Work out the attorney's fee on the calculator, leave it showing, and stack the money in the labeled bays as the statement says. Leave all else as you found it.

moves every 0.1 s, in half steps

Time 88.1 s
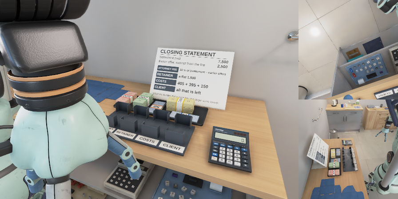C525 R477555290500600500485500599142t500418647i571541647m429541647e423446340

hold
B501499503
B504495509
B508489518
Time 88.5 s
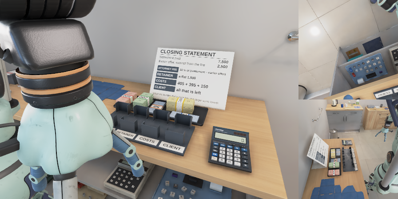C525 R479554291500600500483500599142t500418647i571541647m429541647e424446340

B513484528
B517479537
B520475544
B523472551
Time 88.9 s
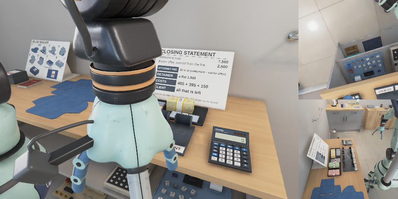C525 R493555292500600500473500596142t500418647i571541647m429541647e433446335

B526470556
B528467560
B529466561
B529466562
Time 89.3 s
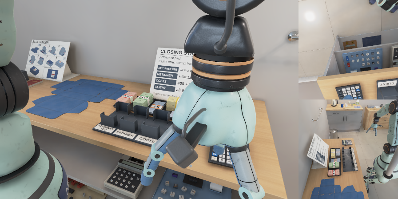C525 R521555300500600500454500589142t500418647i571541647m429541647e451446331

B528467562
B528468560
B527469557
B524471553
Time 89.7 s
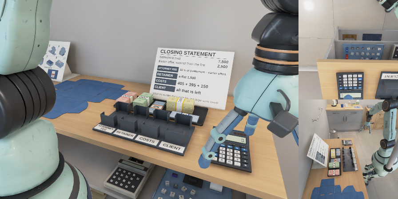C525 R541555310500600500441500580142t500418647i571541647m429541647e470446329

B521474547
B518478541
B514483532
B510487523
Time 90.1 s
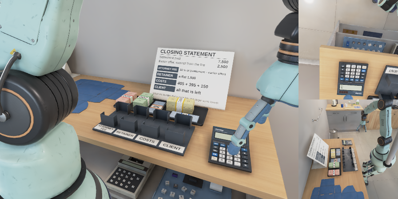C525 R556555321499600500430500572142t500418647i571541647m429541647e482446330

B506492514
hold
hold
B500500500
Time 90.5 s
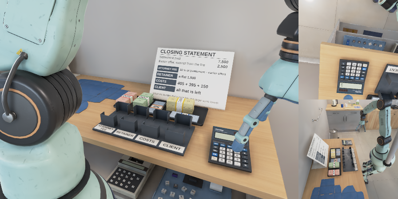C525 R558555323500600500429500571142t500418647i571541647m429541647e485446331

Rt500508503i497498502m503498502
Rt500537510i482492507m517490507
Rt500569507i462482510m536479510
Rt500590489i452476507m546473507
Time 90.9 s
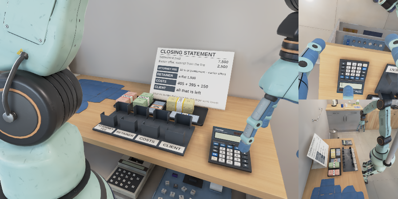C525 R558555323500600500429500570101t500454657i555534653m444532653e485446331

Rt500577476i457478502m542475502
Rt500544479i473486499m526485499
Ri493497499m506496500
Rt500505496i499500499m501499499
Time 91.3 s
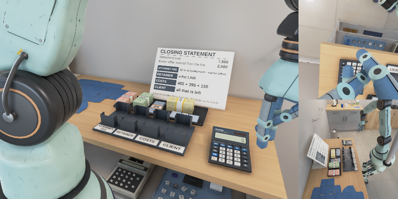C525 R558555323500600500429500570030t500528635i515513656m482510656e485446331

Rt500491506i493494491m508495491
Rt500481511i496494475m507497474
Rt500476511i502497458m503499459
Ri508502463m493505463
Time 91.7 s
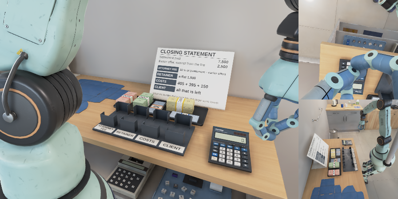C525 R558555323500600500429500570015t500518639i514506626m486504627e485446331

Ri504504478
Ri502502490m498503491
Rt500494502i502501496m498501497
Rm499501498
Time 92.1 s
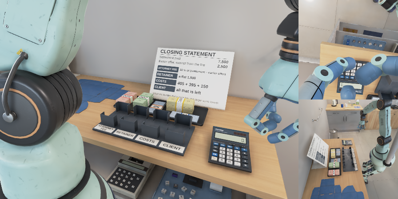C525 R558555323500600500429500570010t500502646i516509609m484509610e485446331

R500504504
R499508512t500499500
R495516527500498500500
R494524543500496500500
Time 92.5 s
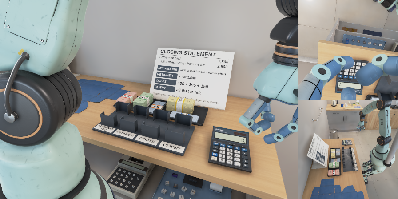C525 R557557327500600500428500570009t500500647i517509608m484510608e485446331

R493534561500494500500
R491542575500494500500
R490548582500494500500
R488548583502494499500
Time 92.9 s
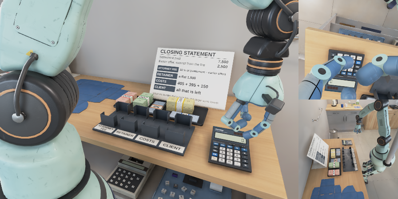C525 R555567343499600499425500566009t500500647i517509608m484510608e488448336

R486548584502494499500
R488548583502494499500
R490548582502494499500
R490548582502494499500
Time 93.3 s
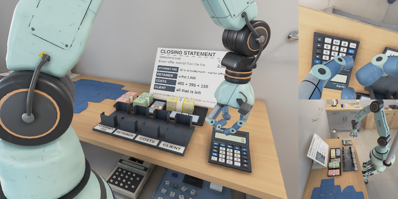C525 R552578361500600499422500563009t500500647i517509608m484510608e493452343

R489542576502494499500
R491536562502494499500
R493528545
R496516529
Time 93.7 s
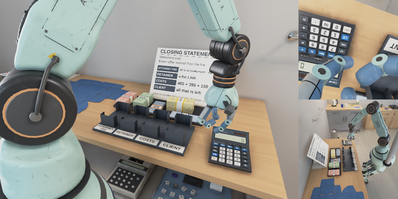C525 R551585374500600499420500560009t500500647i517509608m484510608e498457350

R498508514
hold
R501500502500498500500
hold
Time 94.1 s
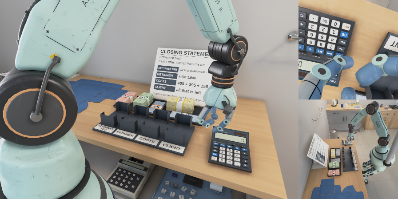C525 R551585375500600500420500560009t500500647i517509608m484510608e498457351

hold
R504504498
R509510496
R523522493
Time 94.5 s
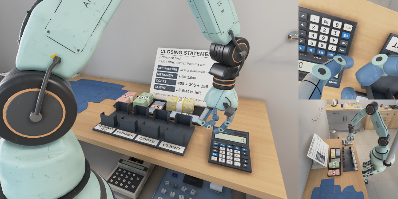C525 R552587374500600500420500560009t500500647i517509608m484510608e499458352

R537536489
R549548486
R555556485
R547558487
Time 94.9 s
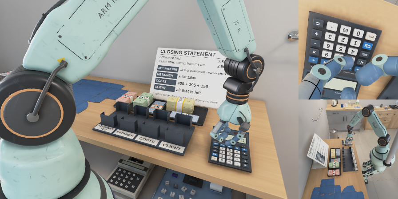C525 R563598372499600500420500560009t500500647i517509608m484510608e510467353

R526550494
R509542500
R504538503
R501516502
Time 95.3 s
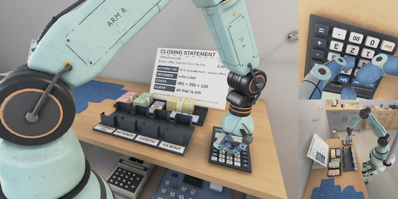C525 R565606371500600500420500560011t500502645i517509608m484510608e516474355

R497488499
R490484478
R480494448t500498501
R481510449t500499500
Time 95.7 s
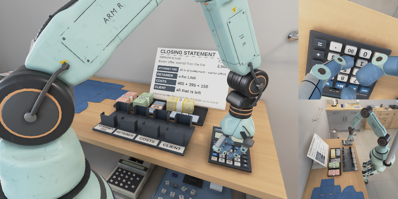C525 R563605364500600500420500560010t500500647i517509608m484510608e515471352

R492526477
R499516498
R498488501t500499501
R485482505
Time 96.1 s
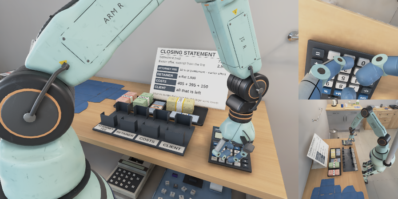C525 R562605363500600500420500560009t500500646i517509608m484510608e515471351

R467488514t500499501
R467508515
R486524509
R499516503
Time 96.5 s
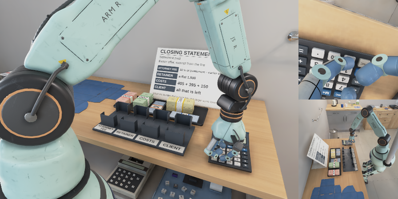C525 R557607365500600500420501560011t500502645i517509608m484510608e513470353

R499490498
R515480504
R543482511
R560490516
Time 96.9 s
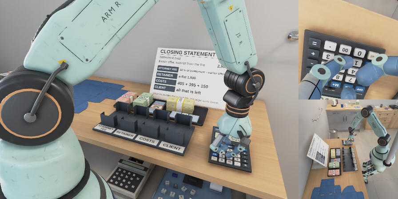C525 R561604366500600500420500560009t500500647i517509608m484510608e513470352

R564494519
R564498519
R564500519
R549512515
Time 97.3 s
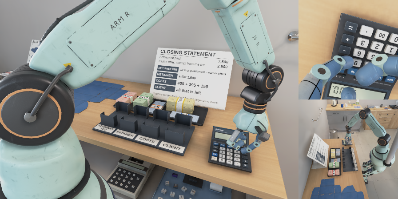C525 R576604371500600500420500560010t500500647i517509608m484510608e519476353

R521526508
R504516503
R497488499
R487482491
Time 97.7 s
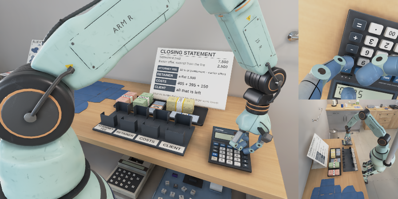C525 R578604371500600500420500560009t500500647i517509608m484510608e521479354

R473486480
R463498473
R460506472
R471516481
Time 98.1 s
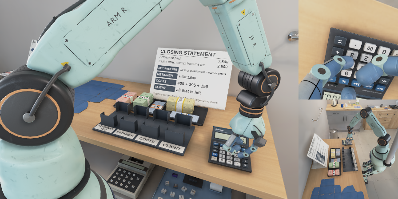C525 R570604365500600500420500560010t500500647i517509608m484510608e517474351

R489526494
R498516501
R500490500
R500492500
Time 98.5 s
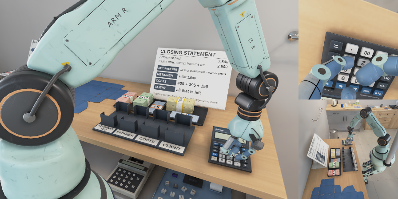C525 R569605365500600500420500560010t500500647i517509608m484510608e518474351

R501512502
R501512502
R499490498
R497484499
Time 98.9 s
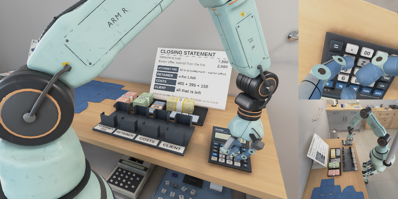C525 R569606365500600500420500560010t500501646i517509608m484510608e518474351

R500488500
hold
hold
R502500504
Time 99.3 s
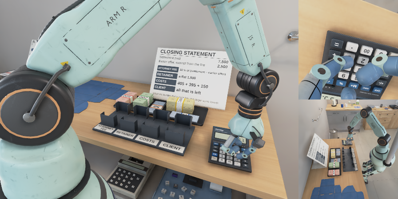C525 R569604365500600500420500560010t500500647i517509608m484510608e517473351

R508496523
R517492545
R521494559
R521502554
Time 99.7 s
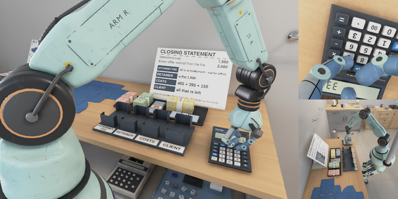C525 R572603373500600499420500560010t500500647i517509608m484510608e517475355

R514516533
R506524513
R500506500
R497482499
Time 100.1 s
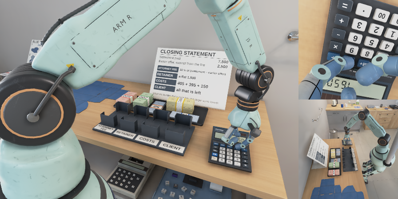C525 R574605378500600500420500560010t500501646i517509608m484510608e519479357

R499474498
R500472500
R502460508
R504446518
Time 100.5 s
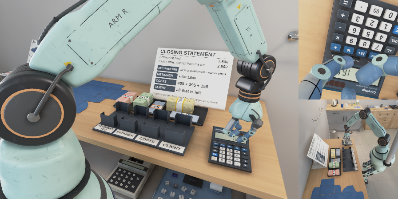C525 R574597379500600500420500560010t500500647i517509608m484510608e516475356

R505442529
R506448537
R506464531
R505478520
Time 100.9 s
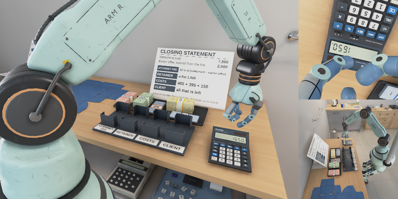C525 R575587385500600500420500560010t500500647i517509608m484510608e512471357

R502490510
hold
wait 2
Rt500496500i492496503m508495503
Rt500484503
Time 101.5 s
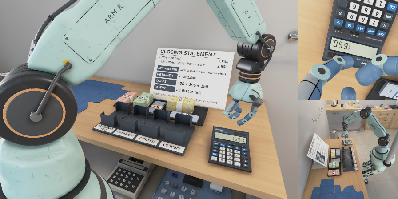C525 R575586386500600500420500560008t500499647i515509609m485509609e512471357

Ri493496503m506496504
Rt500485502i497498505m502499506
Rt500485501i500500506m500500507
Rt500485500i501500507m499501507
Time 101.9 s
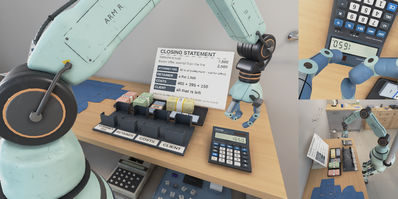C525 R575586386500600500420500560012t500479650i509505615m491506617e512471357

Rt500485500i502501507m498501507
Rt500485499i502501507m498501507
Rt500485498i502502507m497501507
Rt500485497i503502507m497502507
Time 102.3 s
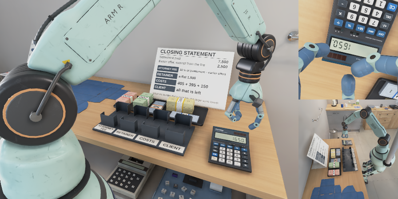C525 R575586386500600500420500560029t500460649i512507624m488507625e512471357

Rt500486497i503502507m497502507
Rt500491497i503502506m496502506
R500500500500502500500i504502506m496502506
R495500509500504500500t500499498i504502506m496503506
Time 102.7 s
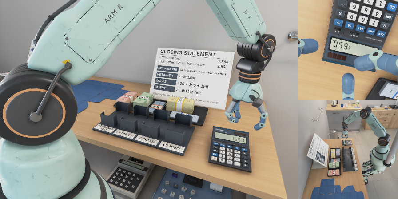C525 R575586386500600500420500560044t500447645i516509632m484509634e512471357

R491500518500508500500t500501498i504502506m496503506
R481502535500516500500i504502506m495503506
R472504553500524500500t500503499i505503505m495503505
R465504567500530500500t500505498i505503505m494503505
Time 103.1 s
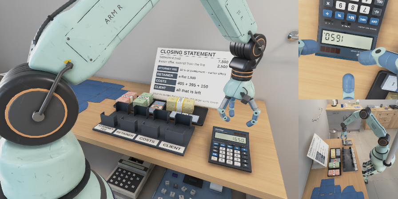C525 R571587394500600499428501569052t500448644i521512640m478513641e510471361

R459502577500536500500t500503500i506503505m494503505
R458502580503536501500t500499502i506503505m495503504
R457502582503538501500t500494503i505503504
R457504582500538500500t500492503
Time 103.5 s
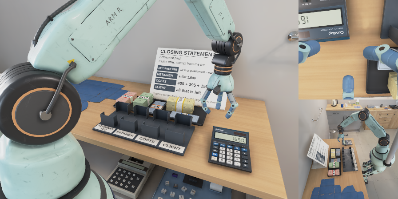C525 R562587411500600500450500586062t500449645i528516646m471517646e506473369

R458504580500536500500t500493502
R456504580503536501500
R456502580503538501500t500499500
R458502580500536500500
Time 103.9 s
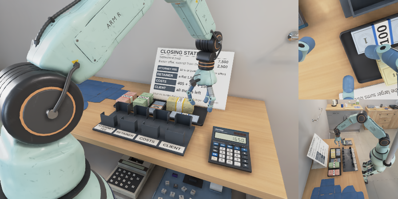C525 R553588429500600500476500597068t500442647i530517647m471517647e502476377

R456504580500536500500
R456504580503538501500
R456504580503538501500
R458504580500536500500
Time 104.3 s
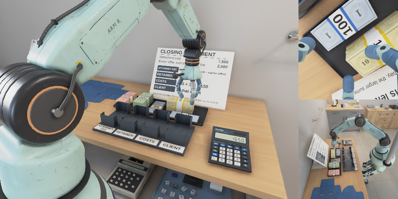C525 R543589446500600500504500600068t500442647i530517647m471517647e498482386

R458502580500536500500
R464502570503532501500
R468502559503528501500
R477502540502518499500
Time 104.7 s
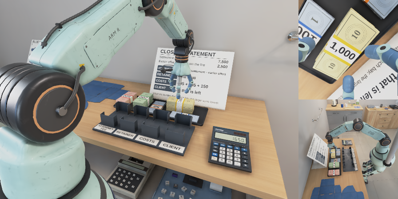C525 R536589460500600500526500597068t500442647i530517647m471517647e495490394

R487502524500512500500
R494502511
hold
hold
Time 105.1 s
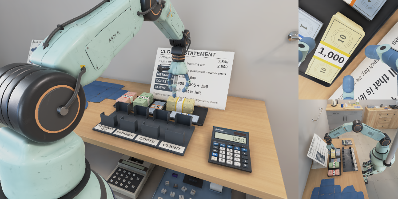C525 R533590465500600499533501594068t500442647i530517647m471517647e494492396

hold
R506504499
R514512496
R523522492
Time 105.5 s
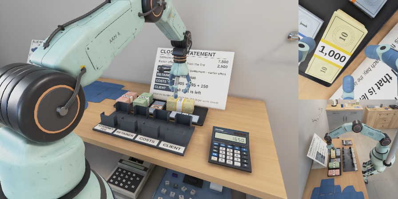C525 R535591465500600500533501594068t500442647i530517647m471517647e495493396

R529530491502502499500
R525536493
R514534496
R504528498
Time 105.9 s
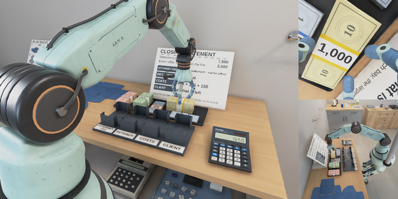C525 R539598463500600500534500594068t500442647i530517647m471517647e498498396

R500516500
R500508500
hold
R500502500
hold
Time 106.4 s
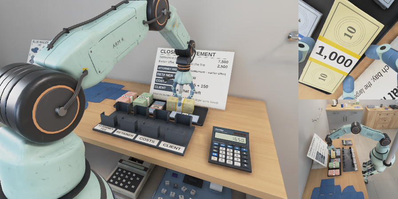C525 R539600463500600500534500594068t500442647i530517647m471517647e498499397

Rt500511500i496498500m503498500
hold
Rt500511500i496498500m503498500
Rt500511499i496496500m503497501
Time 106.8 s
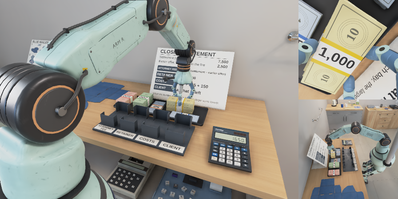C525 R539600463500600500534500594063t500447647i528518647m472518647e498499397

Rt500511499i496494499m502496501
R500500500t500511499i496492498m502494500
Rm503492499
Rm504492498
Rm504492498
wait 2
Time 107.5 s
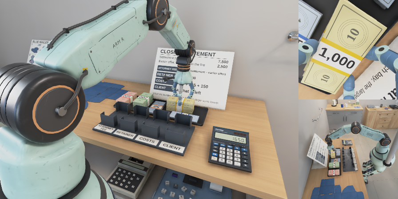C525 R539600463500600500534500594062t500448647i527518648m473517648e498499397

R500488500
R499476498
R498462490500494500500
R495458480500488500500
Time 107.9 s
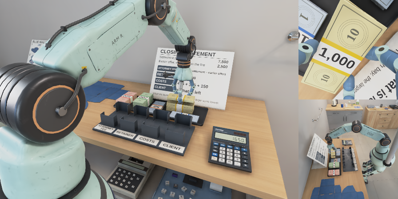C525 R539594462500600501531499595062t500448647i527518648m473517648e497495395

R493470470500478500500
R490486460498466501500
R488498455498462501500
R489500452500462500500
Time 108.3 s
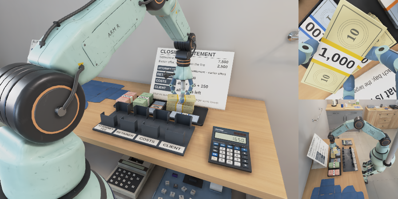C525 R536592453500600500507500600062t500448647i527518648m473517648e496486390

R488500450500462500500
R488500450500462500500
R487502453500464500500
R486502451498464501500
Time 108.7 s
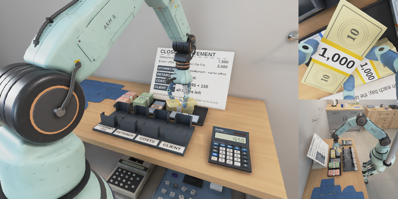C525 R534592443500600501481499598062t500448647i527518648m473517648e495478385

R488502450498462501500
R488502450500462500500
R488502450500464500500
R488500450498462501500
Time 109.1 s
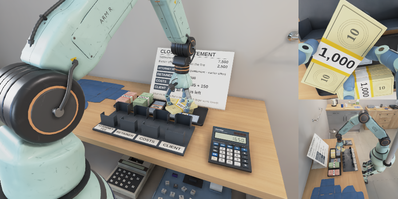C525 R531593431499600501451499587062t500448647i527518648m473517648e494471379

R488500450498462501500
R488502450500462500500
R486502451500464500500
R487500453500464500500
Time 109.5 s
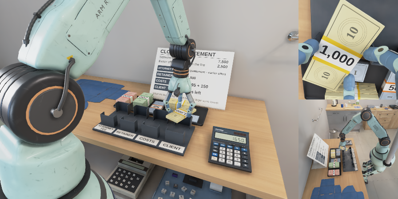C525 R528593420499600501428498569057t500450647i525515647m474516648e492466374

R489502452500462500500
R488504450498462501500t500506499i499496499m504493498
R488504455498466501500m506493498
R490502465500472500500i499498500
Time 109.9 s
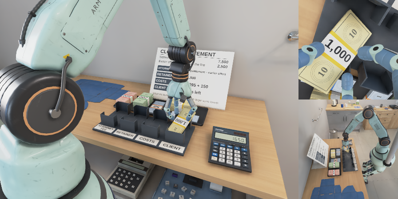C525 R526593411498600501413498550050t500455646i524509645m474513647e491462369

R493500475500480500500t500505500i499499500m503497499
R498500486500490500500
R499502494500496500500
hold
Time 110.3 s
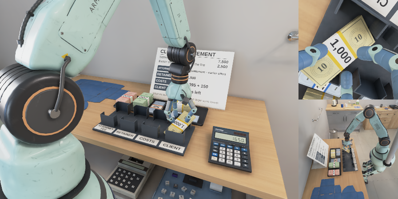C525 R525594407498600502409498541043t500460646i523509645m477510646e491461367

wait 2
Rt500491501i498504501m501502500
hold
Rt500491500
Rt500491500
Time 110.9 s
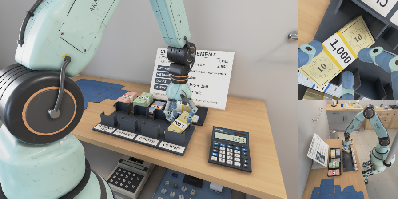C525 R525594407498600501409498541049t500452647i521512646m478512646e491461368

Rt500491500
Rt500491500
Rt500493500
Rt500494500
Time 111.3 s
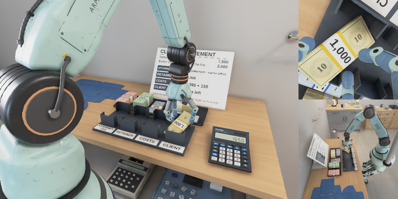C525 R525594407498600501409498541056t500441647i521513646m478512646e491461368

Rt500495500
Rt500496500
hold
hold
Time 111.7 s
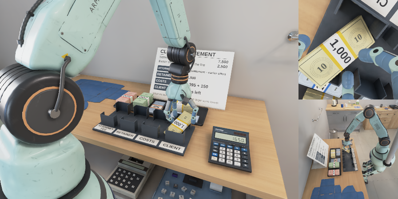C525 R525594407498600501409498541060t500435647i521513646m478512646e491461368

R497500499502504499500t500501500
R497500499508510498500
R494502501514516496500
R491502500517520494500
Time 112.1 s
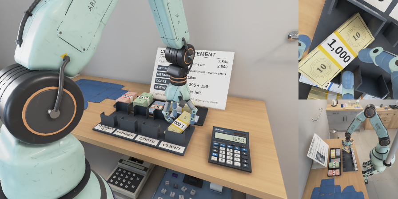C525 R524594407501600509413497549059t500436647i521513646m478512646e490460366

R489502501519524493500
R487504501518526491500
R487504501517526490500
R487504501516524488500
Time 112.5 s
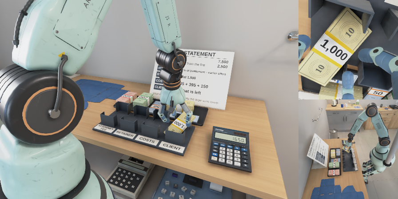C525 R521595408511597521423495564059t500436647i521513646m478512646e488457364

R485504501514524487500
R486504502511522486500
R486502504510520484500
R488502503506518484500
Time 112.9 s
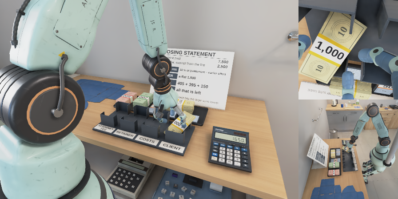C525 R519595408526593526434497575059t500436647i521513646m478512646e484456365

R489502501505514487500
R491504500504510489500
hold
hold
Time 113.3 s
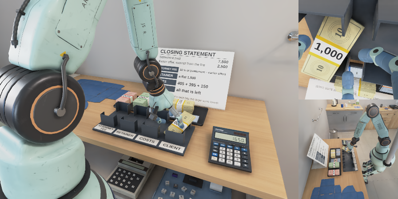C525 R518596408533591526439500579059t500436647i521513646m478512646e483457367

hold
R504506503t500499500
R509516505
R514526507497500499500
R515530508t500499500
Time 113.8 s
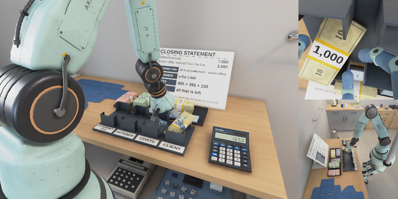C525 R520599409533591525439500579060t500435647i521513646m478512646e485459370

R511526508
R507518506
hold
Rm498502501
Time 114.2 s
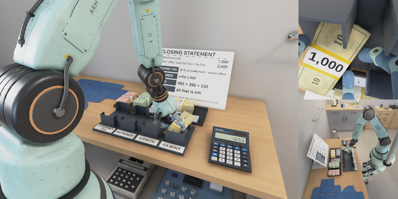C525 R521603410533591525439501579059t500435647i521513646m481511646e487463373

hold
Rm497502502
Rt500511501i497498501m499500501
Rm502498501
Rt500511501m502497501
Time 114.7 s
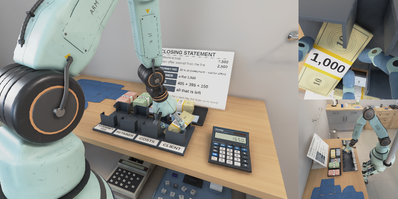C525 R521603410533591525439501579053t500441648i520512648m482512647e487463373

Rt500511500i497497500
Rt500512500i497496500m501495500
Rt500511500i498494499m501494500
Ri497492498m501493500
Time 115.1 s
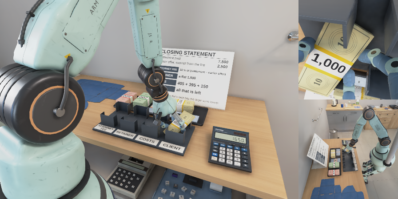C525 R521603410533591525439501579052t500443647i519513648m482512648e487462373

Ri496492497
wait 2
R503496501
R504488500
R505476502
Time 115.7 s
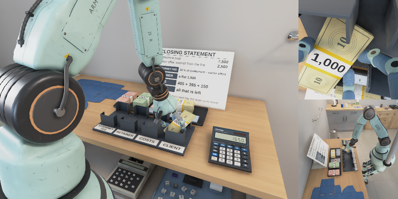C525 R522601410533591525439501579051t500443648i518512648m481511649e487462372

R505466502
R504462498502496504500
R504462498502490508500
R502468495499484512500
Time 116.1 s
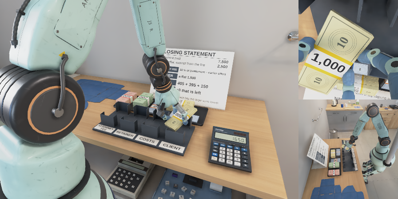C525 R522593410528592527435498576051t500443648i518512648m481511649e484456366

R500476491496480515500
R499484489492478515500
R499486489489478514500
R499492489484478514500
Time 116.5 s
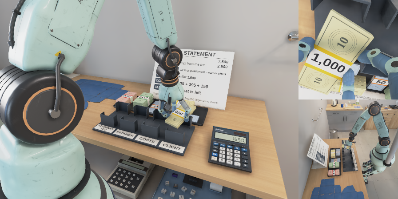C525 R522589408513596524424494565051t500443648i518512648m481511649e484454360

R500496491482476513500
R500502491479474512500
R498506492478474510500
R498508492478474510500
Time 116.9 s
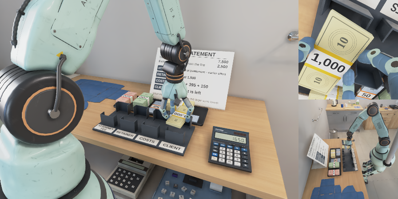C525 R521590406502599512414496551051t500443648i518512648m481511649e487456362

R499510494479478508500
R500508496485484505500
R501506497488490503500
R499504498
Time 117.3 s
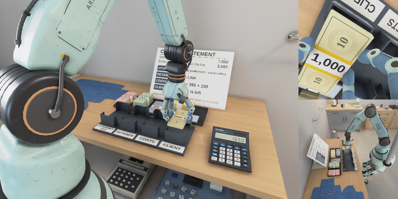C525 R521592404497600499408497540051t500443648i518512648m481511649e489459366

hold
hold
hold
R500506500504498498500
R499512498505498497500
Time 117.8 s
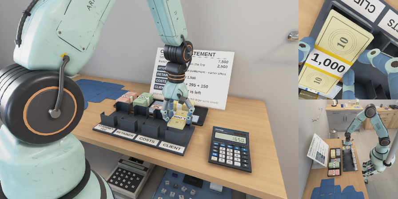C525 R521593404497600500408497539051t500443648i518512648m481511649e489459366

R499520498505500497500
R500526500503500496500
R499536503499500494500
R498542505498500492500
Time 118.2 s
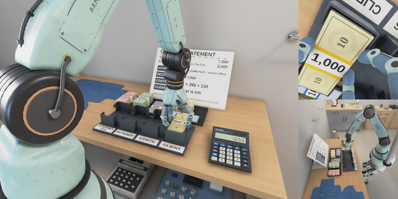C525 R521599404500600502408499539051t500443648i517513648m481511649e491462369

R497542504
R500538500i498494498
R500530500
R500520500
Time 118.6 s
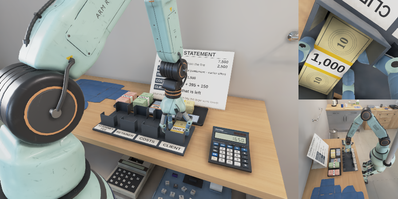C525 R520606405502600501408501539051t500443648i518513648m481511649e494467373

R500510500
Rm501497500
hold
hold
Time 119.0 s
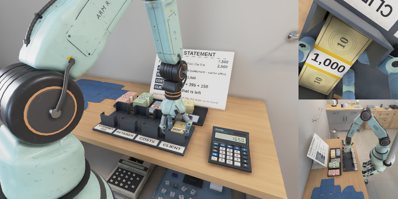C525 R521607405502600502408501539051t500443648i518513647m481511649e494467374

Rt500492499i503502500m497501499
Rt500490499
Rt500490499i504502500
Ri505503501m495502501
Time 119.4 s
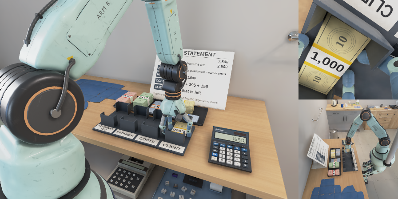C525 R521608405502600502408501539059t500433647i518513646m480512647e494467374

Rt500501500m493503502
Rt500504501i504502502
hold
hold
hold
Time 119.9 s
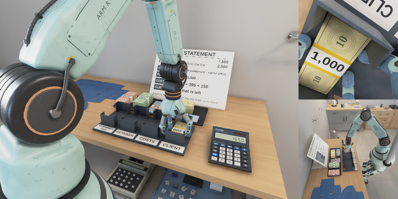C525 R521608405502600502408501539059t500436647i519514646m478513648e494467374

R499492498t500501500i500500502m491506502
R499478498i500500503m486509503
R500454500t500502500i499499501m493505501
R501432502t500502499i500499499m500500498
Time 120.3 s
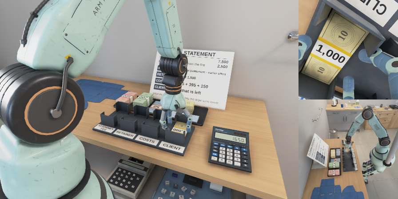C525 R521602405502600502408501539068t500437647i520514649m467520650e492464371

R502436514500510500500t500502499i501499498
R507450530498520501500t500502499m503498498
R511472541498528501500m501499499
R511490548500534500500t500501500
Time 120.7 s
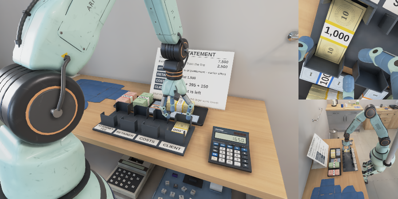C525 R522591412502600501416502554063t500440646i521513647m471517647e488460368

R512500550501538502500m500500499
R511502552501538502500
R511502552501538502500
R512502550500536500500
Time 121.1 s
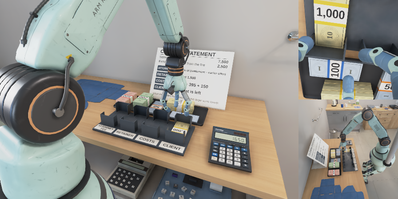C525 R525591423502600500435501576063t500440646i521513647m471517647e489464374

R513502551500538500500
R511502552503538501500
R511502552503536501500
R512500550500536500500
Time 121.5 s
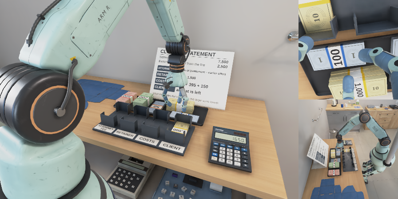C525 R527592435501600500459501591063t500440646i521513647m471517647e491470380

R512502550500536500500
R510502550503536501500
R513502551503538501500
R513500551500538500500
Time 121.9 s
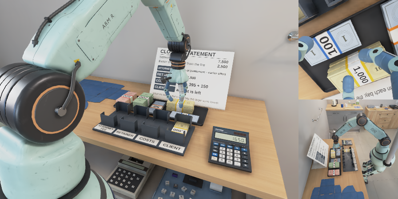C525 R530592446501600500487500599063t500440646i521513647m471517647e493477386

R513502551500536500500
R511502552503536501500
R511502552503538501500
R511502548500536500500
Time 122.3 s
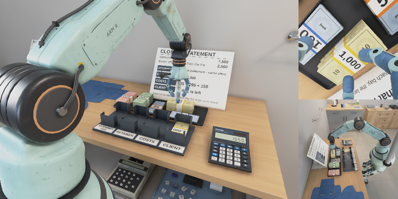C525 R533592457500600500515500599063t500440646i521513647m471517647e494486392

R511502543500532500500
R509502538502526499500
R506500526502518499500
R503500516500512500500
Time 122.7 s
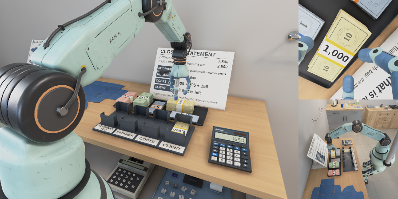C525 R534593464500600500533500594063t500440646i521513647m471517647e495493396

R502500508
hold
hold
hold
R505506497502502499500
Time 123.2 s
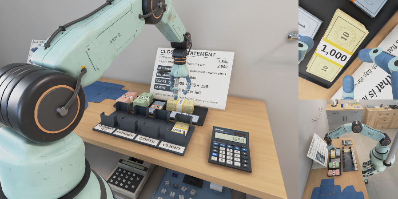C525 R535593465500600499534501594063t500440646i521513647m471517647e495495396

R512512497
R521522497500504500500
R524532495
R518536496500502500500
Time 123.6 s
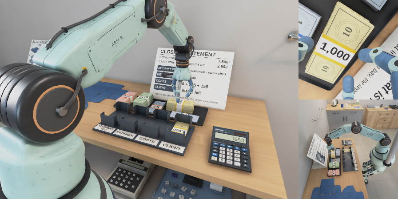C525 R538597464500600500536500593063t500440646i521513647m471517647e497498397

R510532498500502500500
R504524498
R502516499i501499499
R500508500
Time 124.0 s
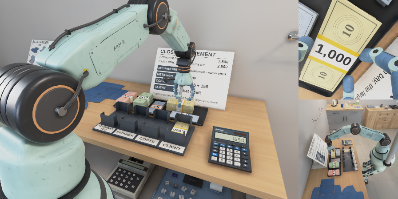C525 R540603464500600500537500593063t500440646i521513647m471517647e499502398

hold
Ri501499500
Ri501499501
Rt500511500i503500501m504498500
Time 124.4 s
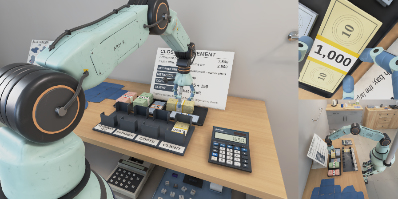C525 R540603464500600500537500593063t500440646i522512646m471517647e499502398

Ri503501500
Rt500511500i503502499m504498500
Rt500512499i503501499m503496500
Rt500512499i501499499m502494500
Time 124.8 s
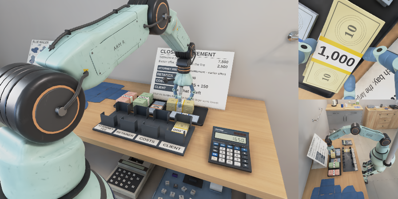C525 R540603464500600500537500593061t500447647i525516646m474518647e499502398

Rt500512499i499497499
Rt500512499i496494499m503492499
Ri497493499m504492498
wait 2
R500490500
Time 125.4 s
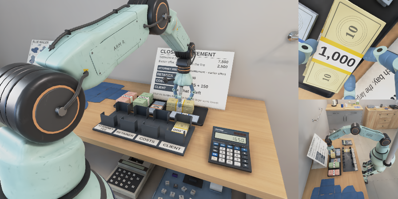C525 R540603464500600500537500593060t500448646i525516646m474518647e499502398

R500476500
R497452495
R496440486501496502500
R493454475501482502500
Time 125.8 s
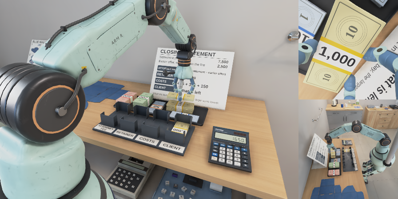C525 R539593462500600500534500594060t500448646i525516646m474518648e497495395

R489478463500468500500
R488494455500462500500
R486500451500462500500
R487502449500462500500
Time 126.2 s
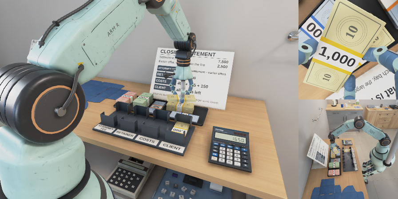C525 R536592452500600501506499600060t500448646i525516646m474518648e496485390

R487500449498462501500
R485500450498462501500
R485502450500462500500
R485502450500462500500
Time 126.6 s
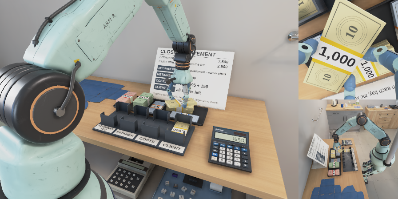C525 R533592441500600501477499597060t500448646i525516646m474518648e495477384

R485502450498462501500
R485502450498462501500
R486500451500464500500
R487500449500462500500
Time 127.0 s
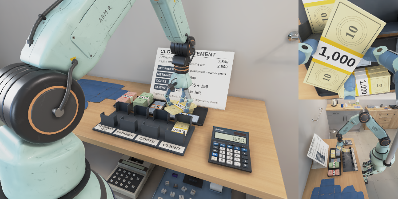C525 R530592429499600501450498587060t500448646i525516646m474518648e493470378

R486502447500462500500
R485502450500462500500
R484502452498462501500
R486502451498464501500
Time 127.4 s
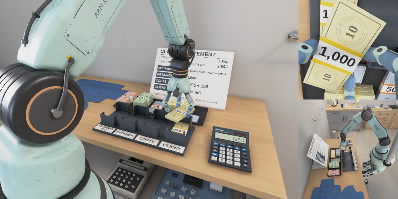C525 R527593418499600501427498569060t500448646i525516646m474518648e492465373

R487500449500464500500
R488500455500466500500
R488502461498470501500
R492502473498480501500
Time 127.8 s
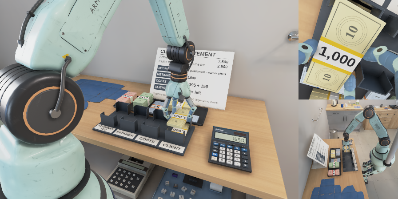C525 R524593409498600501413498549060t500448646i525516646m474518648e491462369

R495500485500488500500
hold
R499500498
hold
hold
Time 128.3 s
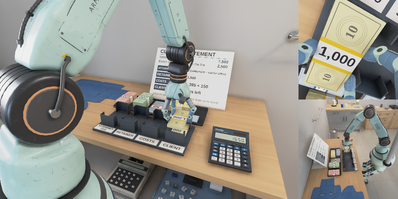C525 R524593408498600501411498546060t500448646i525516646m474518648e490461368

R501508502
R502518504
R502528504
R501532502
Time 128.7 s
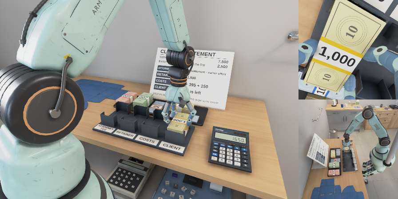C525 R524598408498600501411498546060t500448646i525516646m474518648e492463370

R500538500
R500540500502500499500
R502534499
R502522499
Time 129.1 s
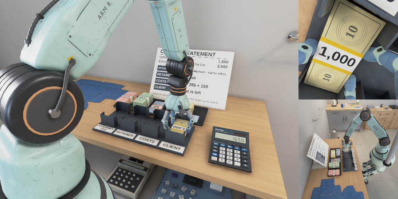C525 R524606408498600502411498546060t500448646i525516647m474519647e495468373

hold
hold
hold
Rt500493500i504502500m501500500
Rt500491499m501500500
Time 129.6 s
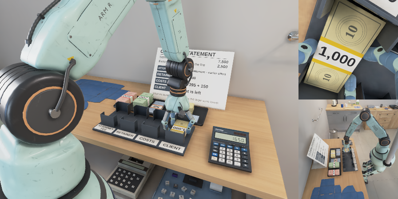C525 R524606408498600502411498546063t500445646i526516646m474519647e496468374

Rt500491499m500499500
R500502500i502502500
Rt500501501i500501500m499498500
Rt500503501m499497500
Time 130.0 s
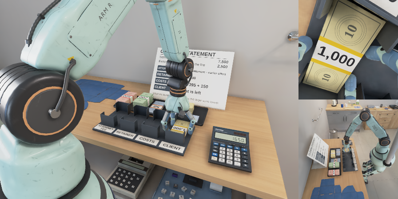C525 R524606408498600502411498546069t500439646i529518647m474519647e496469374

Ri499499500
Rt500502500m499497500
Rm499497500
hold
Rm499498500
Rm500498500
R502498499m500499500
R502490499
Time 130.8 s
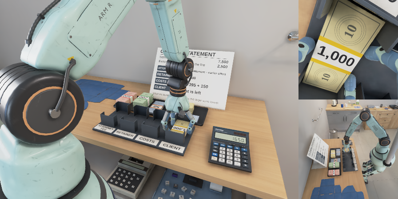C525 R524606408498600502411498546066t500442646i528517647m474519648e496468374

R500478500
R500456500m500498499
R501440502500502500500
R502440514500510500500
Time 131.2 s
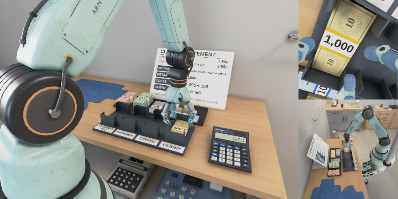C525 R524596409499600502412498548065t500442646i528517647m474517647e492463370

R505456529498520501500i501500500m499500500
R508476540498528501500m498500500
R509492547499532503500m497500500
R510498549501536502500
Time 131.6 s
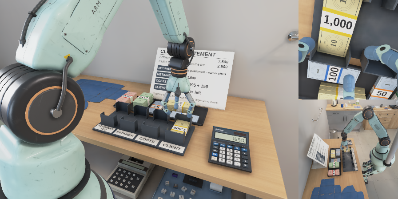C525 R526591418498600501425498566067t500442646i529517647m472517647e491463371

R510500550500536500500m498500500
R509500551499536498500
R509500551500536500500
R510500550500534500500
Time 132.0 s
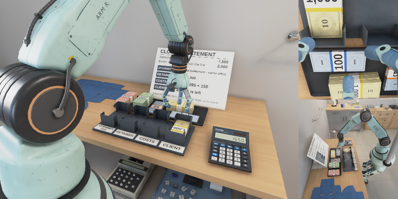C525 R528591429499600501446499584067t500442646i529517647m471517647e492468376

R510500549500534500500
R508500549500536500500
R508500549500536500500
R510500550502534499500
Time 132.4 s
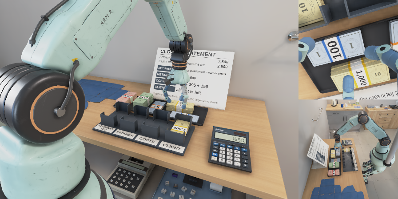C525 R529591439499600500467499594067t500442646i529517647m471517647e493473382

R510500550502534499500
R510500549500536500500
R510500550500536500500
R510502550500534500500
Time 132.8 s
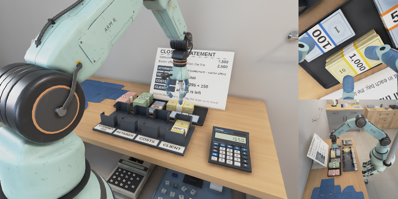C525 R532591450499600500494500600067t500442646i529517647m471517647e494480388

R508504549500534500500
R507508548500536500500
R507512543500534500500
R508516536502530499500
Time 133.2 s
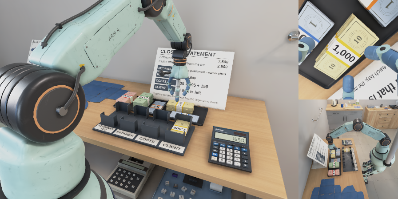C525 R534593461499600500523500597067t500442646i529517647m471517647e495490394

R506516528502524499500
R504512518500518500500
R501508513500510500500
R501504506
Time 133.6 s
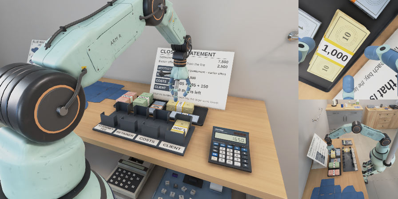C525 R535595465499600500534500594067t500442646i529517647m471517647e495496397

hold
hold
R504506498500502500500
R510512498
R520522495500504500500
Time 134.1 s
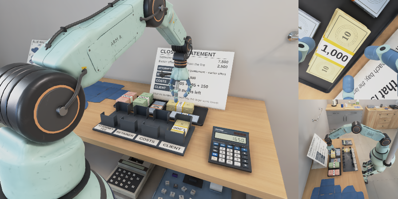C525 R536597465499600500535500594067t500442646i529517647m471517647e496497397

R526532494500506500500
R521534497
R511532499
R503524501
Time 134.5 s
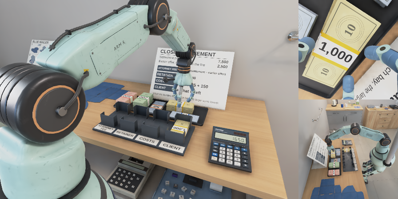C525 R540603464499600500537501593067t500442646i529517647m471517647e499503398

R500516500
R500508500
hold
Rt500500501
hold
Rt500509501i497497500m504498500
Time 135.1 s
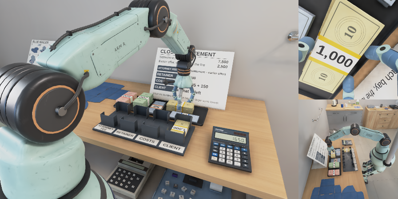C525 R540606464499600500537500593068t500442647i529517647m471517647e499504398

Rt500512500
Ri497497500m504498500
Ri497497500m503496500
Ri498496500m503494500
Ri498495500m502493499
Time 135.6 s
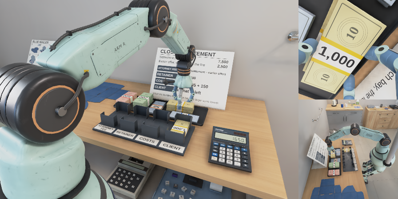C525 R540606464499600500537500593061t500447647i527516648m474516648e499504398

Ri498493499m504492498
Ri497492499m504492498
Ri496492498m504492498
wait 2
R500490500
R499476498
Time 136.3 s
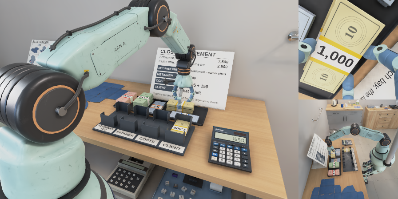C525 R540605464499600500537500593061t500445647i527515647m474515647e499503398

R497452499
R495434498
R479442492500488500500
R460462486500476500500
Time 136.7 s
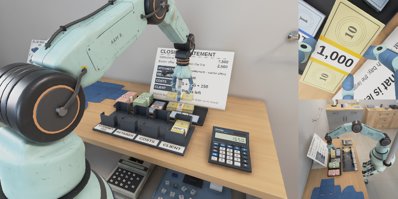C525 R536593463500600500531500595061t500445647i527515647m474515647e497495395

R446480479500468500500
R441494477498466501500
R436500477498464501500
R436502477500462500500
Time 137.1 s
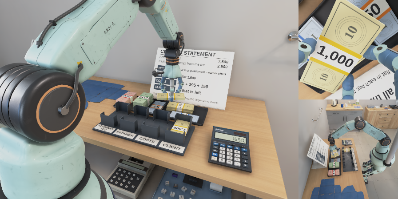C525 R523591458500600500505500600061t500445647i527515647m474515647e490484392

R435502475500462500500
R435502475498464501500
R435502475498464501500
R435502475498462501500
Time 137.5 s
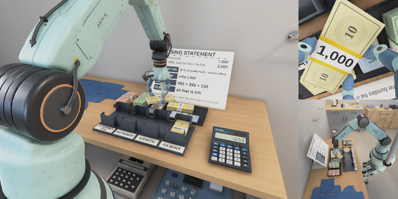C525 R511592453500600500481500598061t500445647i527515647m474515647e484476390

R435500475499462503500
R438500476501464502500
R436502477500464500500
R436502477498464501500
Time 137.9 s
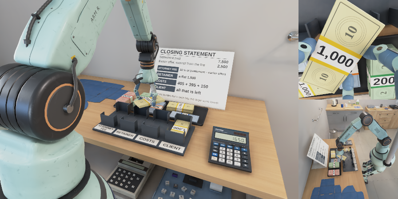C525 R496592447500600500454500589061t500445647i527515647m474515647e478470387

R438502476498464501500
R436500477500464500500
R435500475500462500500
R435500475498462501500
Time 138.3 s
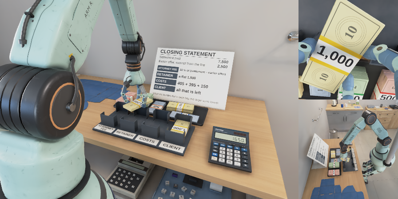C525 R481593441500600500428500569061t500445647i527515647m474515647e471465385

R436502477499464503500
R438502476501466502500
R443502478500468500500
R452500483498472501500
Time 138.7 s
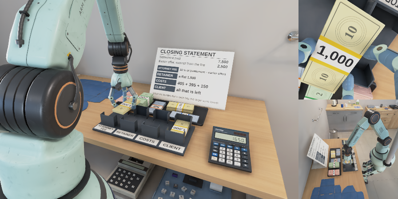C525 R468593436500600500413500549061t500445647i527515647m474515647e466462383

R468500488498480501500
R481500493500488500500
R491500495
hold
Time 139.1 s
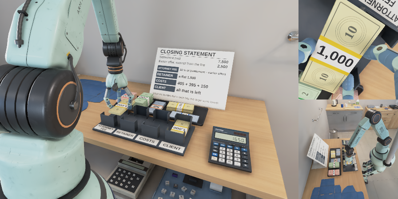C525 R464593435500600500409500542061t500445647i527515647m474515647e464461382

hold
hold
R494502505
R483502510
R467504515
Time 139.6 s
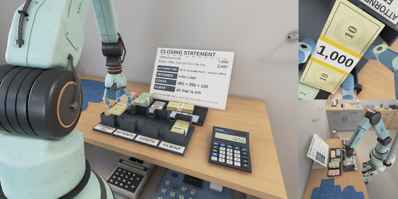C525 R463593436499600500409500542061t500445647i527515647m474515647e463462383

R460506519
R468514517
R483524510501500502500
R495536503
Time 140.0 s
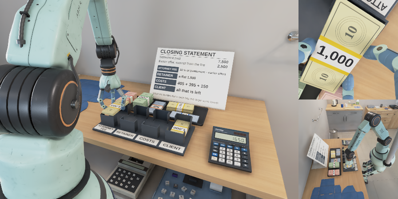C525 R456596439499600499409500542061t500445647i527515647m474515647e460465387

R500544500
R500546500
R500540500500500500500
R500530500
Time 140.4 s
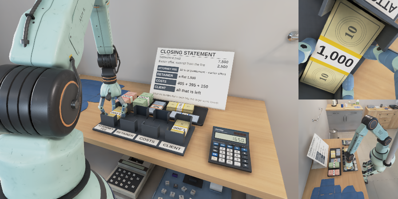C525 R456605439499600499409499542061t500445647i527515647m474515647e460470392

R500518500
R500510500
R501508497i497499500m502496499
hold
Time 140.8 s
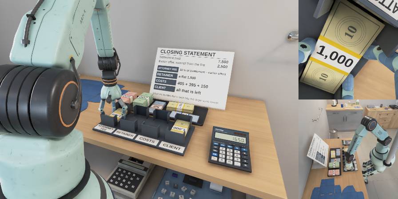C525 R456608439498600500409499542061t500445647i527515647m474515647e460471393

Ri498499500
Rt500495500i502501500m498501500
Rt500492499i503501500m497502500
Rt500491499i505502500m495502500
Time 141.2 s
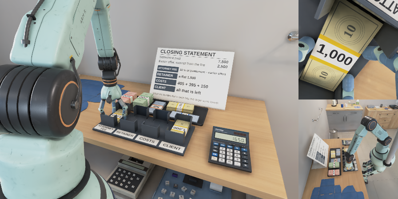C525 R456608439499600500409499542064t500441647i527515646m473515646e460471393

Rt500492499i506502501m494502501
Rt500501500
Rt500504501i505501501m496501501
hold
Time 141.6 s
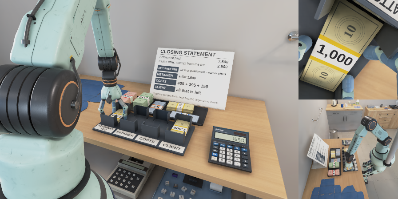C525 R456608439499600500409499542068t500438646i528516646m472516646e460472393

hold
Rt500504500i499500501m500500501
Rt500506500i497499501m502499501
Rt500506501m503498501
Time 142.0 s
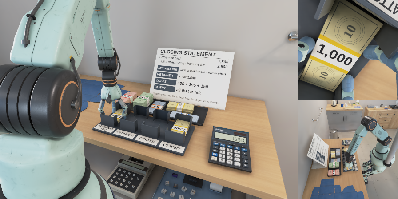C525 R456608439499600500409499542065t500443647i528515646m472515646e460472393

R500506500t500502500i497500501
Rt500499501m503499501
R500506500t500498500i497501501m502500501
R500498500t500497500
R499484498t500498499i499502501m500501501
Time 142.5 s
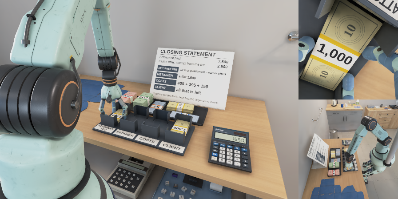C525 R456608439499600500409499542064t500441647i526516648m473515648e460471393

R499460498t500500499i501501500m499501500
R500436500t500501500i502500499m498501499
R500418504i503500499m498501499
R501412517t500501500
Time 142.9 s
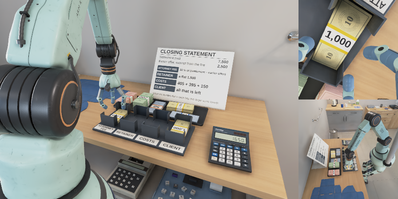C525 R456595440499600500409499542066t500441647i527516647m472516647e460464386

R506440550
R511478583m499500500
R510498601
R511506603499500498500
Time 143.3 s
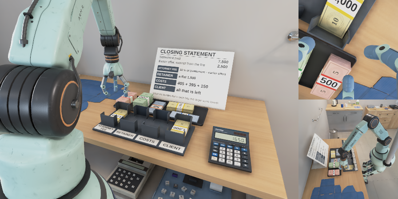C525 R457587458499600499409499542067t500442647i529517647m471517647e460467390

R511510603
R510514597502500499500
R509526580
R507534561
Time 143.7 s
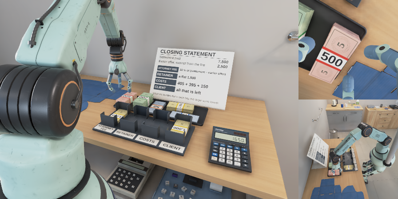C525 R459590476499600498409500542067t500442647i529517647m471517647e459483402

R504530538504500498500
R503522521
R500512509
hold
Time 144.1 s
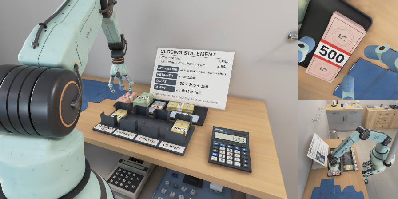C525 R460595482500600500409500542067t500442647i529517647m471517647e459490406

hold
hold
R502504504
R505510511
R509522518
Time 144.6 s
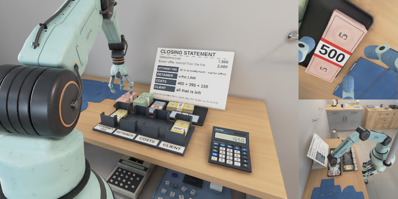C525 R460596482500600500409500542067t500442647i529517647m471517647e459491407

R511530524500502500500
R509532518
R504530509
R502524504
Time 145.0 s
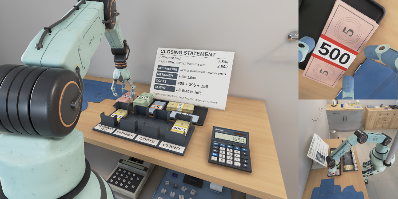C525 R462603487500600500410500543067t500442647i529517647m471517647e460499410

R501516502
R500508500
hold
hold
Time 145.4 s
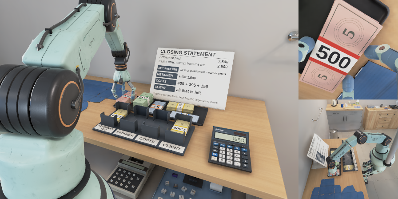C525 R462605487500600500410500543067t500442647i529517647m471517647e460500411

hold
Rt500511500i496498500m504498500
hold
Rt500511500i496497500m504498500
Rt500511499i496496499m504496499
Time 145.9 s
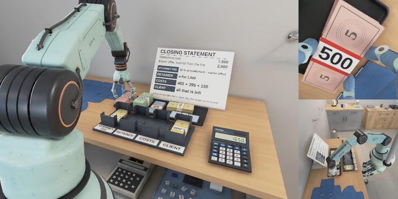C525 R462605487500600500410500543062t500447647i527517648m473517648e460500411

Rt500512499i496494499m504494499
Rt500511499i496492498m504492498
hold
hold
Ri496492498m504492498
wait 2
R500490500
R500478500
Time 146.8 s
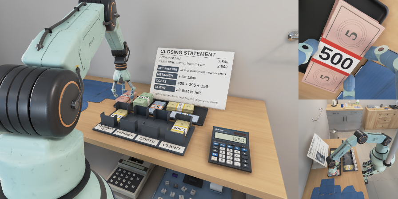C525 R462604487500600500410500543061t500448647i527517647m473517647e460500411

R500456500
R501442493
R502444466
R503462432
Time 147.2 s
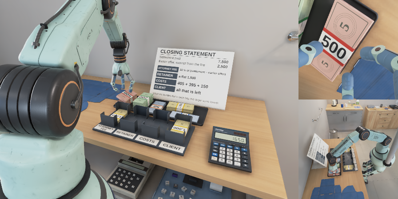C525 R462594484500600500410500543052t500453646i525513646m475513646e460491406

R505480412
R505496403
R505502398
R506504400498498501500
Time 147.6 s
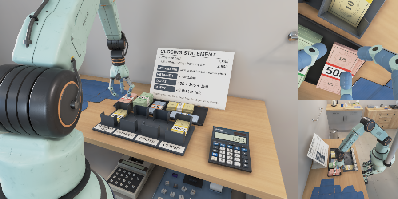C525 R464592460500600501410500543045t500458646i523509646m477509646e462474395

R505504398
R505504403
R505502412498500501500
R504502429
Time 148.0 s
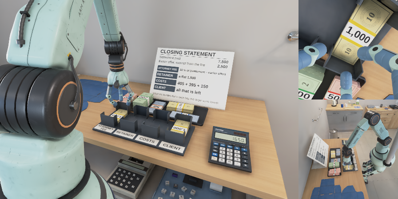C525 R465592442500600501409499542045t500458646i523509646m477509646e464463385

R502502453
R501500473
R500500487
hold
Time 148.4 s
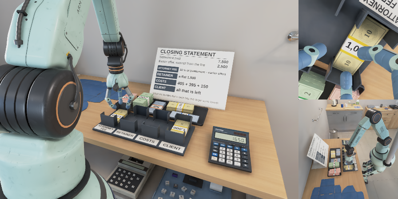C525 R465592434500600500409499542045t500458646i523509646m477509646e464460381

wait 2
Rt500490501i503506501m497506501
hold
Rt500490500i503505501m497505501
Rt500491500i504503500m496503500
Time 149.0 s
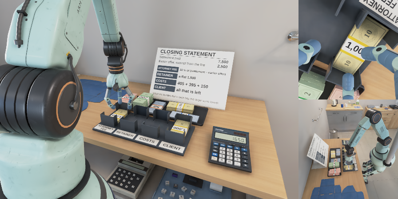C525 R465592434500600500409499542057t500449647i525515647m475515646e464461381

Ri504502500m496502500
hold
hold
hold
hold
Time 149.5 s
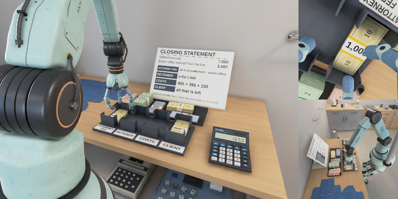C525 R465592434500600500409500542067t500442647i529517647m471517646e464461381

R500500509
R499500522500498500500
R498502543500496500500
R496502562500496500500
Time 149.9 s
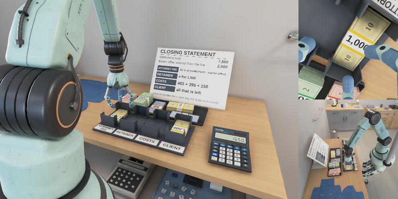C525 R465592438499600500409500541067t500442647i529517647m471517646e464463384

R494500582500494500500
R494500596500494500500
R494502600500494500500
R494502600502492499500
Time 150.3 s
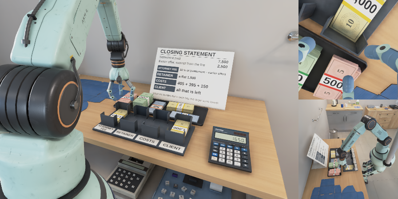C525 R464593456499600499407500537067t500442647i529517647m471517646e462473394

R494500587502494499500
R496500571502496499500
R497500550502496499500
R498500529
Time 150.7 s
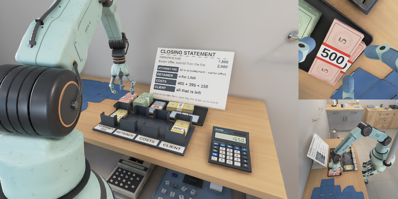C525 R462593475500600499406500533067t500442647i529517647m471517646e461483402

R500500513
hold
hold
hold
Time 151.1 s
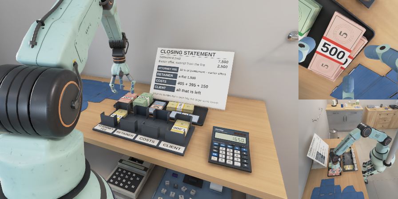C525 R462593477500600500405500533067t500442647i529517647m471517646e461484403

R503504507
R506510517
R506524522498500501500
R506534522
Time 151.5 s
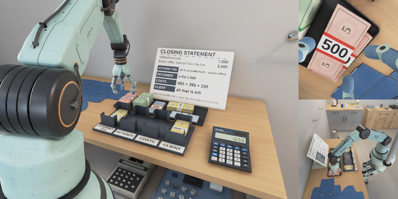C525 R463597480500600499405500533067t500442647i529517647m471517646e461488405

R504538514500502500500
R501536506
R500528500
R500520500
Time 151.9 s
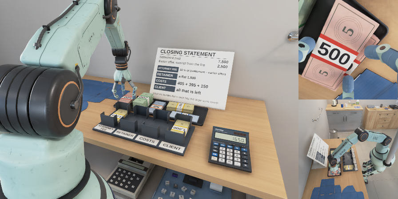C525 R464603481500600499406500534067t500442647i529517647m471517646e461494408

R500512500
hold
hold
hold
Rt500511500i496498500m504498500
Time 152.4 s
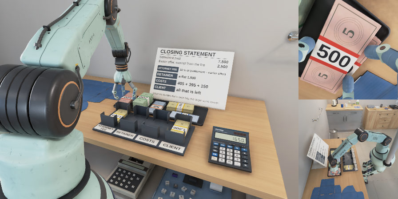C525 R464604481500600499406500533068t500442647i529517647m471517646e461495408

hold
Rt500511500
Rt500511499i497497500m503497500
Rt500511499i498496500m502495500
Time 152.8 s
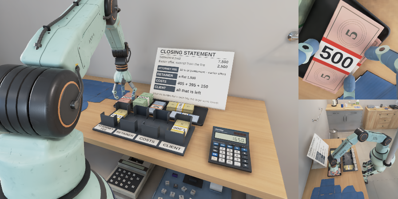C525 R464604481500600499406500533062t500448647i528518647m472518647e461495408

Ri498494500m501494500
Ri498492499m502493500
Ri497492498m503492499
Ri496492498m504492498
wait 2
R500490500
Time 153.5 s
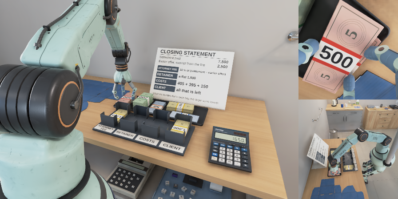C525 R464604481500600499406500533062t500448647i527517648m473517648e461495408

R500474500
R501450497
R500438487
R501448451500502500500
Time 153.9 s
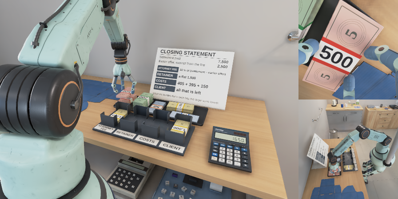C525 R464595480500600499406500533062t500448647i527517648m473517648e461489405

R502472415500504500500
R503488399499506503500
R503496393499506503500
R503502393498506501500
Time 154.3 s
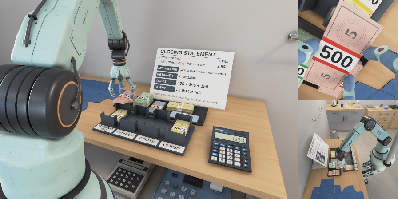C525 R464591456499600500407499538055t500452647i526514647m474514647e463472393

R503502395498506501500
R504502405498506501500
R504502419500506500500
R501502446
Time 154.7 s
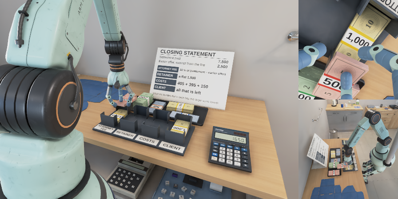C525 R465592438499600501409498541047t500458646i524510646m476510646e464462383

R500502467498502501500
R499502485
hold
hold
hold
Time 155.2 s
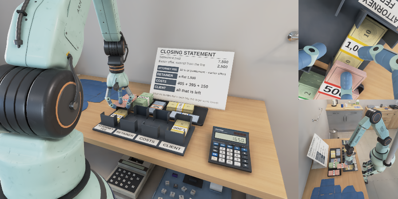C525 R465592434498600500409498542047t500458646i524510646m476510646e464460381

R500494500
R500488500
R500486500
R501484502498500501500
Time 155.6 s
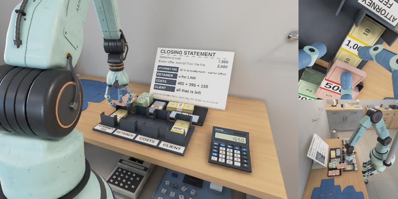C525 R465589434498600500409498542047t500458646i524510646m476510646e464459379

R501476511495498503500
R499470522492498502500
R497482550488498503500
R496498575486498504500
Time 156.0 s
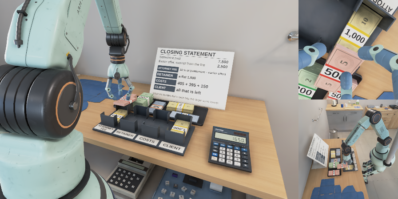C525 R465585442496600493409499541047t500458646i524510646m476510646e464461382

R496508577488496503500
R496508566491496504500
R497504546495498503500
R499502527496500502500
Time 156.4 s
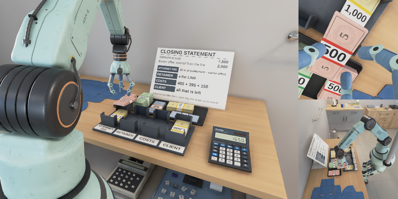C525 R464586454494599486408500539047t500458646i524510646m476510646e464471393

R500502513
hold
hold
hold
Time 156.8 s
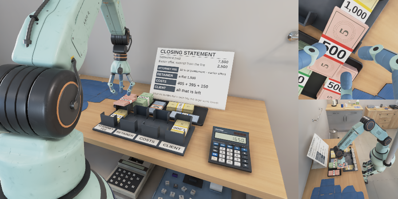C525 R464586455494599485408500539047t500458646i524510646m476510646e464473394

Rt500484501i506507501m495507501
hold
hold
hold
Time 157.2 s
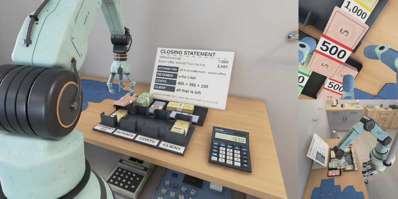C525 R464586455494599486408500539065t500443647i529516647m472516647e464473394

hold
Rm499500500
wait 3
R502506504498500501500
R503514507496500502500
R504528509495500503500
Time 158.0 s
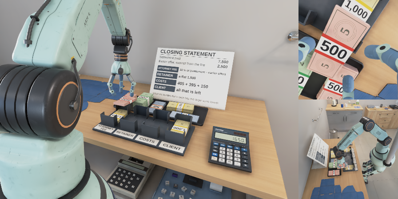C525 R464587456493599485408500539068t500442647i530517647m471517647e464475396

R504538509495500503500
R503536505
R500528500
R498522496
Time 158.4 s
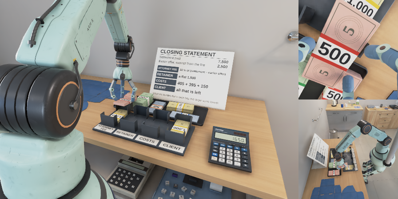C525 R465595457492598482408500539068t500442647i530517647m471517647e465480400

R498516496
hold
hold
Rt500513500i501501500m506497500
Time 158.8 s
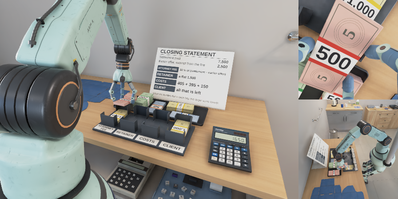C525 R465597457492598482408500539068t500442647i530517647m471517647e465481400

Rt500515500i495497500
Rt500515499i495497500m506497500
Rt500516498m506494499
Rm506491497
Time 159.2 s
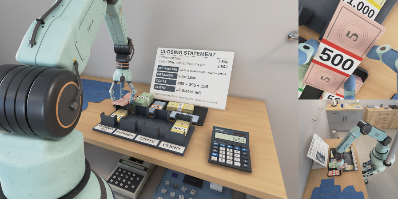C525 R465597457492598482408500539063t500449647i529518647m474518648e465481400

Rm505489497
hold
Rm505489497
R500502500500500500500
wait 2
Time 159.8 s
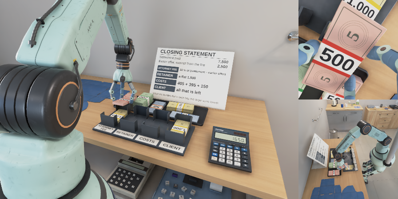C525 R465597457491598482408499539062t500450647i529519648m474518648e465481400

R500494500502500499500
R499486498504500498500
R496474486507500497500
R494470468511502495500
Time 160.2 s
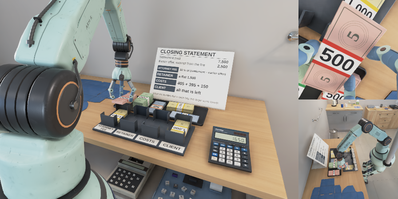C525 R464594455493599485408499539062t500450647i529519648m473518648e465477397

R490482445515502495500
R487498429515502495500
R487504429513502494500
R490504441509502496500
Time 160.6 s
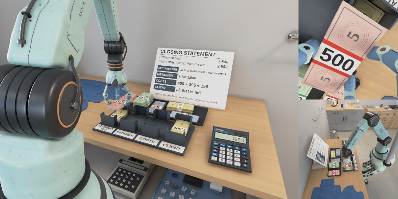C525 R462592442497600496409499541062t500450647i528519648m473518648e463465386

R493502461505502497500
R496502478504500498500
R498502490
R498500496
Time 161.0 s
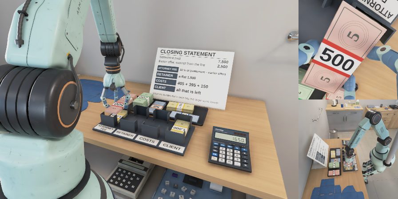C525 R461593436498600500409498541062t500450647i528519648m473518648e462462383

hold
hold
R493502503
R486504507
R480510509
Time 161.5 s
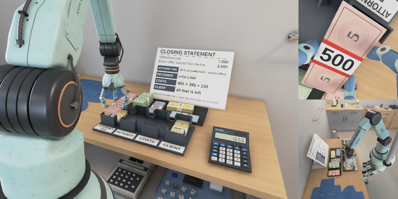C525 R459593437498600499409498541062t500450647i528519648m473518648e462462383

R480518509501498502500
R487528506
R495534503
R499536503500500500500
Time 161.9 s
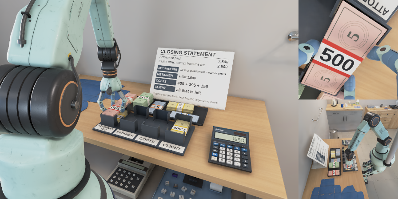C525 R456599438497600500408498540062t500450647i528519648m473518648e461466388

R500538500
R502530499
R502520499
hold
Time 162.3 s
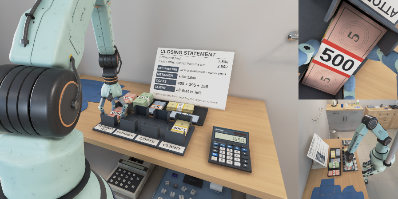C525 R456605438497600499409498540062t500450647i528520648m473518648e461470392

hold
R499500498
hold
Rt500491500i502496499m501500500
Rt500487499i506495498m501500500
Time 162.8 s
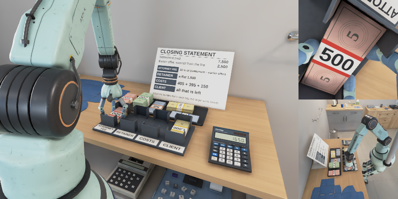C525 R456606438497600499409498540063t500448647i528520648m473518648e461470392

Rt500487499i507496498m500499500
Ri507496498m499500500
Rt500502500i505495499
Rt500505501i503494500
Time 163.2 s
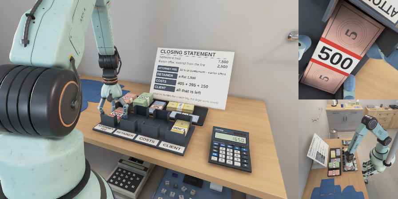C525 R456606438497600500409498541071t500438646i532518645m473518648e461470392

R501500497t500505501i500493501
Ri499493501
Rt500502500i499494501
Rt500501500i498494501
Ri497494501
Ri497494500
Ri496493498
R504500498i495493496
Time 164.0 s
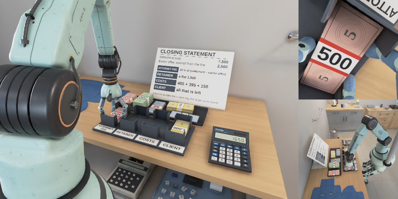C525 R456606438497600499409498541067t500442647i530517648m473518648e461470392

R504490498i496494496
R504476500i497494496
R503452501i500494497
R502434508i505495500
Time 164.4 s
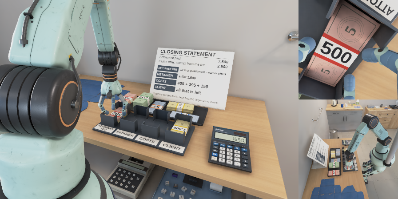C525 R456600438498600500409498541063t500442647i525514644m473518648e461466388

R503440539i508499503
R505460577i504504503m499499499
R507482599499500498500i500505502
R508496607m498499499
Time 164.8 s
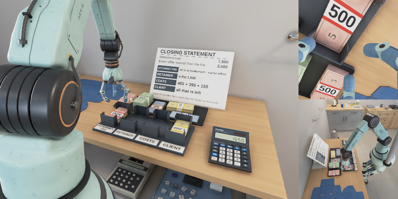C525 R457591453498600499409498540067t500442647i531515646m472517647e460468390

R509500608501498497500i499502500
R509504604
R507516590
R505528573503500496500
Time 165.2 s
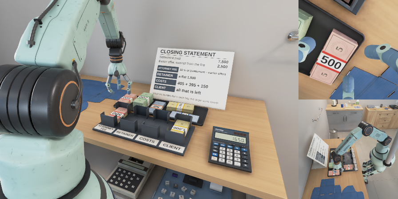C525 R459592473499600499408499540067t500442647i530516646m471517647e459483402

R504528547
R502520523
R501512511
hold
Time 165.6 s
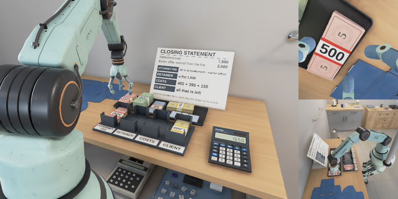C525 R460597482500600499408500540067t500442647i530517646m471517647e459491407

R500500500
hold
hold
R503506505
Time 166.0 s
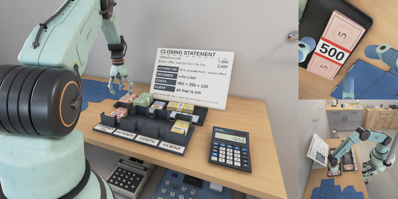C525 R460597482500600500408500539067t500442647i530517646m471517647e459491407

R505512511
R509522518
R511530524
R508536516
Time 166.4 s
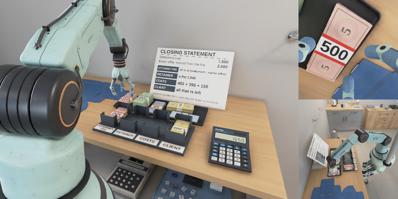C525 R461601486500600500408500539067t500442647i530517646m471517647e459497410

R503536507
R501526502
R500518500
hold
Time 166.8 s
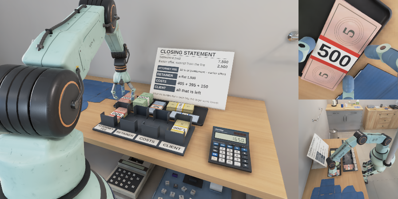C525 R462607487500600500408500539068t500442647i530517646m471517647e460501411

hold
hold
Rt500513500i497499501m503498501
hold
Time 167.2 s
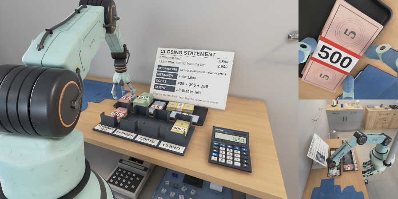C525 R462608487500600500408500540064t500447647i529517647m471517647e460501411

Rt500513499i497498501m503498501
Rt500514499i497497501m503496500
Ri498495501m503494500
Rt500514498i498493500
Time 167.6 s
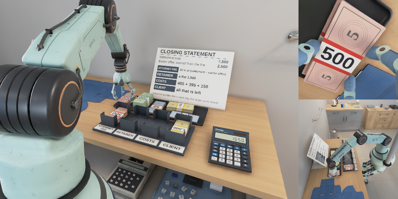C525 R462607487500600500408500540063t500450647i528519649m472519649e460501411

hold
hold
hold
R498492501
R498478501
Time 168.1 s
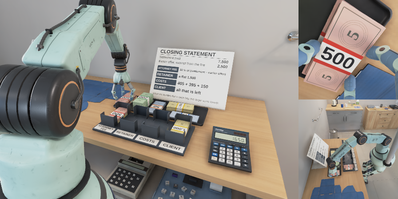C525 R462607487500600500408500540063t500450647i529519649m472520649e460501411

R500452500
R504432494
R517434470
R533450443
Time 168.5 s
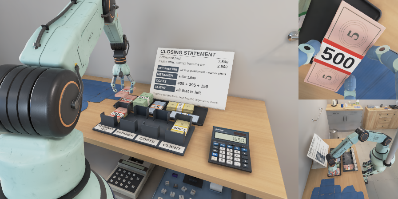C525 R463595484500600500408500540063t500450647i529519649m472520649e460491407

R546472423499500503500
R553492411
R555500406501502502500
R553502406
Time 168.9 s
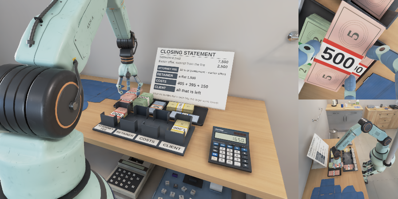C525 R473591468499600501408499540063t500450647i529519649m472520649e467476396

R553502406
R553500406498500501500
R555500406498502501500
R555502406498502501500
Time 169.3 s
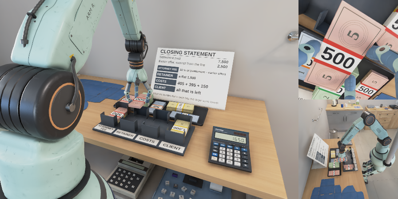C525 R486592445498600502409498541063t500451647i529519649m472520649e473466385

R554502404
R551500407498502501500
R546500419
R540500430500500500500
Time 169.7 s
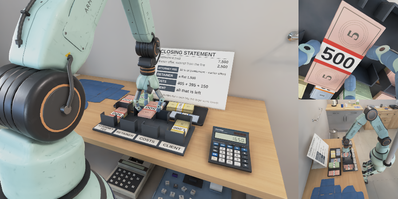C525 R497592425497600502409497542063t500451647i529519649m472520649e479460375

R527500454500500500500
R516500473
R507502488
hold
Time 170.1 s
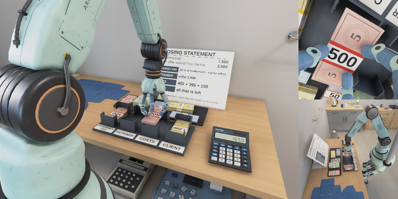C525 R501592418497600502409496542048t500462645i527513648m474513648e481458371

hold
R500500500
Rt500487502i502504499m498503499
Rt500488501
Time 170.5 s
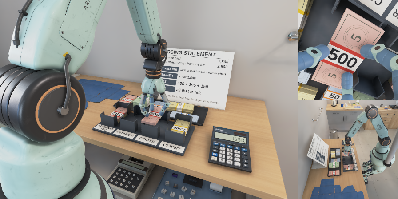C525 R501592417497600502409497542050t500460646i527513648m474513648e481458371

Rt500488501i502504499
Rt500489500m497502499
Rt500491500
hold
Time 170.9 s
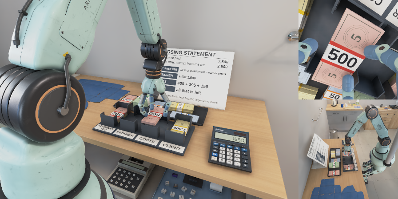C525 R501592417497600502409497542065t500444647i529516647m471516647e481458371

Rm499501500
hold
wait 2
R492498506499498498500
R484498512496498497500
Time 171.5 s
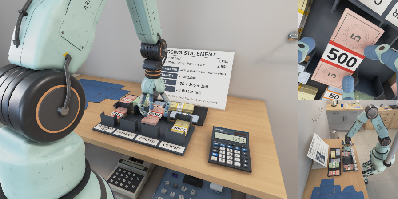C525 R501592418497600501409497542067t500442646i529517647m471517647e480458372

R484508512496498497500
R487518510498498496500
R494522505499498498500
R498518501
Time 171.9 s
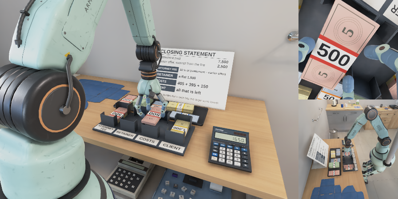C525 R498594420500600500409500540067t500442646i529517647m471517647e479460375

hold
hold
R500500500
hold
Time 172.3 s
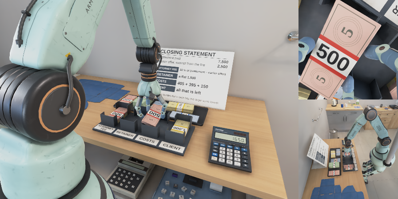C525 R498596420500600500408500540067t500442646i529517647m471517647e480461376

Rt500508500i497498500m502499501
hold
Rt500508500i497498500m503499500
Rt500508500i496498499m504498500
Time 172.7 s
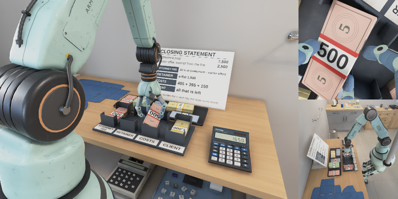C525 R498596420499600500408500540060t500448646i527515647m472516647e480461376

Rt500507500i496498499m504498499
Rt500506500
Rt500505500m502498500
Rt500505500
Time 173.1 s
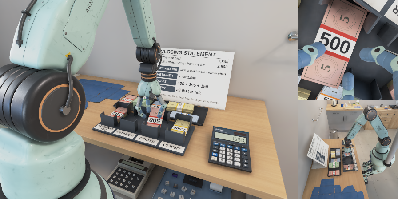C525 R498596420499600500408500540049t500457646i523513646m476514647e480461376

Rm501499500
hold
hold
R500494500
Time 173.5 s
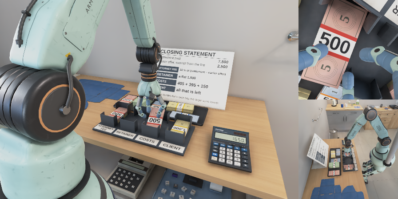C525 R498596420499600500408500540046t500460646i523513646m477513647e480461376

R500488500
R500482500
R499478498
R498482496506498495500
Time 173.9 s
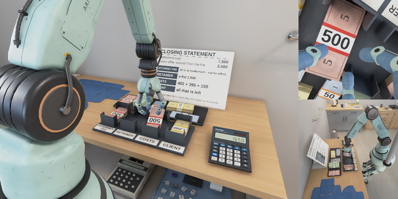C525 R498592420500600500408500540046t500461646i523513646m477513647e478459373

R497492493512494492500
R496498491518492491500
R497502488520492491500
R497502488522494490500
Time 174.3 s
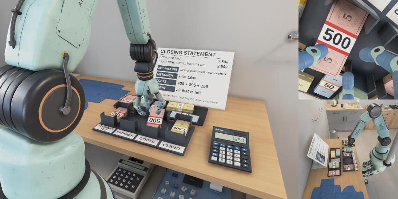C525 R497592418507599514406501535045t500461646i523513646m477513647e476455368

R497504488523494492500
R494504487521494492500
R494506487521494492500
R498508490519496493500
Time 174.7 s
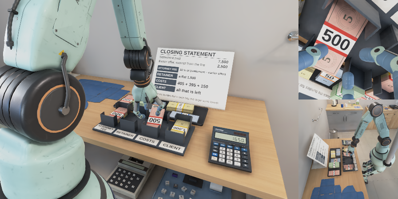C525 R496593416511595530405501531045t500461646i523513646m477513647e476453365

R498508490516496497500
R497506493513498499500
R497504495508498498500
R499502498
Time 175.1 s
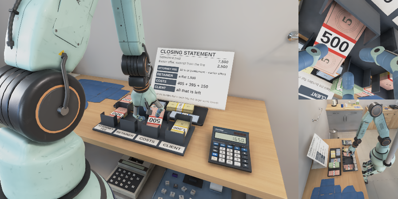C525 R496593415512592538404500529045t500461646i523513646m477513647e477454365

hold
hold
Rt500489500i499499500m502499500
Rt500476500
hold
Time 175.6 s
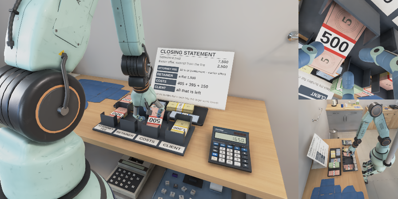C525 R496594415512592538404501529051t500450647i522513646m478512647e477454365

hold
hold
hold
hold
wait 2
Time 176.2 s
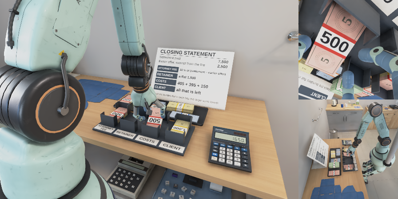C525 R496594415512592538404501529059t500437647i522512646m479512647e477454365

R501506502t500498500
R503514505501500502500
R504520509t500498500
R504522509
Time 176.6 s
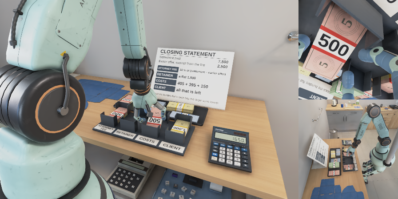C525 R496596416511592538404500529060t500435647i522512646m479512647e479456368

R504522509
R502520510
R501516506
R502512504
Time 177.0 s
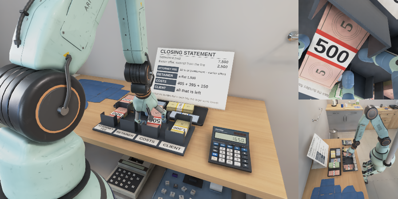C525 R497601418511592538404500529060t500435647i522512646m479512647e481459372

hold
hold
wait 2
Rt500509501i498499501m502499500
hold
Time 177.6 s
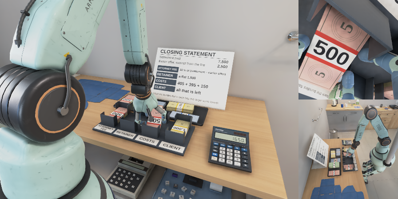C525 R497601418511592538404500529059t500436647i521512646m479512647e481460373

Rt500509501
Rt500509500i498499500m502499500
Rt500509500i498499500
Ri498498500m501498500
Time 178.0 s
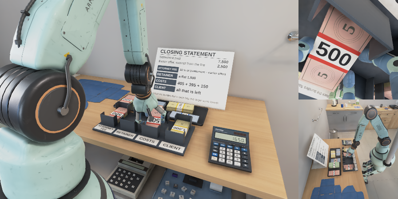C525 R497601418511592538404500529054t500442647i520513648m480513647e481460373

Rm501496500
Ri499497500m500495500
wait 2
R501494502
R504486505
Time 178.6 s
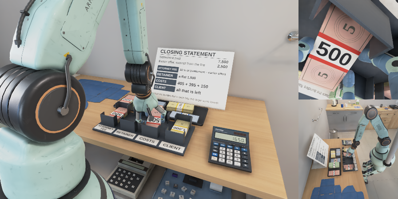C525 R498600418511592538404500529054t500442647i520512648m480512648e481459372

R504478505
R502472504
R502470504496502500500
R502470504491502500500
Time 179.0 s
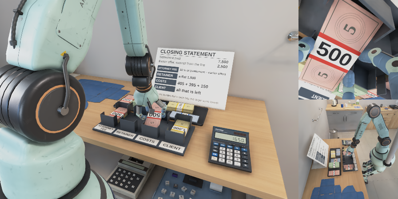C525 R498594419512593536405500530054t500442647i520513648m480512648e479456368

R503472505487504501500
R503476505484506503500
R504484505478506506500
R504492505477508508500
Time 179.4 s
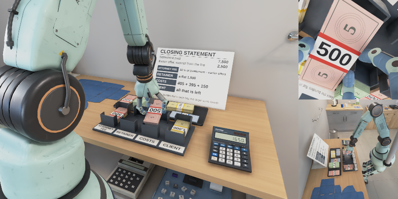C525 R499590419510597523406502534054t500442647i520513648m480512648e476453366

R504500505476508511500
R506506504476508511500
R508508503477510513500
R507510501479510512500
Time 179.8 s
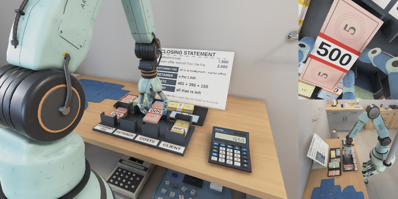C525 R500592420502600505409500541054t500442647i520513648m480512648e478457370

R504512500483506510500
R502510499488504508500
hold
hold
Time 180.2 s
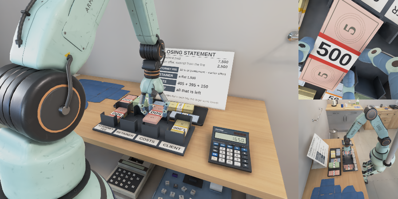C525 R500593419498600498410499543054t500442647i520513648m480512648e480460374

hold
R500510500500498500500
R502520499501498502500
R502532499
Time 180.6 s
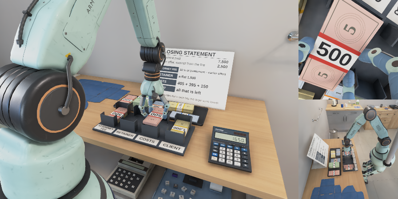C525 R500596419497600498409498542054t500442647i520513648m480512648e481461375

R499540498
R500546500
R500546500
R500536500
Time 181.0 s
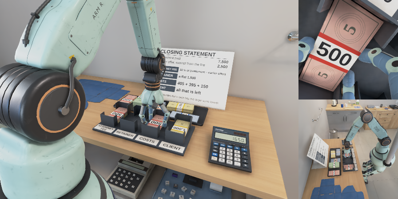C525 R500606419497600498409498542054t500442647i520513648m480512648e484467381

R500522500
R500510500
hold
Rm500498500
hold
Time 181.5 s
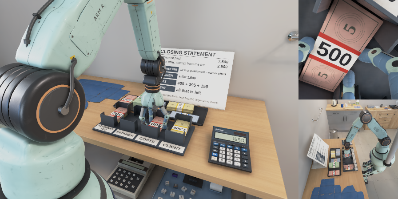C525 R500608419497600499409498542054t500442647i520513648m480512648e485468382

Rt500494499i502501500m498501500
Rt500493499
Rt500493499
Ri502501499m498501500
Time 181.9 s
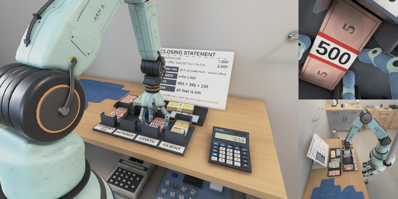C525 R500608419497600499409498542059t500436646i520513648m480513647e485469382

Rt500499501m497501500
Rt500501501i503501500
Ri504502501m496502501
Ri505503501m495502502
hold
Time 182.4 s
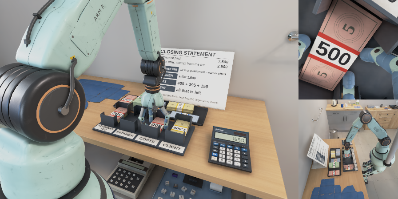C525 R500608419497600498409498542061t500435647i522514647m479513646e485469382

Ri505503501m495502502
Ri505503501
Ri505503501m495503501
Ri505503501
R500500500t500501500i505503502m488507502
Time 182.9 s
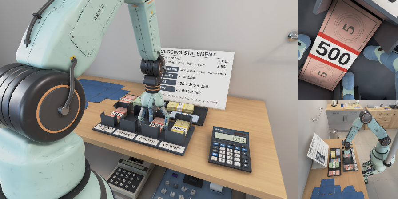C525 R500608419497600499409498542067t500436647i528517648m477514647e485469382

R500492500m485510502
R500478500i502502502m484511502
R498454501t500502500i498499499m495503500
R497434504i497498498m505496499
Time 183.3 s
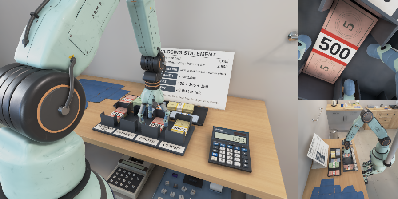C525 R500602419497600498409498542081t500437647i531520650m461524649e483465379

R489434529t500503500i498497497m509493498
R480448560500498500500
R472472586
R468494597502500499500
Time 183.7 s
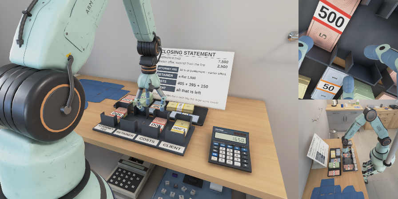C525 R496591431497600499409498541070t500440647i529517647m470518647e478463379

R466504602501500497500
R468504601
R467504599502500499500
R467504599
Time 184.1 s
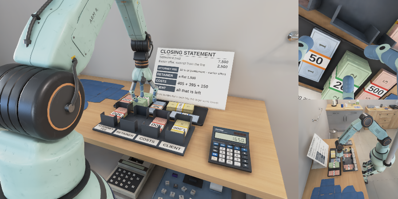C525 R489592453499600498409500541070t500440647i529517647m470517647e474472390

R470502587504498498500
R475502574
R484502550502500499500
R490502531
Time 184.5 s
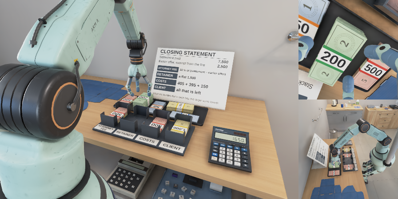C525 R484593469500600499409500541070t500440647i529517647m470517647e471481399

R496500515
R498500505
hold
hold
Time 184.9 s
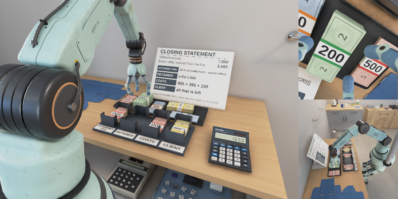C525 R483593471500600500409500541070t500440647i529517647m470517647e471482400

R502506504
R505512511
R507522519500502500500
R508532523
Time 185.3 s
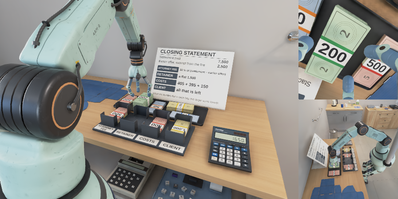C525 R484596474500600499409500542070t500440647i529517647m470517647e471486402

R507534519
R504530509
R501524502
R500516500
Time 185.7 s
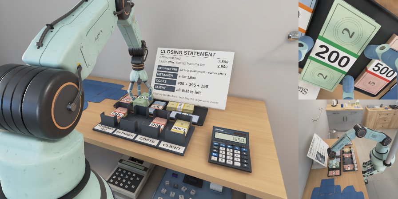C525 R485602476500600499409500542070t500440647i529517647m470517647e472492405

R500508500
R500504500
hold
hold
Rt500510500i496498500m504498500
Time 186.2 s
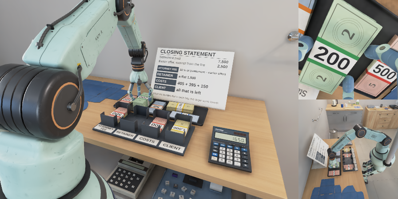C525 R485603476500600500409500542070t500440647i529517647m470517647e472492405

hold
Rt500510500i496498500m504498500
Rt500510500i496497500m504497499
Rt500510499i496496499m504495499
Ri496494499m504494499
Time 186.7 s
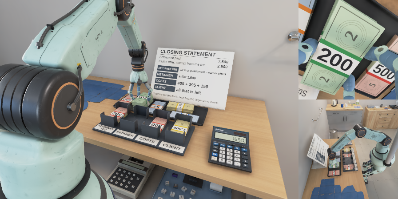C525 R485603476500600500409500542061t500447647i526517648m473517647e472492405

Ri496492498m503493498
hold
Rt500509500m503492498
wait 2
R500488500
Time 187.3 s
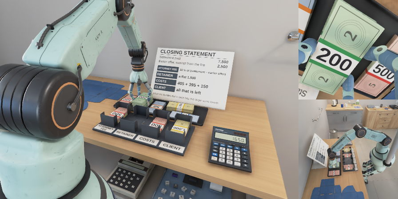C525 R485603476500600500409500542061t500446647i526516647m473515647e472492405

R500474500
R502452495
R505438482
R514456445
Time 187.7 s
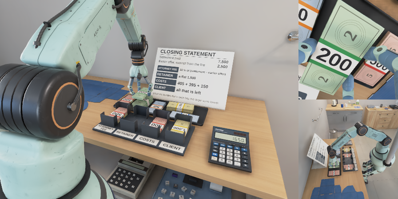C525 R485594474500600500409500542061t500446647i526516647m473515647e472485401

R524484414
R528496396
R528502396
R528504396
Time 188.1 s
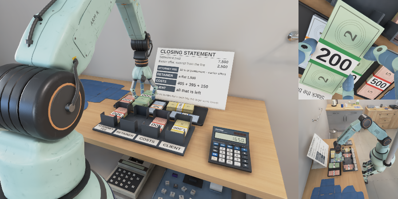C525 R491592453500600500409500542061t500446647i526516647m473515647e475472390

R528504394
R528504394
R527504399498500501500
R525504411
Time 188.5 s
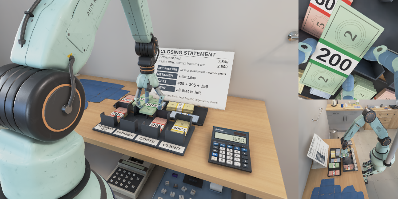C525 R496593433500600501409499542061t500446647i526516647m473515647e478463379

R520502424
R515502447
R509502467
R502500486
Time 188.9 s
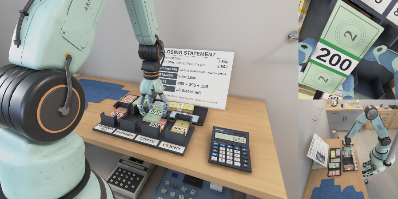C525 R500593418499600500409499542061t500446647i526516647m473515647e480459373

hold
R500500500
hold
hold
R500508500
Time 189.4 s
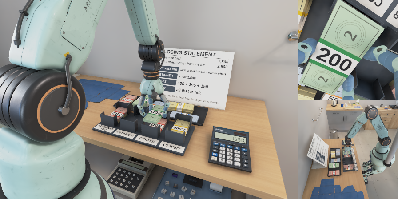C525 R500593417499600500409500542061t500446647i526516647m473515647e480459373

R498518501
R499526503
R501534502
R500540500
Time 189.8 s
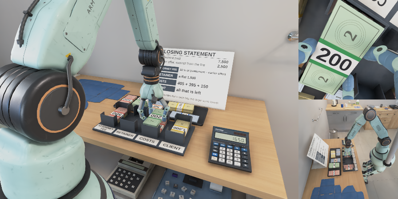C525 R500599418499600500409500542061t500446647i526516647m473515647e482462376

R500540500
R500530500
R500520500
R500510500
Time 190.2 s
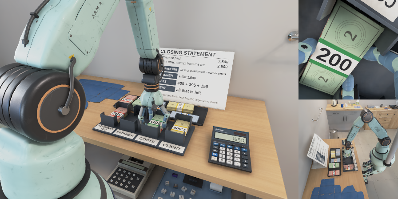C525 R500606418499600500409500542061t500446647i526516647m473515647e484467380

hold
hold
Rt500495500i502501500m498501500
Rt500493500i504502500m496502500
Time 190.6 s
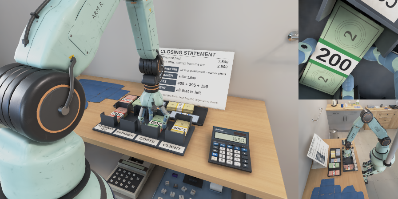C525 R500606418500600500409500542062t500445647i526516647m473515647e484467381

Rt500492499
hold
Rt500501500m501500500
Rt500504500
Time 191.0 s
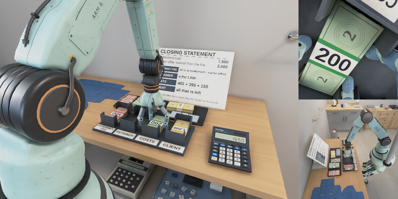C525 R500607418499600500409500542072t500438646i529517647m469517647e484467381

Ri500499499
hold
hold
R500488500
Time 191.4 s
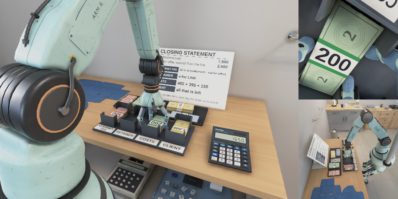C525 R500607418499600500409500542068t500442646i529517646m471517647e484467381

R500474500
R500452500
R496434506
R487440537
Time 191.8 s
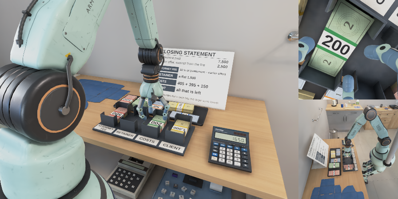C525 R500595419500600500409500542068t500442646i529517646m471517647e481461375

R477458573
R472480595
R468494601
R466498602
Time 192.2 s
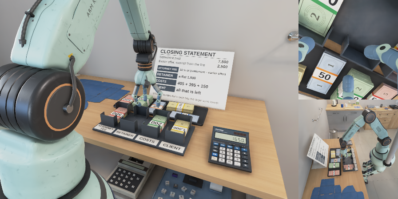C525 R493591440500600499409500542068t500442646i529517646m471517647e477464381

R466500602
R464502603
R467504599502500499500
R471510589
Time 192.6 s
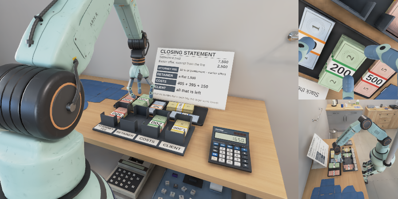C525 R487591459500600499409500542068t500442646i529517646m471517647e473475393

R477518573
R485520549
R491518528
R496508511
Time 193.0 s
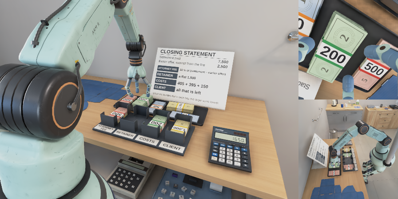C525 R483595471500600499409500542068t500442646i529517646m471517647e471484400

R499502503
hold
hold
R502506504
R504512509500502500500
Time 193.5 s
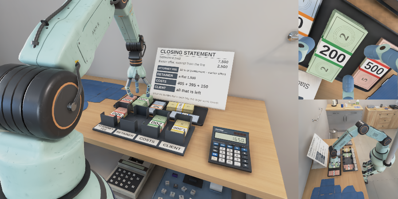C525 R483596472500600500409500542068t500442646i529517646m471517647e471484401

R507522519
R507530523500502500500
R504534518
R502532510
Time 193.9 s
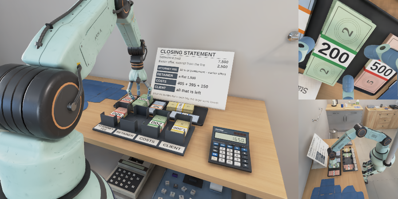C525 R484602476500600499410500543068t500442646i529517646m471517647e472491405

R502524504
R501516502
R500508500
hold
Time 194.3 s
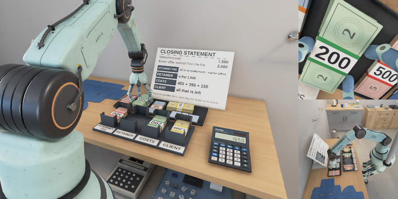C525 R484606476500600499410500543068t500442646i529517646m471517647e472494406

Rt500500501
hold
Rt500504501i497499501m504498500
Rt500511500
Rt500510500i497498500m504498500
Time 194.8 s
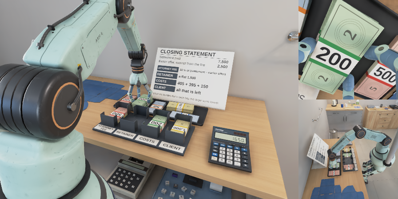C525 R484606476500600500410500543063t500445647i527517647m473516647e472494406

Ri496497499m504497499
Ri496496499m504495499
Ri496495499m504494498
Ri496494499m504493498
Ri496494498m504493498
Ri496493498
Rm504493498
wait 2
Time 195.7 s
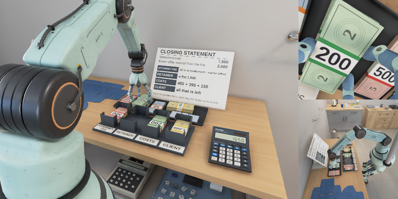C525 R484606476500600500410500543060t500445647i526514647m475514647e472494406

R500490500
R500478500
R500458500
R502444495
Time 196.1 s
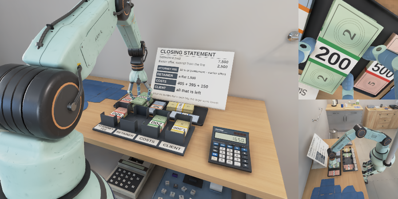C525 R484601476500600500410500543060t500444647i525514647m475514647e472491405

R509444472
R516454444
R521474422
R525494408
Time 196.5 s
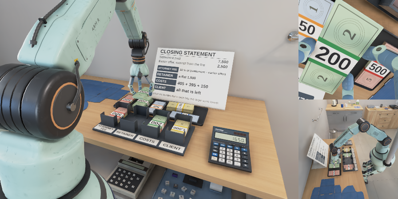C525 R487592468500600500410500543060t500444647i525514647m475514647e473478396

R526504406
R526504404
R526502404497498499500
R526502404
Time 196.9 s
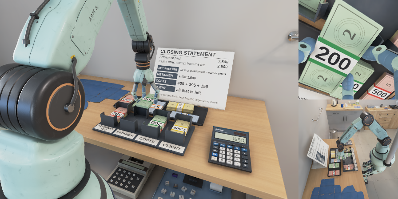C525 R493592444500600500409500542060t500444647i525514647m475514647e476468386

R526504404
R524504409
R521504422
R518502434
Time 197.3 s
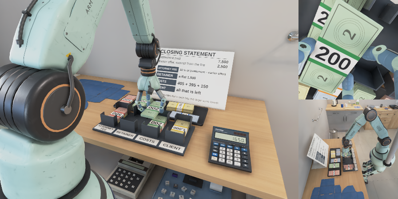C525 R498593424500600500409500542060t500444647i525514647m475514647e479461376

R513500456
R507500472
R504500489500498500500
hold
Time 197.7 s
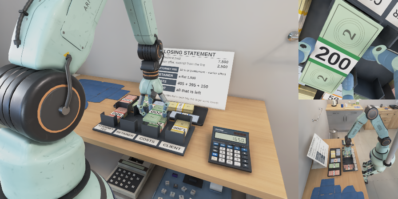C525 R500593418500600500409500542060t500444647i525514647m475514647e480459373

hold
R500508500497500499500
R498516501
R498522501
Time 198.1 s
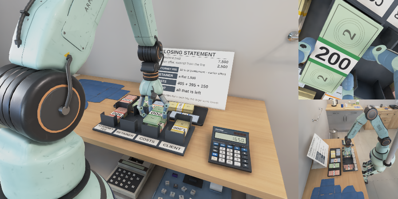C525 R500595418500600499409501542060t500444647i525514647m475514647e480460374

R500526500
R500530500
R500530500
R500524500
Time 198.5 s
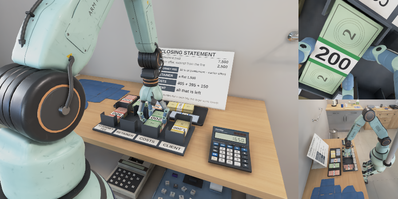C525 R500601418500600499409501541060t500444647i525514647m475514647e482464378

R500516500
R500508500
hold
hold
Rt500494500i504502500m496502500
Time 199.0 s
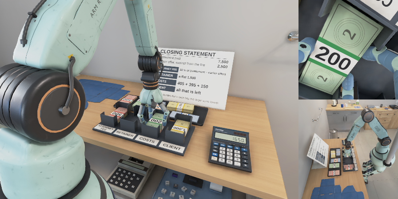C525 R500604418501600499409501541060t500444647i525514647m475514647e483465379

Rt500492499i503502500m497502500
Rt500491499
Rt500497499i503502500m497502500
Rt500503500i501501500m498501500
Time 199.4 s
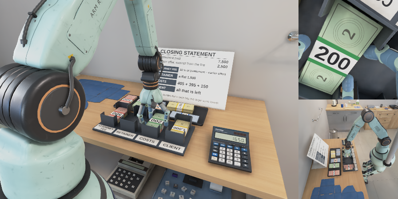C525 R500604418501600499409501541070t500435646i529516647m472516647e483465379

Rt500506500m499501500
hold
hold
Rt500501500
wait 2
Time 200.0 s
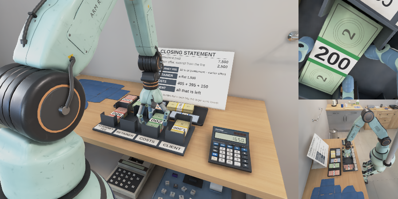C525 R500604418500600499409501541068t500441646i529517647m471516647e483465379

R500490500
R500476500
R499452503
R499438512
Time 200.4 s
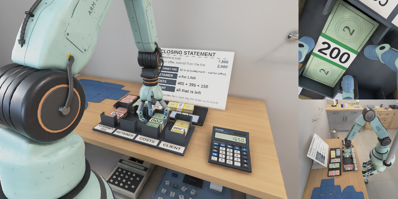C525 R500598418501600499409501541068t500441646i529517647m471516647e481462376

R501448544
R501470581500498500500
R502486603
R502498607500498500500
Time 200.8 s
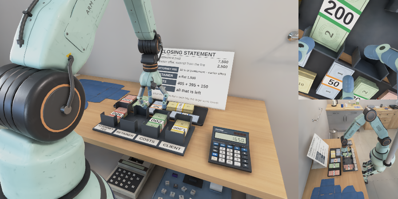C525 R500590430501600499409501541068t500441646i529517647m471516647e479463379

R501508606503498501500
R500516599503498501500
R502532579503498501500
R501548555503498501500
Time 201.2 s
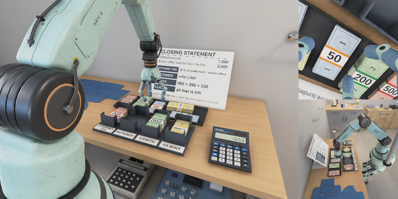C525 R500593453500600499408501539068t500441646i529517647m471517647e479476392

R502542532
R500528518502498499500
R499514507
hold
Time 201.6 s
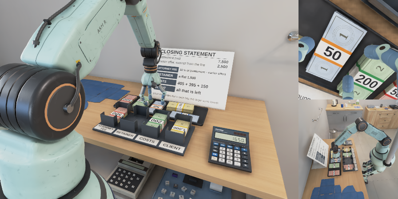C525 R500600459500600499408500538068t500441646i529517647m471516647e480482396

hold
hold
R503506507
R506512517500502500500
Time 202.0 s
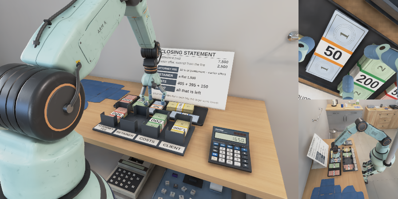C525 R501601460500600500408500538068t500441646i529517647m471516647e480483397

R506524522
R506532522
R504530514
R502520504
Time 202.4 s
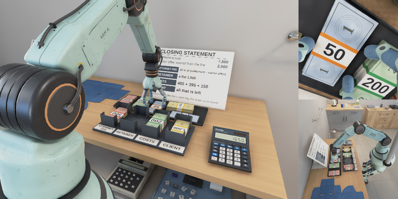C525 R502607464500600499408500539068t500441646i529517647m471516647e481489400

R502510499
hold
hold
hold
Rt500513500i495497500m505497500
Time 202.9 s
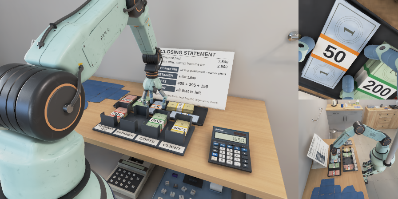C525 R502608464500600500408500539067t500442646i529517647m471516647e482490401

hold
Rt500512500i495497500m506497500
Rt500512499i494496499m506497499
R497504499t500513499i494496499m506496499
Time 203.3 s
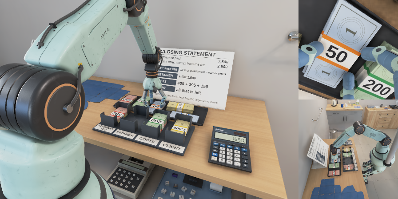C525 R502608464500600500408500539052t500454646i524515647m476515647e481490401

Rt500512499i494495498m506495498
Rt500512499i495494498m505494498
Ri495493498m504493498
Ri496492497m503492498
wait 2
R500496500
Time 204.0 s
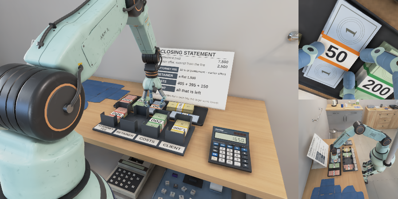C525 R502608464501600500408501539048t500455647i522514647m478514647e481489401

R500484500
R500460500
R498442496
R498432481
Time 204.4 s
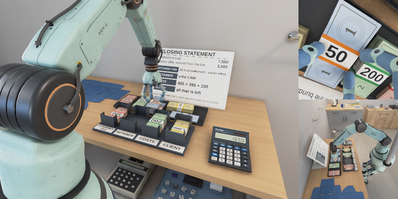C525 R502598463500600500408500539048t500455647i521514646m478514647e481485398

R500434462
R500460434500502500500
R499488412
R497500404
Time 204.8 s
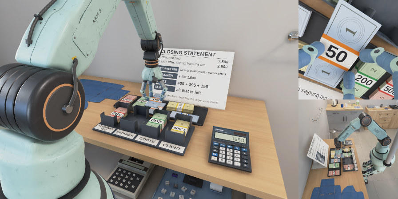C525 R501591448500600501408500540048t500455647i521514646m478514647e480472388

R496500402497502499500
R499500403
R498502406498502501500
R498502417
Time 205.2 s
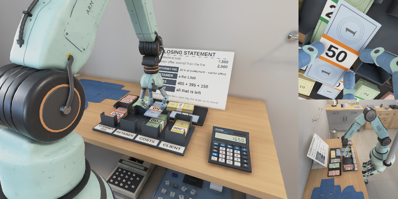C525 R501591429501600500409500541048t500455647i521514646m478514647e479462377

R498500435
R498500454
R498500472499502498500
R499500487
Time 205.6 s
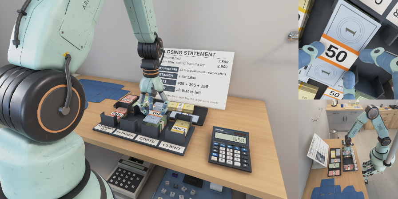C525 R501591418501600500409501542048t500455647i521514646m478514647e479458372

hold
hold
hold
R500510500
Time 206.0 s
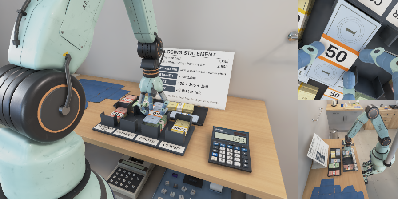C525 R501591418501600500409501542048t500455647i521514646m478514647e479458372

R498520501497500499500
R499524503
R498526501
R500524500
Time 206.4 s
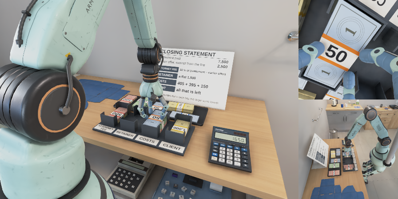C525 R500597418501600499409502542048t500455647i521514646m478514647e480461375

R500520500
R500510500
hold
hold
Rt500487500i504502500m496503500
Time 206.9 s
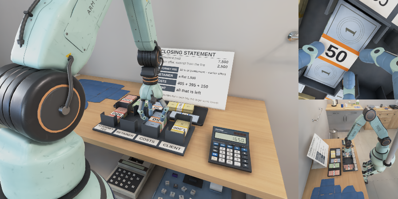C525 R500599418502600499409502542048t500455647i521514646m478514647e481462377

Rt500488500i504502499m497502499
Rt500488500
Rt500488499i505504500m495503500
Rt500492499i504502501
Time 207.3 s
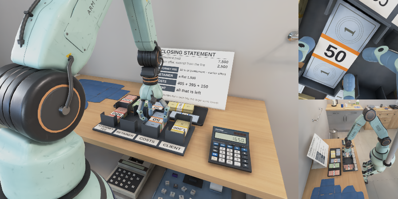C525 R500599418502600499409502542066t500439647i526517645m474517646e481462377

Rt500498500m496501501
Rt500503500i502500501
Rt500504500
Rt500503500
hold
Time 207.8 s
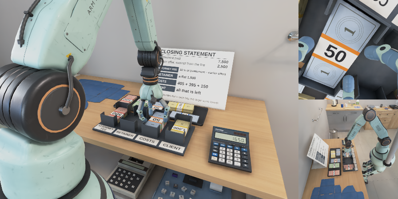C525 R500599418502600499409502542068t500441647i529517647m471517647e481462377

hold
R500488500
R501476502
R506468508500506500500
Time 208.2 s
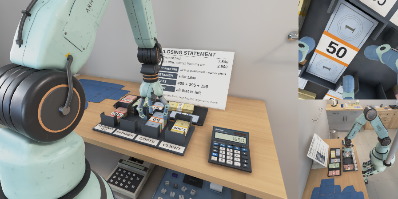C525 R500596418502600499409502542067t500442647i529517647m471517647e480461375

R515466517500514500500
R523474529500524500500
R527488538500534500500
R530498541500538500500
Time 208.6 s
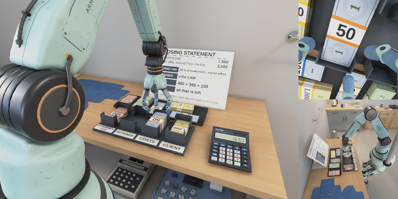C525 R506591425501600498420502560067t500442647i529517647m471517647e481461375

R532500545502538499500
R532500545503536501500
R531500543501538502500
R533500542500538500500
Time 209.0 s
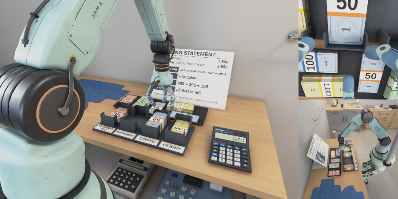C525 R513591435500600498441501581067t500442647i529517647m471517647e484466380

R532500545502538499500
R531500543502536499500
R531500543502536499500
R532500545502538499500
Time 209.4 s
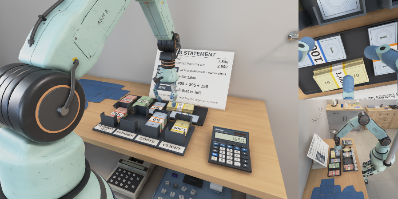C525 R520591445500600499466501594067t500442647i529517647m471517647e487473385

R531500543502538499500
R532500545502538499500
R532500545500538500500
R531502543501536502500
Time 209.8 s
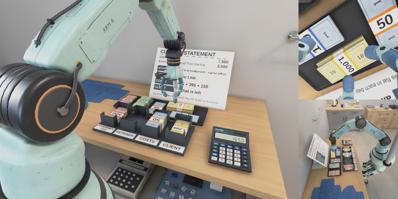C525 R527591455500600499495501600067t500442647i529517647m471517647e491481390

R530506541503536501500
R529514537502538499500
R525520535502538499500
R521524530502532499500
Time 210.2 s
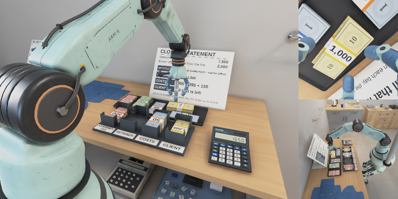C525 R533594463499600499523501597067t500442647i529517647m471517647e494491395

R517524523502526499500
R511520515502520499500
R505514506502512499500
R502506504
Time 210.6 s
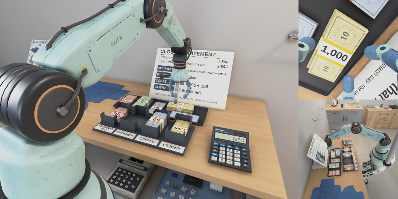C525 R535598465500600500536500593067t500442647i529517647m471517647e496497397

hold
R500500500500500500500
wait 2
R504506500
R510512498
R518524496500498500500
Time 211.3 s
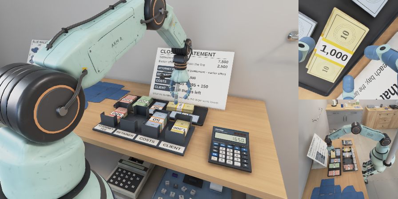C525 R536600465500600500536500593067t500442647i529517647m471517647e496499398

R524532495500496500500
R518534496
R510530498
R503522501
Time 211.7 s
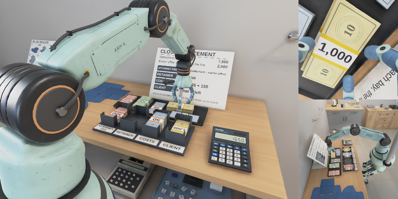C525 R539606464499600500534500594067t500442647i529517647m471517647e499504398

R500516500
R500508500
hold
Rt500499500
Rt500498500
Rt500503500i497498500m504498500
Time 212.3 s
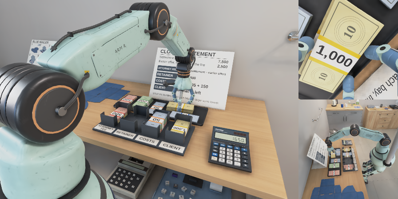C525 R540608464500600500534500594068t500441647i529517647m471517647e499506399

Rt500511500
Rm504498500
Rt500508500i497498500m504497500
Ri498497500m503495499
Ri499496501m503494499
Ri499495500m503492498
Ri499494500
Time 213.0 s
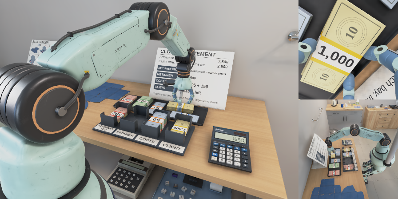C525 R540608464500600500534500594061t500446647i526516648m475516647e499506399

Ri497493499m504493498
Ri496493498
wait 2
R500490500
R500476500
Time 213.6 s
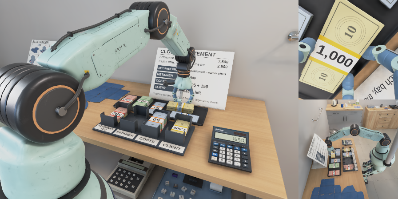C525 R540607465500600500534500594060t500444646i526514647m475514647e499505399

R500452500
R498434496500498500500
R497430488500492500500
R493444475500482500500
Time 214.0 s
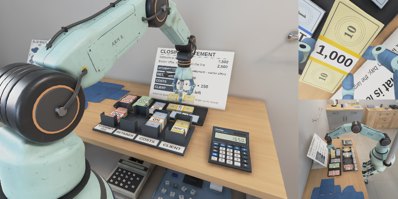C525 R539595463500600500531500595060t500444646i526514647m475514647e498497396

R489468463498474501500
R486488456498466501500
R487500453500464500500
R487502453500464500500
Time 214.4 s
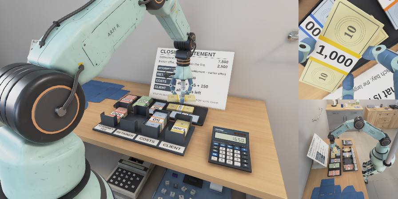C525 R536592453500600501505499600060t500444646i526514647m475514647e496486390

R486500451498464501500
R486500451498462501500
R486502451500462500500
R484502452500464500500
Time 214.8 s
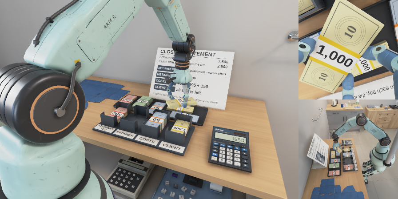C525 R533592442500600501476499597060t500444646i526514647m475514647e495478385

R486502451498464501500
R486502451498464501500
R485500450498462501500
R486500451498464501500
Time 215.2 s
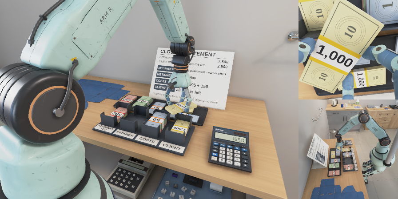C525 R530592431499600500450499586060t500444646i526514647m475514647e493471380

R486502451500464500500
R486502451499464498500
R486502451497464499500
R484500452498464501500
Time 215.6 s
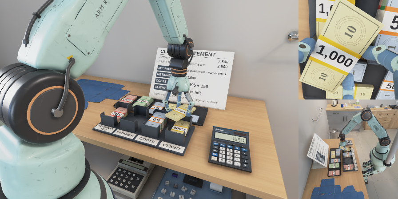C525 R527593420500600500428500569060t500444646i526514647m475514647e492466375

R484502452500462500500
R487502453500464500500
R489500457498468501500
R489500463498474501500
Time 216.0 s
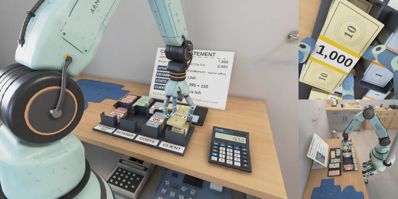C525 R524593411499600500413499548060t500444646i526514647m475514647e490462370

R493500475498482501500
R495500485498488501500
hold
R499500498
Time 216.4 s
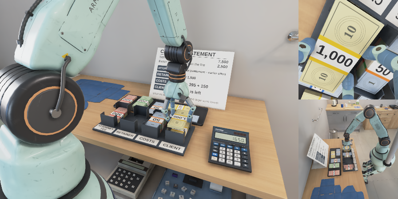C525 R523593408499600499409499542060t500444646i526514647m475514647e490461368

hold
hold
R500508500
R501516502
R501522502
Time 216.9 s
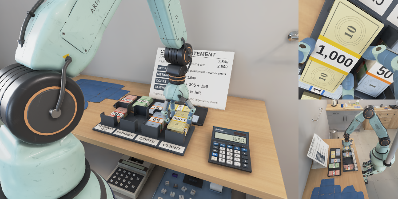C525 R523596408499600499409499542060t500444646i526514647m475514647e491462369

R501526502499500498500
R500530500
R500530500
R500524500
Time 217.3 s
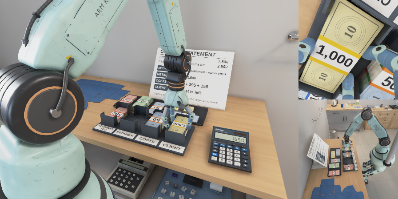C525 R523602408499600498409500542060t500444646i526514647m475514647e493465372

R500516500
R500508500
hold
hold
Rt500494500i504502500m496502500
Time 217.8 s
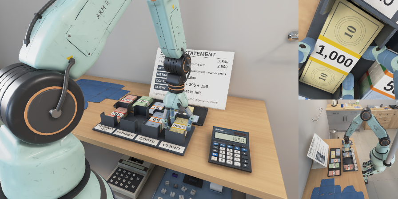C525 R523603408500600499409500542060t500444646i526514647m475514647e494467373

Rt500492499i503502500m497502500
Rt500491499
Rt500497500i503502500m497502500
Rt500503501i501501500m498501500
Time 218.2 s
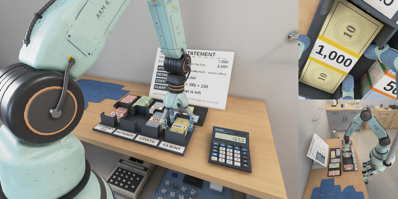C525 R523603408500600499409500542070t500435646i529516647m472516647e494467373

Rt500506501
Ri500501499
Rt500503500
hold
hold
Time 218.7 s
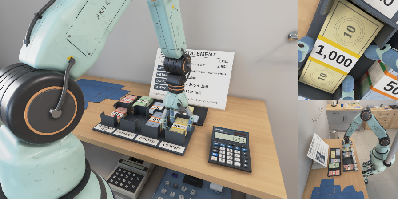C525 R523603408500600499409500542068t500441647i529517646m471516647e494467373

R500490500
R500478500
R497458504
R494444511
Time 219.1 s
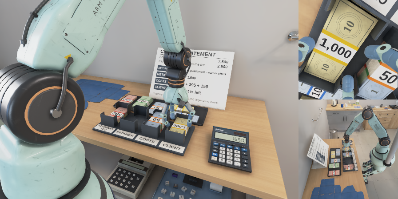C525 R523597409500600499409500542068t500442647i530517646m471516647e492464371

R476452538
R458470566
R450488581
R447498585
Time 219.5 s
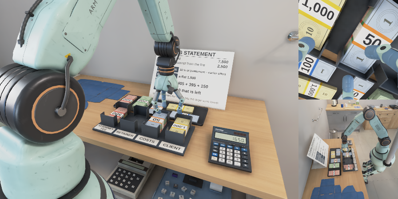C525 R514591423500600498409501542068t500442647i530517646m471516647e485462374

R445500585503500501500
R444500588
R446500587
R444500588
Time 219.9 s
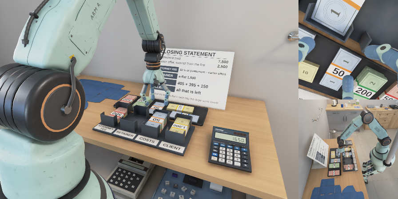C525 R501591442500600499409500542068t500442647i530517646m471516647e480467383

R446500587
R447500585
R445502585
R448508582
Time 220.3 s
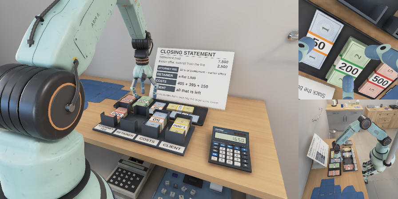C525 R491591459500600499409500542068t500442647i530517646m471516647e475475393

R457522569
R467532551
R480530532
R490522516
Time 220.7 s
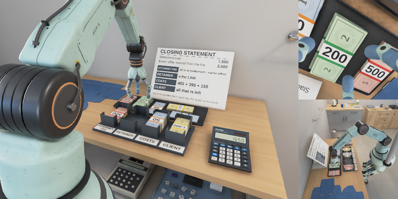C525 R483597471500600499409500542068t500442647i530517646m471516647e471484401

R496510506
R499502503502500499500
hold
hold
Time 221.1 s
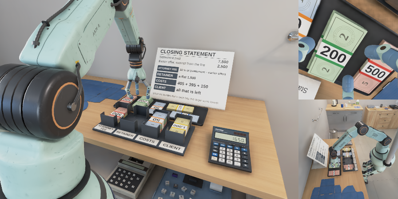C525 R483598472500600499409500542068t500442647i530517646m471516647e471485402

R502506504
R502512510
R504524518500498500500
R504532522500496500500
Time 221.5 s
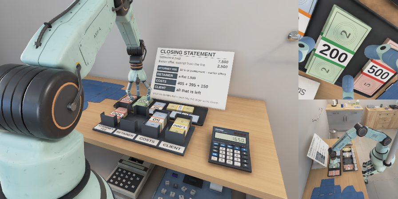C525 R483602474500600499409500541068t500442647i530517646m471516647e471489403

R504534518
R502532510
R500524504
R499516503
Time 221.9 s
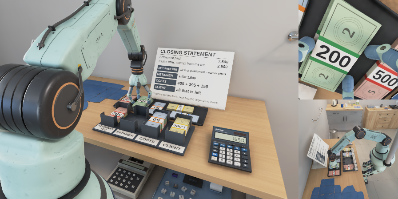C525 R484608476500600499408500540068t500442647i530517646m471516647e472495406

R500508500
hold
Rt500499500
R500502500
Rt500503500i497498501m504498500
Rt500510500
Rt500510500i497498500m504498500
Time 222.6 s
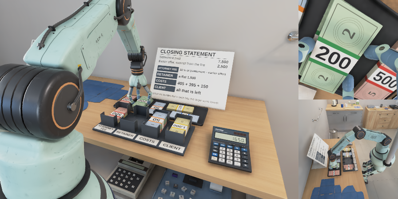C525 R484608476500600499408501540064t500443646i528516647m473516647e472495407

Ri496498500m504498499
Ri495497499m504496499
Ri495496499m504495498
Ri495495498m504493498
Ri496494498m503493498
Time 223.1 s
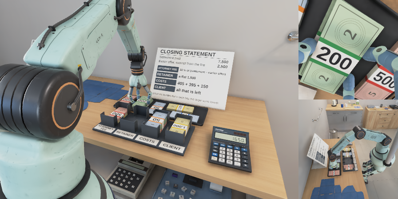C525 R484608476500600499408501540059t500445646i524515647m475515647e472495407

Ri496493498m503493498
Ri497493498
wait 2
R500490500
R500476500
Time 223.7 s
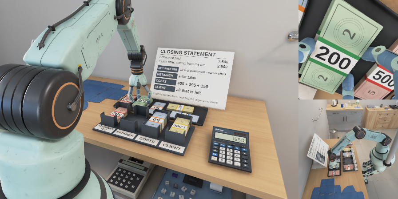C525 R484607476500600499408501540059t500444646i524514647m474514646e472495406

R500452500
R502432495
R516430473
R530444446
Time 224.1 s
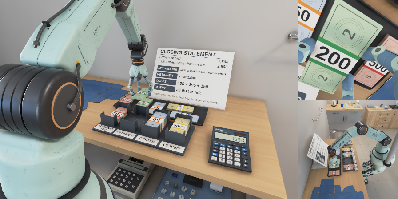C525 R485595474500600500408500540059t500444646i524514647m474514646e472486402

R542470425
R551492412
R553502406
R552504405497502499500
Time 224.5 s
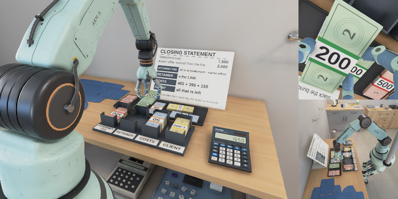C525 R497592453500600500408500540059t500444646i524514647m474514646e477474391

R554504404
R554504404
R554502404
R554502404
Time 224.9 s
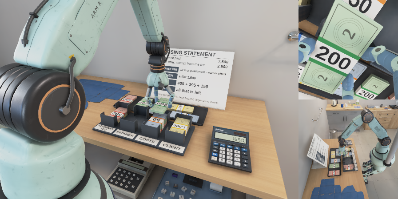C525 R509592432500600500409500541059t500444646i524514647m474514646e482466381

R554502404499502498500
R552502409
R547502416497502499500
R537504429
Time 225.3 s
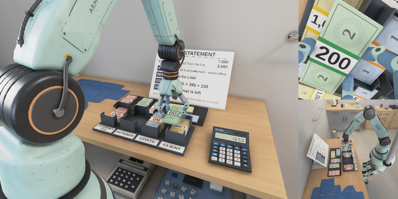C525 R518593415500600500409500542059t500444646i524514647m474514646e487461371

R528502451
R518500472
R507500488
hold
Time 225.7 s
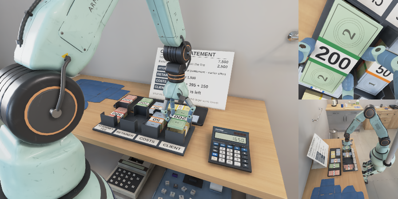C525 R523593407501600499409501542059t500444646i524514647m474514646e489460368

R500500500499500498500
hold
hold
R498508501
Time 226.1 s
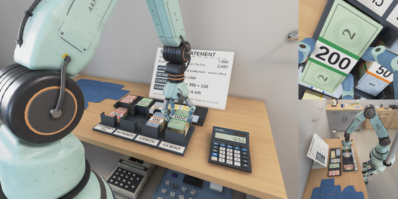C525 R523593407501600499409502542059t500444646i524514647m474514646e489460368

R498518501
R500524500
R501526502
R500524500
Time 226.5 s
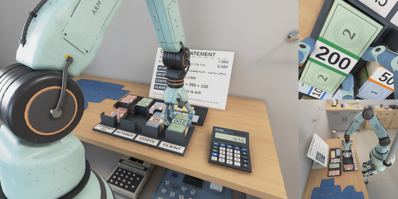C525 R523599407501600499409502542059t500444646i524514647m474514646e491463371

R500520500
R500510500
hold
hold
Rt500494500i503502500m497502500
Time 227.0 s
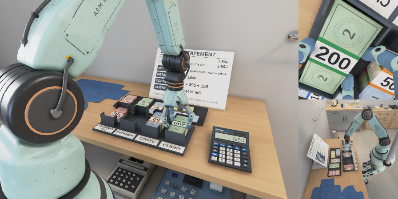C525 R523601407501600499409502542059t500444646i524514647m475514646e492465372

Rt500492499i502501499
Rt500491499i502501499
Rt500497500i504502500m497502500
Rt500503501m499501500
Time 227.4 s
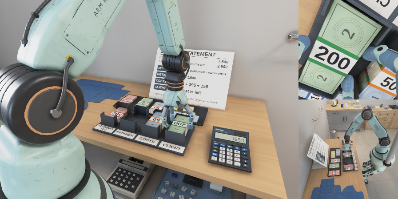C525 R523601407501600499409502542068t500436646i526515646m472516646e492465372

Rt500506501i503502501
hold
Rt500503500
hold
hold
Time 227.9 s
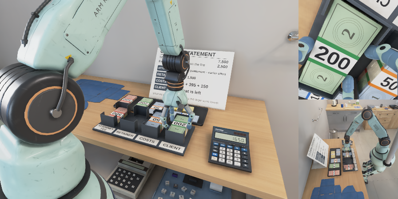C525 R523601407501600499409502542068t500441647i529517647m471516646e492465372

R500490500
R500476500
R496456506
R490444516
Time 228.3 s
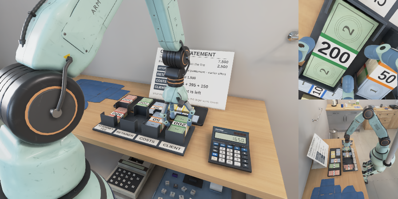C525 R522596408501600499409502542068t500442647i529517647m471516646e490462370

R472454544
R454478572
R448494586
R445500590
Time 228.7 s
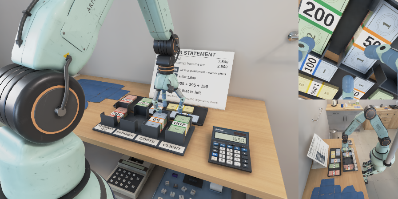C525 R514589422502600499409502542068t500442647i529517647m471516646e484461373

R444502588
R444500588
R444502588
R444502588504500503500
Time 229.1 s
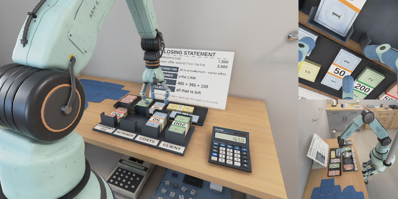C525 R502589441502600498409502542068t500442647i529517647m471516646e479467383

R444502588
R445502590
R444508588
R448518582
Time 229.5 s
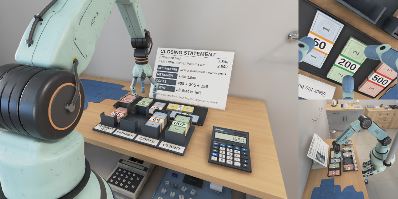C525 R489590461501600499409501542068t500442647i529517647m471516646e474475393

R462536564
R474550543
R486542522
R493528512
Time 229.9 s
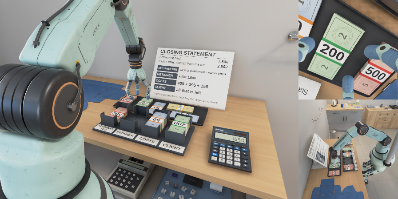C525 R483599471501600499409501542068t500442647i529517647m471516646e471486402

R498512505
R500506500501500502500
hold
hold
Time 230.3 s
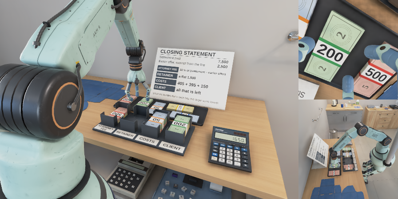C525 R482601472500600500409500542068t500442647i529517647m471516646e471487402

R504504509499500498500
R510510517498500496500
R512524521498500496500
R510536517498500496500
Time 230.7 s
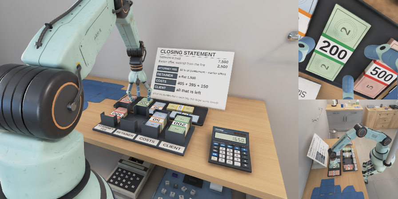C525 R484604475502600498409502542068t500442647i529517647m471516646e471492405

R505534511
R502522504
R500512500
hold
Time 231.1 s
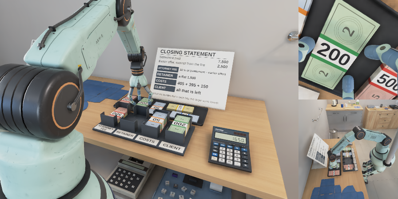C525 R485609476503600498409503542068t500442647i529517647m471516646e471496407

hold
R500500500
Rt500513500i494497500m506497500
Rt500515500
Rt500515499
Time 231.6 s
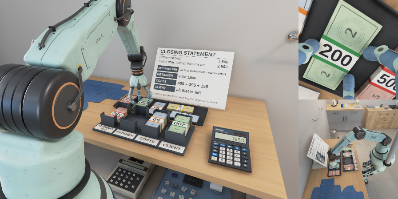C525 R485609476503600498409503542059t500449647i526516647m474516647e471496407

Rt500517498i494495499m505496500
Rt500517498i495493499m505494500
R500504500500500500500t500515497i495492498m505493499
Ri495491498m505492498
Ri495489497m505491497
Ri495488496m504490497
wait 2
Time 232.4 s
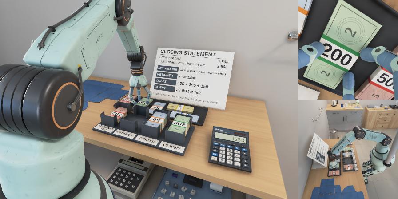C525 R485609476503600498409504542050t500455646i523514647m477514647e471496407

R500492500
R500478500
R500452500
R502432495
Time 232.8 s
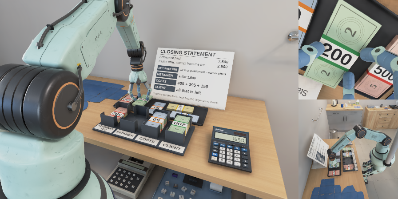C525 R485601476503600498409503542050t500455646i523514647m477514647e471493405

R514430473
R529440449
R541464428
R550486413
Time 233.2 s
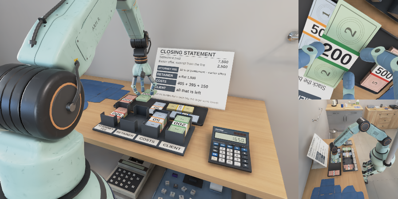C525 R491591466503600499409503542050t500455646i523514647m477514647e473479397

R551498407
R552500405
R552500405
R554500404
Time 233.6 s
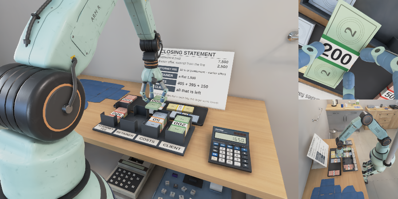C525 R504591442503600499409503542050t500455646i523514647m477514647e479469385

R553498406
R551498407
R551500407
R552500405
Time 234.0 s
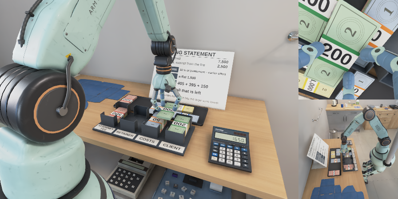C525 R515591422503600499409503542050t500455646i523514647m477514647e484462375

R547498416
R537498432
R524500453
R517500470
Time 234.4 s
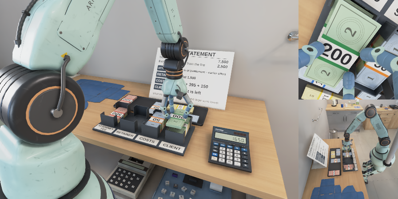C525 R522591408503600499409503542050t500455646i523514647m477514647e487459368

R509500487
hold
hold
hold
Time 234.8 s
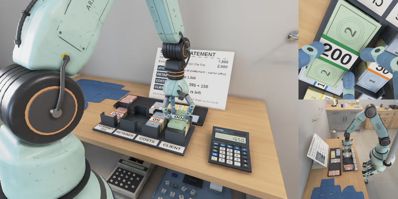C525 R523591407503600498409503542050t500455646i523514647m477514647e488459367

R500508500501500502500
R500518500502500504500
R500522500502500504500
R500518500
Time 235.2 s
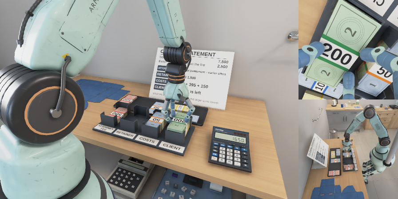C525 R523594407501600499409501542050t500455646i523514647m477514647e490461368

R499510498
hold
hold
hold
Rt500485500i506503500m494503500
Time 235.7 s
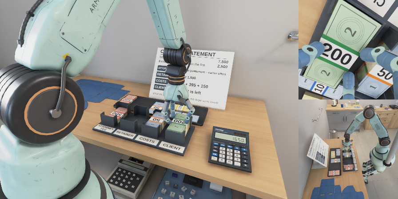C525 R523595407501600500409501542050t500455646i523514647m477514647e490461369

Rt500486500i505503499m495503500
Rt500486500m495504500
Rt500486498i504503500m497503500
Rt500495499i502501501m498501500
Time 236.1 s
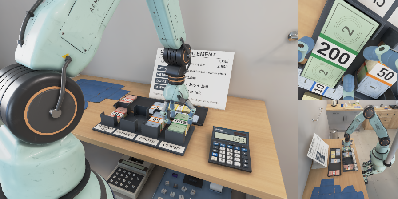C525 R523595407501600499409501542068t500439646i528517646m472517647e490461369

Rt500501500
Rt500506501
hold
hold
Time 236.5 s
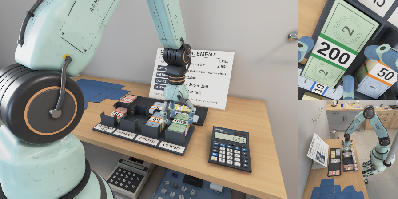C525 R523595407501600499409501542068t500441646i529517647m471517647e490461369

R501490502
R501480506
R503476516500508500500
R506478526500520500500
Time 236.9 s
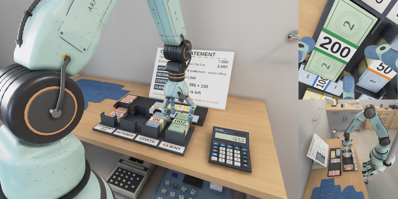C525 R523592409501600500410501544068t500442646i529517647m471517647e489460368

R508486540500528500500
R510496550500532500500
R510500555500536500500
R511500557503538501500
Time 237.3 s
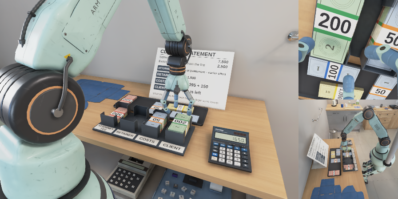C525 R525590419501600499424501565068t500442646i529517647m471517647e489463372

R511500557503536501500
R513500556500538500500
R511500557500538500500
R511500557502536499500
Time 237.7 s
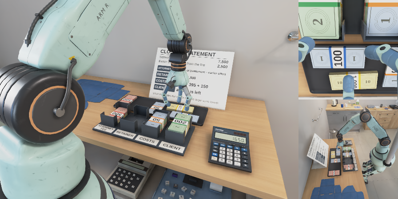C525 R528590430500600499442501582068t500442646i529517647m471517647e491469379

R510500555502536499500
R511500557502536499500
R510500555501536502500
R512500554501536502500
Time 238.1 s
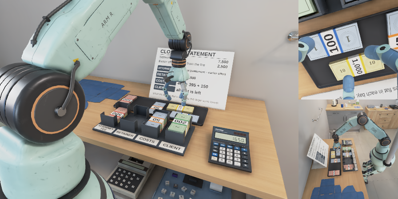C525 R530590444500600499471501596068t500442646i529517647m471517647e493476385

R512500554502536499500
R511502557502536499500
R510506550502536499500
R509514547502536499500
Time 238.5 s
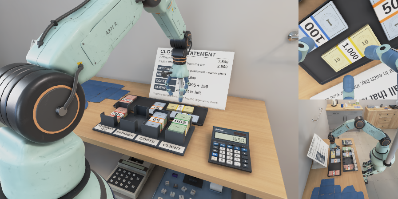C525 R533590456500600499498501600068t500442646i529517647m471517647e494485391

R508524540500536500500
R507534534500536500500
R506538526502532499500
R505534520502526499500
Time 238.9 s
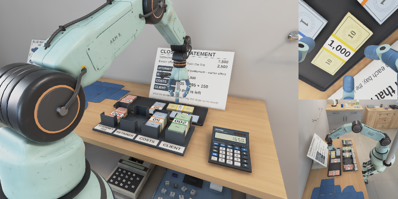C525 R534597464500600499525501597068t500442646i529517647m471517647e495495397

R503524512503518501500
R501516506503512501500
R501508502
hold
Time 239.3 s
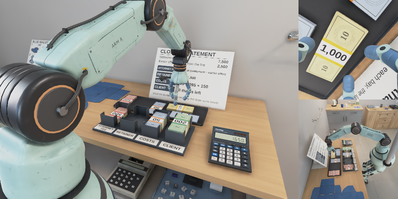C525 R535601465499600500534500594068t500442646i529517647m471517647e496499398

R500500500
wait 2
R510504498497502499500
R519512493496502500500
R523526493496502502500
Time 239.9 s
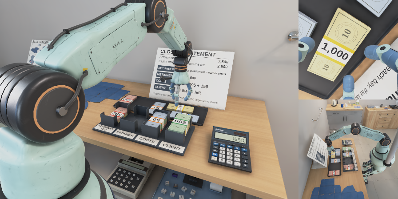C525 R537602465500600499535501594068t500442646i529517647m471517647e497501398

R522536494496502502500
R512532497
R502522499
R500510500500500500500
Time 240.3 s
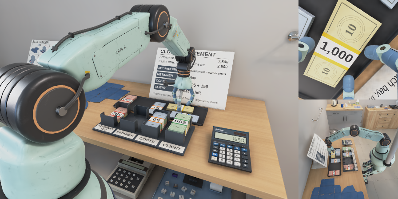C525 R540608464499600497536503593068t500442646i529517647m471517647e499507399

R500504500
hold
hold
Rt500513500i494496500m506496500
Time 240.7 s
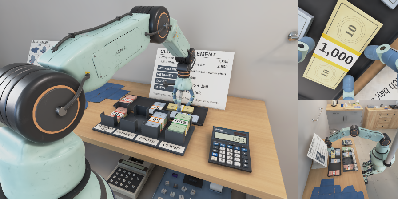C525 R540609464499600497536503593067t500442646i529517647m471517647e499508399

Rt500514500
Rt500513500
Rt500514499i494495499m505496499
Rt500514499i494494498m506494498
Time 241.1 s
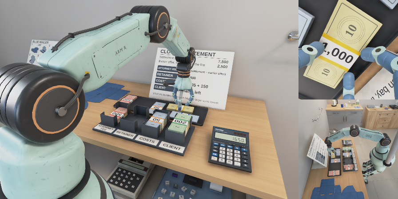C525 R540609464498600497536504593050t500455646i523514647m477515647e499508399

Rt500513499i494493498m506493497
Rm505493497
Rt500513498i495492497m504492497
Ri496491497m502491497
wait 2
R500494500
R500478500
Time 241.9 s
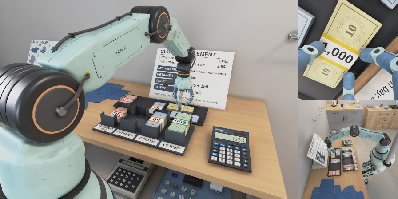C525 R539608464498600496536504593049t500455647i522514647m478514646e499508399

R500450500
R497430499
R488426493500494500500
R476434487500484500500
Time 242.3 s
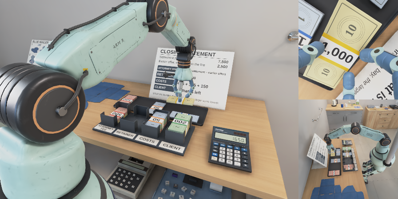C525 R538595463499600497534503594049t500455647i522514647m478514646e497498397

R464460479498474501500
R453486471498466501500
R448498469500462500500
R446498470500462500500
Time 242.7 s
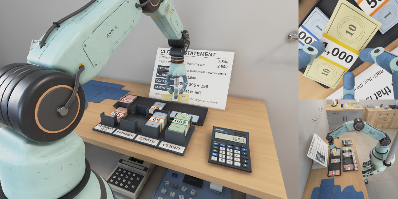C525 R529590458500600497511503599049t500455647i522514647m478514646e492486393

R445500468498462501500
R445500468498462501500
R446500470498462501500
R448500469498464501500
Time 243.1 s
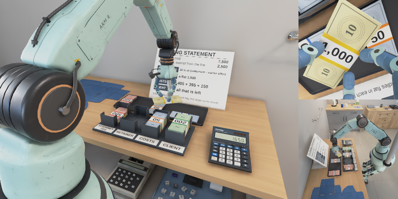C525 R517590451501600497482503598049t500455647i522514647m478514646e486476389

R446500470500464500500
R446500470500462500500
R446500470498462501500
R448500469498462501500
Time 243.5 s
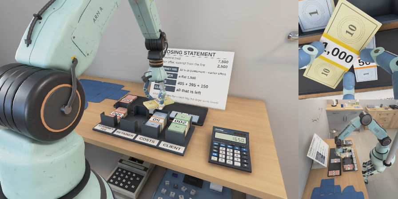C525 R505590444502600497455503589049t500455647i522514647m478514646e481470385

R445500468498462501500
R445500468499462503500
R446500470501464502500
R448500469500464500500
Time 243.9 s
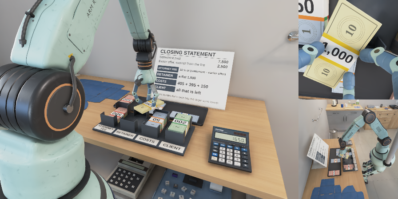C525 R493590437502600498431503572049t500455647i522514647m478514646e476464381

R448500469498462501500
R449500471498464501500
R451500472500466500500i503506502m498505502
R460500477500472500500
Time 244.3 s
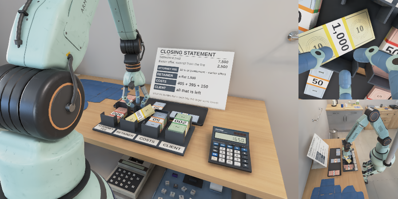C525 R482590431503600498414503551034t500468645i519507645m479507644e471460378

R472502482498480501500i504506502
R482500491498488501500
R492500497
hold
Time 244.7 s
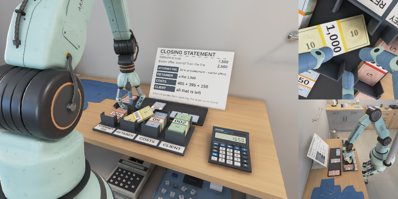C525 R478590428503600498409503542040t500468645i523513647m477513646e469458377

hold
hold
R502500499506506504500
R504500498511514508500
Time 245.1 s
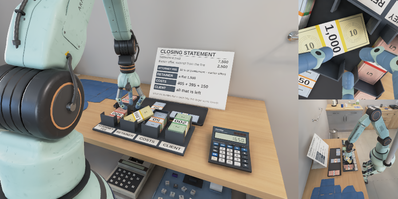C525 R478590428501600501411500545040t500468645i523513647m477513647e469458376

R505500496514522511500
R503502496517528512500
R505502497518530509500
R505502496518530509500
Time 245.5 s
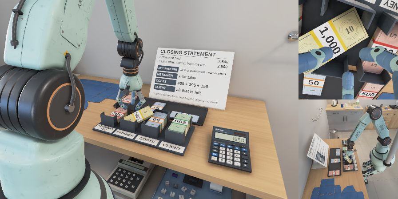C525 R479591428495599512420489559040t500468645i523513647m477513647e471456373

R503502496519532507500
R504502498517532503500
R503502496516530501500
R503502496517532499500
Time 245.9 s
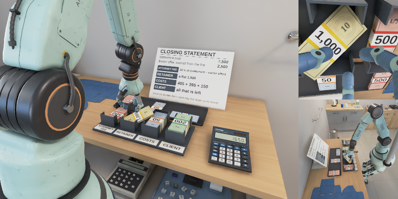C525 R480591427497596527439477576040t500468645i523513647m477513647e472455370

R503502496515532495500
R502502499512530492500
R501502502510528489500
R502502499508528485500
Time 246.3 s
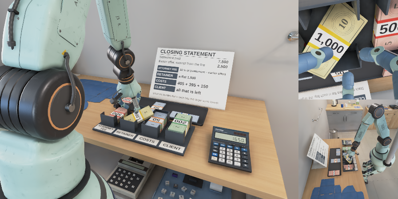C525 R481591427509593535454473585040t500468645i523513647m477513647e470454370

R503502496504524485500
R501502497501518488500
R501502497501512493500
R500500500
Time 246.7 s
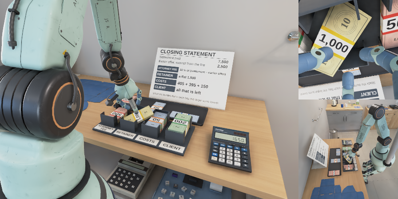C525 R482592427522591534464475590040t500468645i523513647m477513647e467454371

hold
hold
Rt500490502i498499500m502499500
Rt500469502
Rt500470501
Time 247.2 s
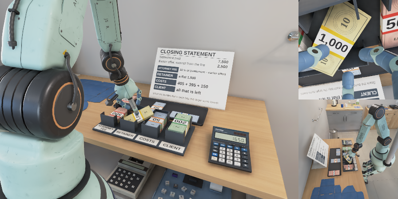C525 R482592427522591534465475590047t500456647i522513647m478512647e466454371

hold
hold
hold
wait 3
R505506502499500498500t500498500
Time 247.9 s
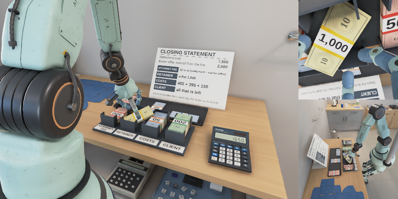C525 R482592427522591534465475590059t500436646i521512647m479512646e466454371

R510512502497500499500
R509518505
R506522508
R505524511
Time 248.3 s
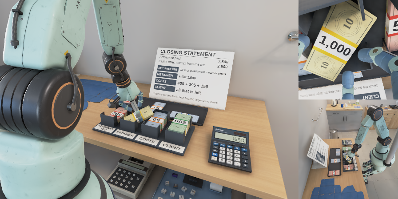C525 R483595428523592533464476590060t500435646i521512647m479512646e468457375

R506522508
R505518506
R504512505
R501506502
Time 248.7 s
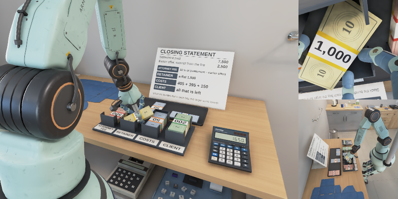C525 R485599429523592533464476590060t500435646i521512647m479512646e469460379

hold
hold
hold
Rt500510501i497499501m503499501
hold
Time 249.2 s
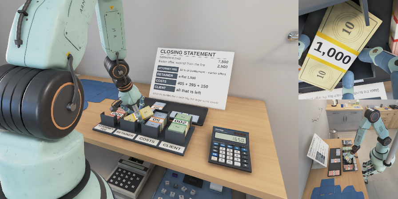C525 R484600429523592533464476590058t500437647i521512647m479512647e469460379

Rt500510501
Rt500510500i497497500m503497500
Rt500511500i497495499m503496499
Rm503495499
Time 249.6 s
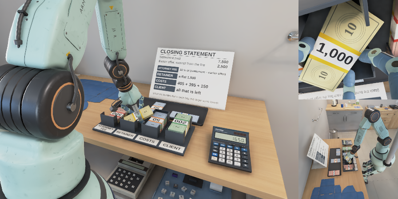C525 R484600429523592533464476590053t500443647i519513648m481513648e469460379

Rt500509500i497494498
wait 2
R503494501
R505486502
R505474502
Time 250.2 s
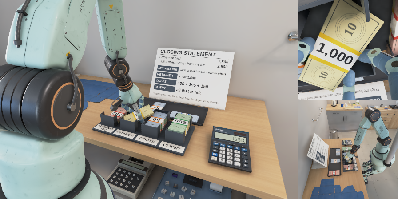C525 R485598430523592533464476590053t500443647i519513648m481513648e469459378

R503464501
R502458499504494503500
R502460499505486506500
R500470500501480511500
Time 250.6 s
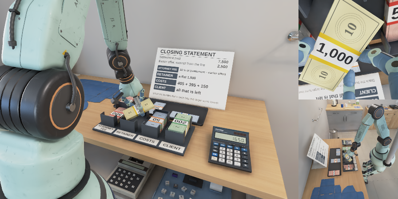C525 R485590430519591536461473588053t500443647i519513648m481513648e469454370

R496484500497474512500
R492492502495470513500
R491494500490468511500
R490498498486466509500
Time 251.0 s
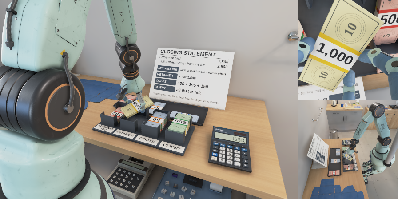C525 R483587430502594535445472579053t500443647i519513648m481513648e471453367

R490502498483468506500
R489506501482468504500
R490508502480468500500
R490510502481468498500
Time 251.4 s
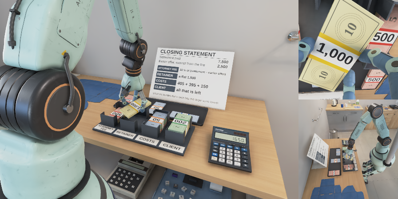C525 R481588429492597523430478568053t500443647i519513648m481513648e472455370

R490512502480470496500
R490516502480470494500
R490516502480470494500
R492512502483474492500
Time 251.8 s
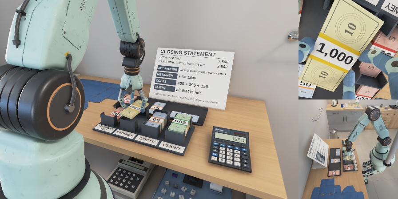C525 R478592429492600504414491550053t500443647i519513648m481513648e472459377

R494508501486482493500
R496504502492490497500
hold
hold
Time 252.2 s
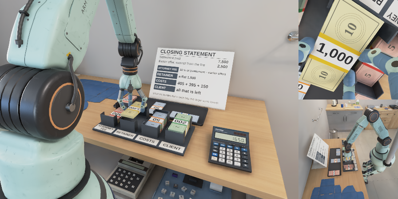C525 R478593430495600497409497542053t500443647i519513648m481513648e471461380

hold
R502508499502500499500
R502520499504500498500
R502532499
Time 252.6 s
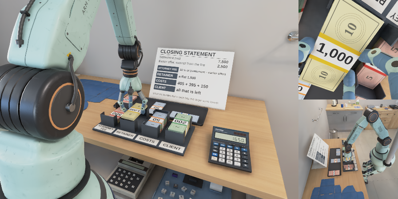C525 R478595429496600499409497542053t500443647i519513648m481513648e471462380

R500540500
R500546500
R500548500
R500536500
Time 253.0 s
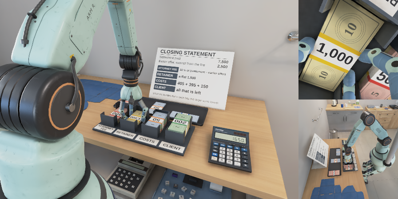C525 R478605429496600499409497542053t500443647i519513648m481513648e473467386

R500524500
hold
R499504498
Rm501497500
hold
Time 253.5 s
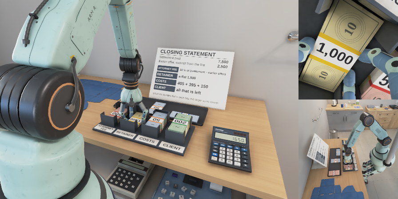C525 R478608430496600499409497542052t500443647i519513648m482513648e473469388

Rt500495500i503502500m497502500
Rt500493499
Rt500491499
Rt500492499i503501499m497501500
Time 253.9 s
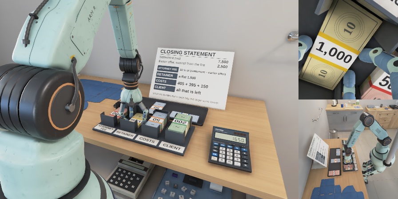C525 R478608429496600499409497542057t500438647i521513648m481513647e473469388

Rt500499500m497502500
Rt500504501i503502500m496502501
Rt500507501i505503501m494504502
Rt500510501
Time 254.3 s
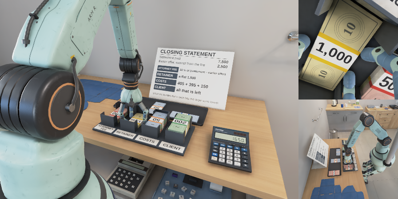C525 R478608429496600499409497542062t500436647i524515648m479514647e473469388

Rt500510501m494504502
Rt500508501m494504502
Rt500504501
Rt500499500m494503502
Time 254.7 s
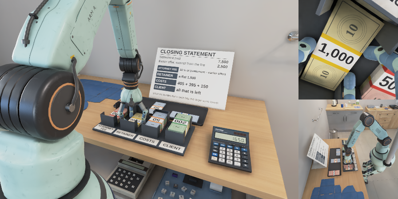C525 R478608429496600499409497542062t500443648i527517648m476516648e473469388

Rt500494499m493503501
R498502501m496502501
R498494501t500493499m494503501
R500480500t500499500m493504502
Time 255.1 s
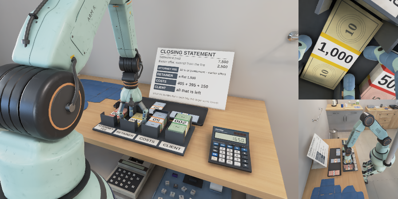C525 R478607429496600499409497542070t500436647i527517648m472518649e473469388

R500458500t500502500i501500500m496502500
R499438503t500504500i501500499m500499499
R492428521t500504500i502500499m501498498
R485434543499500498500
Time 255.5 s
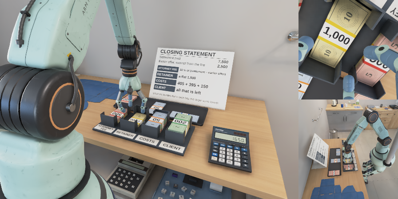C525 R477595431496600499409497542069t500440647i528517647m471518648e471462381

R477458568t500502500
R469486590
R466500598500502500500
R465500600501502497500i500500499
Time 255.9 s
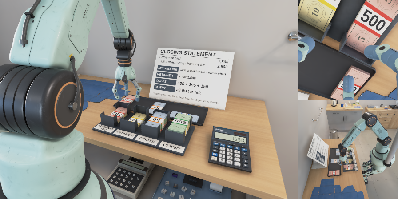C525 R470590452497600498410498543068t500442647i529517647m471517647e467467387

R466500598
R467502595502500499500
R469510594504500498500
R471520589
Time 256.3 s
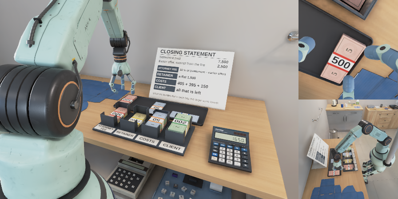C525 R464590471499600499410500543068t500442647i529517646m471517647e462479399

R477538568
R486550544502500499500
R491544524
R495528513
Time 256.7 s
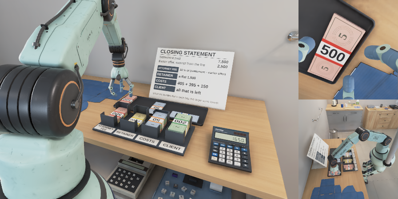C525 R460600482500600499410500543068t500442647i529517646m471517647e459492407

R498512505
R500504500502500499500
hold
hold
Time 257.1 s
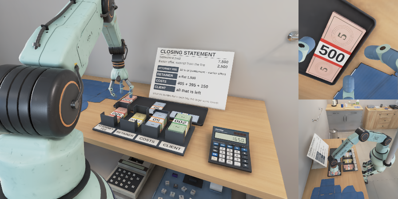C525 R460601482500600500410500543068t500442647i529517646m471517647e459493408

Rt500495500i492495500m508495500
hold
hold
hold
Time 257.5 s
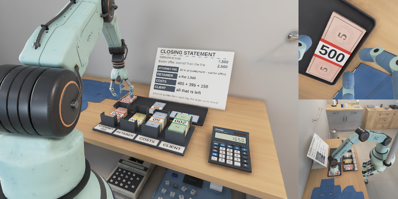C525 R460601482500600500410500543059t500437647i521512646m478513647e459493408

hold
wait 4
R502504510t500497500
R507512519
R508524523500498500500
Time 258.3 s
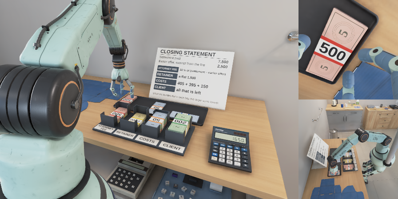C525 R461602484500600500410500543060t500435647i521512646m479513647e459496409

R507534519
R502530510
R502522504
hold
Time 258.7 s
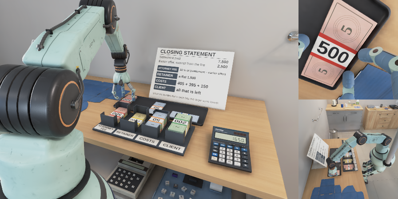C525 R461608487500600500409500542060t500434647i521512646m479513647e460502412

R504504498
R509502496
R514502493m500499500
R516502492
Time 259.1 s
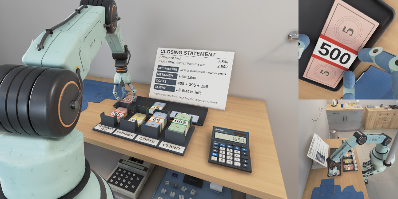C525 R463608486500600500409500542060t500434647i521512646m479513647e461501411

R514502493
R511502495i501500501
R507502497
hold
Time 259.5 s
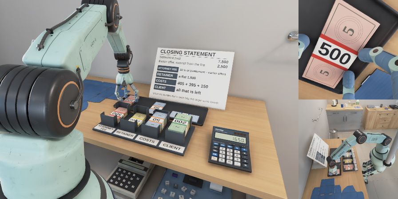C525 R466608485500600500409500542060t500434647i521512647m479513647e462501411

hold
R496502502
R491500504
R493500503i500500499
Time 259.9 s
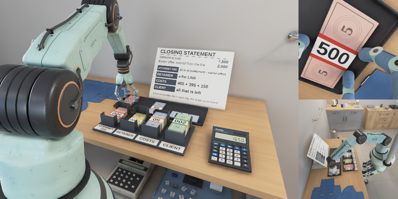C525 R465609485500600500409500542061t500434647i522512647m479512647e461501411

hold
hold
R500504500500498500500
R500510500
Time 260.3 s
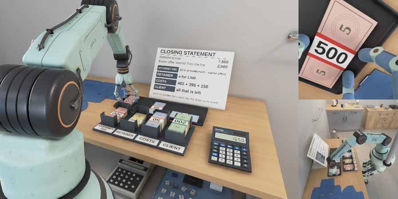C525 R465609485500600500409500541060t500434647i522512646m479512647e461501411

R500510500
R500508500
hold
R499504498
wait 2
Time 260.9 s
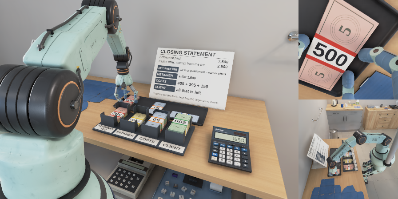C525 R464610485500600500409500541060t500434647i521512646m479512646e461502411

Rt500508501i498499501
hold
Rt500508501
Rt500508500
Rt500508500
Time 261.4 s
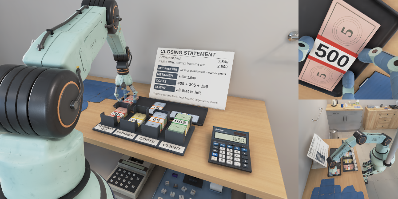C525 R464610485500600500409500541055t500442648i520512647m479513647e461502411

Ri500499500m499500500
Rm499499500
Ri501499500
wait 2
R500494500
R500480500
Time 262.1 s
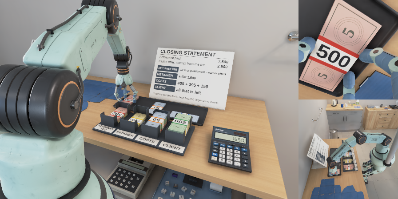C525 R465609485500600500409500541055t500443648i521514647m479514647e461502411

R500456500
R499436498
R501420488m500499500
R506418475i500498500
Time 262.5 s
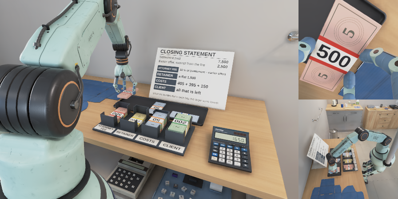C525 R465595484500600500409500541055t500443648i521514647m479514647e461493408

R514448445
R520484415i500498500
R522500401
R523502399
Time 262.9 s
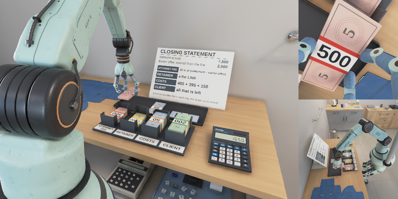C525 R469591465500600501409500541055t500444648i521514647m479515647e464477397

R522504401498502501500
R522504401
R523504399
R522504401
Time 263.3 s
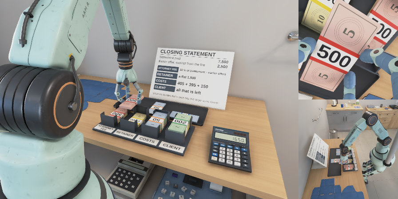C525 R474592443499600501409499542055t500444648i521514647m479515647e467465386

R519504414
R516502431
R510502451
R507502472
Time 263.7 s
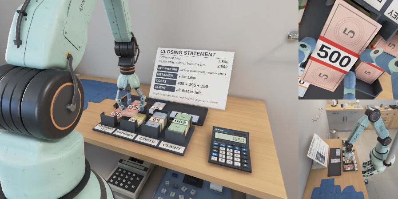C525 R477592430499600501409499542055t500444648i521514647m479515647e469459378

R503500488
hold
R500500500
hold
hold
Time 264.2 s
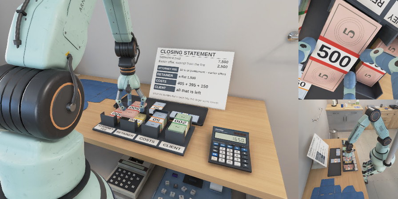C525 R477592428499600500409500542055t500444648i521514647m479515647e470459378

R502508499499500503500
R504518498
R503526501501500502500
R501534502
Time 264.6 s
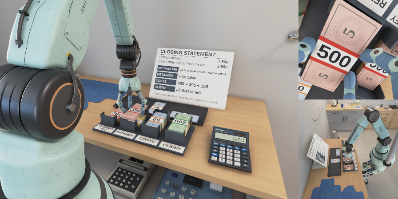C525 R478596428498600500409498542055t500444648i521514647m479515647e471461380

R500540500
R500540500
R500532500
R500520500
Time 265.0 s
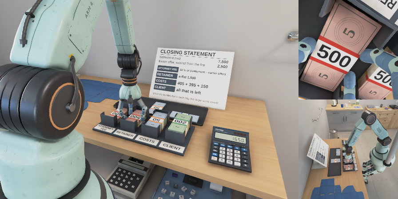C525 R478604428498600500409498542055t500444648i521514647m479515647e472466385

R499508498
hold
R500500500
hold
Rt500493499i504498499m497498499
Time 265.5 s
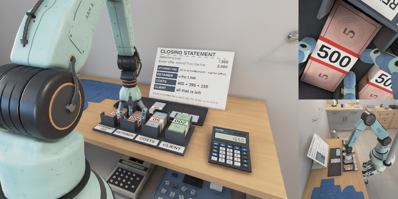C525 R478605428498600500409498542055t500444648i521514647m479515647e472467386

Rm496498499
Rt500493499
Rt500494499
Rt500497500i499500500m501500500
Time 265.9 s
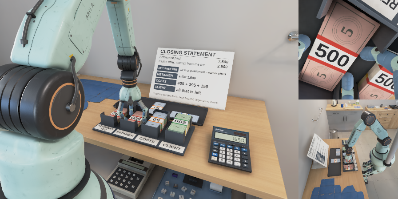C525 R478605428498600500409498542064t500435646i524513646m476513646e472467386

hold
Rt500499501
Ri499500500
Rt500498500
Rt500497500
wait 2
R500490500t500502500
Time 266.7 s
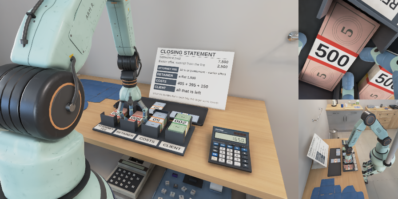C525 R478605428498600500409498542066t500430647i523513646m477513646e472467386

R500476500
R499454498t500503500
R502432499t500503500
R507418501500502500500t500503500
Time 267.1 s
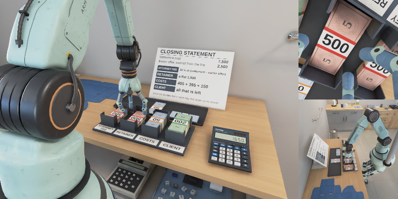C525 R478593428498600500409498542063t500434647i523513646m477513646e471461379

R515416504500506500500
R530442508498518501500t500502500
R543478511498530501500
R549498515498536501500
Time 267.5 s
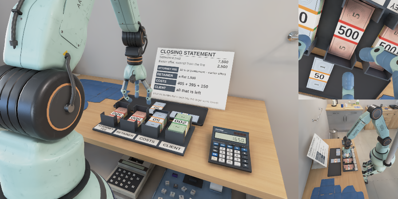C525 R485583430498600500418498557062t500436647i523513646m477513646e471456373

R554502517500536500500
R556504516499536498500
R557504513499536498500
R557504513500536500500
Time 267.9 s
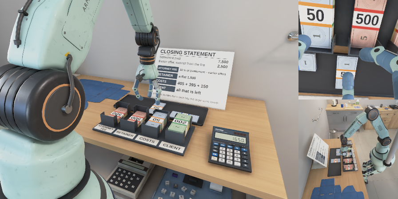C525 R498584434498600500436499577062t500436647i523513646m477513646e476459375

R558504515500536500500
R557504517499538498500
R556504516499538498500
R558504515501536497500
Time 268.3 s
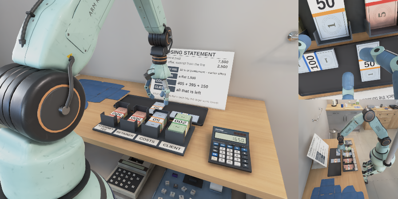C525 R510584437498600500461499592062t500436647i523513646m477513646e482464378

R558504515502536499500
R556504516500538500500
R556504516499538498500
R555506514499536498500
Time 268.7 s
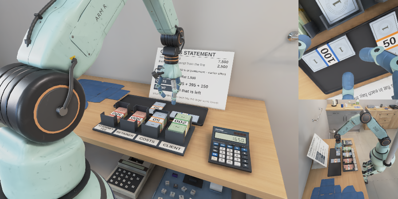C525 R523585440499600500488500599062t500436647i523513646m477513646e488469381

R553510515500536500500
R546518514502536499500
R540528510501536497500
R530538508499536498500
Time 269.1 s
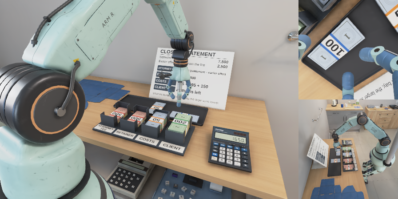C525 R531589443499600500512500599062t500436647i523513646m477513646e493475384

R523544507500536500500
R518546505500532500500
R515540504501526497500
R510528502501518497500
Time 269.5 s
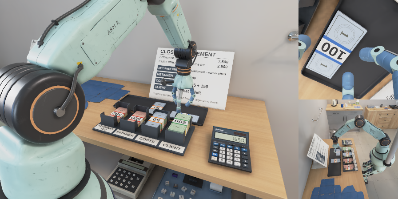C525 R536599444500600500538500593062t500436647i523513646m477513646e497483387

R505516502500510500500
R503508501500504500500
R500502500
hold
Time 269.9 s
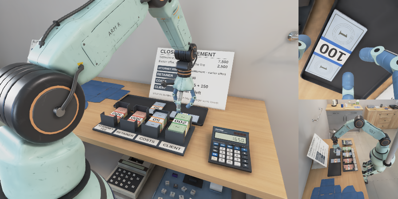C525 R536601444500600500540500592062t500436647i523513646m477513646e498484388

hold
R505502502t500498500
R514504502500502500500
R524512504
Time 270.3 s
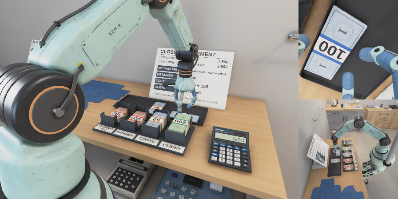C525 R539601445500600500541500591063t500435647i523513646m477513646e498485388

R529518506
R520524504
R510526502
R503520501
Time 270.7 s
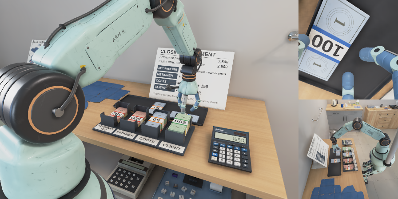C525 R542606446500600500541500591063t500435647i523513646m477513646e501491390

R500514500
R500508500
R502502504
R504500509t500499500
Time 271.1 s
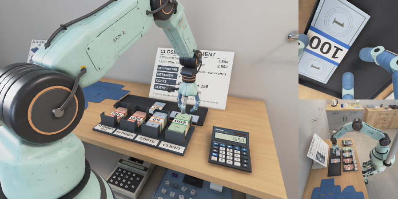C525 R542608446500600500541500591063t500434647i523513646m477513646e502492390

R506500513t500498500
R508500516
R509502518t500498499
R507502514t500500499
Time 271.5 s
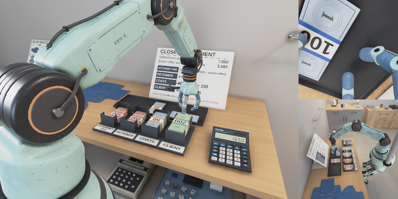C525 R544608449500600500541501591065t500431647i523513646m477513646e502495392

R506500513t500502500
Rt500504500
Rt500503501
R497500493
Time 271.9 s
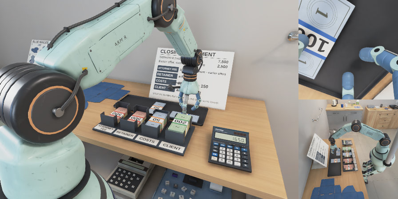C525 R545608451500600500541500591063t500434646i523513646m477513646e502497392

R494498487t500502501
R494500487t500501501
R495502489t500499501
Rt500497500
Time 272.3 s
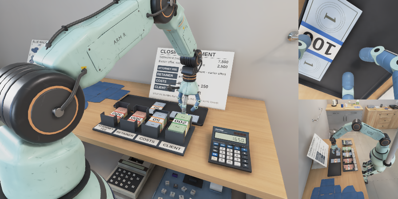C525 R543608448500600500541500591062t500436648i523513646m477513646e502494391

Rt500494499
Rt500496499
Rt500497498
R499500498
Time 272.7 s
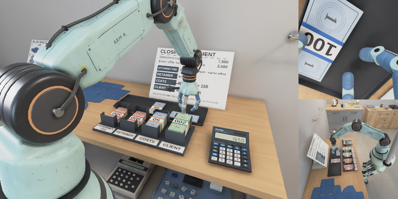C525 R543608448500600500541500591064t500432647i523513646m477513646e502494391

R499496498t500500499
R500492500t500502500
R497494495t500503501
R497498488
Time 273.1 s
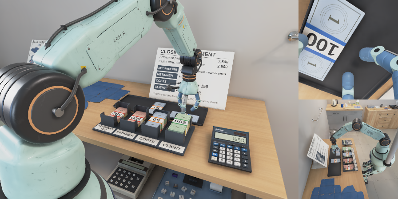C525 R543607447500600500541500591063t500434646i523513646m477513646e502493391

R497502488
R497504493
R498506496
R499508498
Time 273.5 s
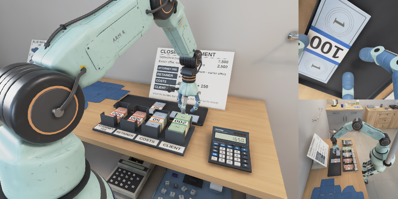C525 R542608445500600500541500591063t500434647i523513646m477513646e502492390

R501506502
R503502505t500499500
R505502511t500500501
R508502516
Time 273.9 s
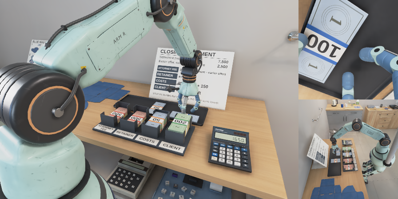C525 R543608447500600499541501591064t500432647i523513646m477513646e502493391

R509502518t500502501
R509502520t500504501
R509502518502502499500t500506501
R505502515t500506501
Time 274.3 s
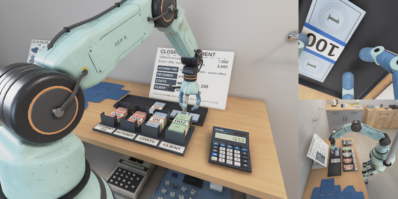C525 R545608451500600499542501591063t500434647i523513646m477513646e503497392

Rt500506500
Rt500504500
R498502496t500501499
R495500489t500497499
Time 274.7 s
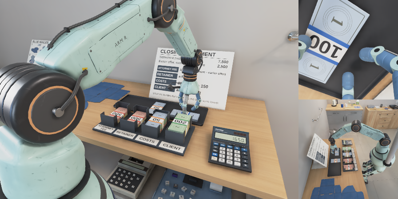C525 R545608451500600500542500591061t500437647i523513646m477513646e502497393

R494500487t500494499
R495502489t500495499
R497500493t500498500
Rt500501501
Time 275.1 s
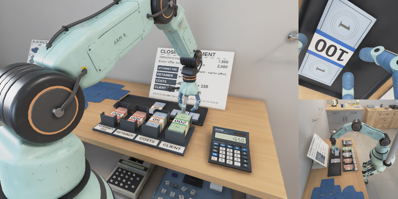C525 R544608448500600500542500591065t500432646i523513646m477513646e502494392

R502500499t500502501
hold
R500500500
Rt500501500
R498502501
R498508501
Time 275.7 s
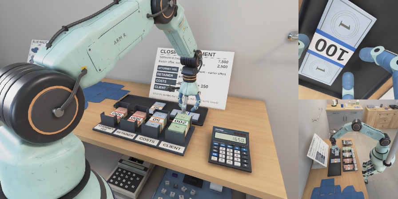C525 R544608448500600500542500591063t500434647i523513646m477513646e502494392

R498510501
R501510502
hold
R500504500
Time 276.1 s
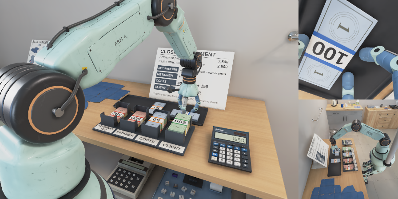C525 R544610449500600500542500591063t500434647i523513646m477513646e502496392

hold
hold
Ri501501501
Rt500508501i498499501m502499501
hold
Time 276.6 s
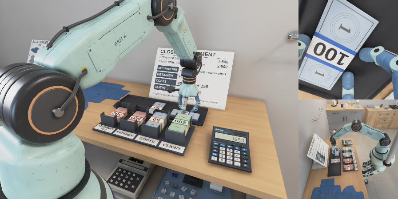C525 R543610449500600500542500591060t500438647i522513647m477513647e502496392

Rt500508501i498499500
Rt500508500m502499500
Rt500508500
Rm501500500
hold
hold
Ri500498500
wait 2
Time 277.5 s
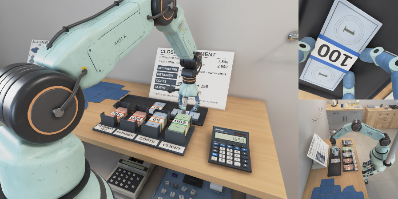C525 R543610449500600500542500591056t500443647i522513647m478513647e502495392

R500496500
R500488500
R500476500
R500468500
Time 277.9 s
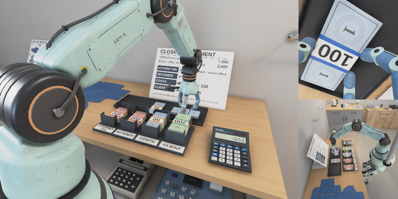C525 R544607449500600500542500591056t500444647i522514647m479515647e502494391

R500472500
R500480500
R500488500
hold
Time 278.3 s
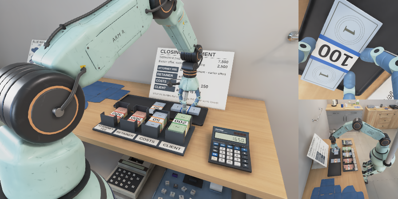C525 R543603449500600500542500591056t500444647i522514647m479515647e501491390

hold
hold
R500488500
R500474500
R496452500
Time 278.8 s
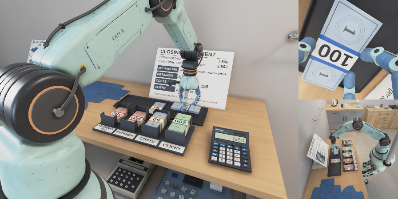C525 R544600449500600500542500591056t500444647i522514647m479515647e501490390

R488438499500498500500
R471448496500484500500
R454474491498472501500
R442490490498464501500
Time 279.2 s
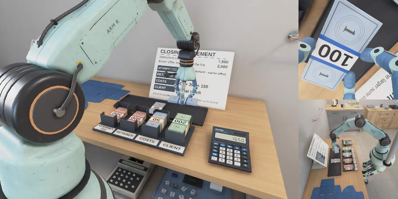C525 R539591448500600500534500594056t500444647i522514647m479515647e496481387

R438498490501464502500
R433500489501462502500
R433502489500462500500
R433502489500462500500
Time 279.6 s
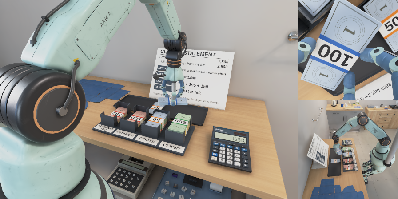C525 R523590445500600501503499600056t500444647i522514647m479515647e489474385

R435502489501462502500
R435502489499462503500
R435500489498464501500
R433500489500464500500
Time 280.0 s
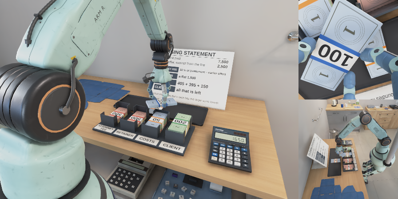C525 R509591442499600501475499597056t500444647i522514647m479515647e483469384

R433500489500464500500
R435502489501464502500
R435502489501462502500
R433502489500462500500
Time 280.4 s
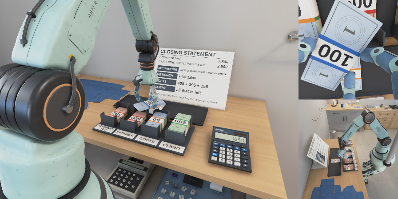C525 R494591440499600501448498586056t500444647i522514647m479515647e477465382

R435500489500464500500
R433502489499462503500
R435502489499464503500
R436500490500464500500
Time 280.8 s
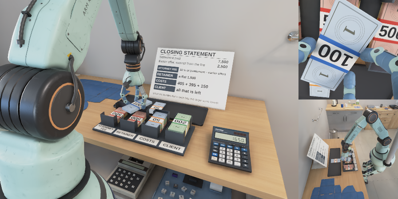C525 R480591437498600501427498568056t500444647i522514647m479515647e471462382

R435500489500464500500
R442502490501468502500
R452502492501472502500
R466500494500480500500
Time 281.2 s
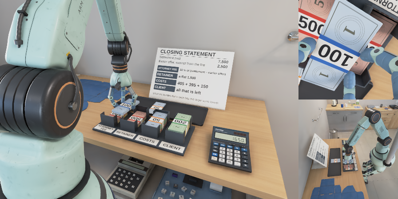C525 R467592435498600501412498548056t500444647i522514647m479515647e465461381

R480500496500488500500
R490500498
hold
hold
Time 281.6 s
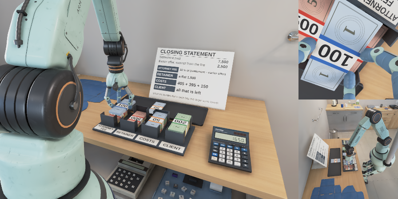C525 R464592435498600501410498543056t500444647i522514647m479515647e464460381

hold
R491500504
R481502511
R466504518
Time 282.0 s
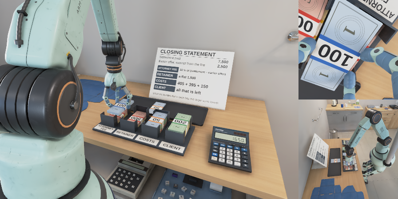C525 R461592436498600501410498543056t500444647i522514647m479515647e463461382

R459506521
R467516515
R482526509
R493532503
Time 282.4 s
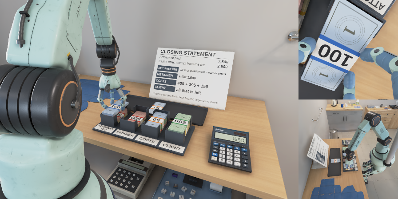C525 R455597439498600500410498543056t500444647i522514647m479515647e460464386

R498534501
R500528500
R500520500
R502510499
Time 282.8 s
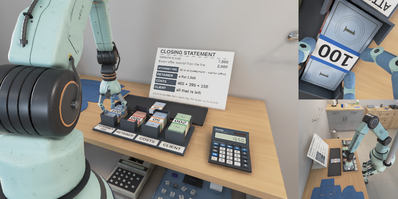C525 R455602439498600501410498543056t500444647i522514647m479515647e460467389

hold
R500500500
hold
Rt500495500i503501500m498501500
Rt500493499i502501499
Rt500493499
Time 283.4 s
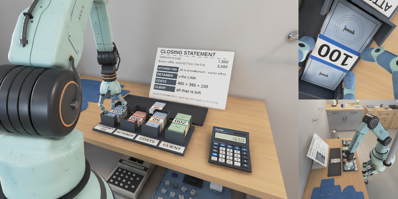C525 R455602439498600501410498543061t500440647i524515647m478515647e460468390

Rt500497500i503502500m498501500
Rt500502500i503502500m498500499
Rt500504500i503501500m497500499
Rt500504500i503501500
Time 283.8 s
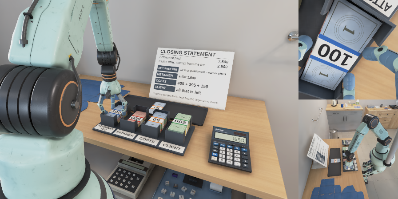C525 R455602439498600501410498543065t500439647i526516647m475516647e460468390

Rt500503500i503501500m497501500
Rm496501500
hold
hold
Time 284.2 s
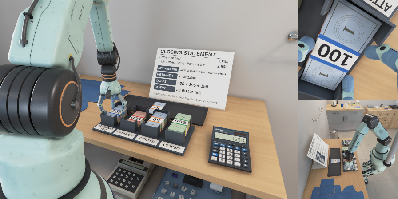C525 R455602439498600501410498543068t500442647i529517647m471517647e460468390

R500490500
R500478500
R503458501
R511442506
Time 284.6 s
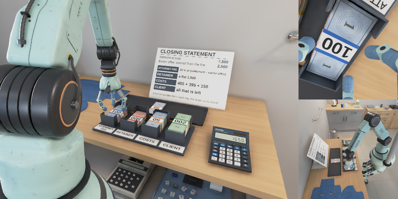C525 R456597439498600501410498543068t500442647i529517647m471517647e460465387

R542452518
R573472532497498499500
R590488542
R593496542499498498500
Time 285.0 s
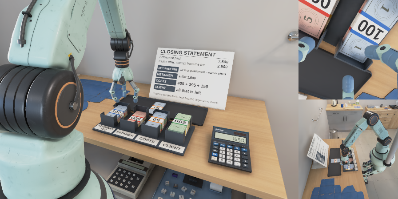C525 R469590446498600500409498542068t500442647i529517647m471517647e466464385

R595500542501498497500
R591502539501498497500
R589512540501498497500
R583526540
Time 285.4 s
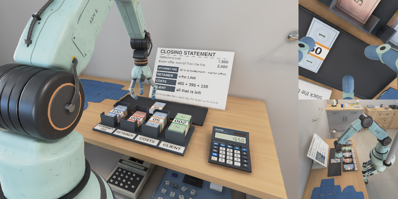C525 R492591456499600500408499540068t500442647i529517647m471517647e474472390

R563544530501498497500
R537552518
R519544509501498497500
R511528504
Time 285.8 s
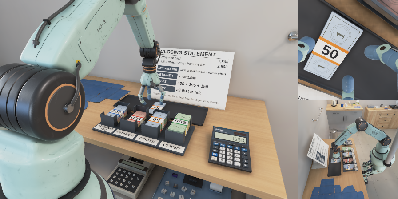C525 R499601459500600500408500539068t500442647i529517647m471517647e480482396

R504512503
hold
hold
hold
R504504509500502500500
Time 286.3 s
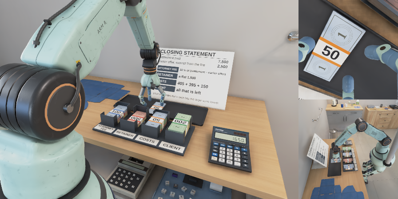C525 R500602460500600500408500539068t500442647i529517647m471517647e480482397

R509510518499504498500
R512524521
R509536518499502498500
R505534511499502498500
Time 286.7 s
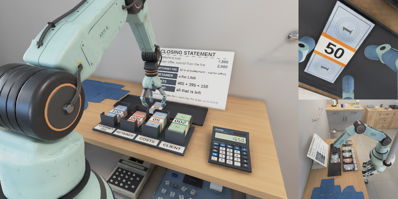C525 R502606463501600499409501541068t500442647i529517647m471517647e481489400

R502522504
R500512500
hold
hold
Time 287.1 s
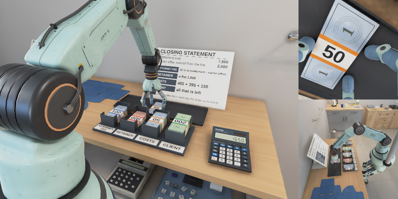C525 R502610464501600499409502541068t500442647i529517647m471517647e481491401

Rt500514500i502501500m505497500
Ri496497501
Rt500513500m505498500
Rt500514498i496497501m505497500
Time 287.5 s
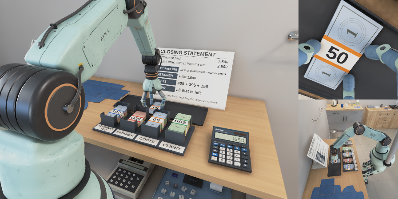C525 R502610464502600499409502541060t500451647i529517648m474516647e481491401

Rt500515498m504495500
R500504500t500515497m504494500
Rt500513498m504493499
Rm505491497
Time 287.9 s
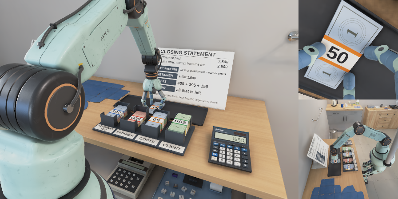C525 R502610464502600499409502541054t500457646i528518648m476516648e481491401

Rm505490497
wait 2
R500498500
R500490500
R500478500
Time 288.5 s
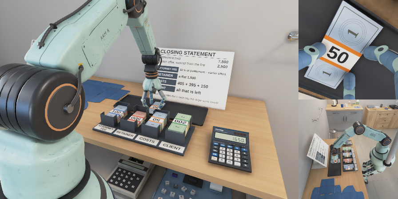C525 R502609464502600499409502541053t500458646i527517648m476516648e481490401

R500470500
R497472499
R498478501
R500490500
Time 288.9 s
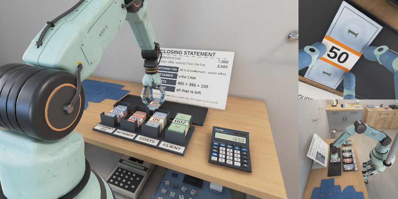C525 R502603464502600499409502541053t500458646i527517648m476516648e480487399

hold
hold
hold
R500488500
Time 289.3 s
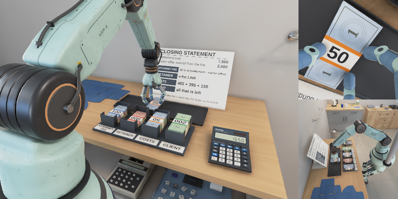C525 R502602464502600499409502541053t500458646i527517648m476516648e480486399

R500474500
R496452497
R489440490
R461452470
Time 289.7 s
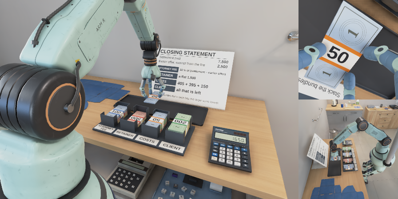C525 R500592462502600499409502541053t500458646i527517648m476516648e479480396

R433476447499500503500
R421492435
R418500433497498504500
R418504433
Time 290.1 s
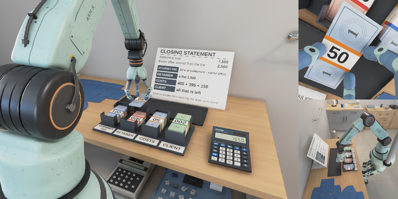C525 R483590448500600499409501541053t500458646i527517648m476516648e472468388

R420504434499498503500
R425502440500498504500
R439502451
R458502467
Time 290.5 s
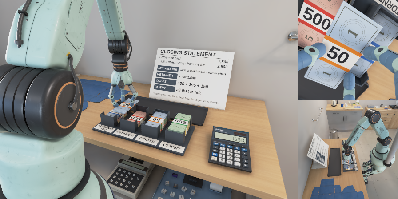C525 R468591436499600499408499540053t500458646i527517648m476516648e466461382

R475502479
R489500490
R496498497499500503500
R500500500
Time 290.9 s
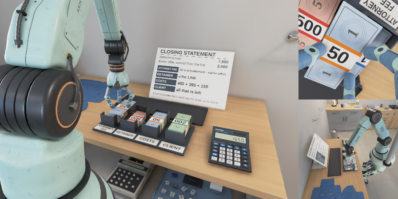C525 R465591434498600499408498540053t500458646i527517648m476516648e464460380

R501500502498500501500
hold
hold
R493502503
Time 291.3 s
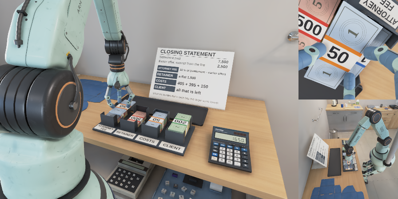C525 R465591434497600498408499540053t500458646i527517648m476516648e465460381

R482502509
R467502515
R458506520
R466512516
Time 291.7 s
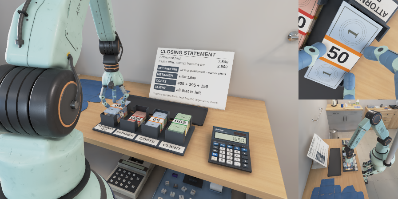C525 R459592437498600498408499540053t500458646i527517648m476516648e462462383

R480518509
R491522504
R496522502
R500518500
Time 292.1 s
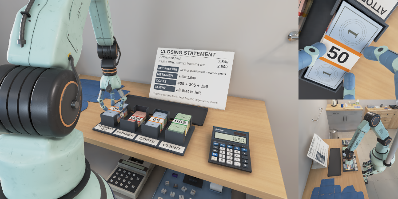C525 R456597438498600498408499540053t500458646i527517648m476516648e460465387

R500516500
R500510500
hold
hold
Rt500488500i501500500m496503500
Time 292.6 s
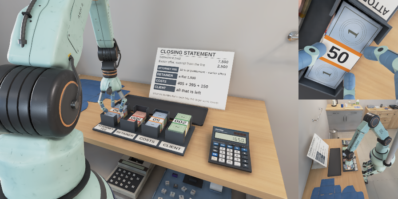C525 R456599438497600498408499540053t500458646i527517648m476516648e461466388

Ri501500500m495503500
Rt500488500i500501500
Rt500488499i500501500m497502500
Rt500493500i501500499m499499499
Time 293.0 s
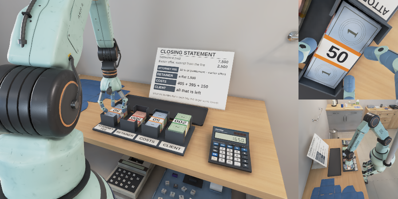C525 R456598438497600498408499540065t500444646i527518648m471519648e461466388

Rt500497500i502499499
hold
Rt500502500
Ri501500499
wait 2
R500492500
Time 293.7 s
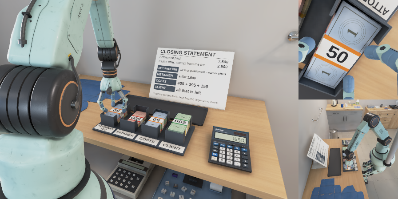C525 R456598438497600498408499540067t500442646i529517646m471517647e461466388

R499478498
R499458498
R497442495
R491432476
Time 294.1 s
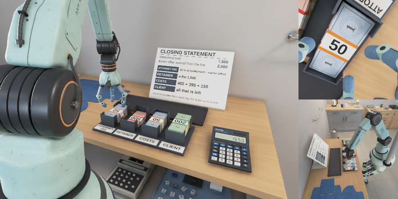C525 R456590438498600498408498540067t500442646i529517646m471517647e460461382

R481430454
R470438437
R465454426
R469466430
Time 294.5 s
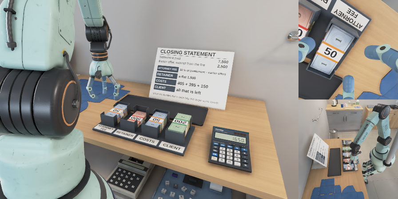C525 R450577425498600499408499540067t500442646i529517646m471517647e458450367

R475472443
R482482462
R489490476
R495496489
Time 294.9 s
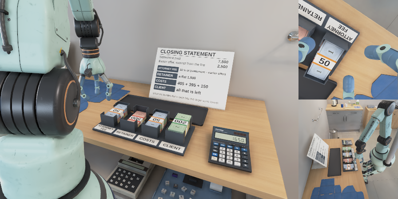C525 R446572416498600498408499540067t500442646i529517646m471517647e457446358

hold
hold
hold
hold
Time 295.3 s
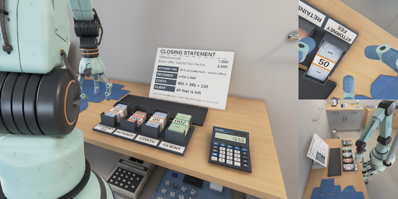C525 R446572415498600498408499540067t500442646i529517646m471517647e457446358

hold
hold
hold
hold
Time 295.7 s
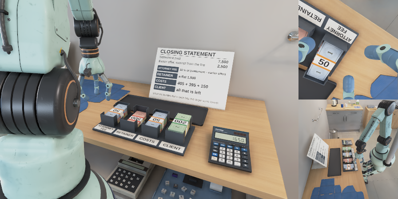C525 R446572415498600498408499540067t500442646i529517646m471517647e457446358

done
